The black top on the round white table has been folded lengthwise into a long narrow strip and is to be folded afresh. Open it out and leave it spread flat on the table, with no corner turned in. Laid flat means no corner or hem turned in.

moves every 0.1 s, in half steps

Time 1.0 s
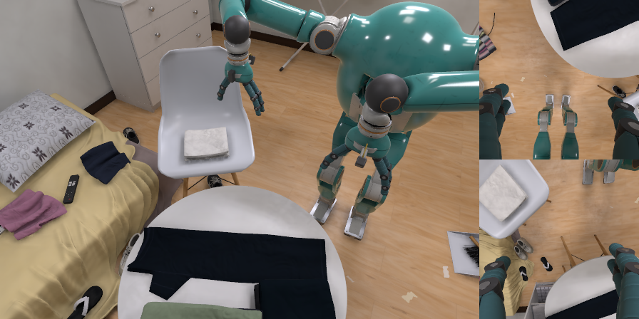C547 R499640449500600500586500449126t500425646i512574647m488574647e499589523 L569636369499600500414499551126t500575645i512426647m488426647e644576368

hold
Re497510500
Re493524496
Re488538495
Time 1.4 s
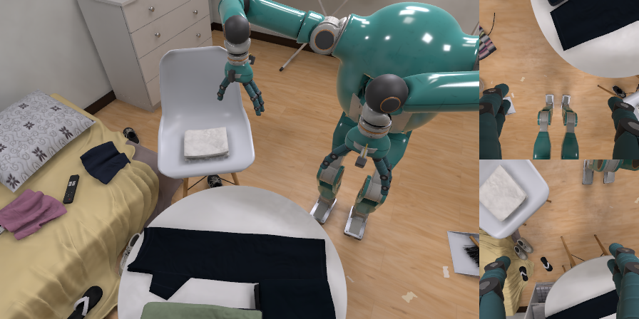C547 R499640449500600500586500449126t500425646i512574647m488574647e498591523 L569636369499600500414499551126t500575645i512426647m488426647e644576368

R497498495499494502500t500505500i500495500m500495500 L498498499t500495500i500505500m500505500
R486494477495472503500t500512500i500488500m500488500 L494496495497498500500t500488500i500512500m500512500
R476492458490450505500 L488494489494496500500t500488500i500512500m500512500
R471490448489440506500t500510499i500490499m500490499 L485492487494496500500t500490500i500511500m500511500
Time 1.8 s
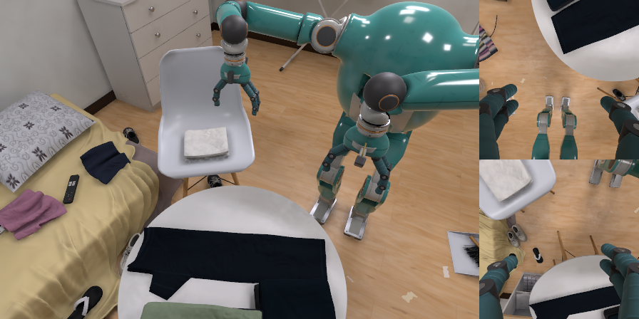C547 R496639442499600495596500473109t500436646i512562647m488562647e496597519 L567635367499600497413500549109t500564646i512438647m488438647e642575369

R470490447488438508500t500507500i500489500m500489500e488528463 L485492487494498500500t500493500i500511500m500511500
R470488447488438511500t500506500i500489500m500489500e491520465 L486490485494498500500t500495500i500511500m500511500
R471486448488438514500t500506500i500488500m500488500 L488490487493496502500t500495500i500511500m500511500
R471488448490438515500t500506500i500489500m500489500 L485490487493496502500t500494500i500511500m500511500
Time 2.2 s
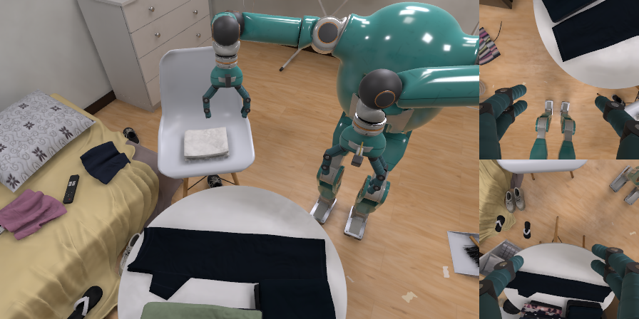C547 R489636431495599485598507519088t500444646i512549647m488549647e493604510 L564633364498600493412502547089t500557646i512450647m488450647e640575371

R470490450490438515500t500507500i500489500m500489500 L485492487494496500500t500492500i500511500m500511500
R470488450491440516500t500508500i500489500m500489500 L485492487494496500500t500492500i500511500m500511500
R471488448491440519500t500509500i500495500m500495500 L485492490493498502500t500491500i500512500m500512500
R470488447490440521500t500509500i500496500m500496500 L486490488493498502500t500491500i500512500m500512500
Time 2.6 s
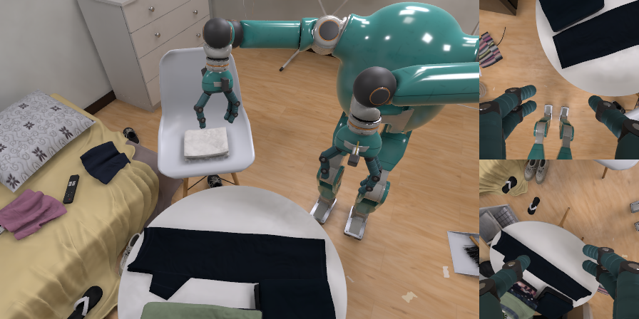C547 R483634421493597477581519555070t500452646i512539647m488539647e492608502 L561632362498599489411503545069t500548646i512462647m488462647e637574373

R470490447492440522500t500509500 L485490487494496500500t500491500i500512500m500512500
R471488448493440523500t500501500i500496500m500496500 L485490487493496499500t500491500i500505500m500505500
R471488448493440523500t500513498i500487498m500487498 L485492487492496501500t500489500i500506500m500506500
R471488448492442525500t500504499i500497499m500497499 L486492488493496502500t500488500
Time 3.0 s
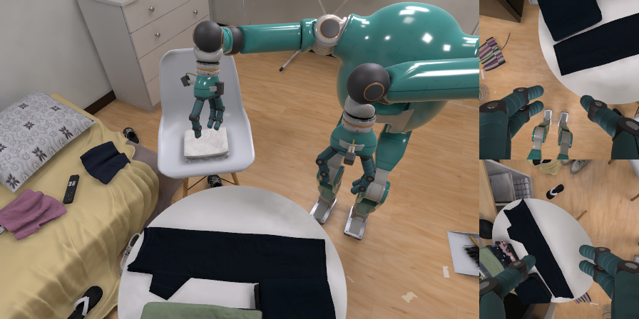C547 R476631407490594467540535585052t500463645i512532646m488532646e492610494 L557629358498599483409505542046t500535646i512472647m488472647e633574375

R471490448492442527500t500516497i500492498m500492498 L488492487494496500500t500498499i500502499m500502499
R470490450493442529500t500497501i500506501m500506501 L486490485494498500500t500490498i500509498m500509498
R471490448495444530500t500496501i500506501m500506501 L485490487493498502500t500495500i500501500m500501500
R471488448495444533500 L486492488493496502500t500490498i500506499m500506499
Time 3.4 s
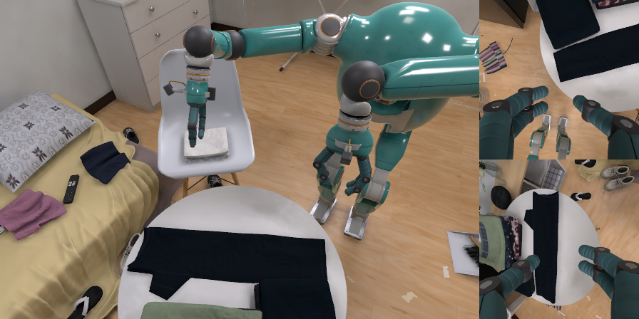C547 R469629396487590457493542591054t500464645i512535646m488535646e492610487 L554627355498598479408506540032t500527645i512478646m488478646e630574377

R470488447495444533500 L486492488493496502500t500482494i500512496m500512496
R471488448495446533500 L485490487493496502500t500501500i500497500m500497500
R471490448495448536500 L485490487
R471490448497448537500 L486492488496498502500
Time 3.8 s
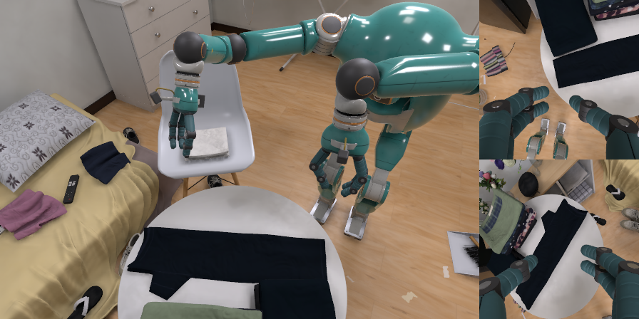C547 R463626384484584449448537577057t500462646i512537647m488537647e494609479 L551625353497597475407507537030t500524645i512477646m488477646e627574380

R471490448498448538500 L485492487493496502500i500496501m500496501
R471488448497448540500 L485492487493496502500t500501501
R470490450497450540500 L486492488493498502500
R468490448499452541500 L486490485493498502500
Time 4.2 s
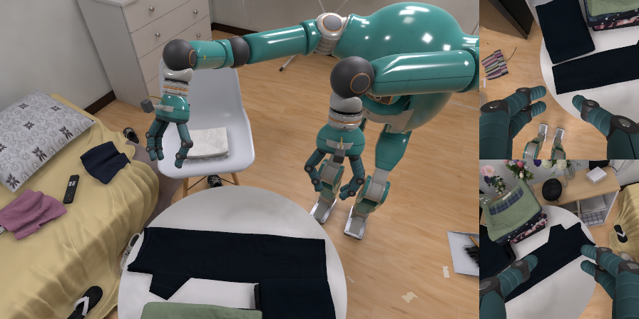C547 R456624373482579441415518550057t500462646i512537647m488537647e496608470 L548623350497595470406507535034t500526646i512475646m488475646e623574382

R470490447499452544500 L485490487493496502500
R472488447499452544500 L485492487494496500500
R474490454499458541500 L488492489494498500500
R484494473497476524500 L492496493496498502500
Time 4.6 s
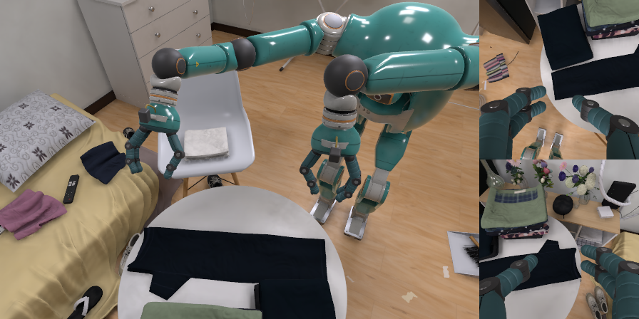C547 R451622363480573435403493522057t500462646i512537647m488537647e501604460 L545622347497594467406508532034t500526646i512475646m488475646e619575386

R495498490
hold
hold
R500502500502500501500
R500510500 L500508500
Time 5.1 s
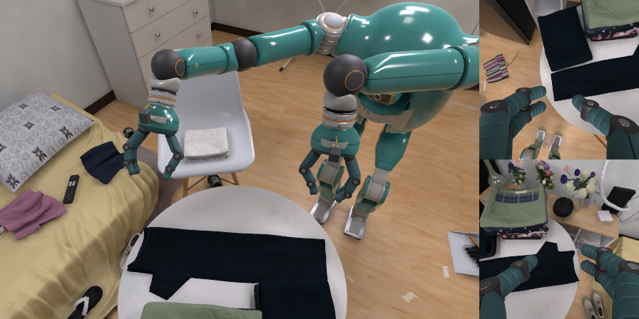C547 R450621361479572434402489519057t500462646i512537647m488537647e501604459 L545621347496594466405508532034t500526646i512475646m488475646e619575386

R500520500e496516502 L498520499501500498500e498520496
R498532499e493528505 L498532499e499532492
R498542499e490534505 L500542500e503538487
R500546500e491540508 L500544500e506540487
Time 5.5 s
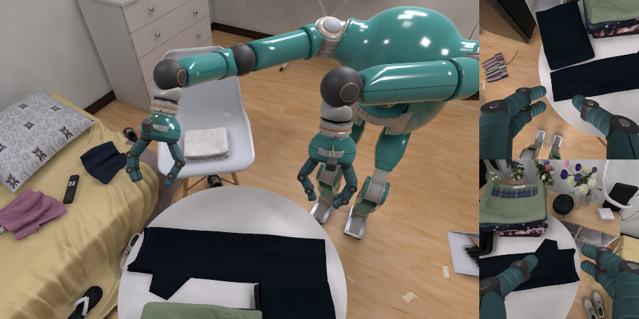C547 R450628361479572434402489518057t500462646i512537647m488537647e500610460 L545628347497594466405508532034t500526646i512475646m488475646e619581384

R502544501e491542508 L500544500e503542487
R499538502e493538505 L498538499e504538490
R498532499e493530502 L500532500e504532490
R501532498e494532500 L500532500e502534491
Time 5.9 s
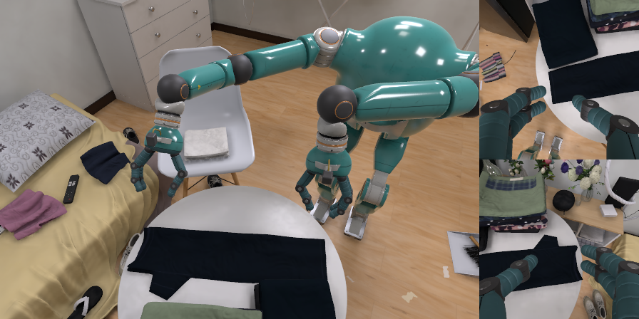C547 R450637361479572434402489518057t500462646i512537647m488537647e498618461 L545637347497594466405508532034t500526646i512475646m488475646e620590381

R500532500e493534502 L500532500e502534491
R499536502e492536503 L500538500e502536489
R500536500e493536502 L500536500e502534491
R500536500e493536502 L501538498e502536489
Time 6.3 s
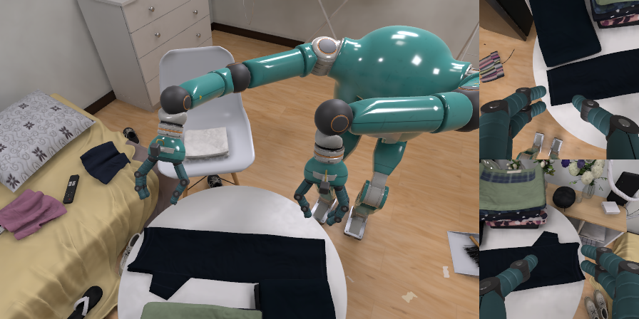C547 R450645361479572434402489518057t500462646i512537647m488537647e497626462 L545645347497594466406508532034t500526646i512475646m488475646e620597379

R500534500501500498500e493534502 L501534498e502534489
R500538500e492538503 L500538500e502538489
R501542498e492546503 L499542502e501544487
R500546500e490550505 L498546499e500548484
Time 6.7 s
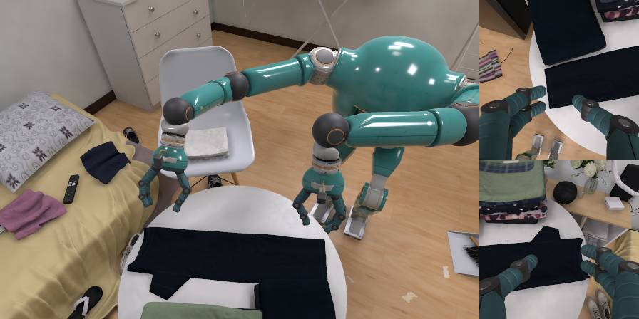C547 R450654361480573434402489518057t500462646i512537647m488537647e495635462 L545654347497594466405508532034t500526646i512475646m488475646e620606376

R500546500e489548506 L498544499e500546484
R499544502e490546505 L500542500e502544486
R498538499e490542505 L500538500e502540486
R498540499e490544505 L500542500e502544483
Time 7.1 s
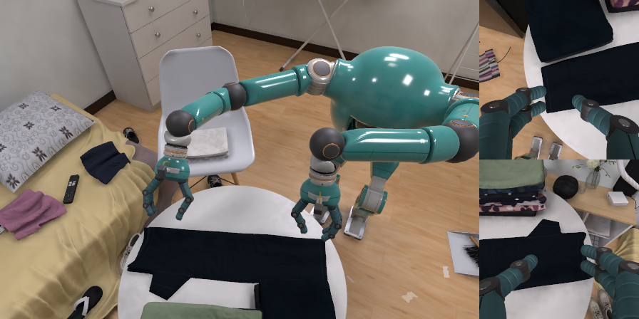C547 R450662361480573434402489518057t500462646i512537647m488537647e493645463 L545662346497594466406508532034t500526646i512475646m488475646e621616373

R501542498e489548504 L502544501e502548483
R500540500e488548505 L500540500e502548483
R502536501e488550505 L500538500e500548482
R502532501499500502500e489548504 L500534500e500546484
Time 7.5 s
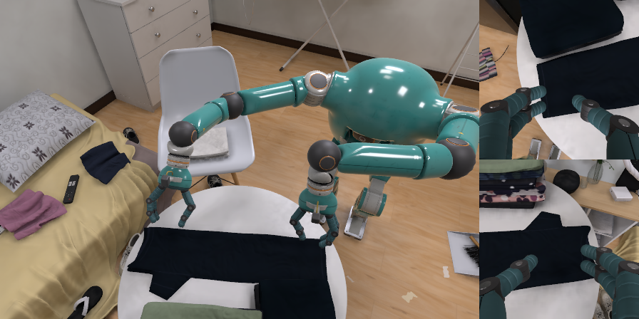C547 R450672361480573434402489518057t500462646i512537647m488537647e490655464 L545672347497594466405508532034t500526646i512475646m488475646e621626369

R499522502e490538502 L502524501e501538487
R500510503e493520502 L502510501e501524490
R502502501 L500502503
L499498502499500502500
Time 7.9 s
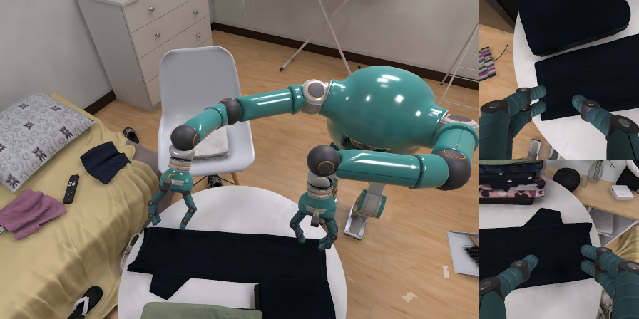C547 R450675361479572434402489519057t500462646i512537647m488537647e489660465 L545675347497594466405508532034t500526646i512475646m488475646e621632367

hold
hold
hold
hold
hold
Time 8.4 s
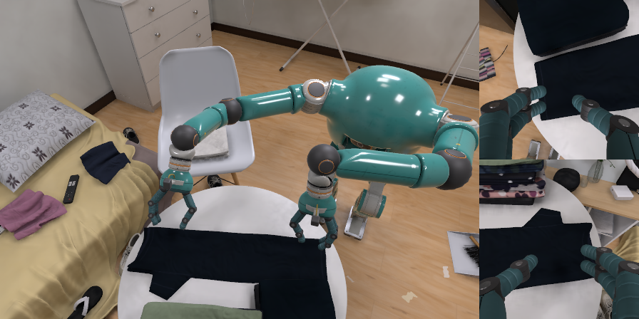C547 R450675361479572434402489519057t500462646i512537647m488537647e489660464 L545675347496594466405508532034t500526646i512475646m488475646e621632367

R500502500
L500502500
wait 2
R497508473497500500500 L496512483
R493518444494498500500 L491522465
R492524430493498502500 L490528460501500498500
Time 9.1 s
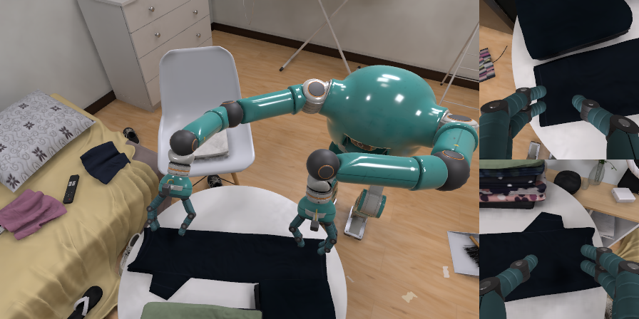C547 R450676358479571433402489518057t500462646i512537647m488537647e491661459 L544676344496594466405508531034t500526646i512475646m488475646e620633367

R493520435493500502500 L491526465
R493520444495502503500 L492524472
R495524451496502502500 L494526476
R496530462497500500500 L497524482
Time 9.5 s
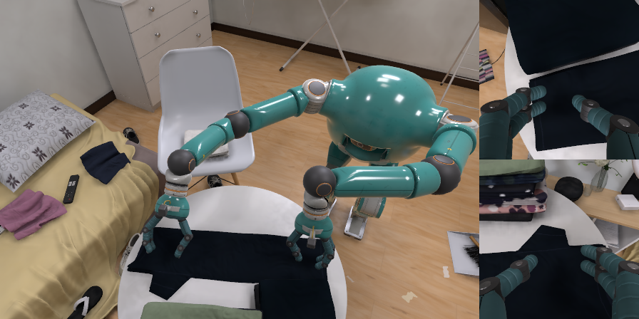C547 R448681343479568430402489519057t500462646i512537647m488537647e496662447 L542683337497594466405508532034t500526646i512475646m488475646e617637367

R497530476 L498522487
R498518487 L499514492
hold
R500500500
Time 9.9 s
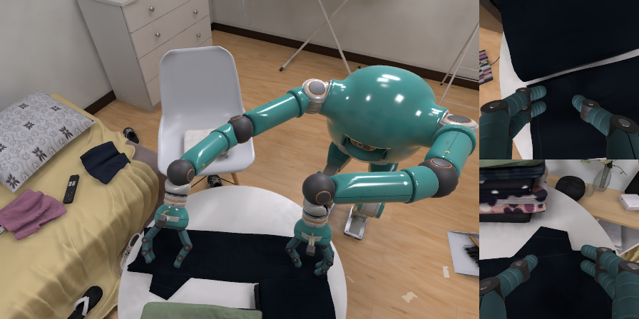C547 R448685339479567429402489519057t500462646i512537647m488537647e498663443 L542686335497594466405508532034t500526646i512475646m488475646e617639367

hold
R500502500
R498504499 L503504500
R498508499 L503508500
R498510499 L503512497
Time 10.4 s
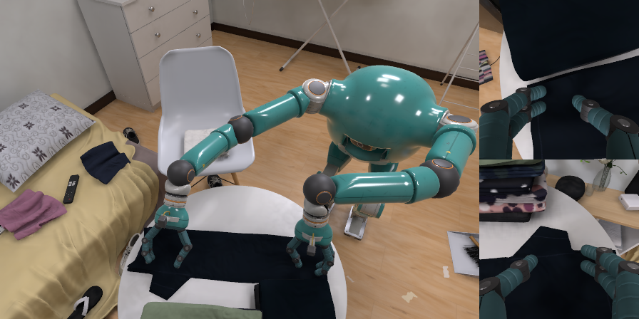C547 R447686339479567429402489519057t500462646i512537647m488537647e498663443 L543686335497594466405508532034t500526646i512475646m488475646e618639366

R497512500 L501512498
R497512500 L503510500
R500510500 L502510501
R500510500 L500512500
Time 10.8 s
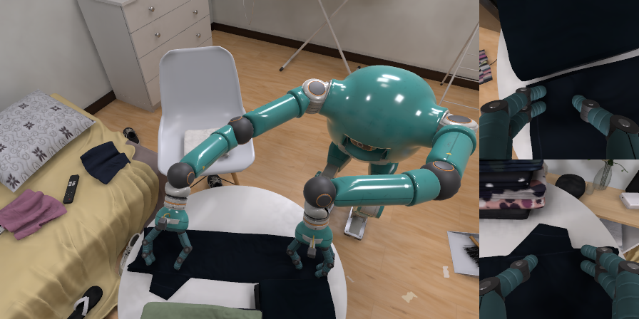C547 R447688339479567429402489519057t500462646i512537647m488537647e498664443 L543689335497594466405508531034t500526646i512475646m488475646e618640366

R500510500 L500512500
R500498500 L500500500
Lt500501500
L500500500
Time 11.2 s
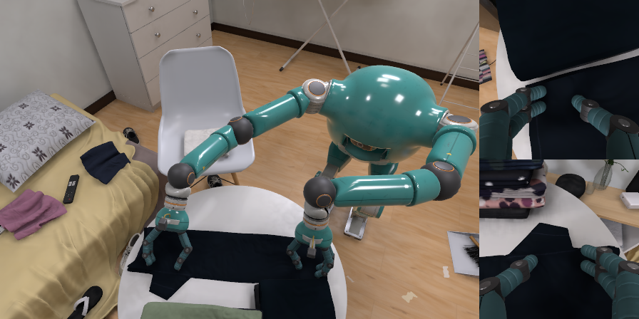C547 R447689339479567429402489519057t500462646i512537647m488537647e498664443 L543689335497594466405508532034t500526646i512475646m488475646e618640366

R500500500
Lt500501500
hold
R500502500
R500506500
R500510500502500501500
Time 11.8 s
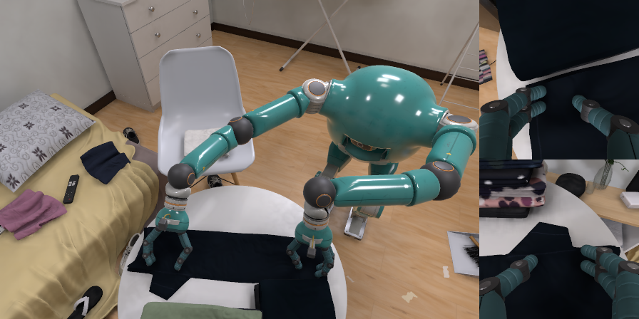C547 R447689339479567429402488519057t500462646i512537647m488537647e498664443 L543689335497594466405508532034t500526645i512475646m488475646e618640366

R500510500
R500510500
R500512500
R500500500t500499500
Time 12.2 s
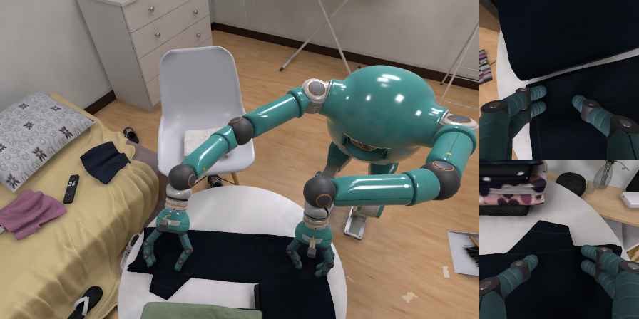C547 R447690339478567429402488519057t500463645i512537647m488537647e498665443 L543688335497594466405508532034t500526645i512475646m488475646e618640366

hold
R498500499
hold
Rt500499500
Lt500500501
R500502500t500504500i500496500m500496500 Lt500496500i500503500m500503500
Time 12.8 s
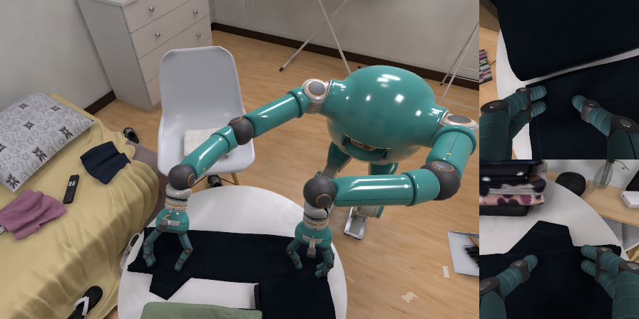C547 R447690339478568430402488519058t500462645i512537647m488537647e498665443 L543689335497594466405508532034t500526645i512475646m488475646e618640366

R503510500t500505500i500495500m500495500 L497506500500504500500t500495500i500504500m500504500
R504516498m500495500 L494510500500506497500t500495500i500504500m500504500
R504516498500498503500t500505500i500495500m500495500 L494510500500508497500t500495500i500504500m500504500
R504516498502498504500t500505500i500495500 L493510499500508497500t500495500i500504500m500504500
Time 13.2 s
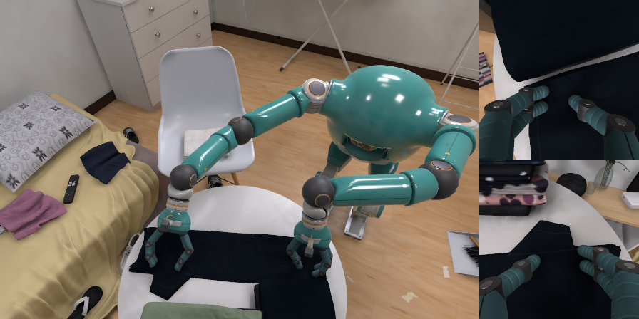C547 R448690339478567429402487518050t500467645i512532647m488535647e498666444 L542689335496594466407509535025t500521645i512479646m488478646e618641366

R505516497503498503500i500495500m500495500 L493508499501510496500t500495500i500504500m500505500
R504516495505498504500t500504500i500495500m500495500 L493508499500512494500t500495500i500504500
R504516495505496504500t500504500i500495500m500495500 L493508499500514494500t500496500i500504500m500505500
R505516497505496504500t500504501i500495500m500495500 L493508499500514494500t500496500i500504500m500505500
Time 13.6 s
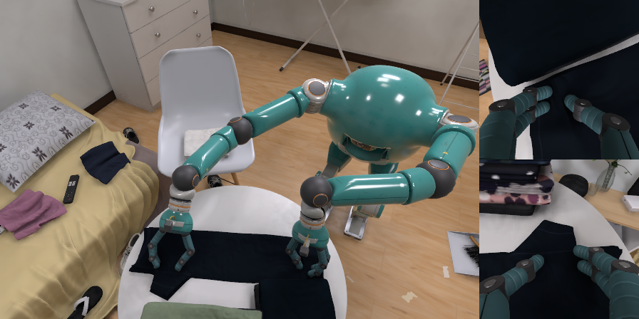C547 R450690339478567429402485516040t500472645i512526647m488532647e498666444 L541689335496594466411512543016t500515645i512483646m488481647e616641367

R504516498503496505500t500504501i500495500m500494500 L493508499500512494500t500496500i500504500m500505500
R503516497505496507500t500504501i500495500 L493508499500510494500t500496500i500505500m500505500
R503516497505496507500t500504500i500495500m500494499 L491508498t500496500m500505500
R504516495505494507500t500504500i500495500m500494499 L491508498501502498500t500496500i500504500m500506499
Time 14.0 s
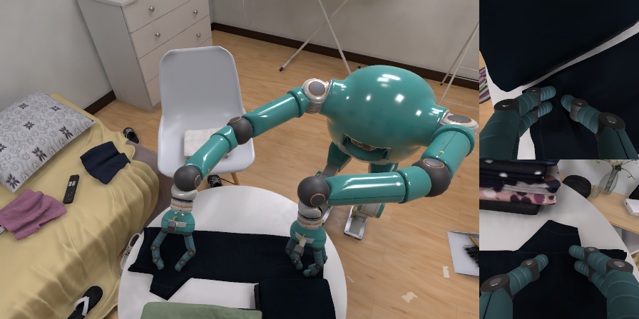C547 R451690338478567429403481513029t500478645i512520647m488527647e497667445 L539689335497594466414515549008t500511645i512488646m488484647e614641369

R503516497506494508500t500504501i500495500m500494500 Lt500496500i500505500
R503516497505492510500t500503501i500495500 L496506499t500496500m500501499
R501516498506492511500t500503501i500495500m500495500 Lt500496500i500505500
R501516498506492511500t500504501i500495500m500495500 Lt500495500i500505500
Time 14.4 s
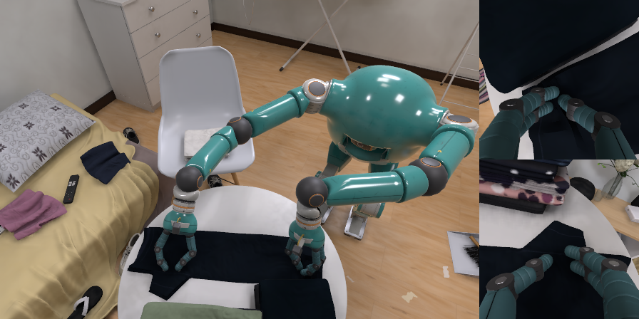C547 R452690338478567429403476506018t500483645i512515647m488522647e497667445 L539689335497594466415515550001t500507645i512493647m488484646e613642370

R501516498507490514500i500495500m500495500 L498506499t500495500i500505500
R501516498505490512500t500503501i500495500m500495500 Lt500495500i500505500m500500501
R501516498505494507500t500503501i500495500m500495500 Lt500494497i500505498m500504499
R501514498t500503501i500495500m500495500 Lt500482490i500515493m500515495
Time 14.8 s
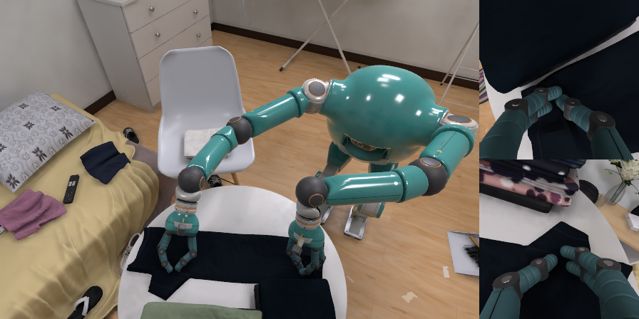C547 R454691337478567429405469500006t500490645i512509647m488516647e497667445 L538689335497594466415515550000t500504646i512496647m488484647e613642370

R501512498t500503501i500495500m500495500 Lt500472480i500524486m500524489
R501510498t500503501i500495500m500494500 Lt500471478i500526484m500525488
Rt500504500i500494499m500493499 Lt500473480
Rt500505500i500495500m500497499 Li500521487
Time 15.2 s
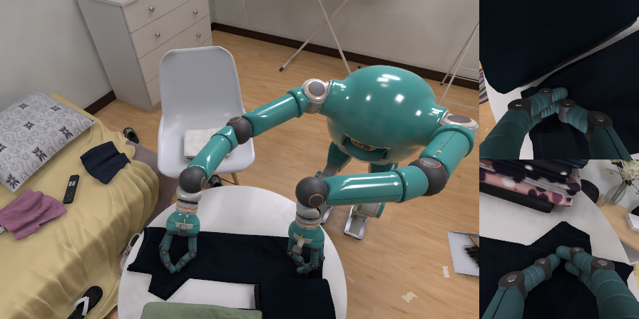C547 R454691337478567429405468499000t500493646i512504647m488515648e497667445 L539689335497594466415515550000t500494640i512505643m488491644e613642370

Rt500505500 Lt500480485i500516490
Rt500506497i500494497m500491497 L498504499500500500500
Rt500518489i500484491m500480492
Rt500528480i500475485m500471487
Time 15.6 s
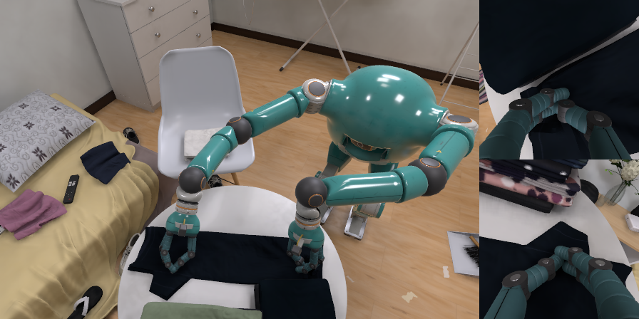C547 R454690337478567429405468500000t500499644i512502647m488508645e497667445 L538689335497594466415515550000t500494640i512505643m488491644e613642370

Rt500529479i500474484m500473486
R503508500t500525482m500478488 Lm500519490
R503502500t500522483i500478486
R500498500t500519486i500483489
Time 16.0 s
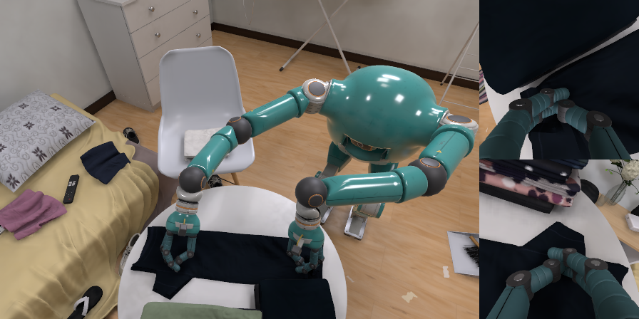C547 R454690337478567429405468499000t500506640i512494643m488505644e497666445 L538689335497594466415515550000t500494640i512505643m488491644e613642370

hold
R500500500500500500500
hold
hold
Rt500519485
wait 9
Rt500519486
hold
hold
hold
Rt500519485i500483489m500480489
hold
hold
hold
hold
hold
hold
Rm500481490
hold
hold
Rm500480489
hold
hold
hold
hold
hold
hold
hold
Rt500520485
hold
hold
Rt500520485
Rm500480489
hold
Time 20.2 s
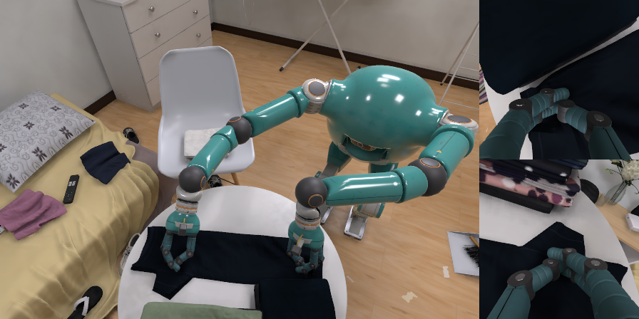C547 R454690337478567429405468499000t500507640i512493642m488503644e497666445 L538689335497594466415515550000t500494640i512505643m488491644e613642370

hold
R498492499 L500496500
R497484500500504497500t500512490i500491494m500488493 L500488500
R492486503496510489500t500486504i500517503m500513502 L500480500
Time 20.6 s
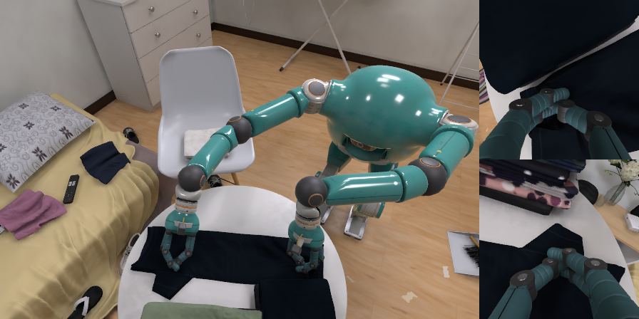C547 R454688337478567430405469500000t500508640i512493643m488500643e497665445 L538688335497594466415515550000t500494640i512505643m488492644e613641370

R485492505495516482500t500461507i500537505m500529504 L499472502
R481496507494520479500t500457507i500542504m500535505 L496470505m500518491
R482500505493520481500t500456507i500540506m500532505 L496470507
R483504504493516483500t500475501i500525501m500520501 L496472510
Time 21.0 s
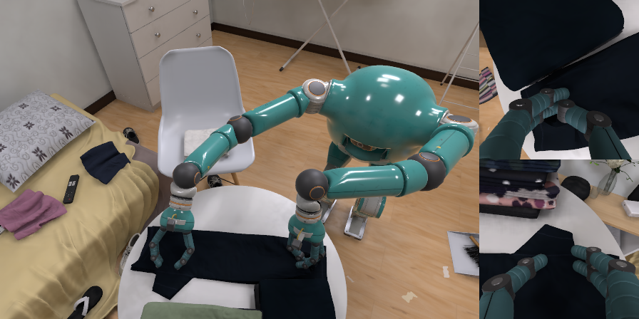C547 R450687338478567430403483515043t500470646i512530647m488530647e498664444 L538682336497594466415515550000t500494640i512505643m488492644e612638372

R489508504496512486500t500489499 L495472509
R496512502i500504499m500505499 L496474507
R497516500i500501499 L498476509
R498518499 L498482509
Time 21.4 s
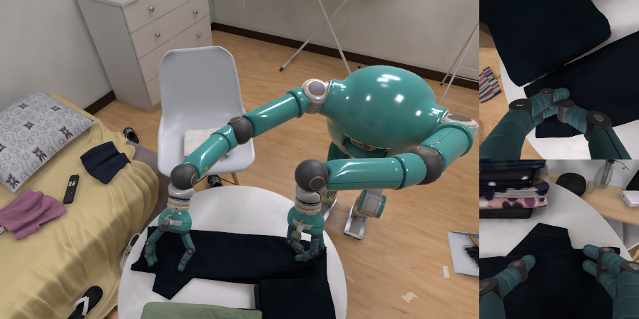C547 R449690339478568430403489520063t500459646i512540647m488539647e498665444 L537677338497594466415515550000t500494640i512505643m488492644e610636375

R500516500 L498488506
R500514500 L499494502
R500516500
hold
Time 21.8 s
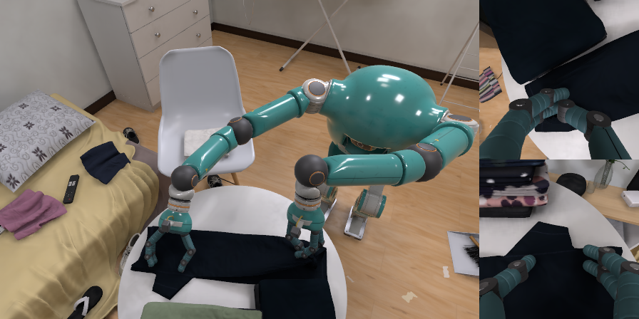C547 R449690339478567429403489520063t500460645i512540646m488540646e498666444 L537675339497594466415515550000t500494640i512505643m488492644e610635376

Rt500498500
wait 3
Rt500498501
hold
Rt500497501
hold
hold
R500516500501500498500
R500516500501500496500
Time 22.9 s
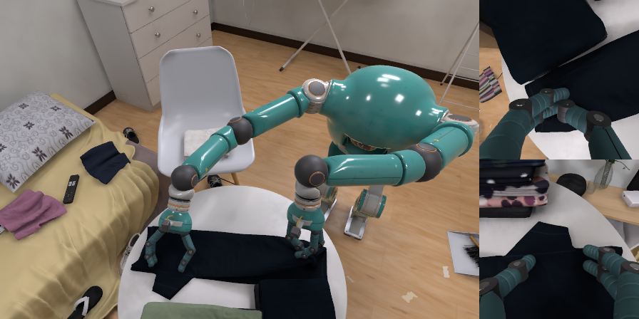C547 R449690339478566428403490520063t500460646i512540646m488540646e498666444 L537675339497594466415515550000t500494640i512505643m488492644e610635376

R500516500501500496500
Rt500497500m500500501 L498502499
Rm500499501
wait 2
Rt500499500
hold
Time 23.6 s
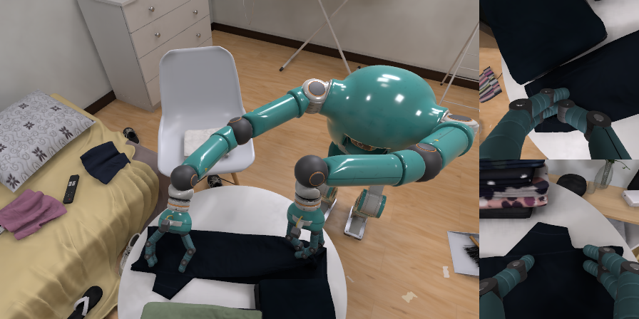C547 R449690339479566428402491520065t500458646i512540646m488540646e498666444 L537675339497594466415515550000t500494640i512505643m488492644e610635376

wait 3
Rt500499500
Ri500499500m500498501
Rt500505500i500495500m500495500
R501514498503500500500
R504514498504498501500i500495500
R506514500t500505500i500495500m500495500 L498500499
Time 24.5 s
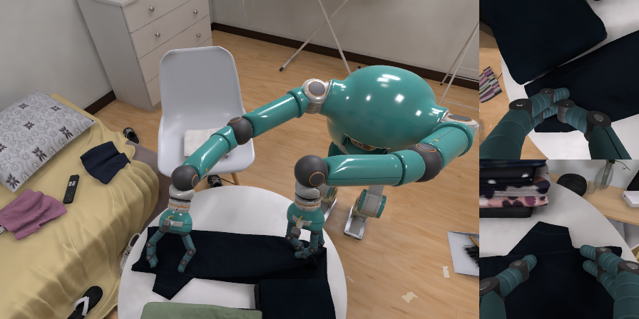C547 R449690338479567429402490520059t500461646i512535646m488540647e498666444 L537675339497594466415515550000t500494640i512505643m488492644e610635376

R506514500503498500500t500505500i500495500
R504514498503498503500t500505500i500495500m500499500
R505514497t500505500i500495500
R506514500503498503500t500505500i500495500
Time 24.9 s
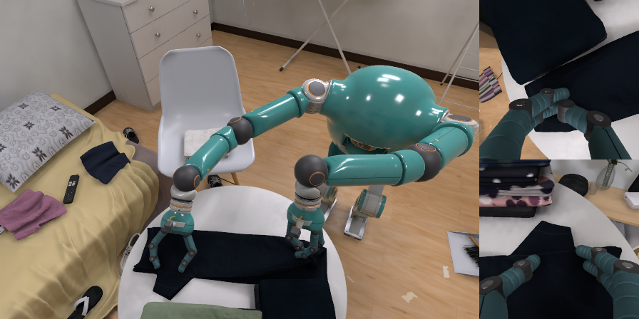C547 R451690338479567428402489519051t500467646i512529646m488540647e497666445 L537675339497594466415515550000t500494640i512505643m488492644e610635376

R504514498503496503500t500505500i500495500m500499500
R504514498503496503500t500505500i500495500m500499500
R504514498505498504500t500505500i500495500
R503514500505498504500t500505500i500495500
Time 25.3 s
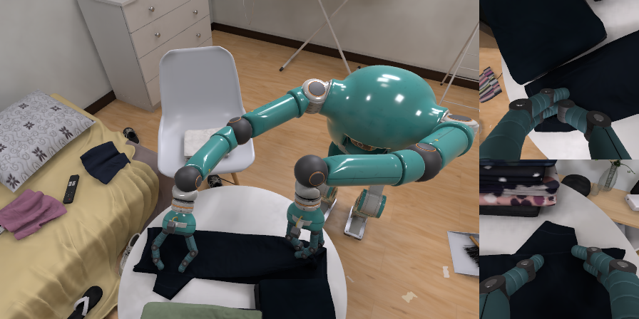C547 R452690338479567428402487516043t500472645i512523646m488540647e497667445 L537675339497594466415515550000t500494640i512505643m488492644e610635376

R503514500505496504500t500505500i500495500
R501514498503496505500t500505500i500495500
R503514500505496507500t500505500i500495500
R503514500505496507500t500504500i500495500
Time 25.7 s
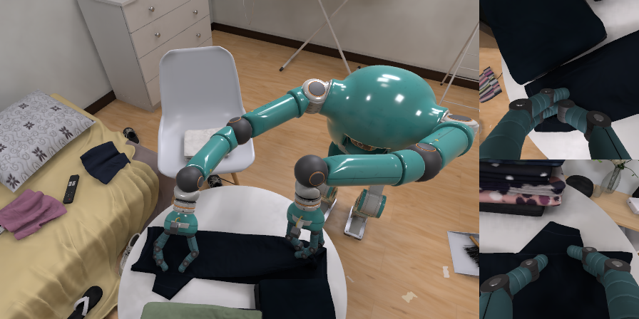C547 R453690337479567428402484513035t500477645i512518646m488540647e497667445 L537675339497594466415515550000t500494640i512505643m488492644e610635376

R501512498505496507500t500504500i500495500
R500512500505494507500t500504500i500495500
R500512500505494510500t500504500i500495500
R502512501505494510500t500504500i500495500
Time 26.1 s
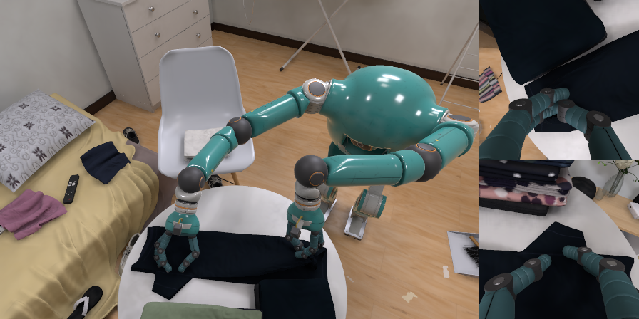C547 R454690337479567428403479509027t500481645i512512647m488540647e497667445 L537675339497594466415515550000t500494640i512505643m488492644e610635376

R502512501506492511500t500503501i500495500
R503512500505492512500t500503501i500495500
R503512500507490514500t500503501i500495500
R500512500507488514500t500504501i500495500
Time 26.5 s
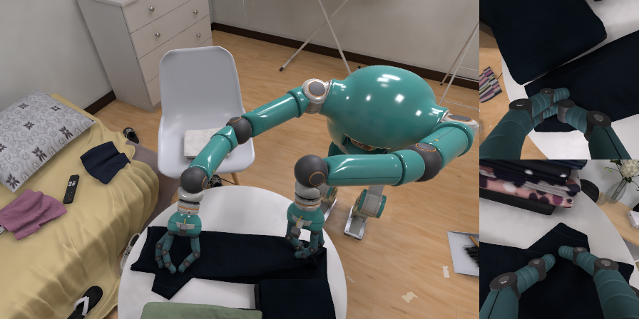C547 R456690337479567429404471501020t500487645i512507647m488540647e497667446 L537675339497594466415515550000t500494640i512505643m488492644e610635376

R500510500505490512500t500504501i500495500
R503510500505492510500t500504501i500495500
R503508500505496507500t500504500i500495500
R501508498503498505500t500504500
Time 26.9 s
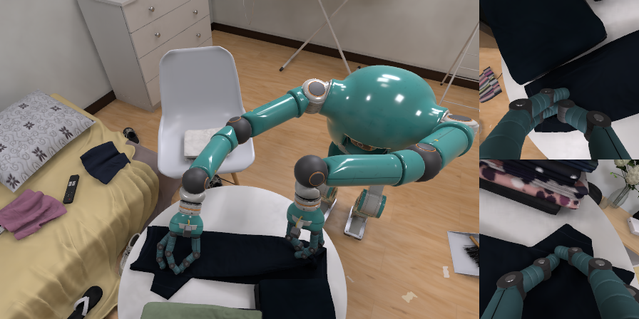C547 R457691336478567429406465496011t500492645i512502647m488540647e497667446 L537675339497594466415515550000t500494640i512505643m488492644e610635376

R500506500t500504500
Rt500504500i500498499
Rt500505500
Rt500501499i500496498m500499500
Rt500513492i500486493m500488498
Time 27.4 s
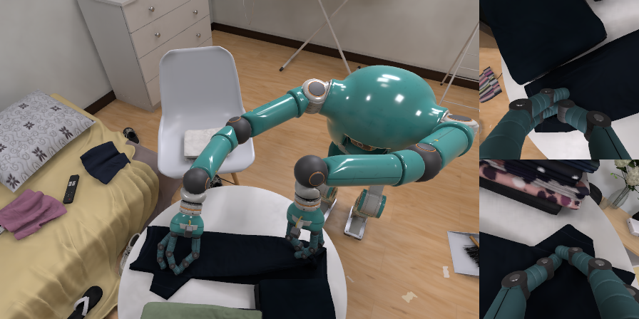C547 R457691336478567429407465496009t500495646i512503648m488539647e497667446 L537675339497594466415515550000t500494640i512505643m488492644e610635376

Rt500504500i500497499m500496500
Rm500495500
Rm500496501
hold
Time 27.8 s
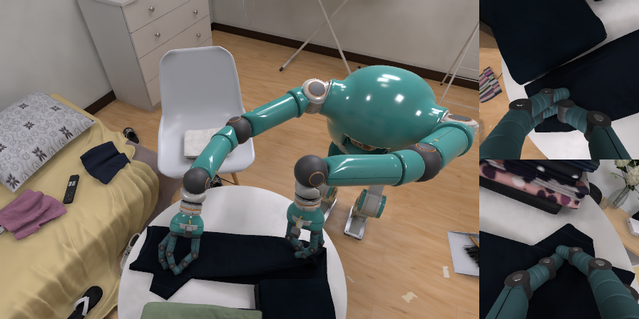C547 R457691336478567429407465496003t500497646i512504648m488532646e497667446 L537675339497594466415515550000t500494640i512505643m488492644e610635376

R498504499m500495500
Rm500495500
R498502499t500488499i500508498m500483500
R497492500501502498500t500478498i500516499m500493500
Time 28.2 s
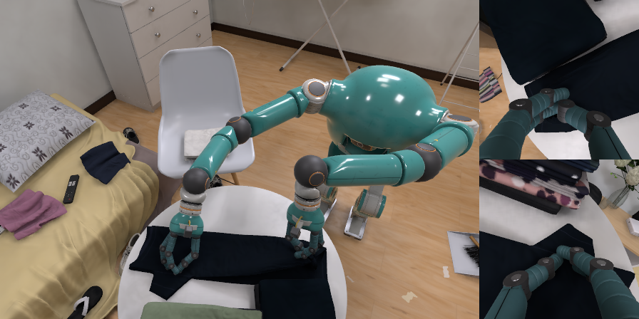C547 R457691336478567429407465496003t500494645i512507647m488522647e497667446 L537675339497594466415515550000t500494640i512505643m488492644e610635376

R493482502500504494500t500466497i500518499m500504500
R486482504496512486500t500459495i500526500m500518500
R479488506492520479500t500473498i500524500m500519500
R475496507493524475500t500491501
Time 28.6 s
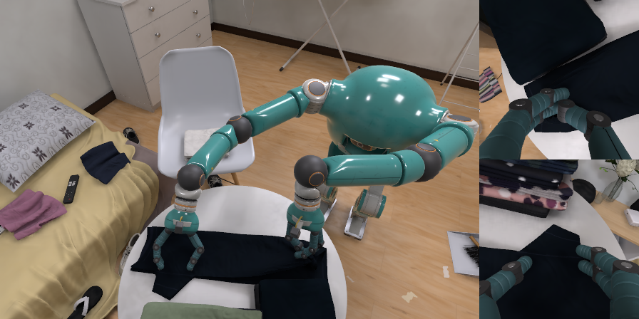C547 R454688337478567429404473505059t500456642i512530647m488534647e497665445 L537675339497594466415515550000t500494640i512505643m488492644e610635376

R472498508493524475500t500503503
R479502506492520479500
R485510505495514485500
R492516503498508493500
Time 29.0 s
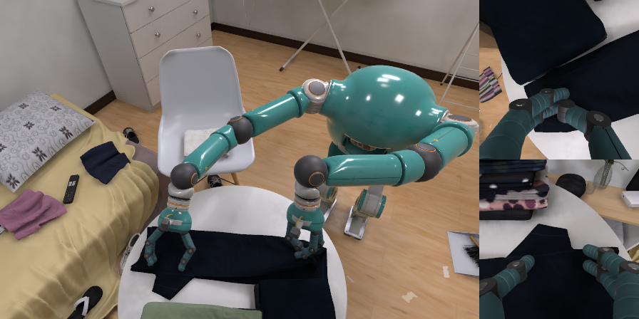C547 R449689339478567429403490521064t500459645i512539647m488540647e498664444 L537675339497594466415515550000t500494640i512505643m488492644e610635376

R498516499
R500516500500500500500
R500514500
hold
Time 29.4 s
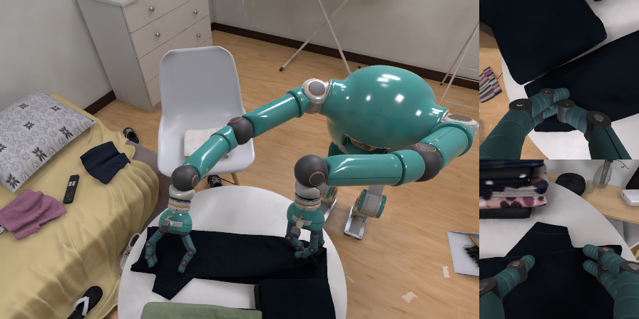C547 R449690338478567429403490521064t500459645i512540647m488540646e498666444 L537675339497594466415515550000t500494640i512505643m488492644e610635376

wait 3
R500512500t500505500i500495499m500495500
R503512500
R507512498502498501500t500505500
R508512497503498503500t500505500i500495500
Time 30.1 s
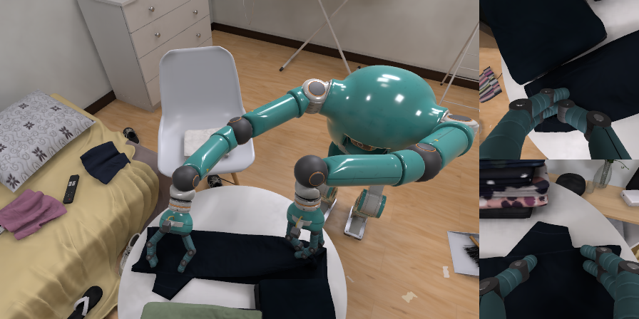C547 R450690338477566429403490521058t500462645i512535646m488540646e497666445 L537675339497594466415515550000t500494640i512505643m488492644e610635376

R507512498503498503500t500505500
R507512498503496503500t500504500m500495500
R504512498t500506499i500496499m500494499
Rt500519495i500486497m500483497
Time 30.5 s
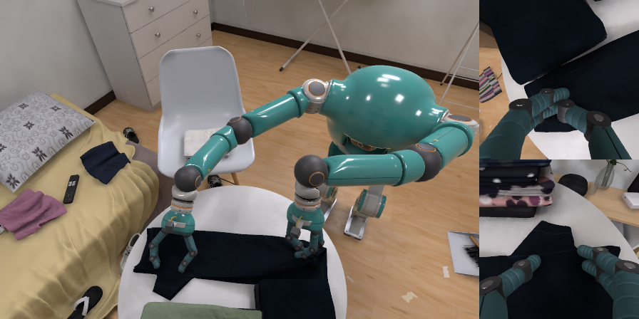C547 R451690338478566429403488519051t500467645i512532646m488538647e497666445 L537675339497594466415515550000t500494640i512505643m488492644e610635376

R500512500503500500500t500530489i500476493m500474494
Rt500527490i500479494m500475494
Rt500513496i500487497m500482497
Rt500476509i500519506m500511505
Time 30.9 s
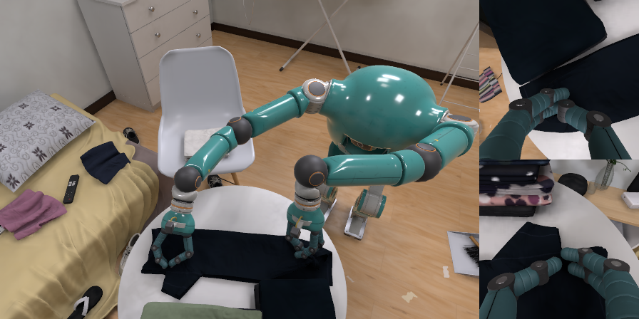C547 R451691338477567429403487519000t500496636i512509640m488517642e497666445 L537675339497594466415515550000t500494640i512505643m488492644e610635376

Ri500522506m500518506
Rm500520506
Ri500508501m500517503
Rt500495500m500514502
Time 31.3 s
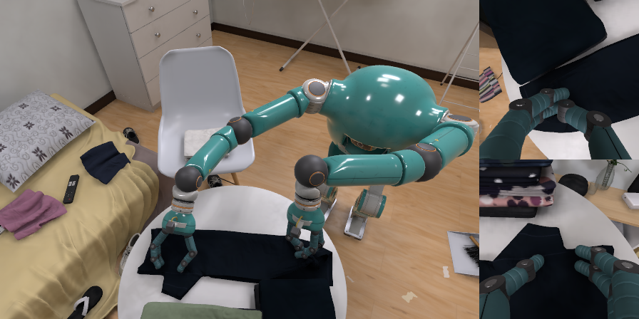C547 R451690338477567429403487519042t500471645i512530646m488530647e497666445 L537675339497594466415515550000t500494640i512505643m488492644e610635376

Rt500496500m500512501
Rt500496500
Rt500496501
Rt500496501
Rt500496501m500507501
Rt500496501
Rm500505501
Rt500492501i500503500m500508501
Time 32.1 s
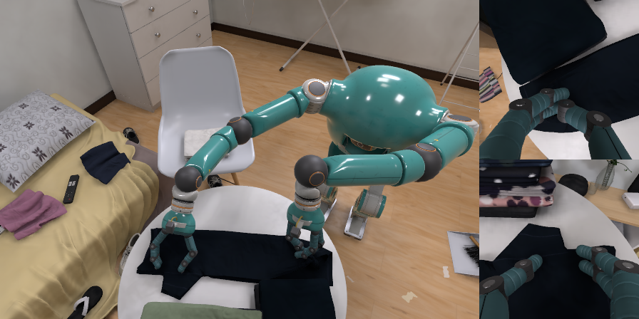C547 R451690338477567429403488519047t500469645i512531647m488534647e497666445 L537675339497594466415515550000t500494640i512505643m488492644e610635376

R499504502t500482500i500512500m500517500
R499492502t500475499i500516500m500524498
R506488500503500497500t500475498m500523497
R517488499504502495500m500505499
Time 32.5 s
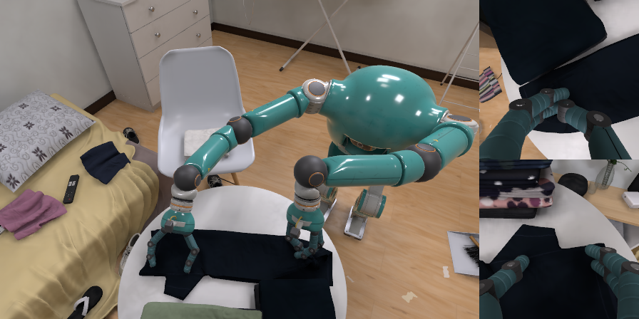C547 R451689338478568430403489519085t500447645i512544647m488554646e498665444 L537675339497594466415515550000t500494640i512505643m488492644e610635376

R523492501504504495500t500501500m500494500
R523494501505504494500t500509501m500490501
R520500502505504494500
R514504499
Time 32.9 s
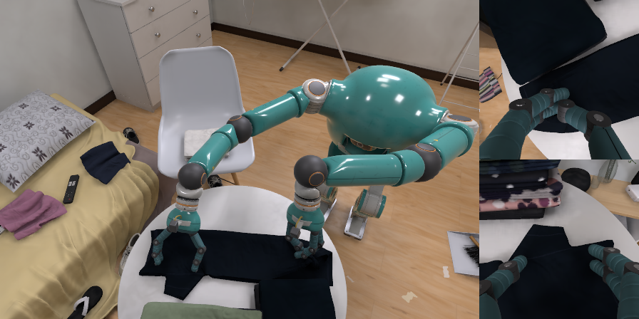C547 R456688338479571433403492522081t500450645i512547647m488548646e498664444 L537675339497594466415515550000t500494640i512505643m488492644e610635376

R507514501501502498500
R502518501
R500516500
R500514500t500499500
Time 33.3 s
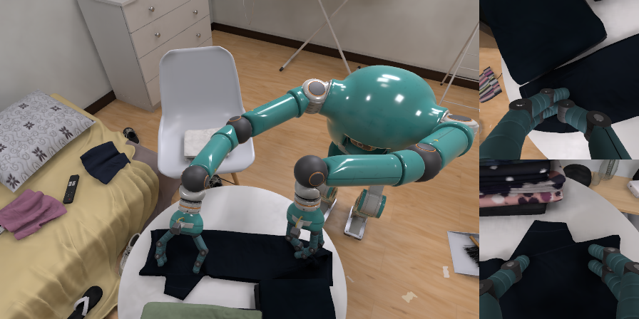C547 R457690338478571433403492523079t500451645i512547647m488547646e497665445 L537675339497594466415515550000t500494640i512505643m488492644e610635376

R500514500t500504500i500496500m500496500
R498514499t500509500i500492500m500492500
Rt500510500i500491500m500490500
Rt500506500i500494500m500492500
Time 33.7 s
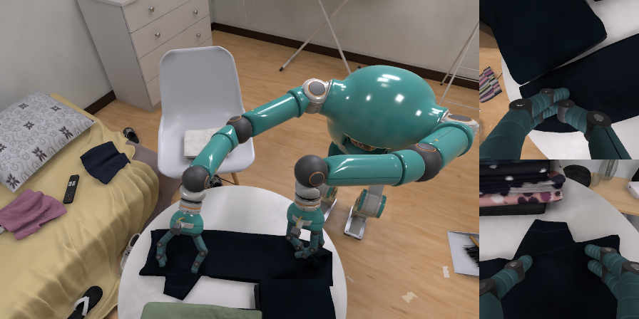C547 R457690338478571433403491523069t500457645i512541647m488546646e497666445 L537675339497594466415515550000t500494640i512505643m488492644e610635376

Rt500504500i500496500m500491500
Ri500497500
Rt500502500i500498500
Rt500501500
hold
R501514498503496500500m500493501
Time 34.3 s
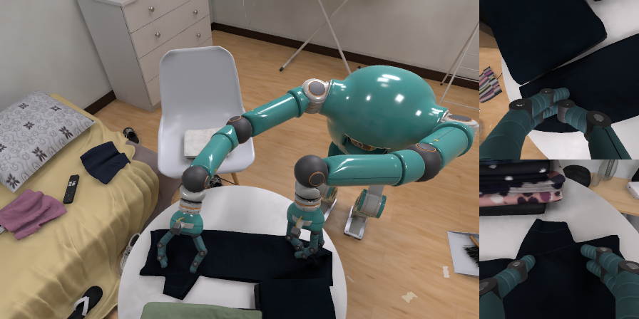C547 R457690338478571433403491523064t500459645i512536647m488544646e497666445 L537675339497594466415515550000t500494640i512505643m488492644e610635376

R501514498503494503500i500501500
Rt500500501
R500514500503498500500
hold
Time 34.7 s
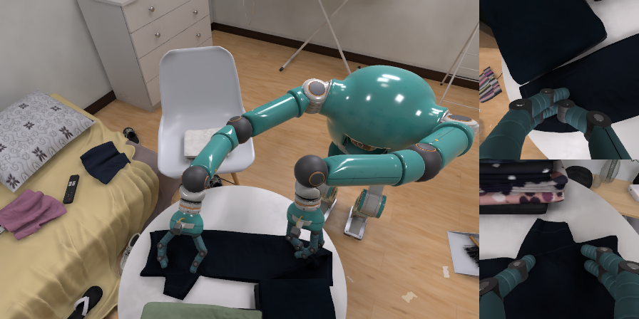C547 R457690338478571433403490521063t500459646i512537647m488542647e497665445 L537675339497594466415515550000t500494640i512505643m488492644e610635376

hold
Ri500499500m500499500
Rt500500499i500484500m500483500
hold
Ri500484500m500483500
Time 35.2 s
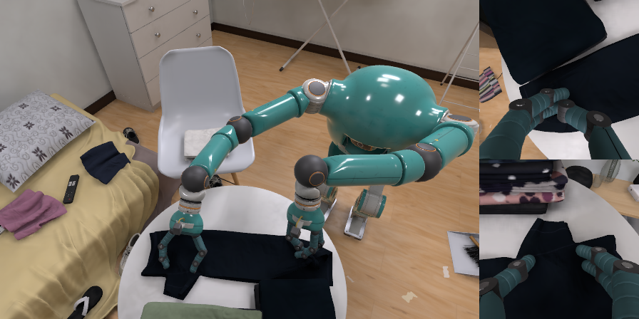C547 R457690338478571433403489520055t500459645i512527647m488536647e497665445 L537675339497594466415515550000t500494640i512505643m488492644e610635376

Rm500485499
hold
hold
hold
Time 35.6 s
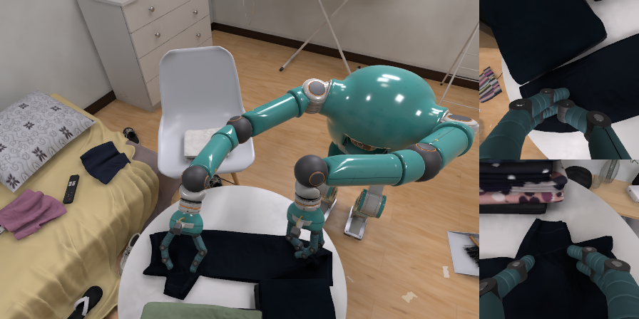C547 R457690338478571433403488520049t500459645i512519647m488531647e497665445 L537675339497594466415515550000t500494640i512505643m488492644e610635376

hold
hold
hold
Rt500516500
Rt500521501
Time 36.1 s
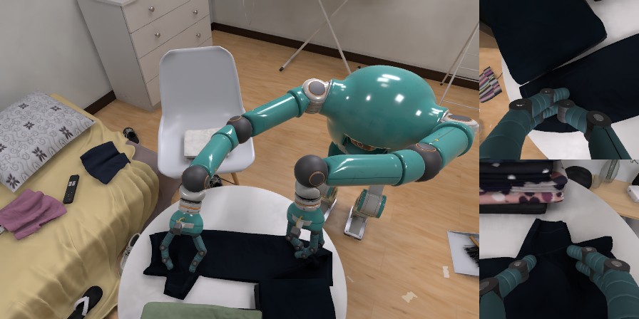C547 R457690338478571433403488520042t500465646i512518647m488530647e497665445 L537675339497594466415515550000t500494640i512505643m488492644e610635376

Rt500520500
hold
hold
hold
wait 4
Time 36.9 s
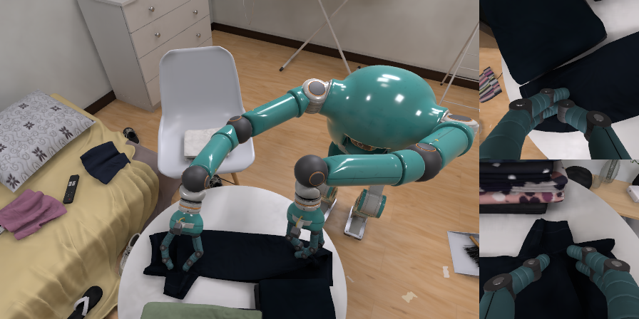C547 R457690338478571433403488520028t500479646i512518647m488530647e497665445 L537675339497594466415515550000t500494640i512505643m488492644e610635376

R501512498503494503500i500498500m500498499
R501508498505488507500t500506500i500495500
R501506498505488507500i500495500
R500506500505490507500t500506500i500495500m500499500
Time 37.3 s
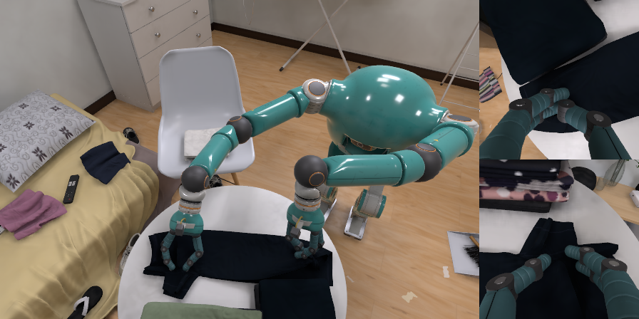C547 R457690338479571433402485515025t500481646i512516647m488530647e497665444 L537675339497594466415515550000t500494640i512505643m488492644e610635376

R499506502505490510500t500507500i500494500
R497506500504488511500t500506500i500494500
R496508502505486512500t500506500i500494500
R496508502505486515500t500507500i500494500
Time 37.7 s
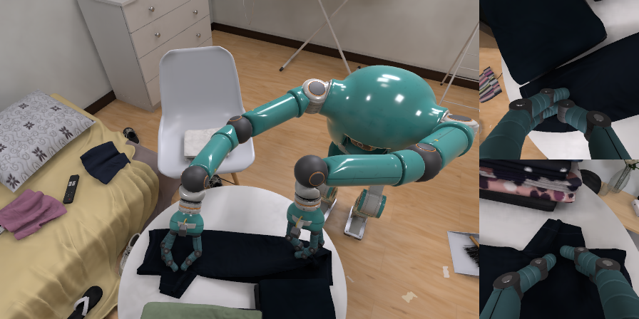C547 R457690338480571433403476505014t500488646i512509647m488529647e497665444 L537675339497594466415515550000t500494640i512505643m488492644e610635376

R497508500507484517500t500506500i500494500
R497508500505484515500t500506500i500494500
R497506500503490508500t500506500i500495500
R496504502t500507497i500494497m500494499
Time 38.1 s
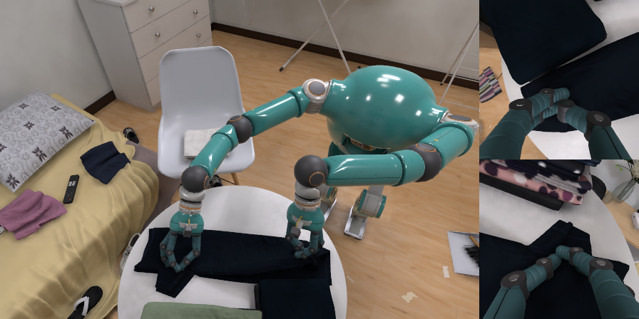C547 R457690338479571433406468494005t500494646i512504648m488529647e497665445 L537675339497594466415515550000t500494640i512505643m488492644e610635376

R496504502502500501500t500519489i500484491m500483495
Rt500529480i500475485m500474491
Rt500529479i500473484m500476491
Rt500523483m500485495
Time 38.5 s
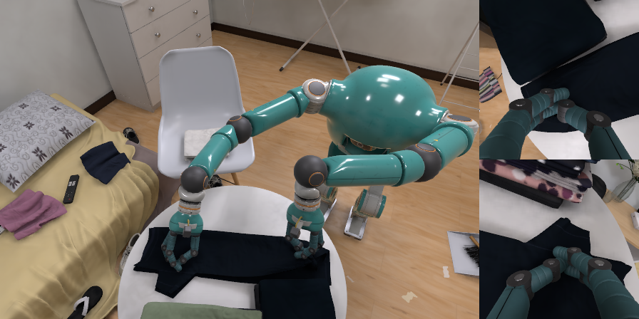C547 R457691338479572434406467494000t500507640i512499645m488512642e497665445 L537675339497594466415515550000t500494640i512505643m488492644e610635376

hold
Rt500518487i500483490
Ri500483490m500487495
hold
Rt500518486i500483489m500486495
hold
Rm500486494
hold
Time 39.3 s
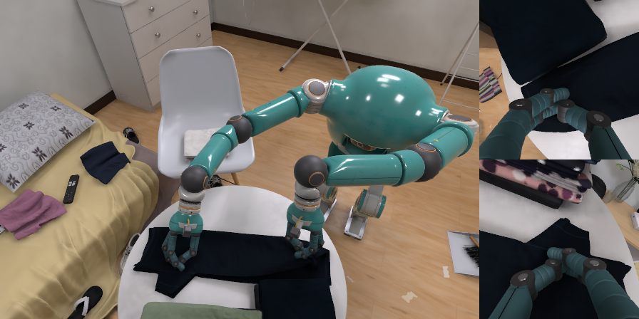C547 R457691338479572433406467494000t500510639i512493643m488511643e497665445 L537675339497594466415515550000t500494640i512505643m488492644e610635376

hold
hold
Rt500516487
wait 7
Rt500516488
hold
hold
hold
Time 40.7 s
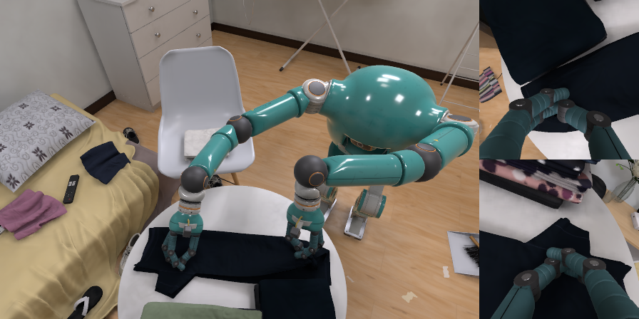C547 R457691338479572433406467494000t500511639i512493643m488511643e497665445 L537675339497594466415515550000t500494640i512505643m488492644e610635376

Rt500516487
hold
hold
hold
hold
Rt500515487
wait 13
R496490502499508492500
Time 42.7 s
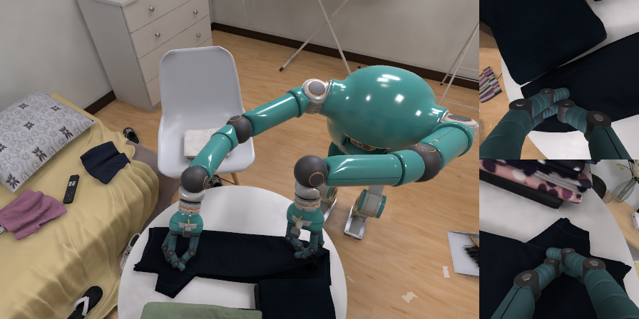C547 R457691338479572433406467494000t500511639i512492642m488511643e497665445 L537675339497594466415515550000t500494640i512505643m488492644e610635376

R492480503499518483500
R489480504497522479500
R486490504497524479500
R486496504498524477500
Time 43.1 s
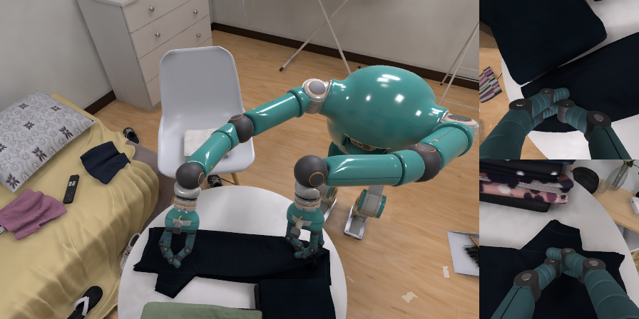C547 R455687339480574435402481509000t500512639i512492642m488511643e499662442 L537675339497594466415515550000t500494640i512505643m488492644e610635376

R488498505498522477500t500506493i500493494m500492497
R493498502499514486500t500502496i500496496m500496499
Rt500498499i500500499m500500501
R500500500t500496501i500502501m500504501
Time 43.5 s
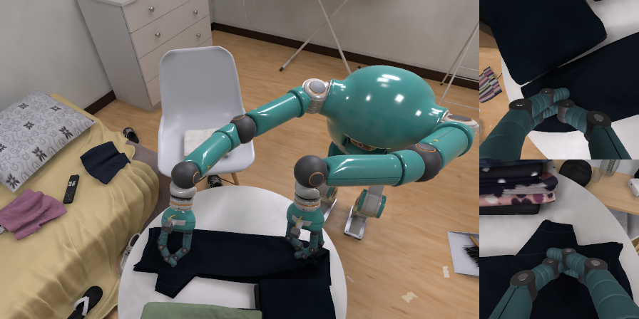C547 R453687339481575437402491519000t500509638i512493642m488511643e501660440 L537675339497594466415515550000t500494640i512505643m488492644e610635376

Rt500491504i500507504m500508503
Rt500501496i500515505m500509503
Rt500489503i500511501m500521504
Rt500485502i500512502m500520502
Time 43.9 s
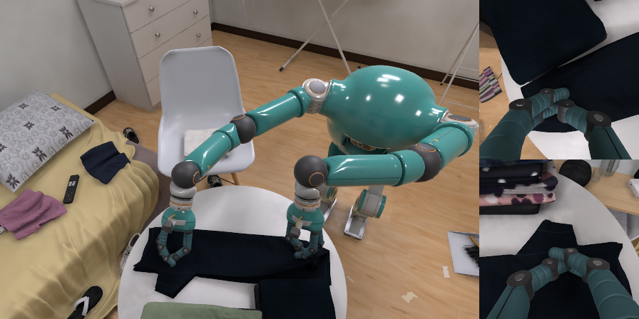C547 R453687340481575437402491519000t500509637i512495643m488519646e501660440 L537675339497594466415515550000t500494640i512505643m488492644e610635376

Rt500480507i500515504m500519501
Rt500477508i500517506m500514499
Rt500473509
Rt500472508i500518506
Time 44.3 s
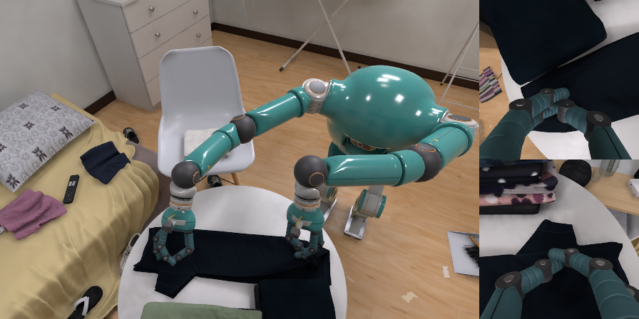C547 R453687340481575437402491519006t500496640i512496640m488541647e500660440 L537675339497594466415515550000t500494640i512505643m488492644e610635376

Rt500472507i500518506
Rt500475502i500517504
Rt500481500i500517503
Ri500517501
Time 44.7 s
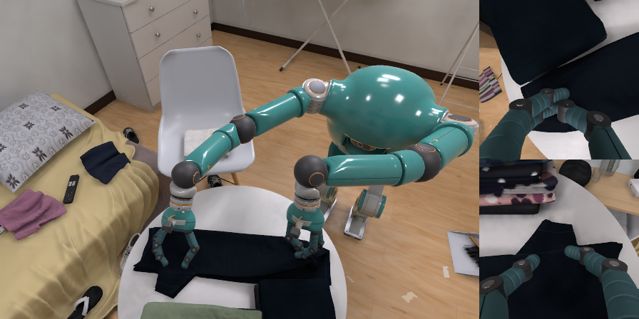C547 R453687340481575437402491519047t500465646i512516646m488543646e500660440 L537675339497594466415515550000t500494640i512505643m488492644e610635376

Ri500516500
Ri500516499
Ri500515499
R500506500
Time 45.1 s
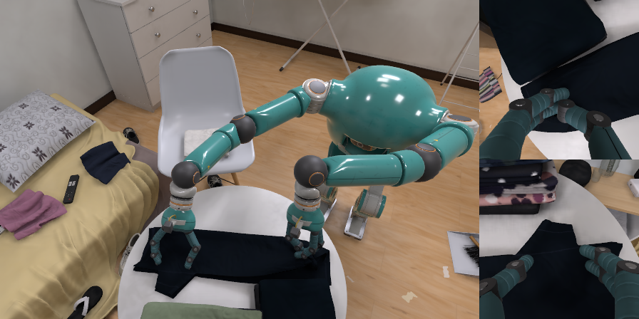C547 R453687340481575437402491519066t500457646i512537647m488543646e500660440 L537675339497594466415515550000t500494640i512505643m488492644e610635376

R500512500
R500514500i500502500
R500514500
R500514500
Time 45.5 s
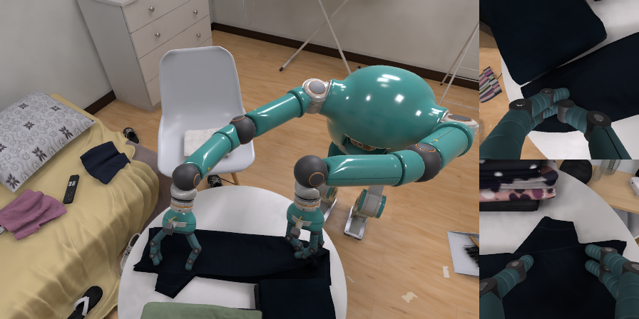C547 R453690340481575437402491519069t500457646i512542646m488543646e500661440 L537675339497594466415515550000t500494640i512505643m488492644e610635376

R500512500
R500512500500502500500
hold
hold
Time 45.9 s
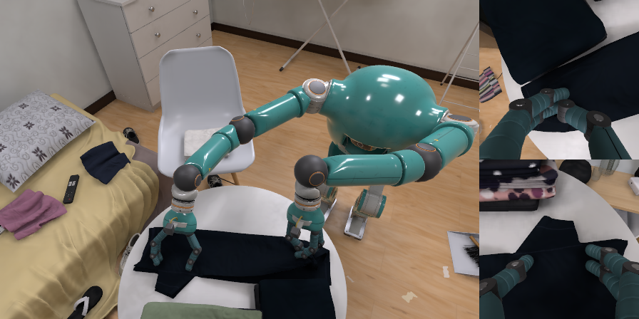C547 R453690340480575436402491520069t500457646i512543646m488543646e500662441 L537675339497594466415515550000t500494640i512505643m488492644e610635376

hold
Ri500488500m500488500
hold
hold
Ri500496500
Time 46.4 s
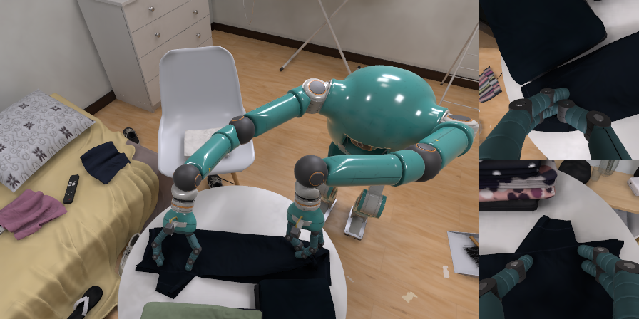C547 R453690340480575436403491520061t500456646i512532647m488537646e500662441 L537675339497594466415515550000t500494640i512505643m488492644e610635376

Rm500493500
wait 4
R498512499
R497512500501498498500
hold
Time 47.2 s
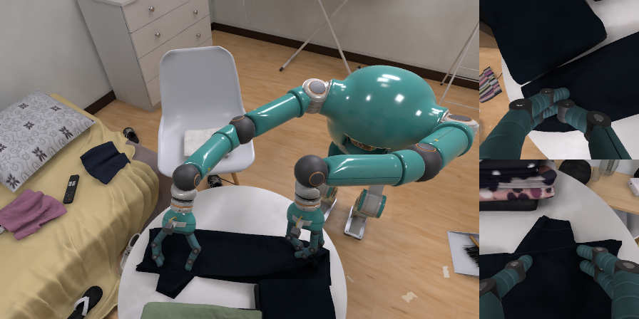C547 R452690340480574436402491520061t500455646i512531647m488535646e500662441 L537675339497594466415515550000t500494640i512505643m488492644e610635376

R498512499
hold
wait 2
Rt500514500
hold
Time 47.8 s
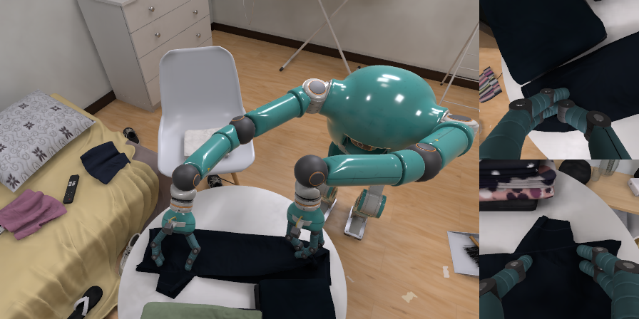C547 R452690340480574436402491520059t500457646i512531647m488535646e500662441 L537675339497594466415515550000t500494640i512505643m488492644e610635376

hold
hold
hold
hold
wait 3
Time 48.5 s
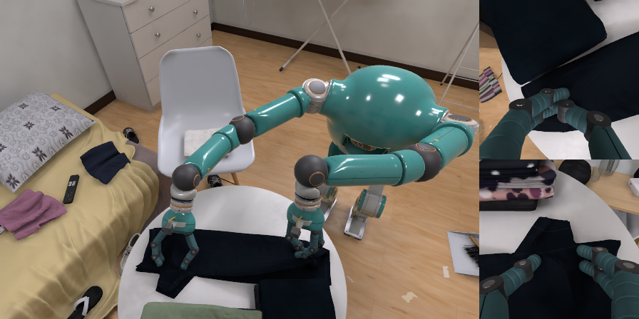C547 R452690340480575436402490520049t500467646i512531647m488535646e500662441 L537675339497594466415515550000t500494640i512505643m488492644e610635376

R511512496502498501500
R518512495503494503500
R515512495
R508512497503498500500
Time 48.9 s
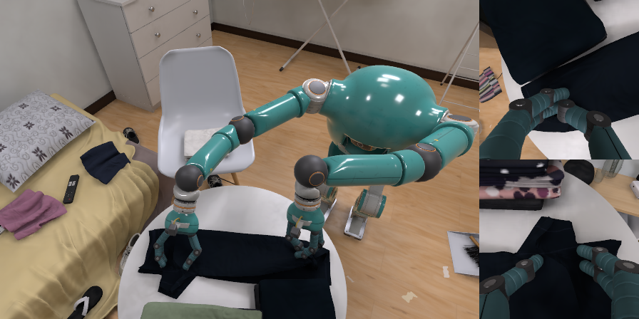C547 R455690339480575436402489517046t500470645i512531647m488535647e499662441 L537675339497594466415515550000t500494640i512505643m488492644e610635376

hold
R503512500
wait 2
Ri500493500m500491500
Rm500484500
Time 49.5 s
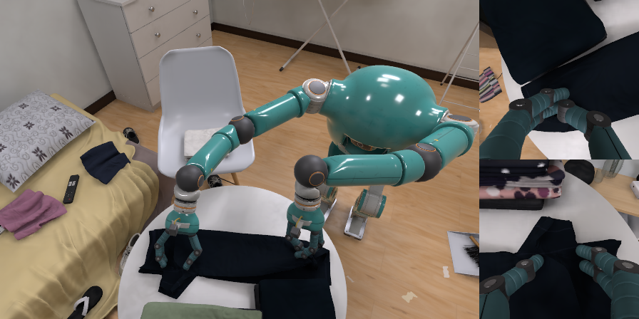C547 R455690339480575436402488517044t500470645i512528647m488534647e499662441 L537675339497594466415515550000t500494640i512505643m488492644e610635376

hold
hold
hold
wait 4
R505514497503496500500
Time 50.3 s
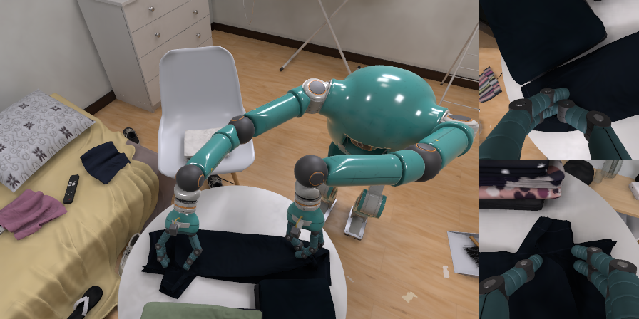C547 R455690339479574437402488517040t500469646i512524646m488527648e499662442 L537675339497594466415515550000t500494640i512505643m488492644e610635376

R508514497503494503500
hold
hold
hold
Rt500509500
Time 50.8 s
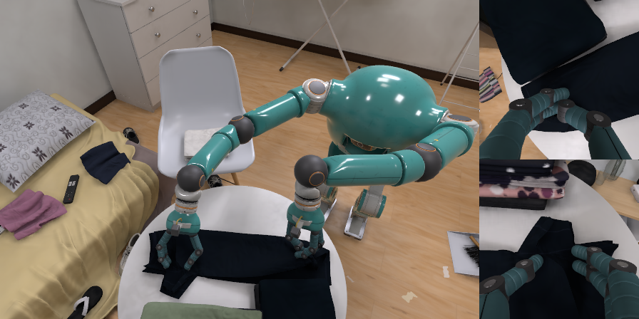C547 R455690339480574436402486515038t500470645i512524646m488525648e499663442 L537675339497594466415515550000t500494640i512505643m488492644e610635376

Rt500514500
hold
hold
hold
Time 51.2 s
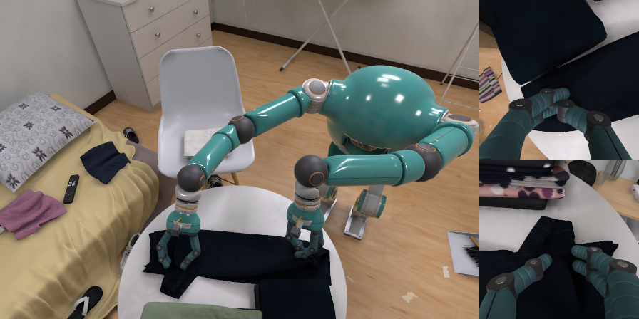C547 R455690339479574436402486515026t500482646i512524646m488525648e499663442 L537675339497594466415515550000t500494640i512505643m488492644e610635376

hold
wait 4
R513514498503490505500
R522516496506484511500
R520514496506488508500
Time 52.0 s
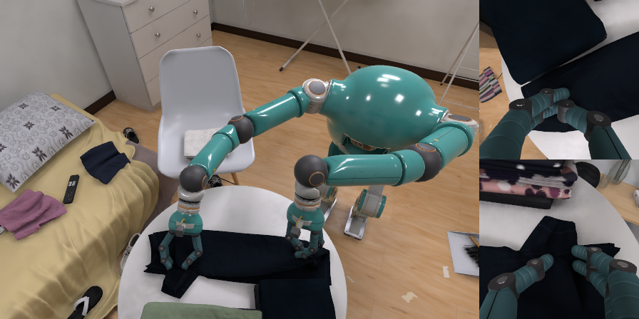C547 R458690338480574436402481509023t500485645i512524646m488525648e499663443 L537675339497594466415515550000t500494640i512505643m488492644e610635376

hold
R503514500503498500500
hold
hold
Ri500494500m500489499
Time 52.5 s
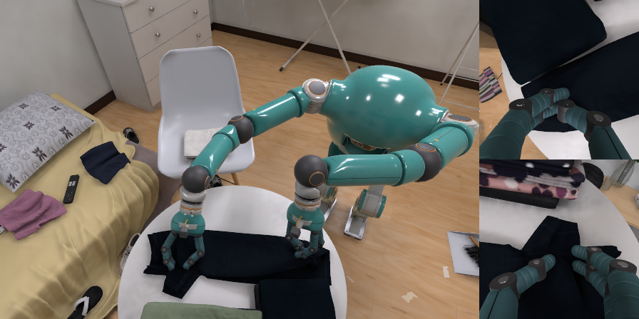C547 R459690338480575436402479506021t500486644i512524646m488524648e499663443 L537675339497594466415515550000t500494640i512505643m488492644e610635376

hold
Rm500489499
Ri500497500
hold
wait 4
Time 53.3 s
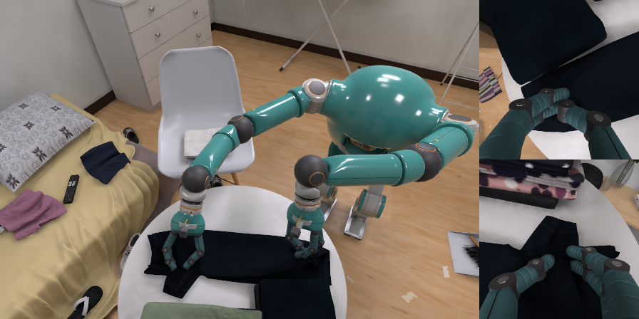C547 R458690338479574436403478506017t500485645i512518646m488522648e498663443 L537675339497594466415515550000t500494640i512505643m488492644e610635376

R505514497503496500500
R508514497503494503500
hold
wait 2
Rt500505501
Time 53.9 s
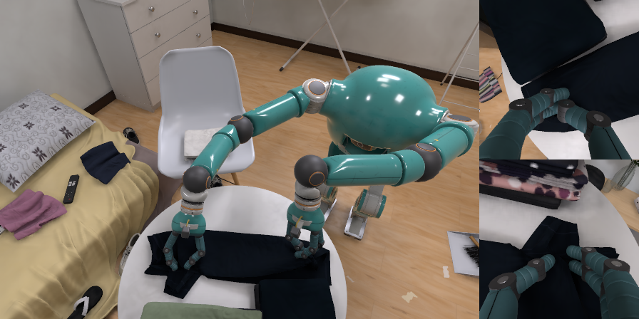C547 R459690338479574436403477504016t500486645i512518646m488520648e498663443 L537675339497594466415515550000t500494640i512505643m488492644e610635376

hold
hold
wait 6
Ri500493500m500484496
hold
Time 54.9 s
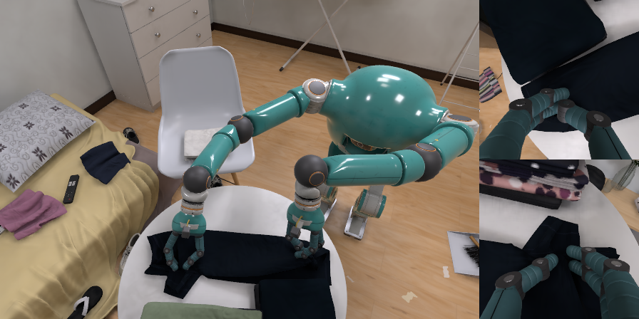C547 R459690338480574436403477504011t500490646i512517647m488519648e498663443 L537675339497594466415515550000t500494640i512505643m488492644e610635376

hold
hold
hold
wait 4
R507514498504496501500
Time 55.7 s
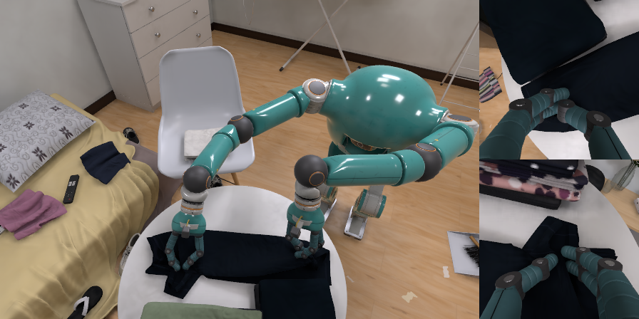C547 R459690338479574436403476504006t500490646i512511646m488515648e498663443 L537675339497594466415515550000t500494640i512505643m488492644e610635376

R511512496505492504500
R511512496503492503500
hold
hold
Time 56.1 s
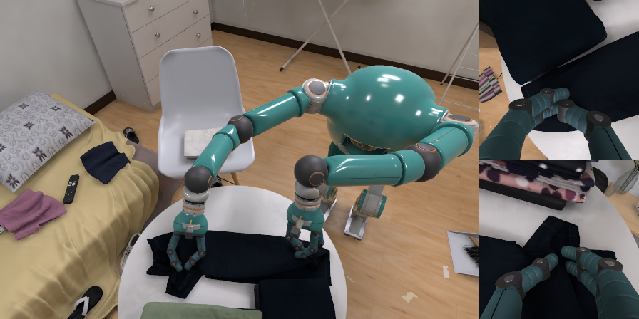C547 R460690338480574436404474500005t500490646i512511646m488513647e498663443 L537675339497594466415515550000t500494640i512505643m488492644e610635376

hold
Rt500511494i500493498m500485492
hold
Rm500485492
Rm500486493
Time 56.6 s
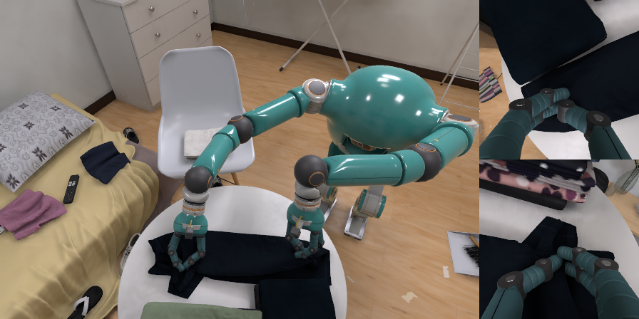C547 R460690338480574436404474499000t500496643i512506645m488509644e498663443 L537675339497594466415515550000t500494640i512505643m488492644e610635376

hold
hold
Rm500487493
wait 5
Rt500494503i500498502m500505503
hold
R501508498i500497501m500505502
R498508499m500503501
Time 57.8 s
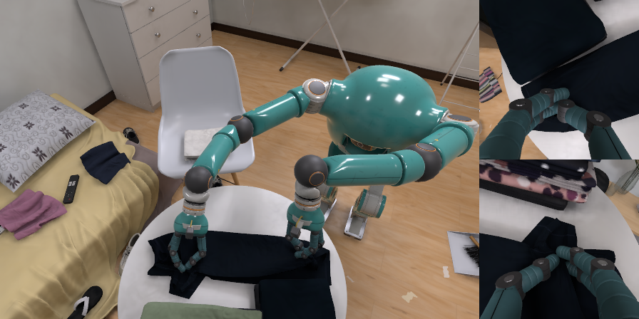C547 R461690337480574436403474499000t500492645i512504647m488512646e498663443 L537675339497594466415515550000t500494640i512505643m488492644e610635376

Rt500510495i500491495m500492497
R500506500t500522488i500483490m500483493
R500504500t500529481i500477486m500476489
R500502500t500524484i500481488
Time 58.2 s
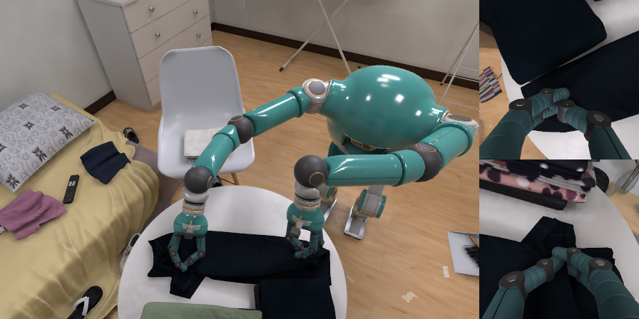C547 R461690337480575436403474499000t500498642i512499644m488511645e499663443 L537675339497594466415515550000t500494640i512505643m488492644e610635376

R500494500i500481488m500477489
R502482501
R500468503
R500460506
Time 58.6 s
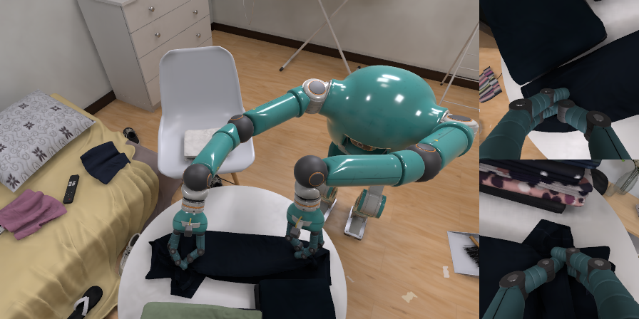C547 R461687338481575437403474499000t500498642i512498644m488510645e499661442 L537675339497594466415515550000t500494640i512505643m488492644e610635376

R502458510
R502456513
R501458514
R501462514
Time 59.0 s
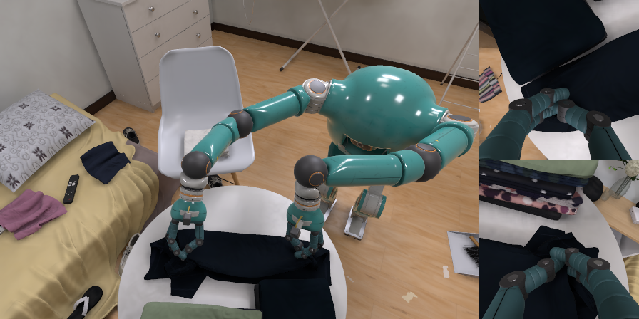C547 R461677340481575437403474499000t500499642i512497643m488510645e498657444 L537675339497594466415515550000t500494640i512505643m488492644e610635376

R502480510
hold
R500500500
hold
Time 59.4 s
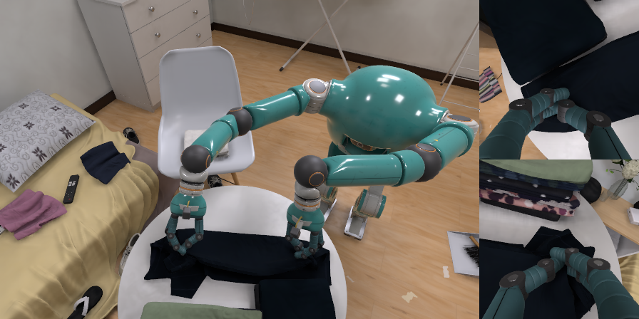C547 R461674342481575437403474499000t500499642i512497643m488510645e498656445 L537675339497594466415515550000t500494640i512505643m488492644e610635376

hold
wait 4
R499470526497500503500 L504470522496510502500
R499440552496500505500e474494551 L510440543492520503500
R497426567493498505500 L512422553489524504500
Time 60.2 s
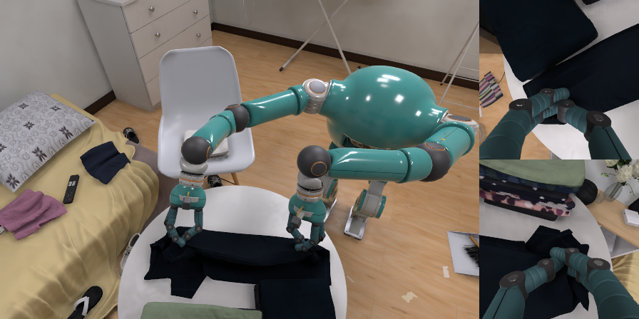C547 R461668347479573435404473500000t500499642i512497643m488510645e495655450 L537668343493593463418516555000t500494640i512505643m488492644e614630373

R500432564495498503500 L511428552490526502500
R499432562495498503500 L509428550490526502500
R501428562495498503500 L512426553490524502500
R499430562495498503500 L512428553492524503500
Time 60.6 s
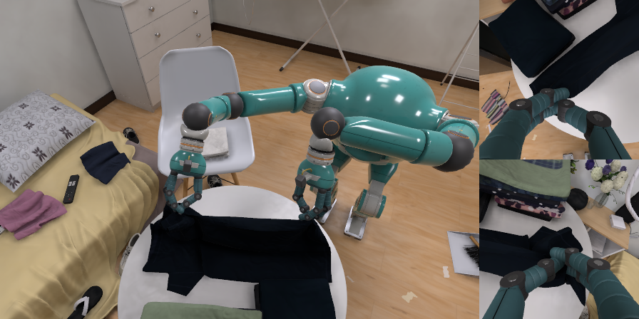C547 R461655359478570432405470500000t500499642i512497643m488510645e490651462 L539654353485590458428519567000t500494641i512505643m488493644e621621373

R499432562495498503500 L511430552492524503500
R502436565495498503500 L509434556492522503500
R503438569495498503500 L508438563492520503500
R505440573495498503500 L509444566493520505500
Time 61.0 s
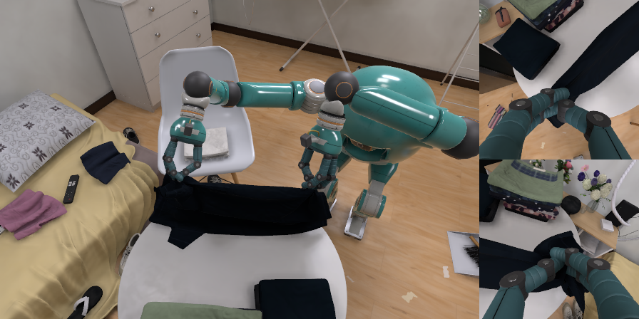C547 R461639375477566428406467500000t500499642i512497643m488510645e488647473 L542638367474586456442522578000t500493640i512505643m488494643e625613376

R508444573494500500500 L509446569493518505500t500480485i500517490
R509446575494500500500 L509448572495518503500
R508448576496500502500 L508448573495518503500e500482518
R506448575496500502500 L508450570495518506500m500515492e491492513
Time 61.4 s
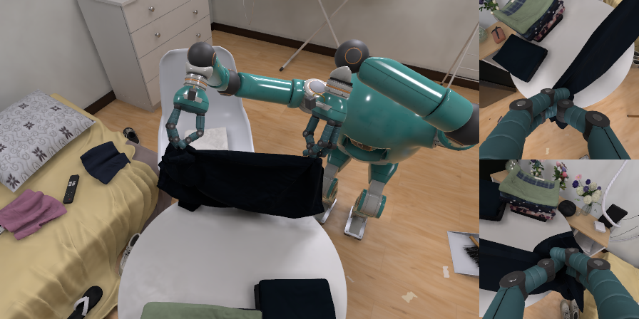C547 R463626391476563426406466501000t500499642i512497643m488510645e488643486 L543626382464582456452525584000t500492640i512505643m488496643e627607380

R508456570496500502500 L507458568495518506500t500481485i500517489m500516492e487498512
R507476562 L507476559496512502500e485500514
R505498552 L505494552497508500500t500482486e485502511
R504516538498500499500 L503514540499504502500
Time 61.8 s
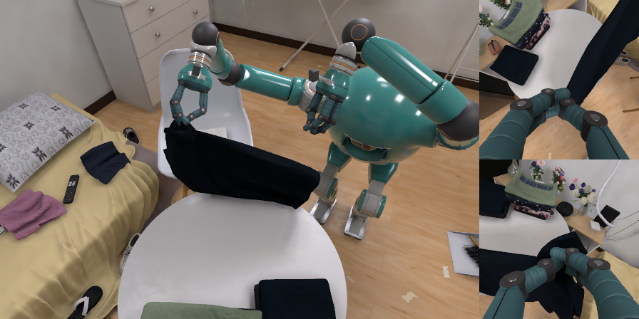C547 R464621405476561424406465502000t500499642i512497643m488510645e490640498 L545620396458580457460526588000t500491639i512506643m488496643e624607382

R504530522 L502530525500500500500i500517490
R501544498499498502500 L500540506500494497500t500510504i500494503m500495503
R498552477497498503500 L499548486501490493500t500511504i500493503m500494503
R496558462496500505500 L495554466502486491500t500513505i500491503m500492503
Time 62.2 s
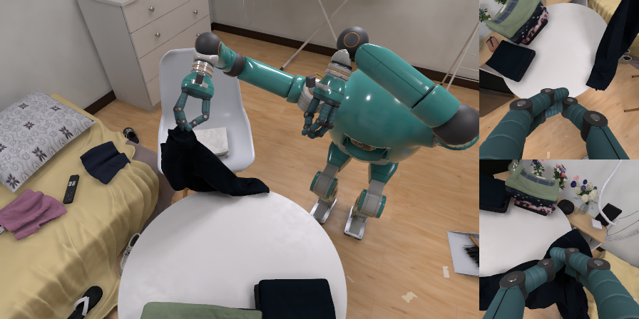C547 R464629405476559423407464502000t500499642i512497643m488510645e493639509 L545628398461581455458527586000t500494640i512504644m488494644e622610381

R494562452496500505500 L493558457501484490500t500511505
R494562449496500505500 L494560452501484490500t500509505m500494502
R495562448496500505500 L494558452501484490500t500509503i500494502m500495501
R495560448496500505500 L494558449501484490500
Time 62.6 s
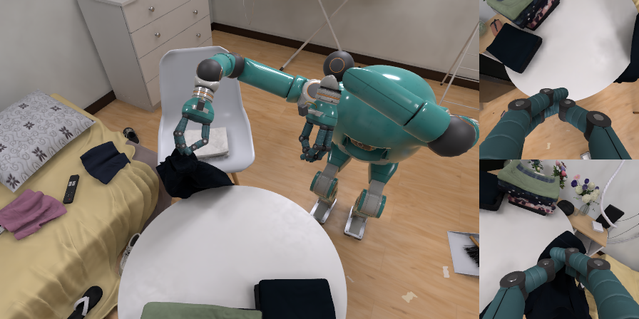C547 R463643395473556422408461504000t500499642i512497643m488510645e492641508 L544641388473583452450530581000t500494640i512504643m488493645e620616378

R495560448495500503500 L492558451501484490500t500508502i500494502m500496501
R495556445495500503500 L494554449501484490500t500509504i500493504m500494502
R493554444496498505500 L494552447499482492500t500509504i500492504
R493552441496500505500 L495550442499482492500t500509504
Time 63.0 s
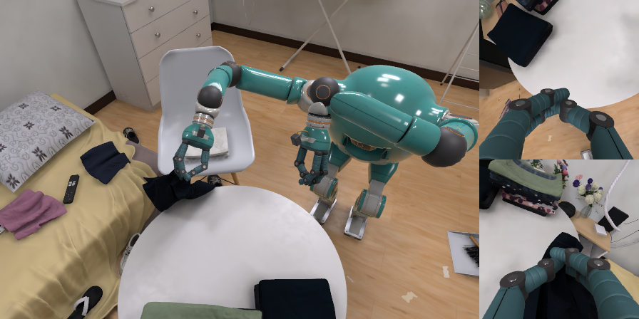C547 R462655383472553420409459504000t500499642i512497643m488510645e489646501 L543653376485585450442534574000t500495639i512505642m488494644e617622376

R492548445496500505500 L495544445498484493500
R496530465 L496526465498490496500i500491505m500493503
R499510489 Lt500509503
Lt500510503i500490505
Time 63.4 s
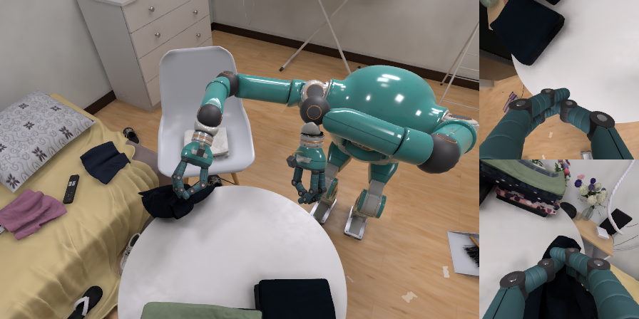C547 R461662375471551419410457505000t500499642i512497643m488510645e487651494 L542659368493585449438536569000t500496639i512505642m488494644e615626375

Lm500493502
R500500500
L500500500t500508503i500488506m500499500
Li500487506m500501500
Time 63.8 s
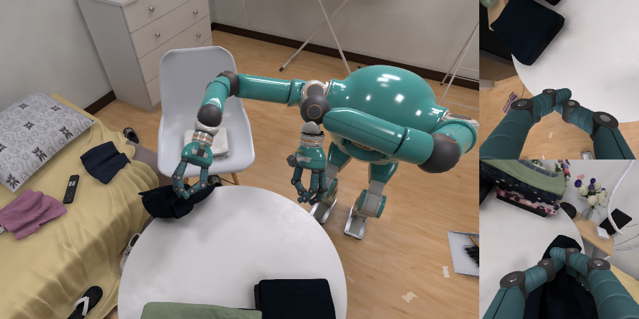C547 R461662375471551419410457505000t500499642i512497643m488510645e487651495 L542659369492585448438536569000t500498639i512507642m488487647e615626375

hold
L500500503m500502499
hold
hold
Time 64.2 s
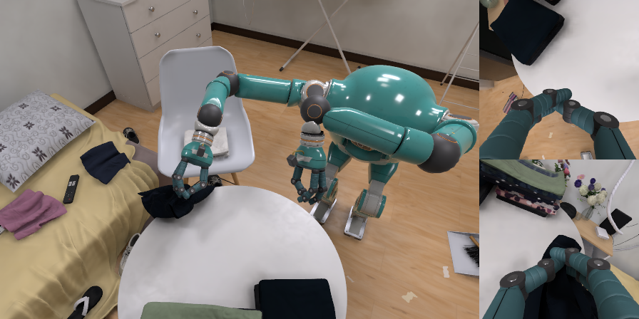C547 R461662375471551419410457505000t500499642i512497643m488510645e487651495 L542659369492585448438536569000t500499639i512508641m488489646e615626375

Lm500501500
hold
hold
Lm500501500
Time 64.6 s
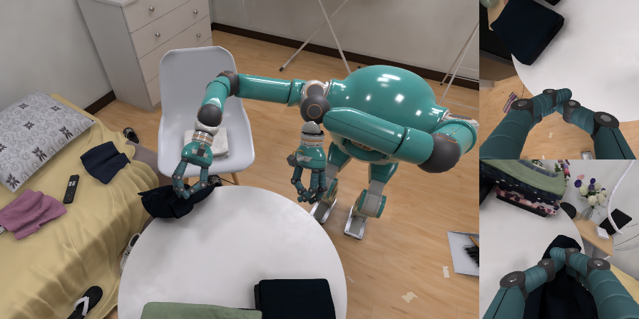C547 R461662375471551419410457505000t500499642i512497643m488510645e487651495 L542659369492585448438536569000t500499639i512508641m488489646e615626375

hold
hold
hold
hold
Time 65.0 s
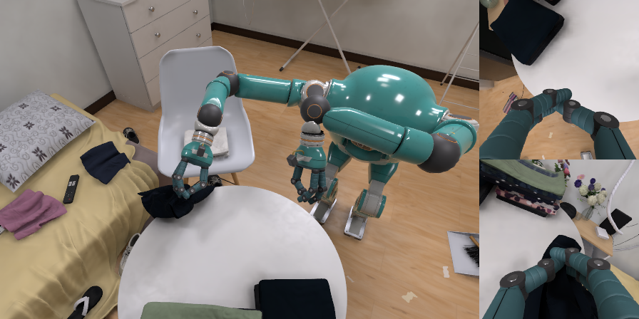C547 R461662375471551419410457505000t500499642i512497643m488510645e487651495 L542659369492585448438536569000t500499639i512508641m488489646e615626375

hold
hold
hold
hold
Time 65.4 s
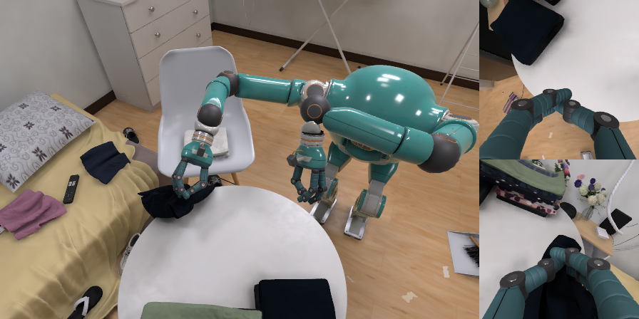C547 R461662375471551419410457505000t500499642i512497643m488510645e487651495 L542659369492585448438536569000t500499639i512508641m488489646e615626375

hold
hold
hold
hold
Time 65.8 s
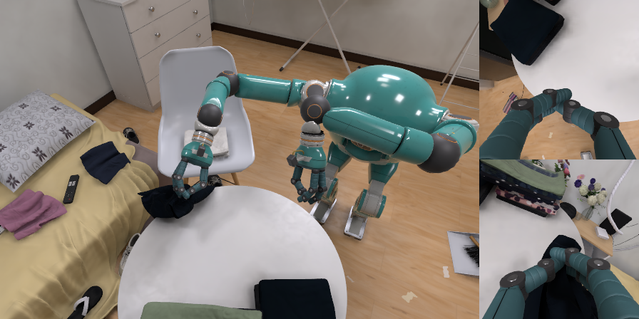C547 R461662375471551419410457505000t500499642i512497643m488510645e487651495 L542659369492585448438536569000t500499639i512508641m488489646e615626375

hold
hold
hold
hold
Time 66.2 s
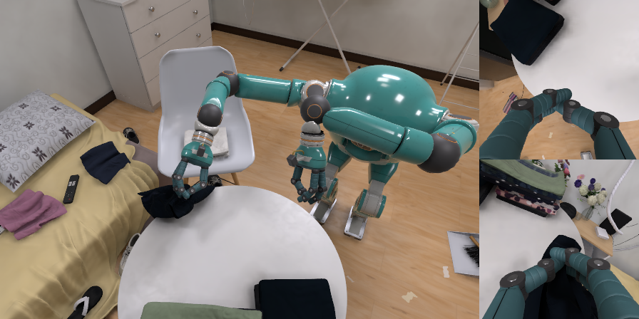C547 R461662375471551419410457505000t500499642i512497643m488510645e487651495 L542659369492585448438536569000t500499639i512508641m488489646e615626375

hold
hold
hold
hold
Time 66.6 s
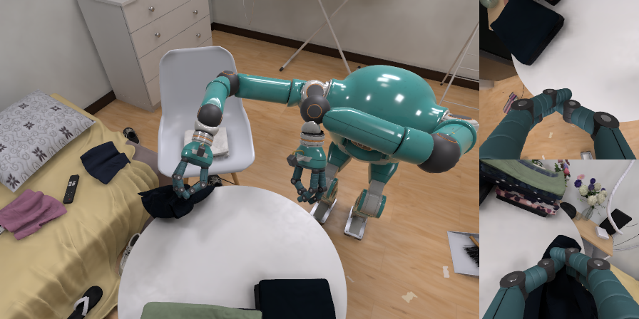C547 R461662375471551419410457505000t500499642i512497643m488510645e487651495 L542659369492585448438536569000t500499639i512508641m488489646e615626375

hold
hold
hold
hold
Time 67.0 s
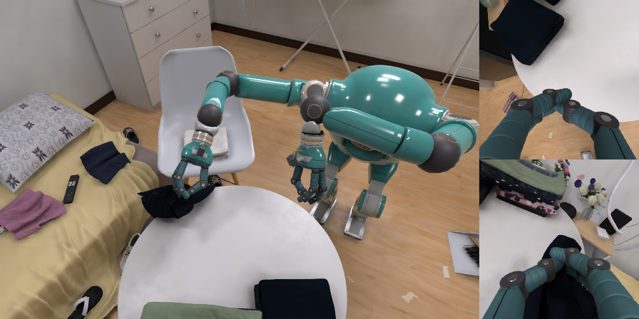C547 R461662375471551419410457505000t500499642i512497643m488510645e487651495 L542659369492585448438536569000t500499639i512508641m488489646e615626375

hold
hold
hold
hold
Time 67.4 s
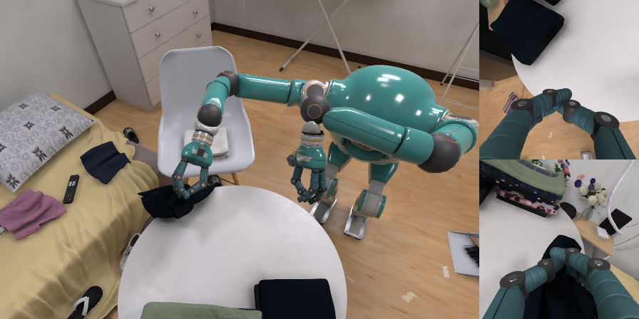C547 R461662375471551419410457505000t500499642i512497643m488510645e487651495 L542659369492585448438536569000t500499639i512508641m488489646e615626375

hold
R500494500
R504466501496500499500 L503498500500506506500t500512504i500482507m500498500
R507436501494500498500 L506494500501512514500t500526505i500474508m500487501
R509418502493500499500e502484489 L506492500500516518500t500537505i500461509m500476501
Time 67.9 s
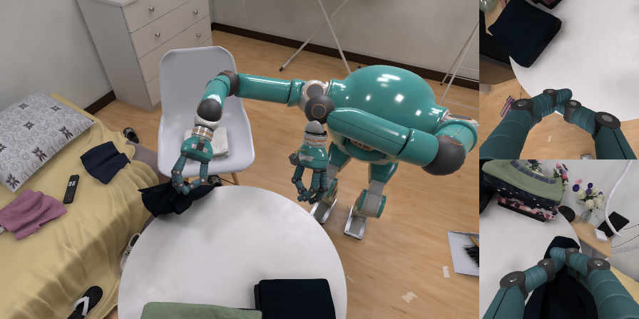C547 R462655375472549418409458506000t500499642i512497643m488510645e487650494 L542659369486585449439533572000t500501638i512508640m488487646e619626372

R510420501493500499500e502482486 L504494501500516518500t500540505i500454509m500476500
R510420504493500499500 L504496501501514517500t500528502i500468503
R510420504 L506494500501514517500t500512500i500482498
R509420502494500500500 L506494500501516517500
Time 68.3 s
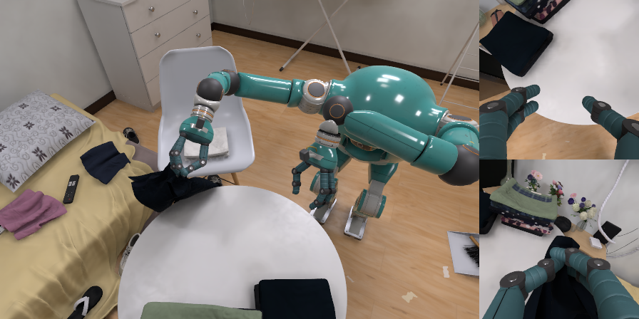C547 R464637376472546416409459508000t500499642i512497643m488510645e487647490 L543657369469582452444525579059t500540644i512465649m488464646e626627365

R509422502493500499500 L506496500501516517500t500500501i500496499
R509420502493500499500 L504496501500516518500i500499499m500499500
R510420501493500499500 L504496501500514518500t500499501
R510420501493500499500 L506494500501514517500
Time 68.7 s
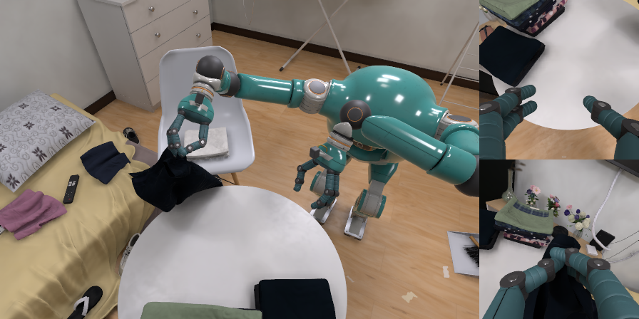C547 R466620376473542413409460509000t500499642i512497643m488510645e488644483 L544656369452576456451518585061t500541645i512461647m488463646e634630359

R513422501494500500500 L506494500501516517500t500499500
R514422499494502500500 L504496498501516517500
R515422498494502500500 L503496500501514517500t500499500
R516422500495500503500 L503496500500514518500i500501499
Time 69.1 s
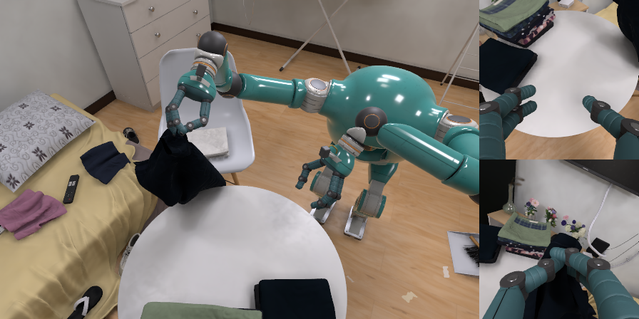C547 R469603376472538412409460511000t500499642i512497643m488510645e490639474 L544655369438570463459512590061t500540645i512461647m488463646e642634355

R516422500495500503500 L504494501501516520500
R517422499494500500500 L506494500503516518500t500499501
R515424498494500500500 L504496498501514517500
R517426499495500503500 L503496500500514518500
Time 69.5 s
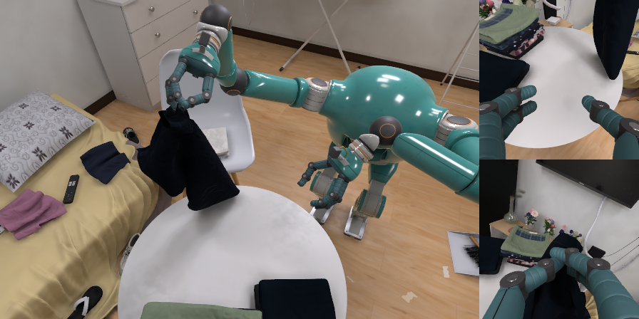C547 R472585376472534410409460513000t500499642i512497643m488510645e495630466 L545653370426560471468506595059t500539645i512462646m488463646e650639351

R518428497495502503500 L504494501500516518500
R522434496496502502500 L506496500501516517500
R527442494496500502500 L504496498501516517500
R529450494496500502500 L503496500500516518500
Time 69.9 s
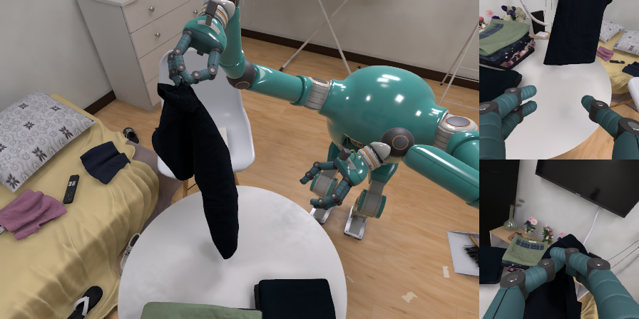C547 R477571375472531409410459514000t500499642i512497643m488510645e501620460 L545652370415550481479502598059t500539646i512462646m488463646e658645348

R529454494 L503496500500514518500
R532456494497500500500 L504496498500514518500e534522495
R532462494496500502500 L503496500501514517500
R520476496 L502496501501510511500
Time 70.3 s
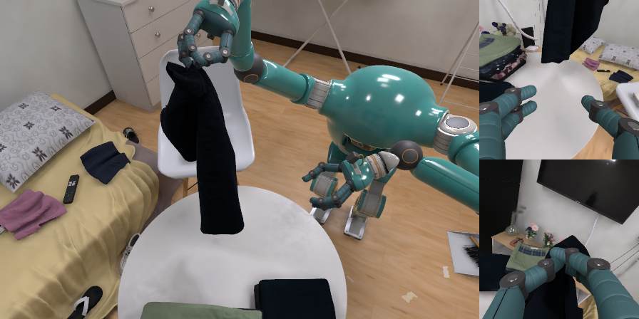C547 R484562373471529409410458515000t500499642i512497643m488510645e507613457 L546651370408538490489500599059t500539646i512462646m488463646e665650347

hold
hold
hold
hold
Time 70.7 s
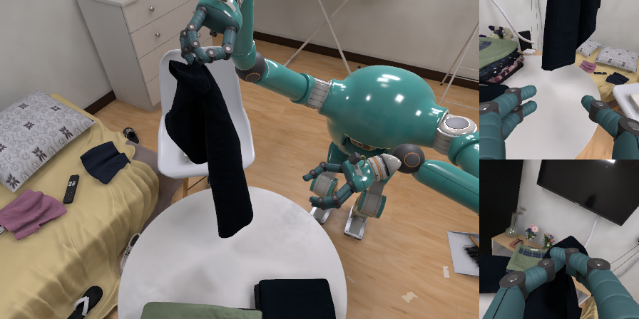C547 R485561373471529409410458515000t500499642i512497643m488510645e508612457 L546650370407536492491500600059t500539646i512462646m488463646e666651347

hold
hold
hold
hold
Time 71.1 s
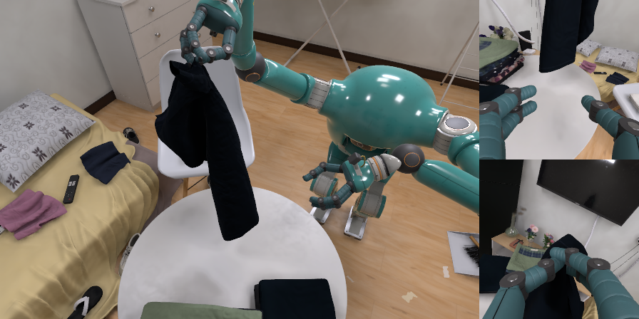C547 R485561373471528409410458515000t500499642i512497643m488510645e508612457 L546650370407536492491500600059t500539646i512462646m488463646e666651347

hold
hold
hold
hold
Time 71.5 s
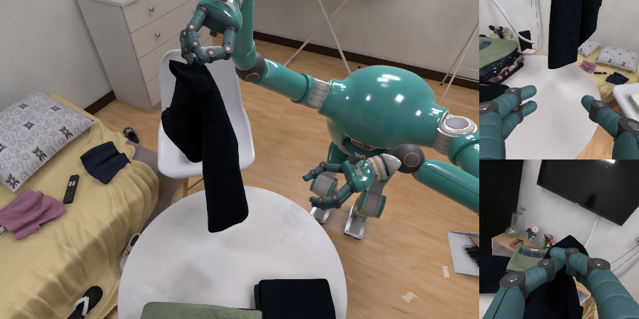C547 R485561373471528409410458515000t500499642i512497643m488510645e508612457 L546650370407536492491500600059t500539646i512462646m488463646e666651347

hold
hold
hold
hold
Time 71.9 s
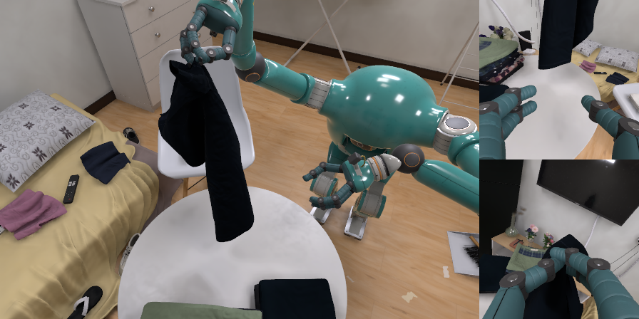C547 R485561373471528409410458515000t500499642i512497643m488510645e508612457 L546650370407536492491500600059t500539646i512462646m488463646e666651347

hold
hold
hold
hold
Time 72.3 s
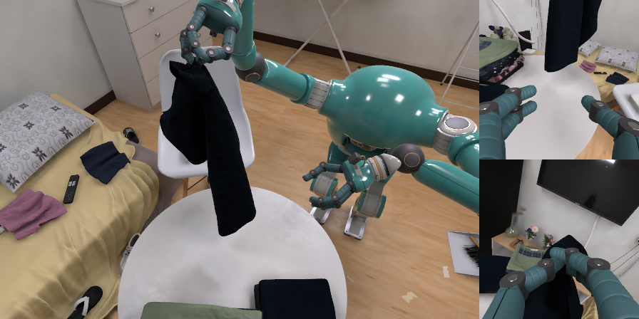C547 R485561373471528409410458515000t500499642i512497643m488510645e508612457 L546650370407536492491500600059t500539646i512462646m488463646e666651347

hold
hold
hold
hold
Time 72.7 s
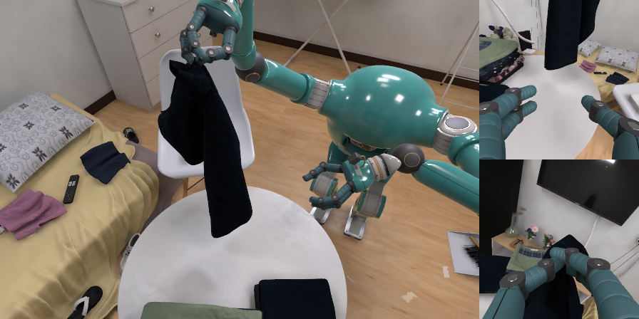C547 R485561373471528409410458515000t500499642i512497643m488510645e508612457 L546650370407536492491500600059t500539646i512462646m488463646e666651347

hold
hold
hold
hold
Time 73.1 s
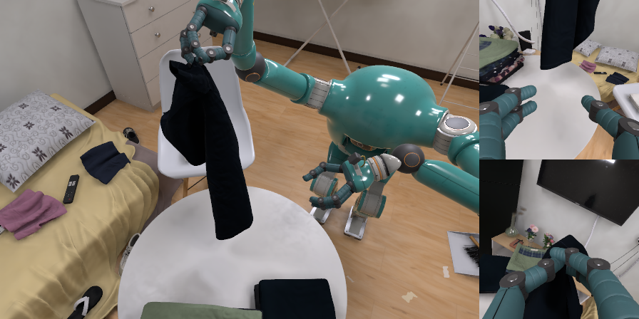C547 R485561373471528409410458515000t500499642i512497643m488510645e508612457 L546650370407536492491500600059t500539646i512462646m488463646e666651347

hold
hold
hold
hold
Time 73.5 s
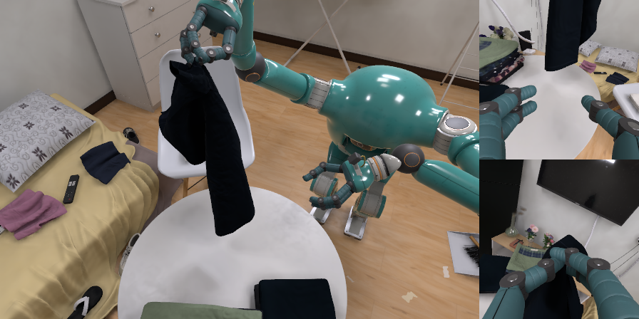C547 R485561373471528409410458515000t500499642i512497643m488510645e508612457 L546650370407536492491500600059t500539646i512462646m488463646e666651347

hold
hold
hold
hold
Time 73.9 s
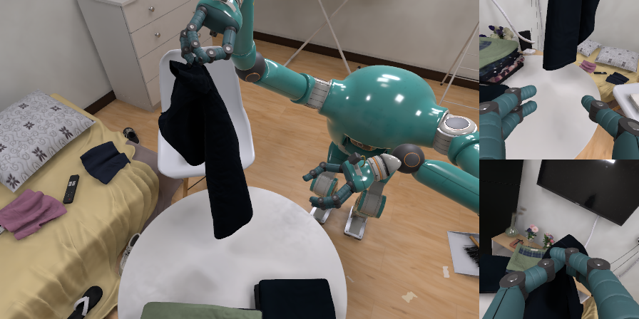C547 R485561373471528409410458515000t500499642i512497643m488510645e508612457 L546650370407536492491500600059t500539646i512462646m488463646e666651347

hold
hold
hold
hold
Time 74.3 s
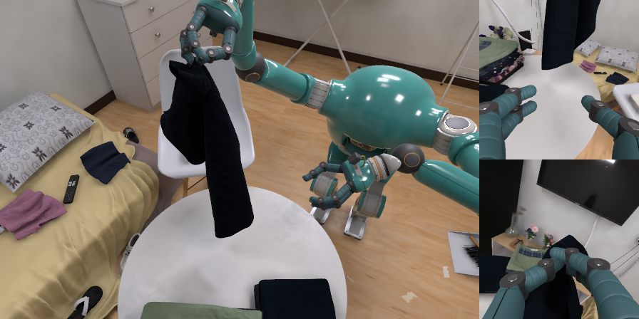C547 R485561373471528409410458515000t500499642i512497643m488510645e508612457 L546650370407536492491500600059t500539646i512462646m488463646e666651347

hold
hold
hold
hold
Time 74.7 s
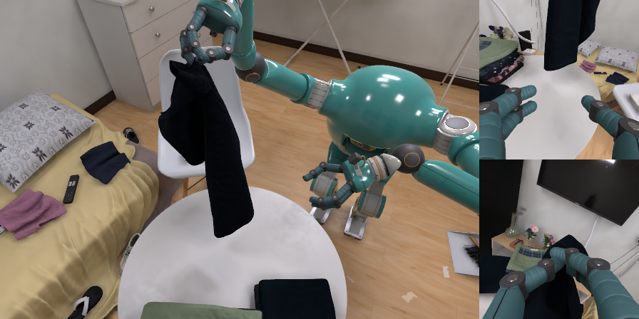C547 R485561373471528409410458515000t500499642i512497643m488510645e508612457 L546650370407536492491500600059t500539646i512462646m488463646e666651347

hold
hold
hold
hold
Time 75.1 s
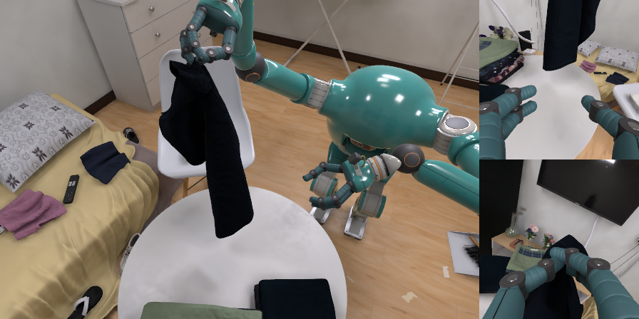C547 R485561373471528409410458515000t500499642i512497643m488510645e508612457 L546650370407536492491500600059t500539646i512462646m488463646e666651347

hold
hold
hold
hold
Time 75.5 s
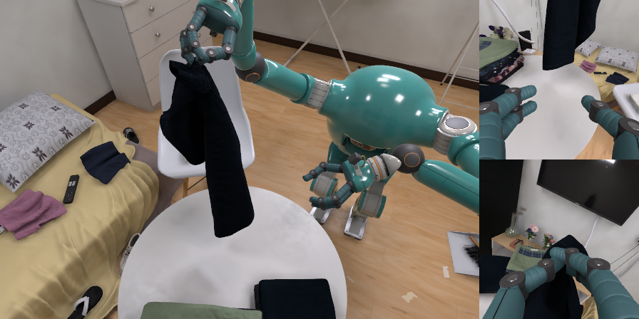C547 R485561373471528409410458515000t500499642i512497643m488510645e508612457 L546650370407536492491500600059t500539646i512462646m488463646e666651347

hold
hold
hold
hold
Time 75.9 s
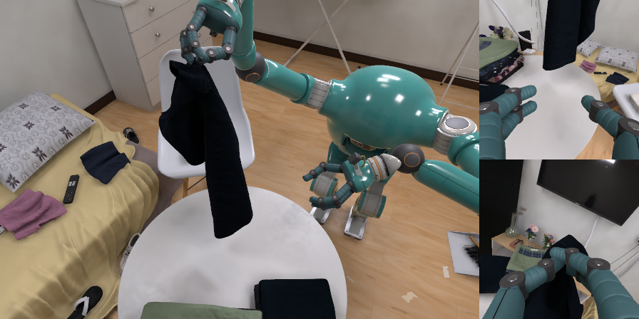C547 R485561373471528409410458515000t500499642i512497643m488510645e508612457 L546650370407536492491500600059t500539646i512462646m488463646e666651347

hold
hold
hold
hold
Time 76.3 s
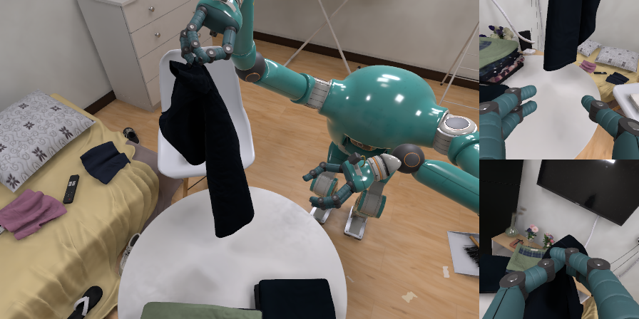C547 R485561373471528409410458515000t500499642i512497643m488510645e508612457 L546650370407536492491500600059t500539646i512462646m488463646e666651347

hold
hold
hold
hold
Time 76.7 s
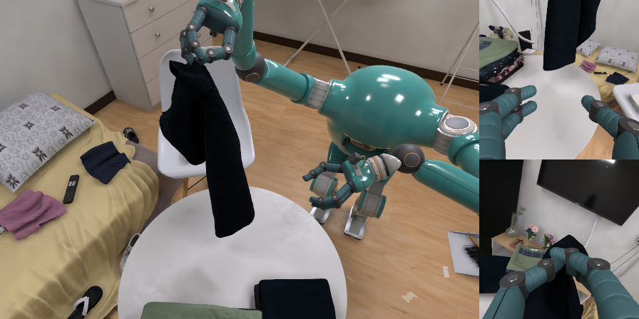C547 R485561373471528409410458515000t500499642i512497643m488510645e508612457 L546650370407536492491500600059t500539646i512462646m488463646e666651347

hold
hold
hold
hold
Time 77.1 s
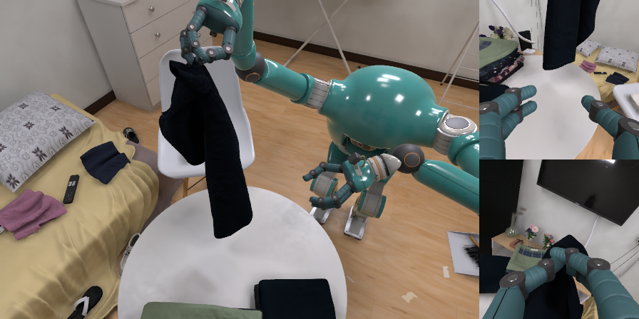C547 R485561373471528409410458515000t500499642i512497643m488510645e508612457 L546650370407536492491500600059t500539646i512462646m488463646e666651347

hold
hold
hold
hold
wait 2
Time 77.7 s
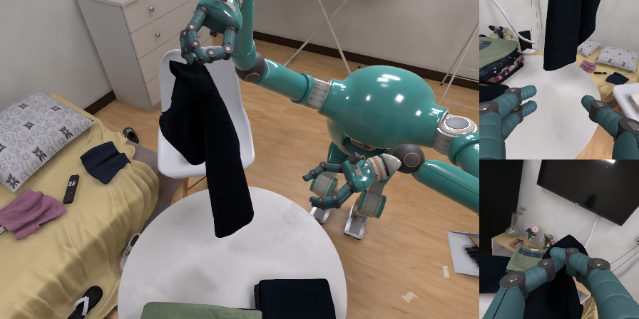C547 R485561373471528409410458515000t500499642i512497643m488510645e508612457 L546650370407536492491500600059t500539646i512462646m488463646e666651347

hold
hold
hold
L508474507498500511500
L515446513496498526500
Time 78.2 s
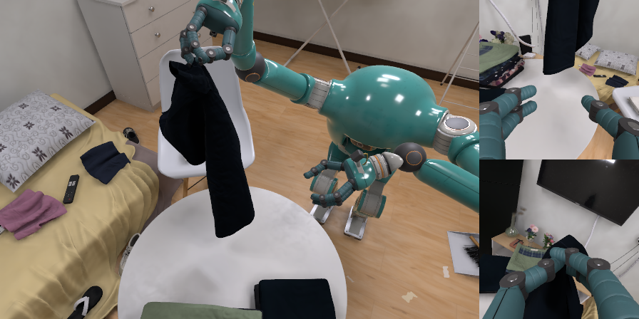C547 R484561373471528409410458515000t500499642i512497643m488510645e508612457 L547646371405530491491500600059t500539646i512462646m488463646e667651346

L519434514496496531500
L518434513496496531500
L518434513498498533500
L517434514498498533500e504516498
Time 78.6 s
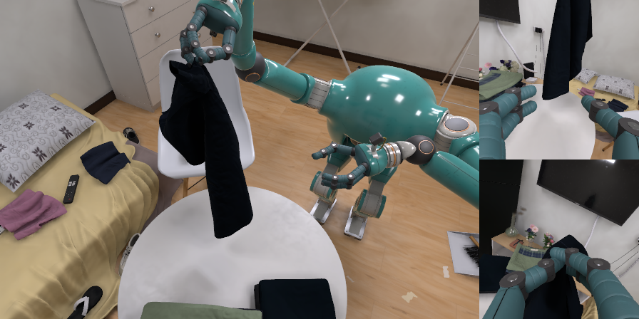C547 R485561373471528409410458515000t500499642i512497643m488510645e508612457 L551631374401507488488500599059t500539646i512462646m488463646e669654346

L517434514496498531500e498514499
L515434516495498533500e490518499
L517436514495498533500
L515438513495498530500
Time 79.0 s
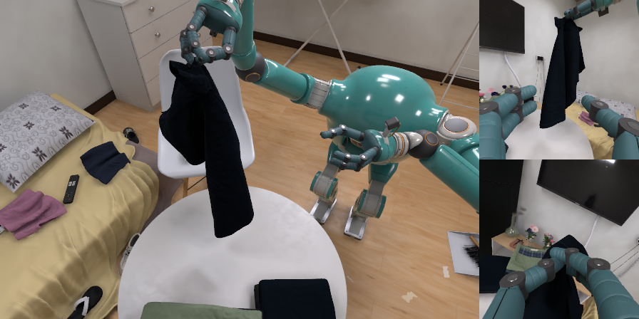C547 R485561373471528409410458515000t500499642i512497643m488510645e508612457 L555617377402483487487500599059t500539646i512462646m488463646e668658346

L511462509497498519500
L503486503
hold
hold
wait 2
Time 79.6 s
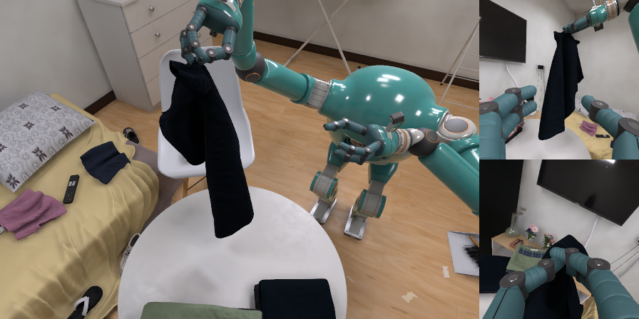C547 R485561373471528409410458515000t500499642i512497643m488510645e508612457 L556613378404477487486500599059t500539646i512462646m488463646e666660346

R503500500 L503504500502498501500t500508499i500492500m500491500
R507498498500502500500 L505510497500498503500t500510499i500490500m500490500
R513498498498504499500 L511518494499496504500t500509500
R520496499497506500500 L515524492498494506500e504544501
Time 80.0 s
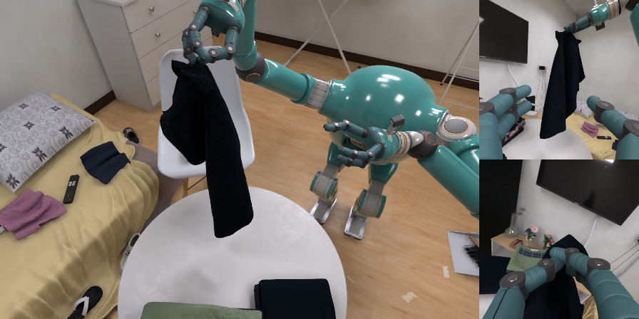C547 R486560373470528409411458517000t500499642i512497643m488510645e508612457 L557615377404476485484500599076t500547645i512454646m488454646e667663346

R523496498499508502500 L518532492498494509500e495576506
R527496497499510502500e506502484 L517536493496492510500e460638521
R532494496499510502500e507502483 L518538492495492512500e426692555
R531496495497510500500 L517540486495490512500e410706594
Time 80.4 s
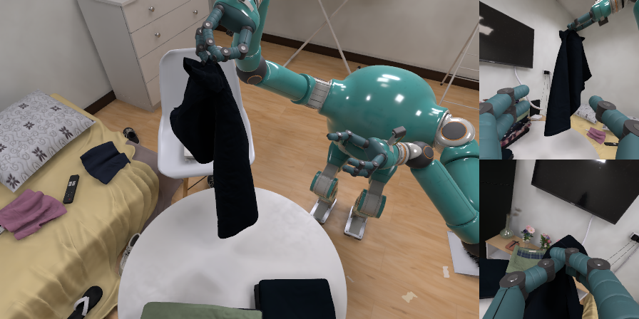C547 R492560372463527411412458523000t500499642i512497643m488510645e509613454 L561622375407469481479502598079t500549646i512453646m488453646e659690351

R534494498496510502500 L517542483497488513500e408692629
R537494498497510503500 L516542485497488513500e419658647
R538492496499512502500 L515544486495488512500e442622651
R542492494497514500500 L513546488494488513500e467596647
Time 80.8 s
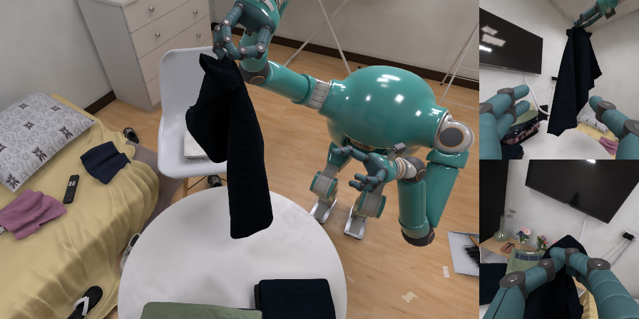C547 R499558371456524414415457531000t500499642i512497643m488510645e511611452 L564632371412460474471502596079t500549646i512453646m488453646e643725381

R546492495496514502500 L512550486494488516500e493574629
R546494495497514503500 L509552487495486514500e511558608
R549492492497514503500 L506548487495486514500e520542589
R549492495496516502500 L504546490497488513500e521532577
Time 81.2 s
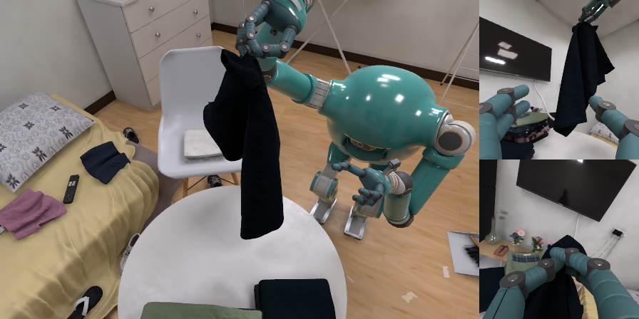C547 R509557370447521418420457541000t500499642i512497643m488510645e516608449 L567642368420450467461502592079t500549646i512453646m488453646e644738405

R549492495496516502500 L501544490497490513500e520524565
R545494494497514503500 L499536492496492510500e515516553
R542492494497512503500e535488475 L500530494498492509500e511510539
R539494495497512500500e538494469 L498524496498494506500e509508526
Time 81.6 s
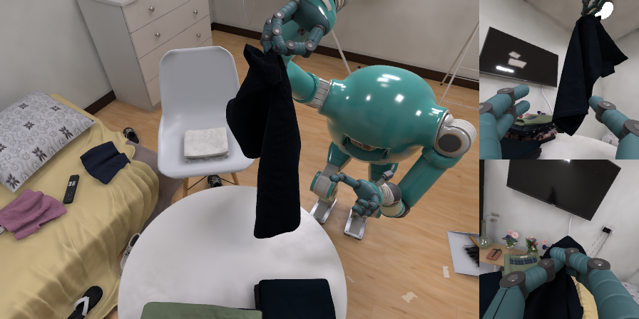C547 R518555370438518423425456550000t500499642i512497643m488510645e523605444 L567650366426444463455500590079t500549646i512453646m488453646e648742417

R538496493497512500500e538496469 L498518496499496504500e505504518
R534494495496512502500e535496472 Le501502511
R530494497497510503500e532498475 L499502502499500502500
R524496497499508502500e528500480
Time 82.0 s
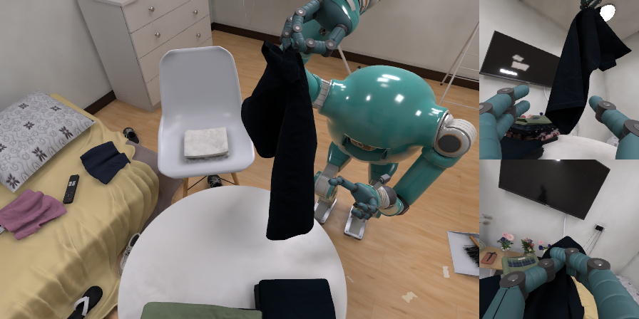C547 R526554369432516429430457557000t500499642i512497643m488510645e531604438 L567653365429441462453500588079t500549646i512453646m488453646e648743419

R518498497499506502500e522500484 L498500499
R513498498e515500489
R508498499500502500500 L500500500
hold
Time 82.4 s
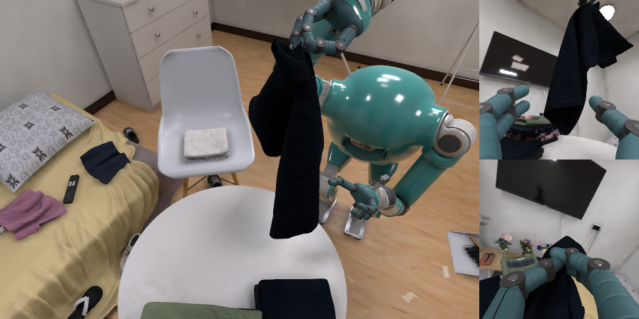C547 R529553368429515431433457560000t500499642i512497643m488510645e535604436 L567653365429441462453500588079t500549646i512453646m488453646e648743419

hold
R500500500
hold
hold
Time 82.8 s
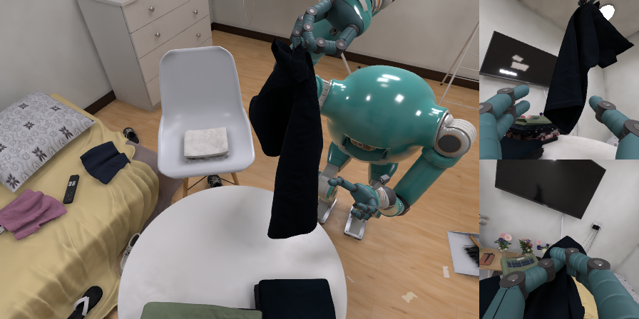C547 R530553368429515431433457560000t500499642i512497643m488510645e535604436 L567653365429441462453500588079t500549646i512453646m488453646e649743419

hold
hold
hold
hold
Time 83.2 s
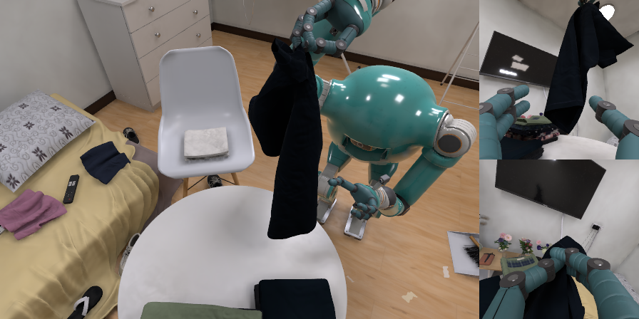C547 R530553368429515431433457560000t500499642i512497643m488510645e535604436 L567653365429441462453500588079t500549646i512453646m488453646e649743419

hold
hold
hold
hold
hold
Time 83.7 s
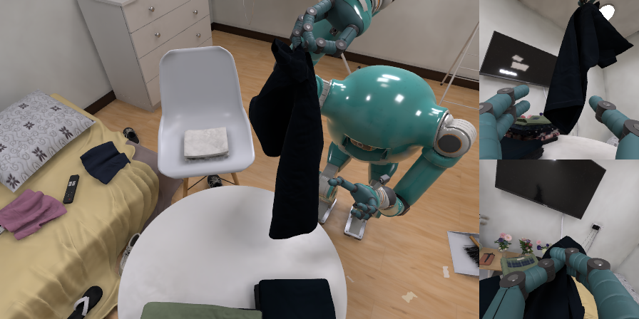C547 R530553368429515431433457560000t500499642i512497643m488510645e535604436 L567653365429441462453500588079t500549646i512453646m488453646e649743419

hold
hold
hold
hold
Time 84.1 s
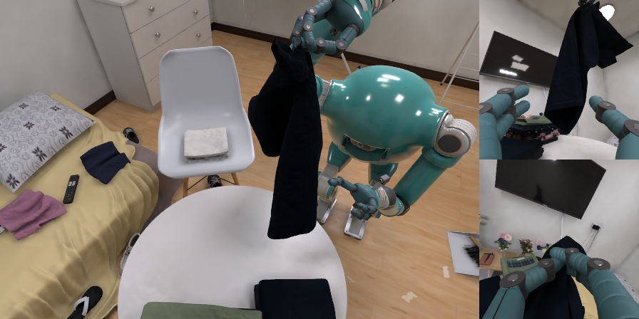C547 R530553368429515431433457560000t500499642i512497643m488510645e535604436 L567653365429441462453500588079t500549646i512453646m488453646e649743419

hold
hold
hold
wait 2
L493500499490490496500t500494500i500506500m500506500e493498505
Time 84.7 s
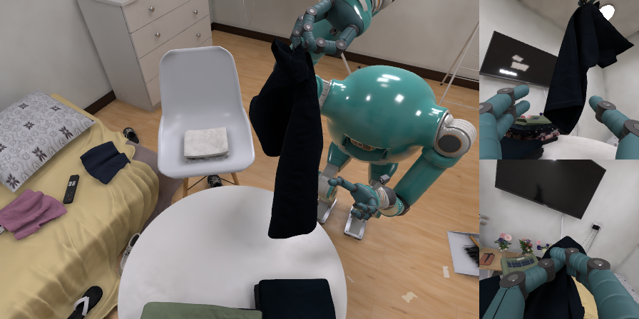C547 R530553368429515431433457560000t500499642i512497643m488510645e535604436 L567653365429441462452501588079t500549646i512453646m488453646e649743419

L486502498477482493500e493498502
L483504498473478492500e494498495
L483504498473478492500t500501500i500501500m500501500e498498490
L483502498473478492500t500495500i500505500m500505500e499498486
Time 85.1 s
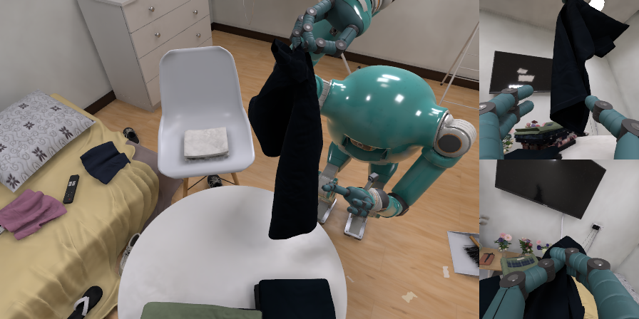C547 R529553368429515431433457560000t500499642i512497643m488510645e535604436 L563654365431438463439521577069t500544646i512458646m488458646e647742418

L483502498471478493500t500498500i500501500m500501500e500498484
L483504498473480492500t500494499i500505500m500505500e499498483
L483502498473480492500t500501500i500499500m500499500e500496482
L483502498473478492500
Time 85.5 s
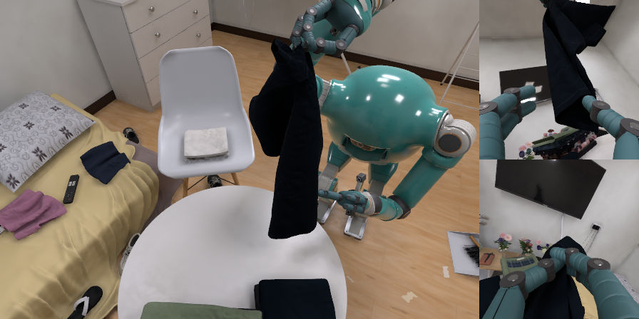C547 R530553368429515431433457560000t500499642i512497643m488510645e535604436 L559654365433434465430539559063t500540645i512461646m488461646e647742415

L481504497473478492500
L483504495473478492500t500501500
L484504497473478492500
L483502498473480492500
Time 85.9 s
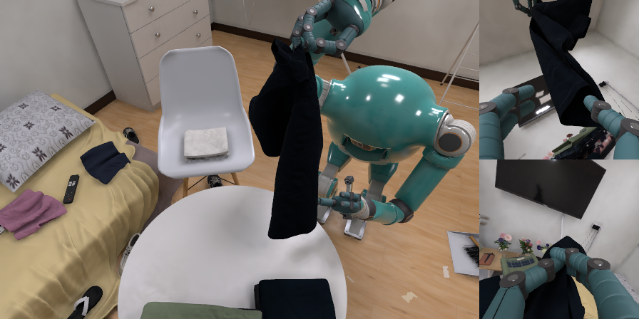C547 R530553368429515431433457560000t500499642i512497643m488510645e535604436 L556655364435431468425554537065t500542645i512459646m488460646e647740410

L481498497474480493500
L481494494478484494500
L480488493486488495500
L478482492
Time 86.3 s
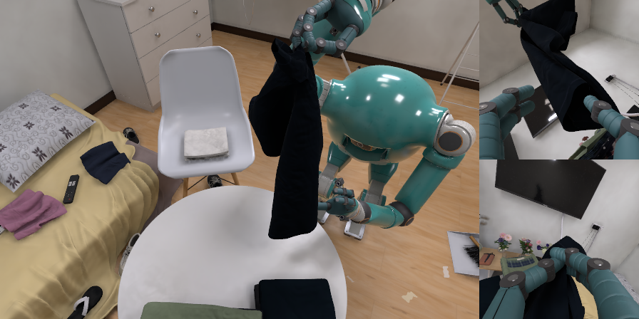C547 R530553368429515431433457560000t500499642i512497643m488510645e535604436 L551653363436429471424561521065t500542645i512459646m488460646e645738405

L475478492498498499500
L475476489
L475472489
L475472489
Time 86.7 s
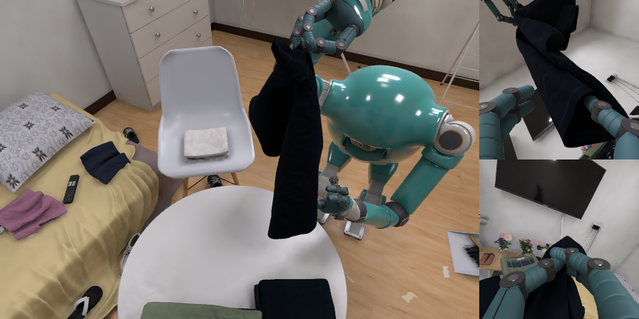C547 R530553368429515431433457560000t500499642i512497643m488510645e535604436 L546647360435429471424561520065t500542645i512459646m488460646e638735403

L477474490
L485484492500500500500
hold
hold
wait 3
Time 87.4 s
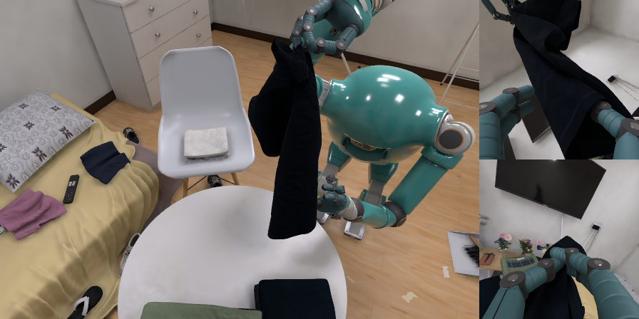C547 R530553368429515431433457560000t500499642i512497643m488510645e535604436 L543644359435429471424561520065t500542645i512459646m488460646e634732401

hold
L500500503t500497500i500503500m500503500
Lt500495500i500505500m500505500
Lt500495500
L499502502t500495500i500505500m500505500
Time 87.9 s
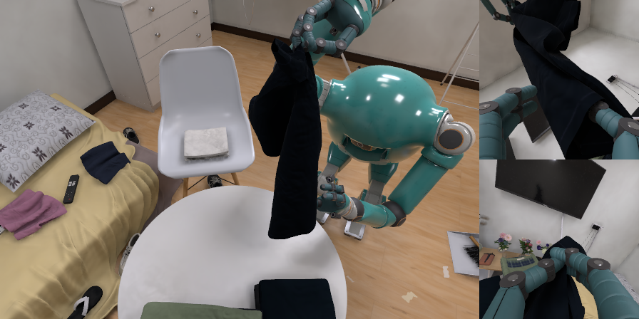C547 R530553368429515431433457560000t500499642i512497643m488510645e535604436 L543644360435429471424561520058t500538646i512463646m488463646e634732401

L497502503t500495500i500505500m500505500
Lt500495500i500505500m500505500
L500500503t500495500i500505500m500505500
L500500503t500495500i500505500m500505500
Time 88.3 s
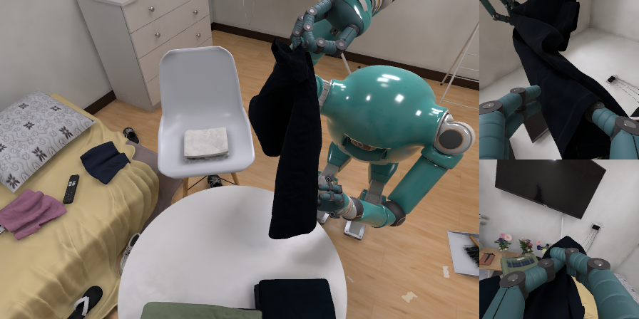C547 R530553368429515431433457560000t500499642i512497643m488510645e535604436 L543645360436429471424561520047t500533646i512468646m488468646e634732402

L500500503t500495500i500505500m500505500
Lt500495500i500505500m500505500
L499502502t500495500i500504500m500505500
Lt500495500i500504500m500505500
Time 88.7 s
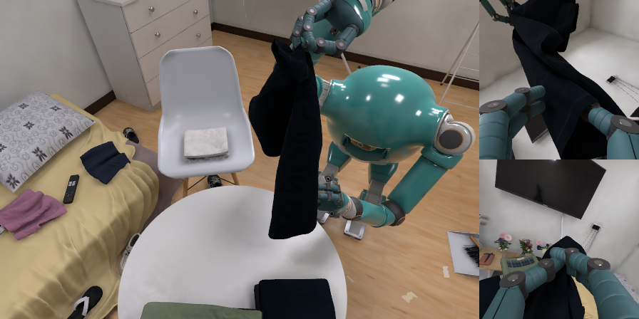C547 R530553368429515431433457560000t500499642i512497643m488510645e535604436 L543645361435429471424561520035t500526646i512474646m488475646e634733402

L500500503t500495500i500504500m500505500
L500500503t500495500i500504500m500505500
L499500504t500495500i500504500m500505500
Lt500495500i500504500m500505500
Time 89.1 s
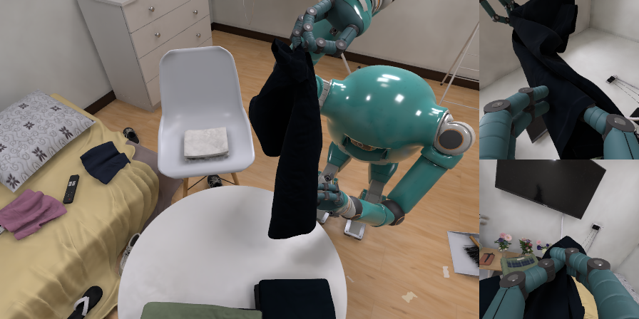C547 R530553368429515431433457560000t500499642i512497643m488510645e535604436 L543645361435429471424561520025t500521646i512478646m488480646e634733403

Lt500495500i500504500m500505500
Lt500495500i500504500m500505500
Lt500495500i500504500m500505500
Lt500495500i500504500m500505500
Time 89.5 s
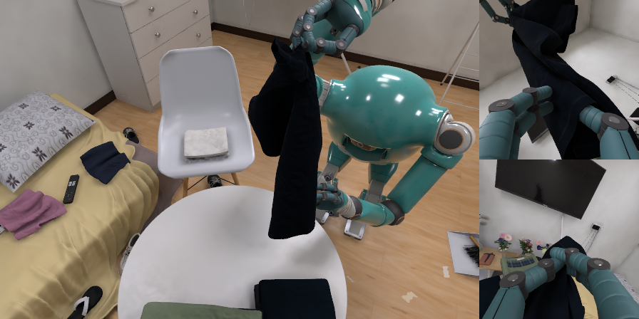C547 R530553368429515431433457560000t500499642i512497643m488510645e535604436 L543645361435429471424561520013t500514646i512483646m488486646e634733403

Lt500495500i500504500m500505500
Lt500495500i500504500m500505500
Lt500495500i500504500m500505500
Lt500495500i500504500m500505500
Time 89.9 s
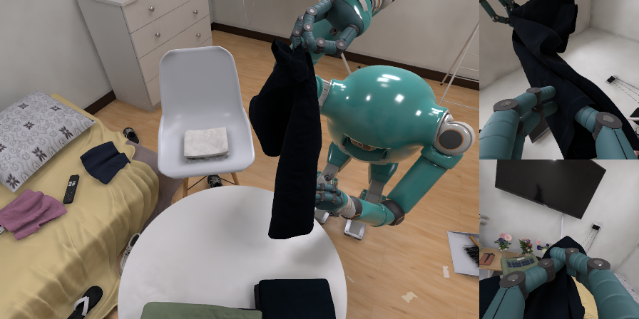C547 R530553368429515431433457560000t500499642i512497643m488510645e535604436 L543645361435429471424561520002t500508646i512488646m488492647e634733403

Lt500495500i500504500m500505500
Lt500495500i500504500m500505500
Lt500495500i500504500m500506500
Li500505500m500507499
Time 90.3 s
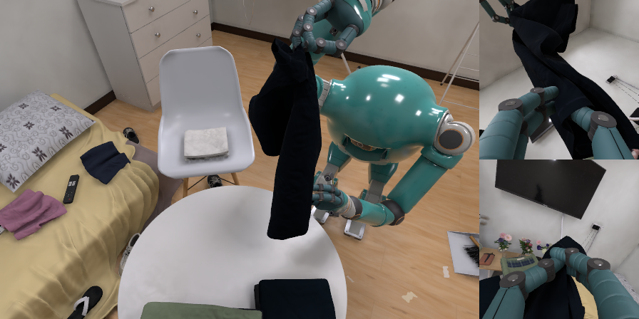C547 R530553368429515431433457560000t500499642i512497643m488510645e535604436 L543645361435429471424561520000t500506647i512492647m488494648e634733403

Li500505500
Lt500497498i500505500m500504498
Lt500497498i500506500
Lt500495498i500502499m500505498
Lt500483492i500510495m500514494
Lt500472483i500519489m500523488
Lt500465475i500526484m500530482
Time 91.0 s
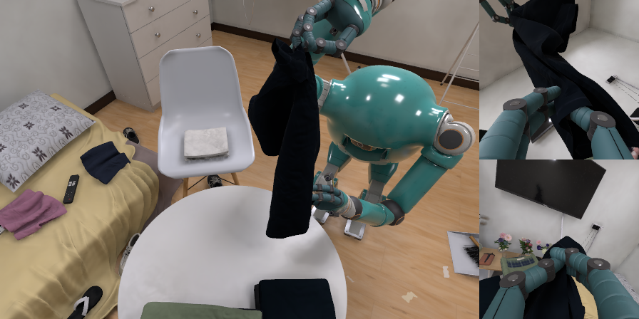C547 R530553368429515431433457560000t500499642i512497643m488510645e535604436 L543645361435429471424561520000t500504646i512495647m488496648e634733403

Lt500467476
Lm500527483
hold
Li500524486
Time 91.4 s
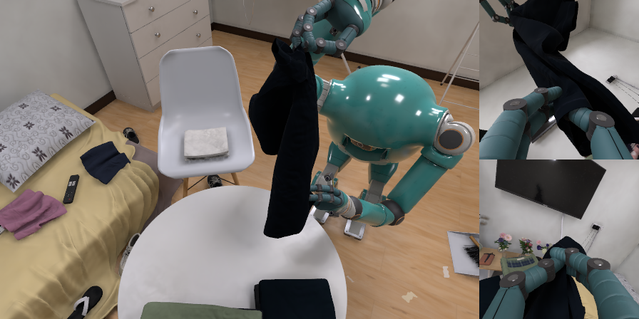C547 R530553368429515431433457560000t500499642i512497643m488510645e535604436 L543645361435429471424561520000t500502645i512497645m488497647e634733403

Lt500470478
hold
hold
hold
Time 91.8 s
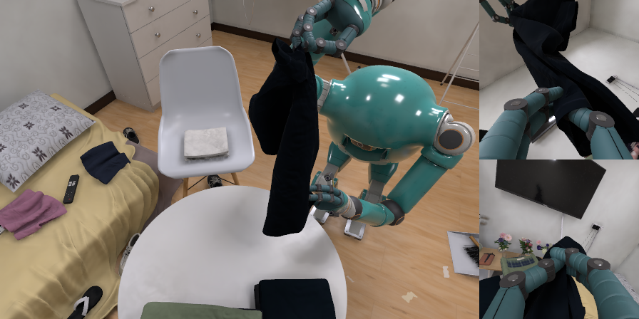C547 R530553368429515431433457560000t500499642i512497643m488510645e535604436 L543645361435429471424561520000t500502645i512498645m488497647e634733403

hold
hold
hold
hold
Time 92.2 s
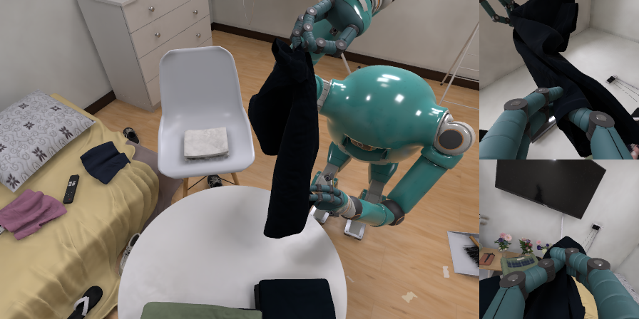C547 R530553368429515431433457560000t500499642i512497643m488510645e535604436 L543645361435429471424561520000t500502645i512498645m488497647e634733403

hold
hold
hold
hold
hold
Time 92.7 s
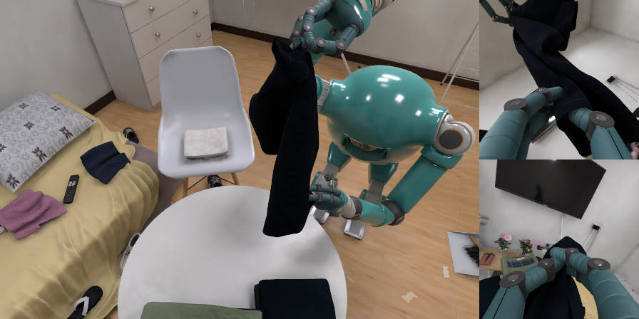C547 R530553368429515431433457560000t500499642i512497643m488510645e535604436 L543645361435429471424561520000t500502645i512498645m488497647e634733403

R489504504 L503496503507510498500
R478508507501498498500 L509492505514522499500
R471510509504494498500 L510488506518526497500
R470508511505494497500 L511486509520526499500
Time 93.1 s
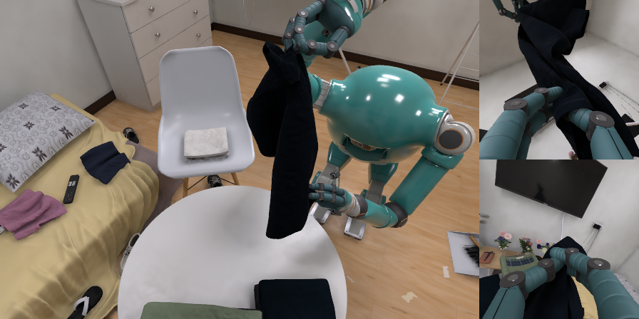C547 R526555369430517430431457558000t500499642i512497643m488510645e531605437 L544643362431432474428560535000t500501645i512497645m488497647e636733400

R463508512505494497500 L513484509520528499500
R463510512505494497500 L513484509521530497500m500526484
R458512514505494497500 L514482512521530497500
R457510516505492497500 L514480512520530499500e502494486
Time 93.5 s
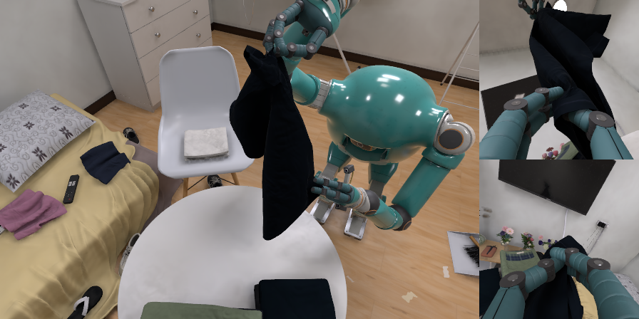C547 R519557372434521428428456554000t500499642i512497643m488510645e525608440 L546641364425437478438554556000t500501645i512498645m488498647e637732397

R456512517505492497500 L514478512520532499500e500494484
R453516517507492495500 L514478515521532497500e498492485
R452520519507492495500 L514478515522528493500e488492492
R450522520507492495500 L514478517523524489500e479490500
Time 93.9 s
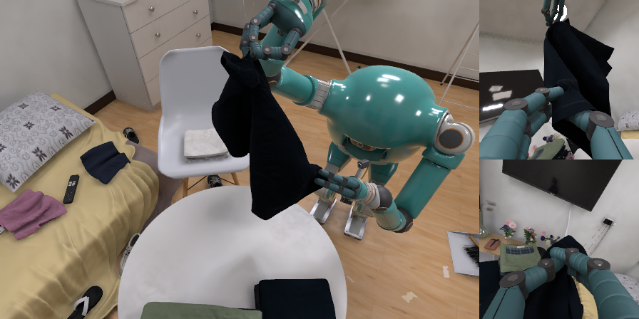C547 R507561376439527425423456547000t500499642i512497643m488510645e517611444 L549636368419442488457544579000t500501645i512498645m488498646e636730394

R450524520507490495500 L513478519522522484500e469484502
R450526520507490495500 L513476519521520482500
R452528522507490495500 L511476518521518479500
R451530523508490497500 L510478519521518479500
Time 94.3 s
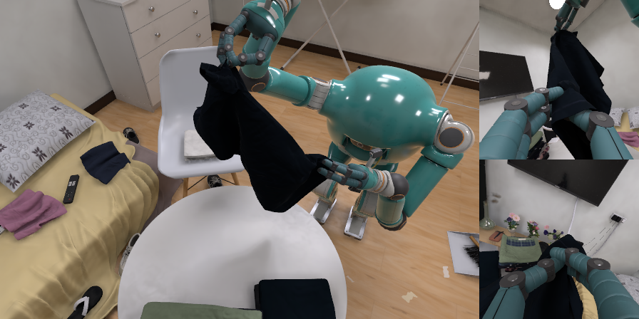C547 R497567380446533422418457538000t500499642i512497643m488510645e509616449 L552631372411456492475534591000t500501645i512497645m488498646e629726393

R451532523508492497500e470528519 L508480521521518479500
R451536523508492494500 L508478521521518479500
R453540523508490494500 L507478522521516479500
R455542524508490497500 L507478522521516479500e466450473
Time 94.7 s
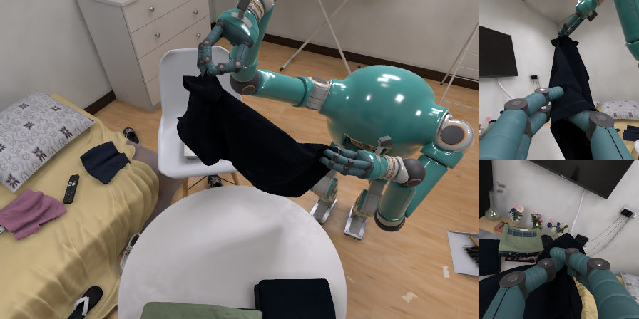C547 R486575385453539421414458530000t500499642i512497643m488510645e503622454 L553627377404471499492521597000t500501645i512497646m488499646e622717388

R458544524508490497500 L504480522520516477500e467448474
R459546523507490495500 L502480523517516478500
R462546522507492495500 L500480524511510475500
R465546522507492495500 L500482524505504476500
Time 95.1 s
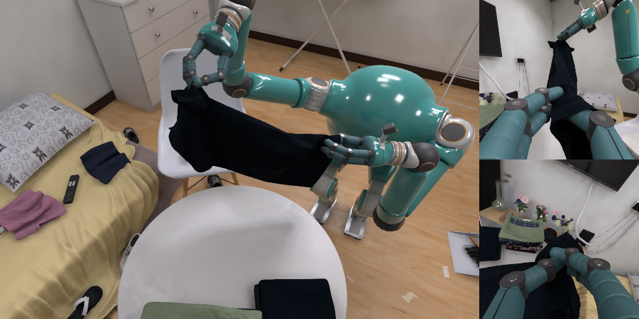C547 R478583390459544420412459522000t500499642i512497643m488510645e496629461 L554623381401485506504510599000t500501645i512497646m488499646e616705381

R467546522508492497500 L500482524503502476500
R469548523508492497500e479524545 L497482524503500476500
R473548522507492495500e479524548 L499482523503500476500e487432470
R476546521507492495500 L499484523503502476500e502430462
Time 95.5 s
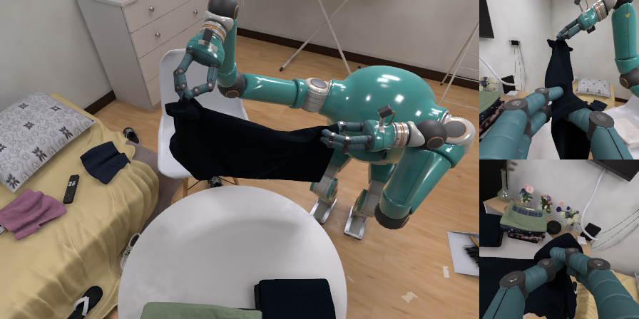C547 R471595395466550420409461514000t500499642i512497643m488510645e492636470 L554619387400505507507506600000t500501645i512497646m488499646e612691375

R480542517505492497500 L498486520503502476500e510430461
R481542518505492497500 L497486519501502477500e512432465
R484540518505494497500 L494488519501502477500e511436470
R487536515505494497500 L497490516503500479500e512438474
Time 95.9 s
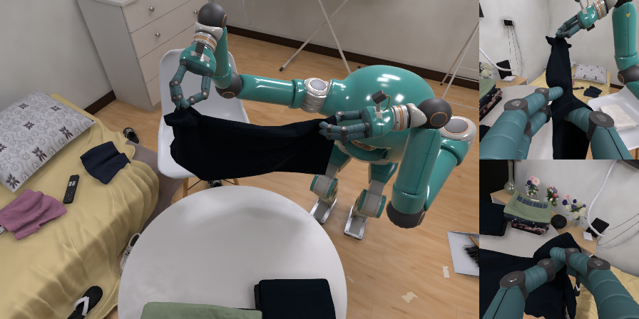C547 R467604399472554421408463508000t500499642i512497643m488510645e489641477 L553617391402520508509503600000t500501644i512497646m488499646e614676368

R489532512505496497500 L497490516502502480500e515440476
R491526513504496498500 L497490513502502483500e514446481
R495516506 L499494507501500487500e506466490
hold
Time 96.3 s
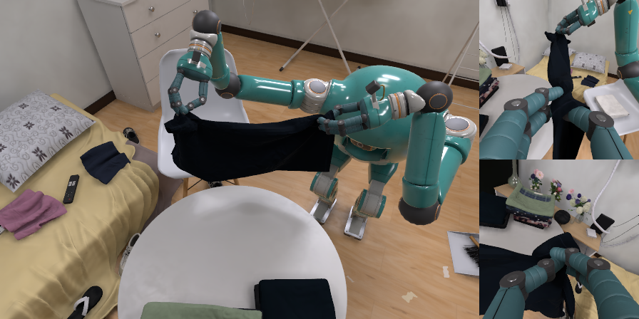C547 R465611401475557421407464504000t500499642i512497643m488510645e488644481 L552615394407535509510500600000t500500644i512497646m488498646e617665364

L500500500500500500500
hold
hold
hold
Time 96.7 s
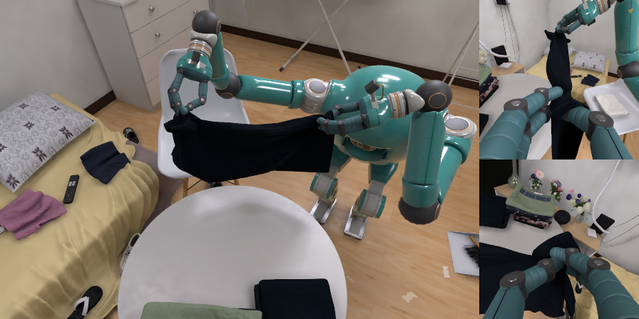C547 R465611401475557421407464504000t500499642i512497643m488510645e488644481 L552615394407535509510500600000t500499644i512497646m488499646e617665364

hold
hold
hold
Lt500473480
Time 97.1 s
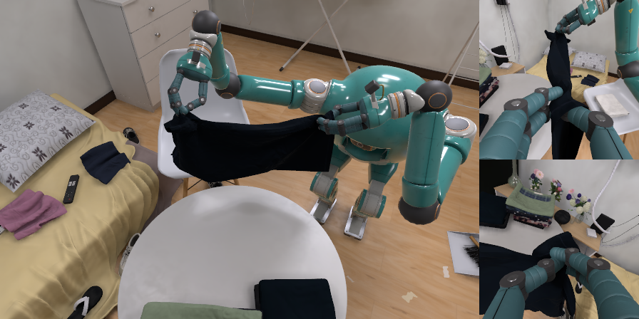C547 R465611401475557421407464504000t500499642i512497643m488510645e488644481 L552615394407535509510500600000t500499643i512497646m488498646e617665364

hold
hold
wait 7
R501518517 L501518517506500500500e516508488
R502538534503500500500 L501538533514500499500e528516480
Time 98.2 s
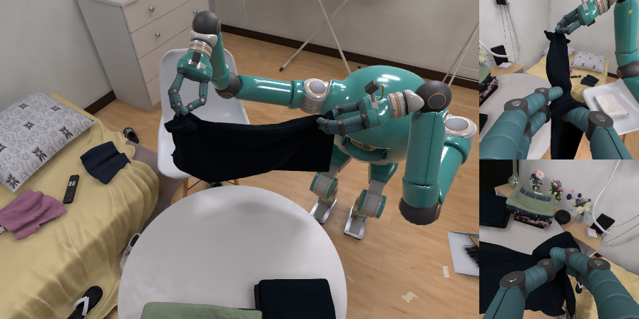C547 R465612403475557421407464504000t500499642i512497643m488510645e488645483 L552617396407534510510498599000t500499643i512497646m488498646e618666363

R502546537504500498500 L501546535517500499500e529524482
R503550527 L503548530515500498500
R502552513503496500500 L503550518515500495500
R500556500503494500500 L500550506516500490500
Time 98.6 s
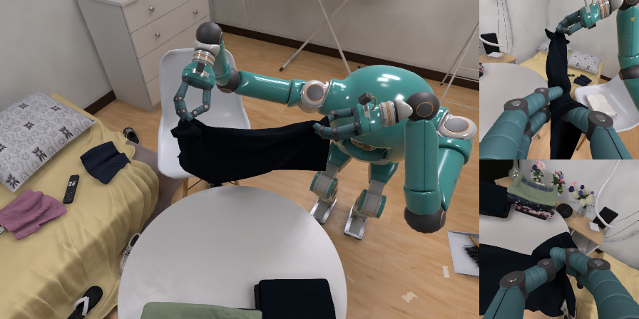C547 R465621408475558422407465503000t500499642i512497643m488510645e488649497 L553626402407534513510488599000t500499643i512497646m488499646e622673361

R497558482500494500500 L499552489521500489500
R495558469499494502500 L498552477522498487500
R493558459499494502500e493548481 L498550466525496487500
R493556454497494503500 L497550458526496486500
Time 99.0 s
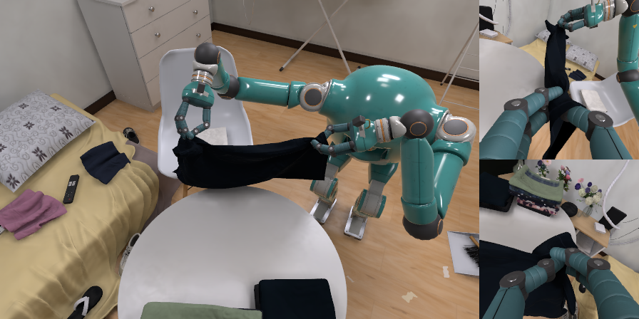C547 R465635403479558421407464498000t500499642i512497643m488510645e487658497 L552639398410540519506470595000t500498643i512497646m488499646e625683361

R492556448496494505500 L495550454526496486500
R492554448496496505500 L495550454527496487500e519544506
R492554448496496505500 L497550452527494487500e519542509
R493554444496494505500 L497550449527494484500e519536506
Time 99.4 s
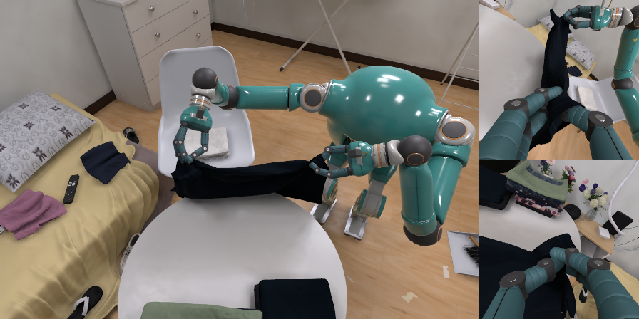C547 R463647391480555419408461496000t500499642i512497643m488510645e486666492 L551650388414545525499450587000t500498643i512496646m488499646e630693362

R492554442496494505500 L496546446527492484500
R490554438497494503500 L495548445527488484500
R489552437497492503500 L495546442527488484500
R490552438495492503500 L495546442529488482500
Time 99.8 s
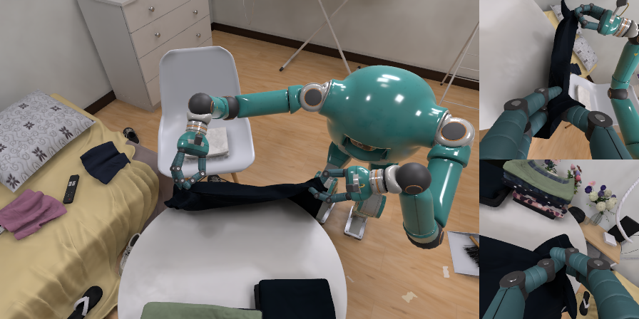C547 R462658380483553417409459492000t500499642i512497643m488510645e486673484 L551659377417549528488436576000t500498643i512496646m488499646e634698363

R490552438495494503500e508536454 L495546442527488481500
R490552435496494505500e512538450 L496544441526488483500
R491546434497494503500 L496540441527488484500
R491540434499496502500 L495536439524488484500e501498498
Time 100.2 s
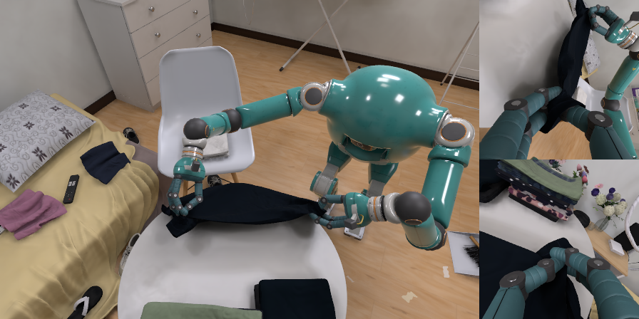C547 R460670364487550414411456488000t500499642i512497643m488510645e489680474 L550670363422553533472423557000t500497643i512496646m488499646e636699362

R490530433502500501500 L494528437522486484500e497488495
R491526431503500500500 L494522434522486484500e498480490
R492524430503500500500 L495522432522486484500e498474487
R491524431503502500500 L494520434519484485500e495472488
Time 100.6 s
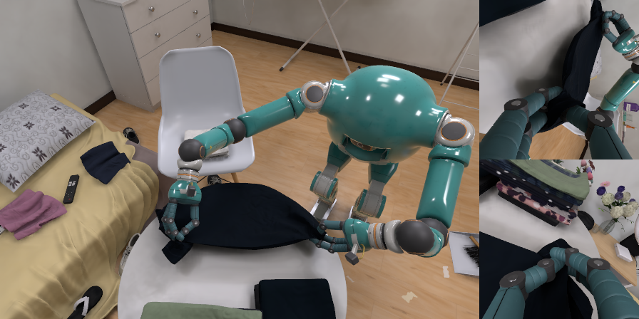C547 R458677349488551415411456486000t500499642i512497643m488510645e493680459 L548676349425556535458419540000t500497642i512497646m488500646e636695360

R490522430503502500500 L494520434519484485500e494468489
R491522434503500500500 L495518439519486485500
R496514459 L496512462511492491500
R498504487502502501500 L499504486503496497500
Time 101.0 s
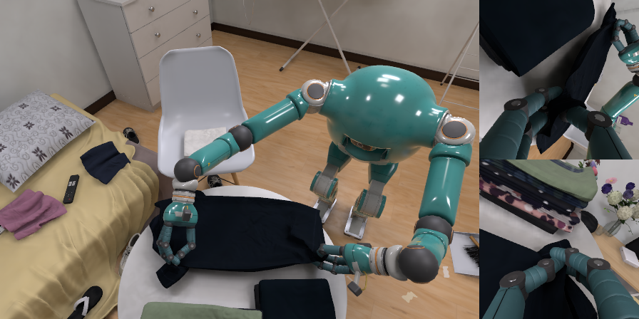C547 R456681336488553416411457486000t500499642i512497643m488510645e498676446 L547680337427559535447419526000t500497642i512496646m488500646e634689358

hold
L502500501
R500502500
hold
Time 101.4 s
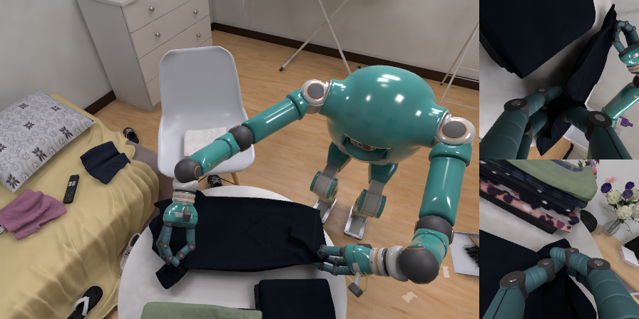C547 R456681336487554417411456486000t500499642i512497643m488510645e498676446 L547680337427559534447419525000t500497642i512496646m488500646e634689358

hold
hold
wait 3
R500508500504502495500 L500508497503498497500
R500518503508506494500 L501514496504494495500
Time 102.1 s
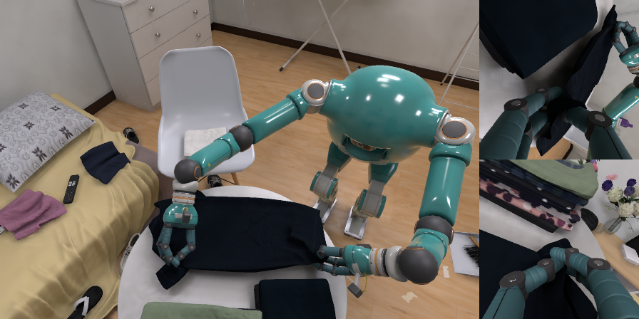C547 R456682336487555418410458486000t500499642i512497643m488510645e498676445 L547681336427560534445420524000t500497642i512496646m488500646e634689358

R500522503509508492500 L504518495504494495500
R500522503509508492500 L504518495504494495500
R502522501511508491500 L503518497505494494500
R500522503511506491500 L503518497504494493500
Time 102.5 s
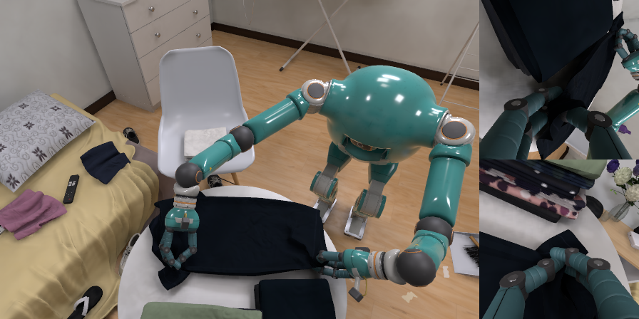C547 R456687337486562423407465489000t500499642i512497643m488510645e499675444 L548685335428561533441421519000t500497642i512497646m488500646e635691359

hold
R500504500501502498500 Lt500476482
L500500500
hold
hold
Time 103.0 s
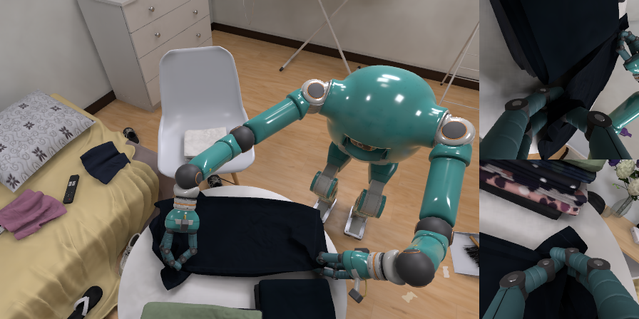C547 R456688337486564424406467490000t500499642i512497643m488510645e499674443 L548686335428562532440422518000t500496642i512498646m488500646e636691359

hold
R496502502t500518488i500487492m500481491
R492504501t500500497i500505499m500496497
R489502501499506492500t500478503i500522503m500514501
R490500502498514485500t500474504i500529503m500520502
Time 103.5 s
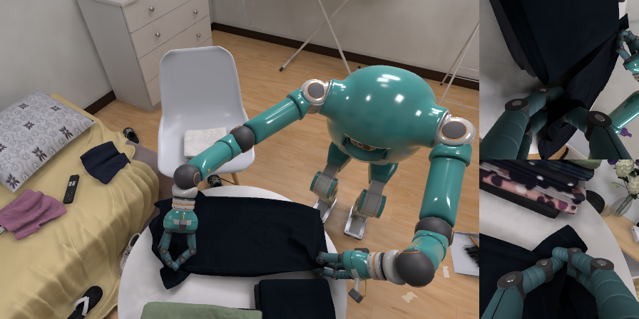C547 R455689337486564424405469491000t500496641i512501643m488511644e500674442 L548686335429562532440422518000t500496642i512498646m488500646e636691359

R490500502496514483500t500468504i500525503m500523502
R490500502496512486500t500483502i500517501m500513501
R492498501498510487500t500493500m500505500
R492498501498508490500t500500501
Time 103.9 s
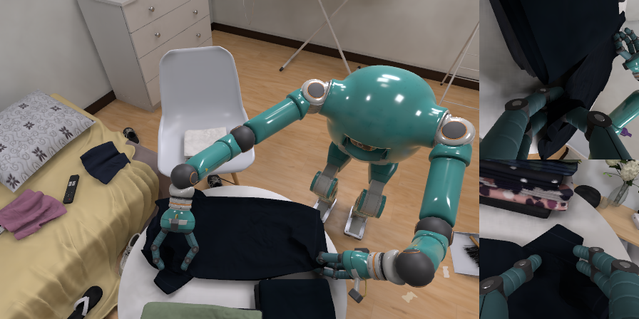C547 R453689337486564424402480501045t500468645i512528646m488531647e500673442 L548686335429562532440422518000t500496642i512498646m488500646e636691359

R490500502499506492500t500501500m500499500
R490502502498506493500t500501500i500501500
R494500500498504496500
R497500500
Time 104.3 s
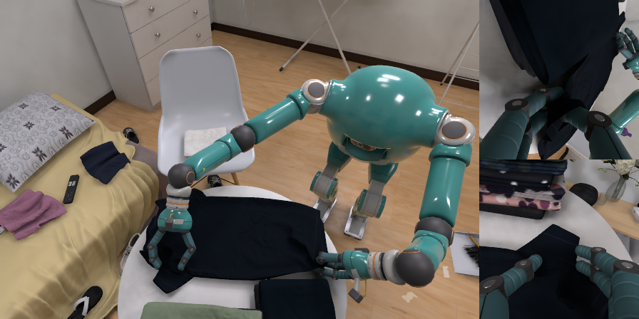C547 R451689338486563424401484505044t500469645i512529646m488530647e500672441 L548686335429562532440422518000t500496642i512498646m488500646e636691359

hold
hold
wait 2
R496500502498506493500
R490502502495510488500
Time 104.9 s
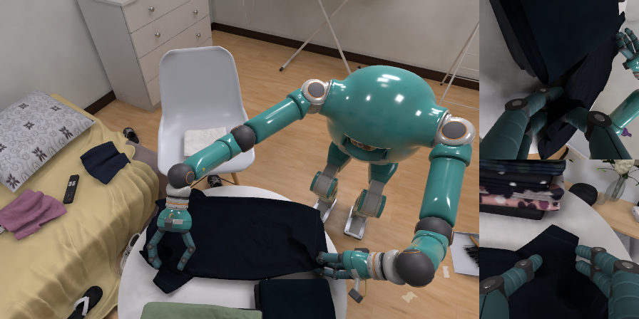C547 R451689338486563424401487507044t500469645i512529646m488530647e500672441 L548686335429562532440422518000t500496642i512498646m488500646e635691359

R482504500493514486500
R477504496494518489500
R477500493494520495500
R476500495494520500500
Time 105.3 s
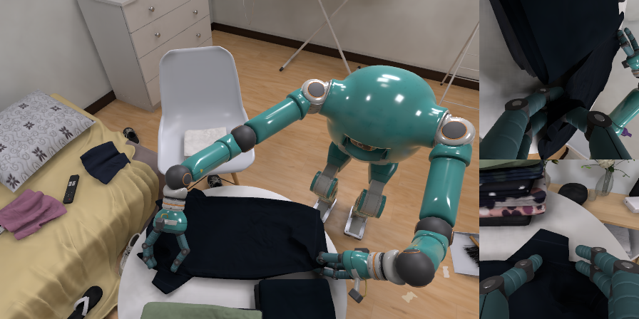C547 R446689337481561423402495520044t500469645i512529646m488529647e501671440 L548686335429562532440422518000t500496642i512498646m488500646e636691359

R476502495496520502500
R476502495496520502500m500501500
R477500493495520503500
R476502495496520502500
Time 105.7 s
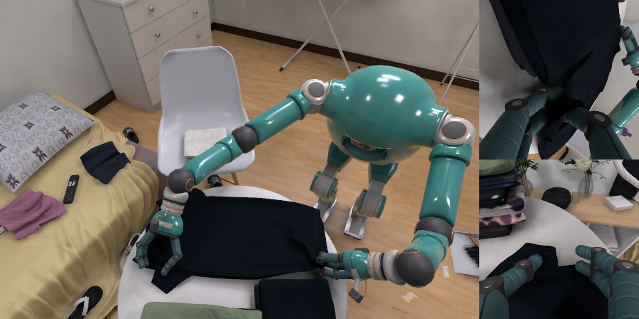C547 R441689336470558424406494533044t500469645i512529646m488529646e501672439 L548686335429562532440422518000t500496642i512498646m488500646e636691359

R476502495497518503500
R477498493497518503500
R486490495
R496480499499504502500
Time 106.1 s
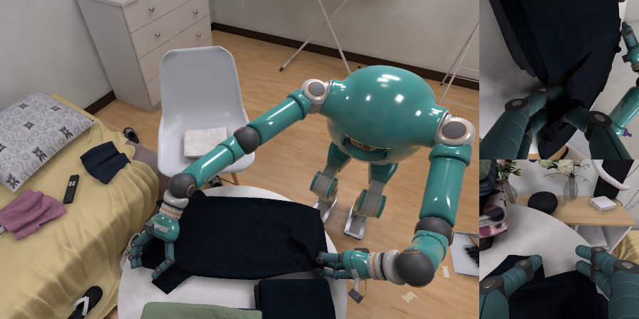C547 R436688335459556428411494545044t500469645i512529646m488530646e503669436 L548686335429562532440422518000t500496642i512498646m488500646e635691359

R501468508
R504458517
R517454526e479514530
R529458531
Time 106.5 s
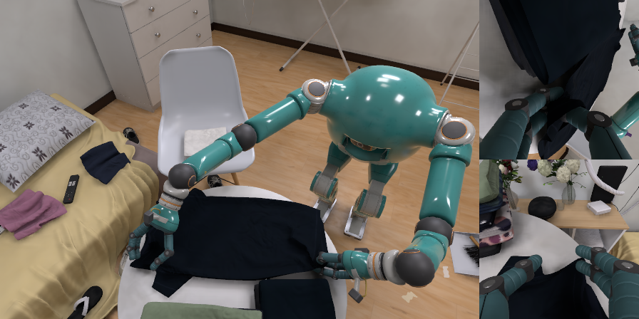C547 R437680338459555428411493546044t500469645i512529646m488530646e501670440 L548686335429562532440422518000t500496642i512498646m488500646e636691359

R521476521
hold
R501500498
hold
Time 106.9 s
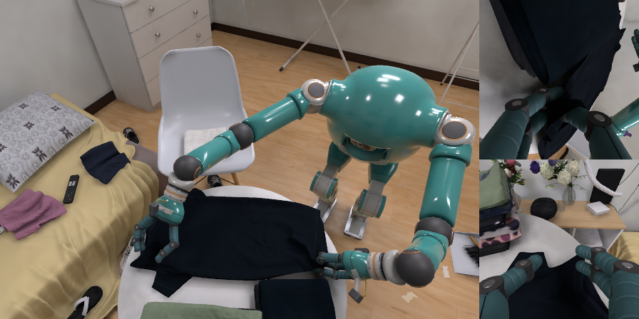C547 R440677341459555428411493546044t500469645i512529646m488530646e498672444 L548686335429562532440422518000t500496642i512498646m488500646e636691359

R500500500
hold
Lt500480485i500518488m500520487
L500496500t500496495i500505495m500505495
Lt500516502i500489500m500487500
L503496500t500523503i500483501m500482501
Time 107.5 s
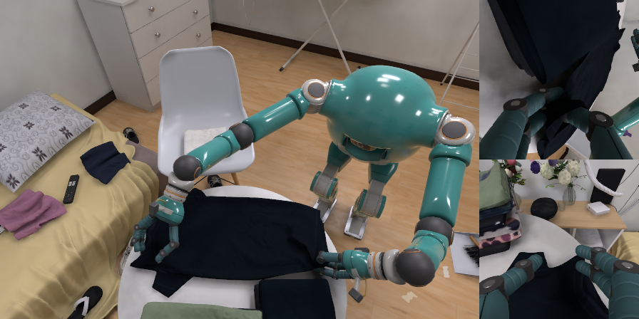C547 R440677341459555428411494546044t500469645i512529646m488530646e498672444 L548685335428562532440422518000t500496641i512498645m488500645e635691358

L504496498t500528505i500479503m500478502
L505496497t500532507i500476505m500475504
L510496498t500536509i500471507m500472506
L517498496t500539510i500466508
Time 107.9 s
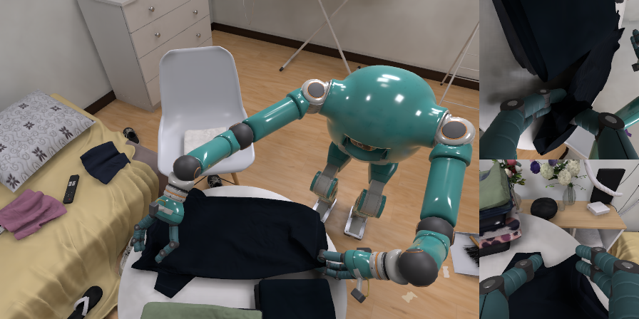C547 R440677341459555428411494546044t500469645i512529646m488530646e498672444 L549684335429562532440422518000t500501636i512501639m488478646e636691358

L524498494t500542511i500461509m500500501
L528496495t500546511i500456509m500507500
L532494496t500548511i500451508
L535492496t500550511i500446508m500505499
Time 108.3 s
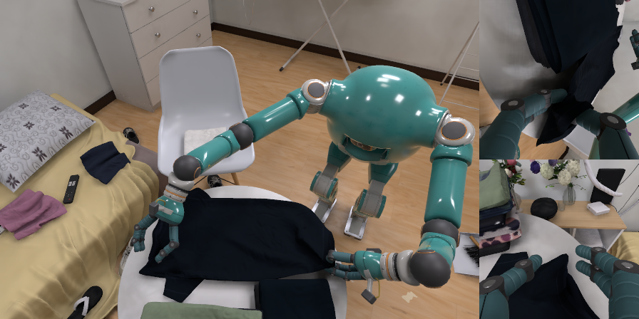C547 R440677341459555428411494546044t500469645i512529646m488530646e498672444 L555684334429562532440422518000t500502636i512502639m488479647e640692357

L537488498t500552512i500442508e530502489
L538482499t500496501i500500501e540496485
L536476505t500476499i500519500e541488483
L530466508t500473498i500526499e532484485
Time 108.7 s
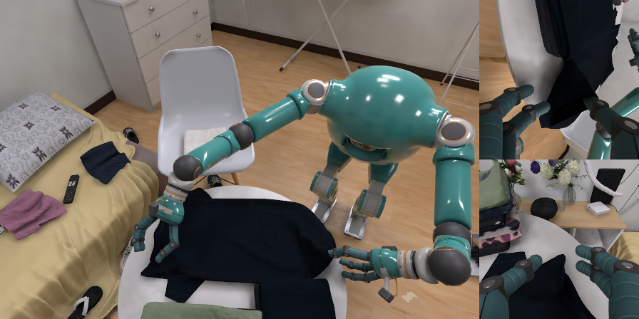C547 R440677341459555428411493546044t500469645i512529646m488530646e498672444 L563680334429562532440422518047t500536648i512463649m488481646e648691354

L525458511t500484497i500517498e523480489
L517456514e519474487
R500500500 L509464514i500504499e518476489
hold
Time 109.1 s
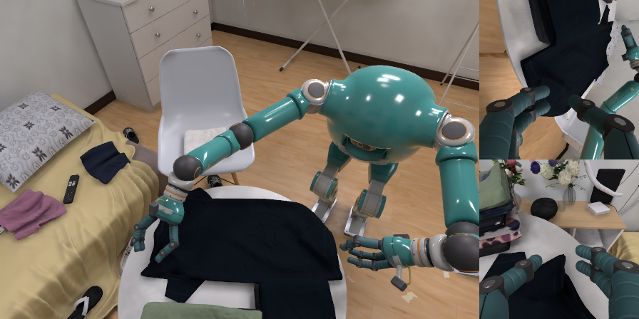C547 R440677341459555428411493546044t500469645i512529646m488530646e498672444 L567671337428562532440422518023t500521645i512480647m488481646e652686351

hold
L500500500
hold
R506500505
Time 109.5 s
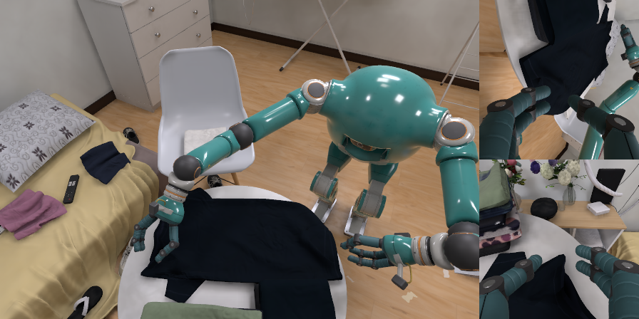C547 R440677341459555428411493546044t500469645i512529646m488530646e498672444 L567671337429562532440422518023t500521645i512481647m488481646e652686351

R527504527508496499500
R550508549514492499500
R559510560517492499500
R562512560517492499500
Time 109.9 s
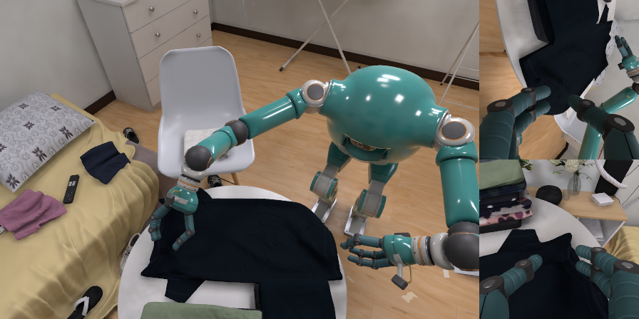C547 R451679351462562432409490541044t500469645i512529646m488530646e494676453 L567671337429562532440422518023t500521645i512481647m488481646e652686351

R561514558517490499500
R556516554517490499500
R543520543513494498500
R526524531507496498500
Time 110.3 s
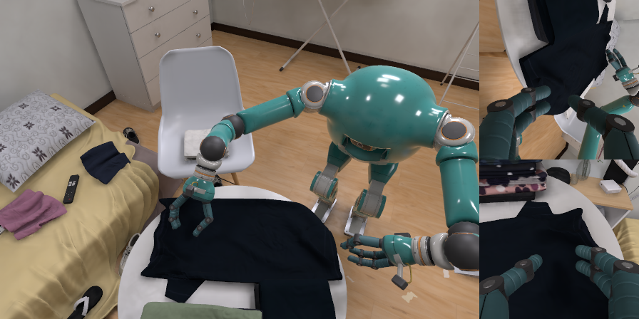C547 R461682361466568436407486535044t500469645i512529646m488530646e491678463 L567671337429562532440422518023t500521645i512481647m488481646e652686351

R513530519e498520520
R504532511
R502536510
R499530510
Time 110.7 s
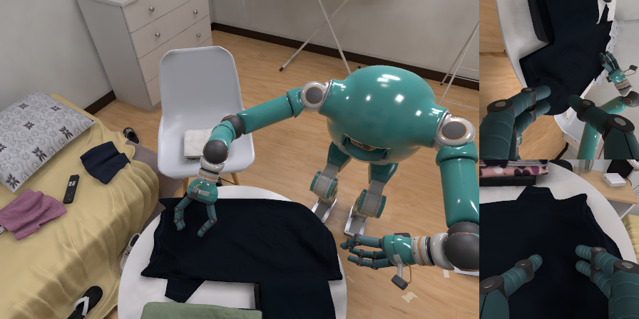C547 R462690365467569436407486534044t500469645i512529646m488530646e490682468 L567671337429562532440422518023t500521645i512481647m488481646e652686351

R500516506
R499506502
R489504501
R480504501
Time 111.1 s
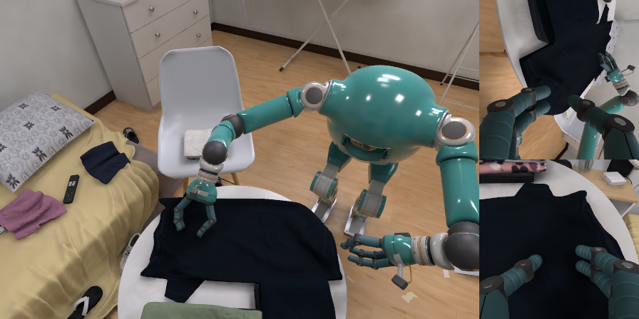C547 R461691365467569436407487534044t500468645i512529646m488530646e490683469 L567671337429562532440422518023t500521645i512481647m488481646e652686351

R477504502502500501500
R476504503
R476504503t500501500
R476504503
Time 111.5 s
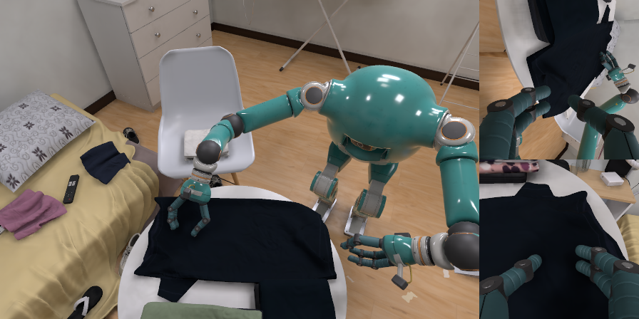C547 R457691366467569436407487534045t500468645i512529646m488530646e490682470 L567671337429562532440422518023t500521645i512481647m488481646e652686351

R477504502t500502500
R477504502
R475504502
R477504502
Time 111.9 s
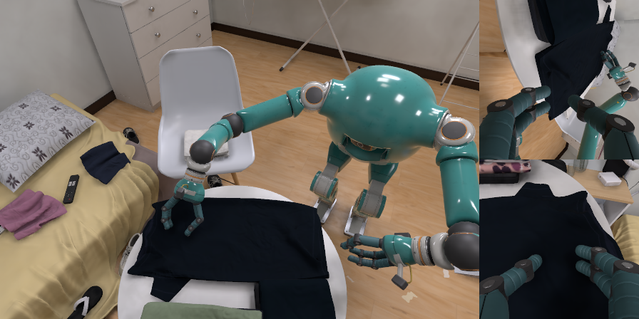C547 R453691366467569436407487534044t500468645i512529646m488530646e490681469 L567671337429562532440422518023t500521645i512481647m488481646e652686351

R486504501t500502500
hold
hold
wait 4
L474508520494494489500
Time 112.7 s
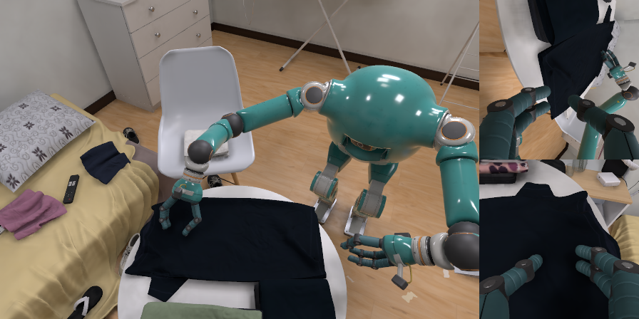C547 R451691366467569436407486534044t500469645i512529646m488530646e490681469 L567671337429562532440422518023t500521645i512481647m488481646e652686351

L449516540490488478500
L437518551487486473500
R497504500 L439520548487486473500
L441520546487486473500
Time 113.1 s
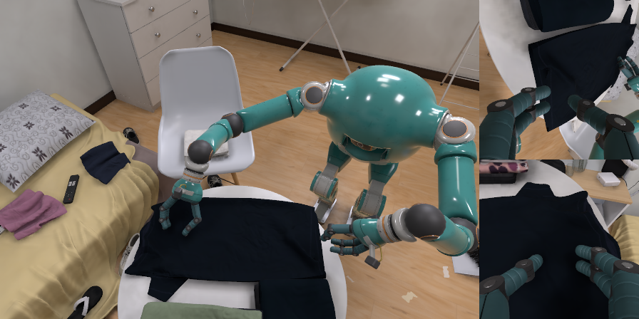C547 R451691366467569436407486534043t500469645i512529646m488530646e490681469 L555675346439577520425436518023t500521645i512481647m488481646e643681352

L445520545487488475500e452462509
L460524534490492484500e471476506
R500504500 L476530521497496492500
L487532512
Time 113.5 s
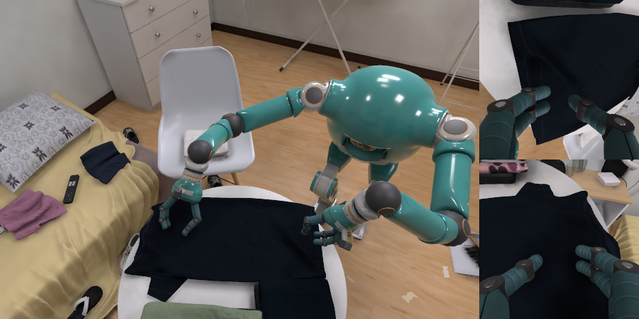C547 R451691366467569436407486534043t500469645i512529646m488530646e490681469 L547680353449585511417447517023t500521645i512481647m488481646e636676354

L492530509500500500500
Rt500500501 L496520505
hold
hold
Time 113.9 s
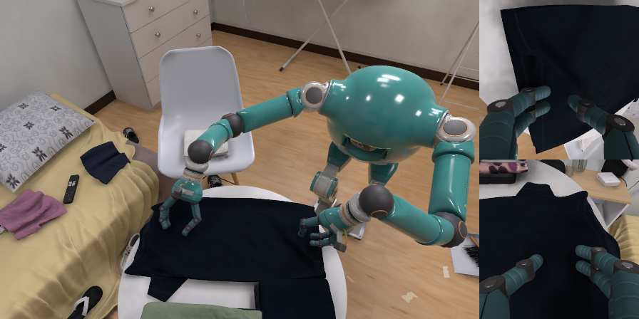C547 R451691366467569436407486534043t500470646i512529646m488530646e490681469 L546685355449585511416448517023t500521645i512481647m488481646e636679354

L500500500
Rt500500499
Rt500499499 L500504500
L498508499
L498508499
L500508500
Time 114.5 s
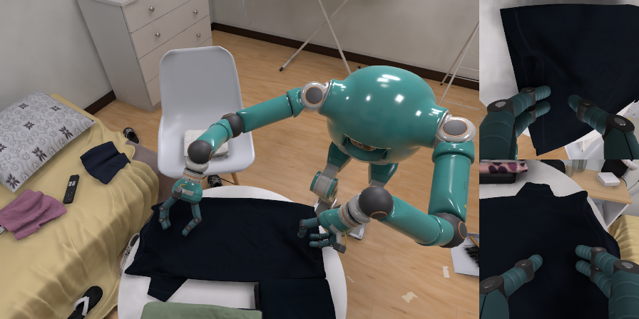C547 R451691366467569436407486534044t500469645i512529646m488530646e490681469 L546686355449585511416448517023t500521645i512481647m488481646e636680354

L500508500
L500508500
L500510500
L500510500
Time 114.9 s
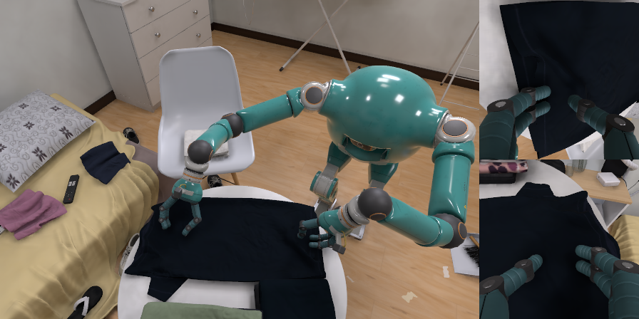C547 R451691366467569436407486534044t500469645i512529646m488530646e490681469 L546688355449585511416448517022t500521645i512481646m488481646e636681355

R500500500500500500500 L500500500
Rt500499501
Li500498501m500499501
Li500499500
hold
Li500499500
hold
L503502500
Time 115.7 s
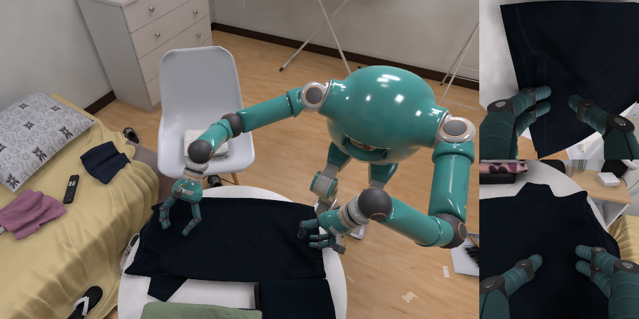C547 R451691366467569436407486534044t500469646i512529646m488530646e490681469 L546687355449585511416448517022t500521645i512481646m488481647e636681354

L510502501
L514502502m500499500
L516502500
L516502500
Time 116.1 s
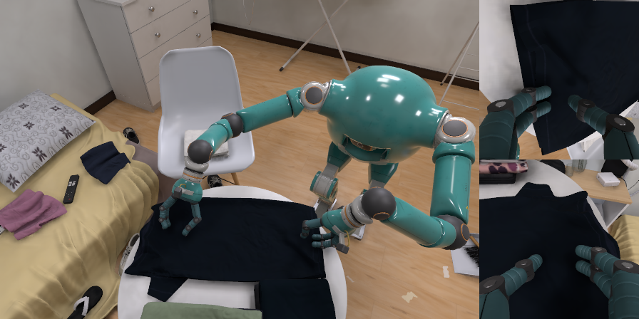C547 R451691366467569436407486534044t500469646i512529646m488530646e490681469 L548688355449585511417448517022t500521645i512482646m488482646e639682354

Rt500500499 L514502502i500498501m500498500
L514502502
L514502502
L511500502m500497501
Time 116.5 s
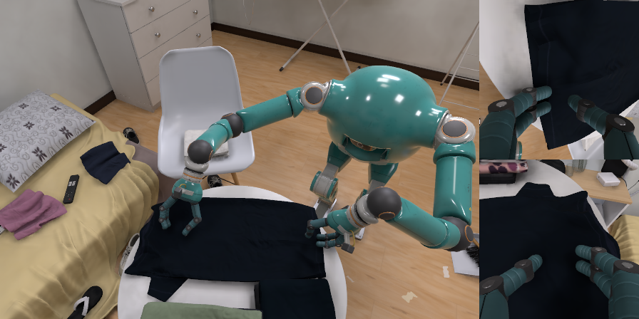C547 R451691366467569436407486534044t500469645i512529646m488530646e490681469 L551688356449585511417448517021t500521645i512482646m488482646e641683353

Li500497501
L500496500i500497501
L500488500i500497501
Rt500500501 L500472500
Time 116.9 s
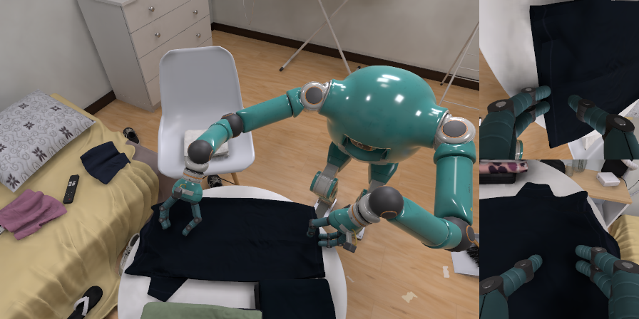C547 R451691366467569436407486534044t500469645i512529646m488530646e490681469 L552687356449585511416448517023t500521645i512480647m488480647e641682353

L504458498i500500499m500501500
L510452498i500501499
L515452498e511458488
Rt500501500 L514468499e516466488
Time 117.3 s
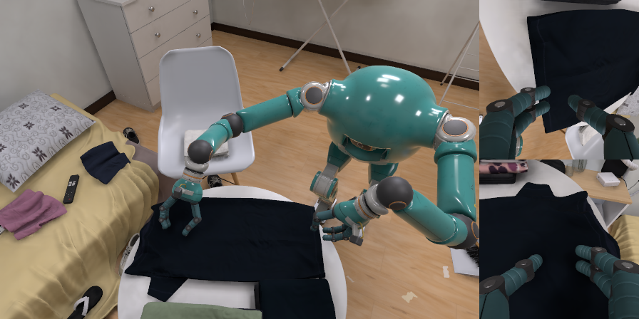C547 R451691366467569436407486534044t500469646i512529646m488530646e490681469 L554678355449585511417448517023t500521645i512480646m488480647e642675351

hold
hold
hold
R497486497 L498500487
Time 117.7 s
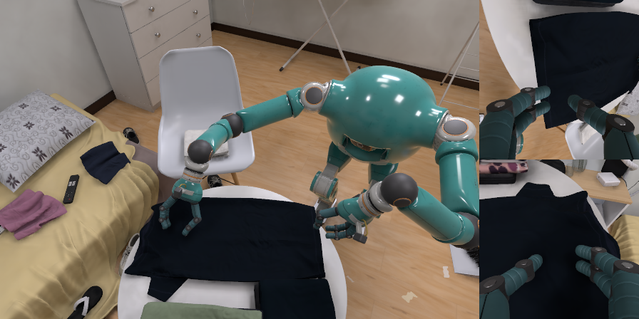C547 R451691366467569436407486534043t500469646i512529646m488530646e490681469 L555675355449585511416448517023t500521645i512480646m488481647e643673351

R495472493 L495502475
R492464479496502502500 L492504467
R485466468490506502500t500499500 L489506461
R479470455486508504500 L486508456
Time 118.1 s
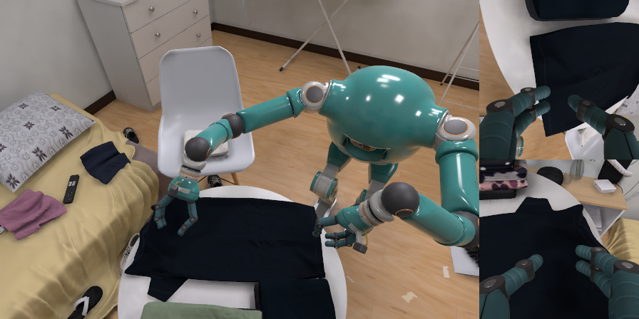C547 R449684362465567434408487536043t500469646i512529646m488530646e490678464 L553676349449585511416448517023t500521645i512480646m488481647e642672351

R474476448485510505500 L484510454
R474486445489508504500 L486512458
R474498448493504502500 L489518464
R479512457 L492522472
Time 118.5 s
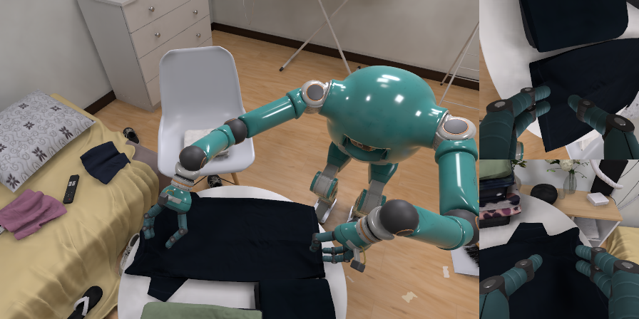C547 R443680351460561431410488542044t500469646i512529646m488530646e494675454 L550679340449585511416448517023t500521645i512480646m488481647e640670351

R484522467 L493526481
R490528481 L495528490
R495530490 L497528495
R497530497 L500524497
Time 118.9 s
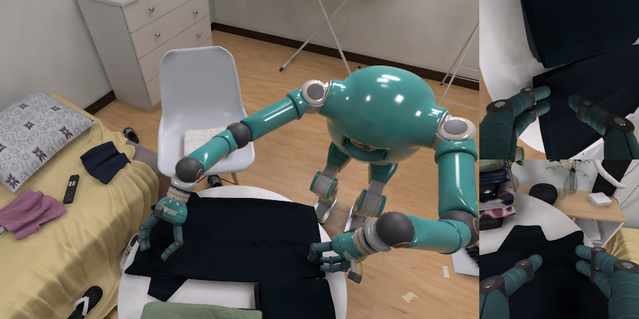C547 R441686346460560431410488542044t500469646i512529646m488530646e496676449 L549685337449585511416448517023t500521645i512480646m488481647e640673351

R497526500 L501520498
R496516502 L504512498
R493506502 L505504497
R492500503 L508500494
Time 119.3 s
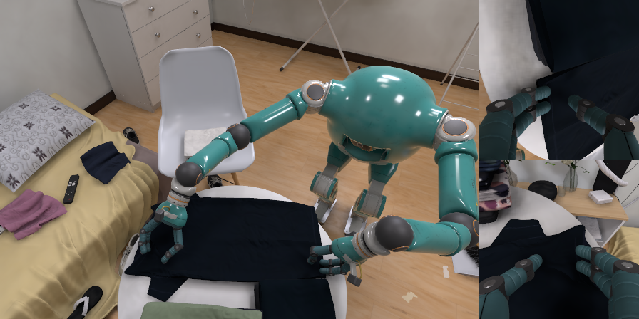C547 R440690346460560431410488542044t500469646i512529646m488530646e496677450 L550687336449585511416448517023t500521645i512481646m488481647e641675351

R492498503 L509500492
R492498503 L509500492
R492500503 L507500492
L504500495
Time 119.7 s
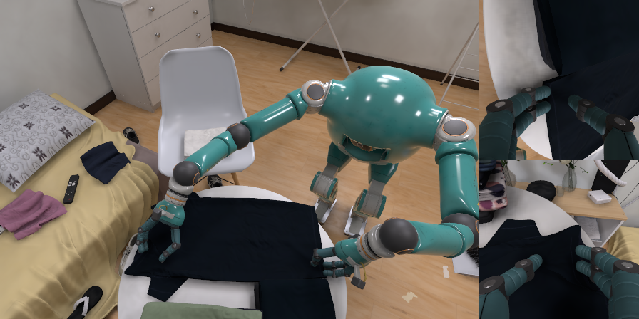C547 R438690347460560431410488542044t500469646i512529646m488530646e496677450 L552687335449585511416448517023t500521645i512481646m488481647e643675351

R499498502 L501498498
R500490500 L500490500
R500480500 L500478500
R499466504 L503464503
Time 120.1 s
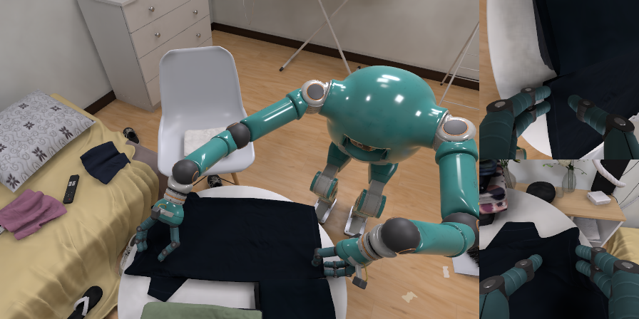C547 R438688347460560431410488542044t500469646i512529646m488530646e496676449 L552686334449585511416448517023t500521645i512481646m488481647e642673351

R501456511 L506454505
R503446521 L514446512
R505448528e491488516 L518448516
R503468521 L514468512
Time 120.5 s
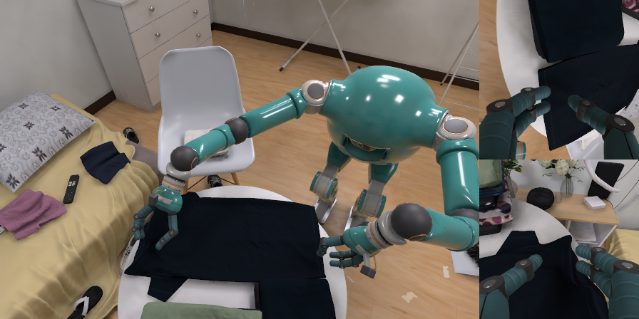C547 R438677351460560431410488542044t500469646i512529646m488530646e494672452 L555674337449585511417448517023t500521645i512481646m488481647e643668350

R501490508 L505488504
hold
hold
R499480531t500496500i500505500m500504500 L514484515t500504500i500496500m500495500
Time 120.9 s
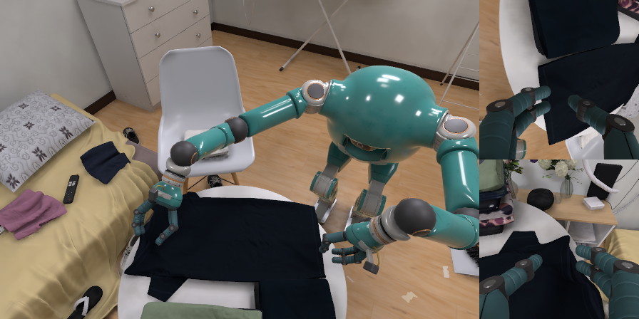C547 R438675352460560431410488542044t500469646i512529646m488530646e494672452 L555673337449585511416448517023t500521645i512481646m488481647e643667350

R497462564t500488500i500513500m500513500 L525468530t500513500i500487500m500487500
R497452580t500483500i500517500m500517500 L531460538t500521500i500479500m500479500e525484493
R498456578i500514500 L531462535t500524500i500475500m500476500e526474491
R497456577 L532464533i500482500e532468491
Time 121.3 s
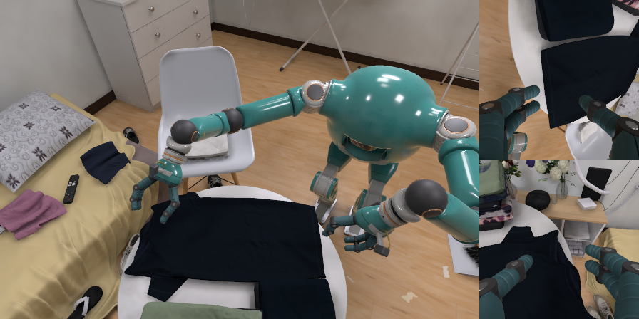C547 R438666367460560431410488542073t500454646i512544647m488544647e489670465 L561665344449585510417448517059t500539646i512463647m488463647e648664348

R495456578 L531462535e531468492
R497454577 L529460536500500500500e528468495
R497456577 L528462535e530462497
R497454577 L531462535
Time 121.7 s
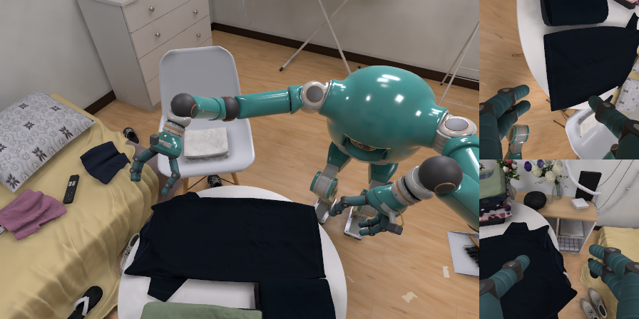C547 R437657384460560431410488542079t500451646i512547646m488547646e486666479 L568657352449585510417448517078t500548645i512453647m488453647e654656347

R498454578 L531462535
R497456577 L529462533e523464501
R496458571e500480548 L528464532e527464502
R499474544e502490525 L518478521e513482501
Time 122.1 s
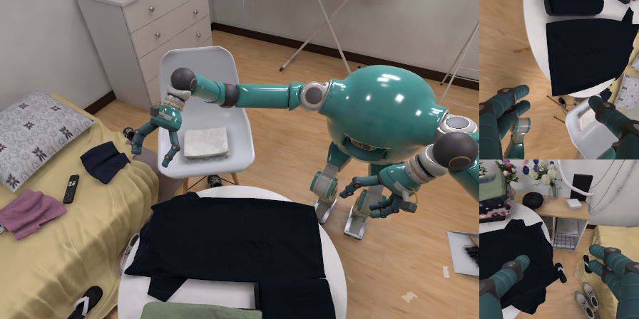C547 R436647401460560431410488542079t500451646i512547646m488547646e486661491 L574649359448585510417448517078t500548645i512453647m488453647e660649347

R499494513e499498507 Le502496501
L498500499
hold
hold
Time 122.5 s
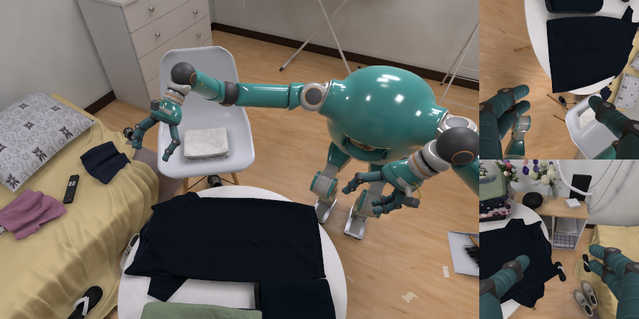C547 R436646403460560431410488542079t500451646i512547646m488547646e486660492 L575648360449585510417448517078t500548645i512453647m488453647e660648347

R500500500
hold
hold
hold
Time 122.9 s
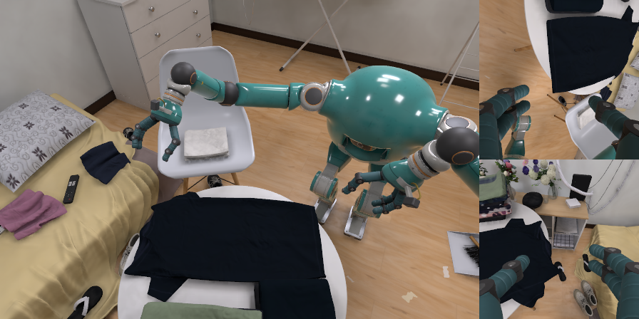C547 R436646403460560431410488542079t500451646i512547646m488547646e486660492 L575648360449585510417448517078t500548645i512453647m488453647e660649347

hold
hold
hold
hold
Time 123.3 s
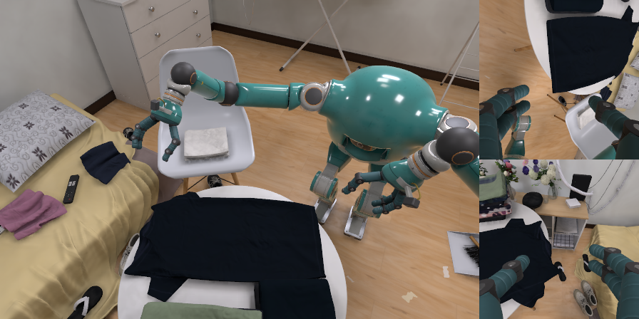C547 R436646403460560431410488542079t500451646i512547646m488547646e486660492 L575648360449585510417448517078t500548645i512453647m488453647e660649347

done
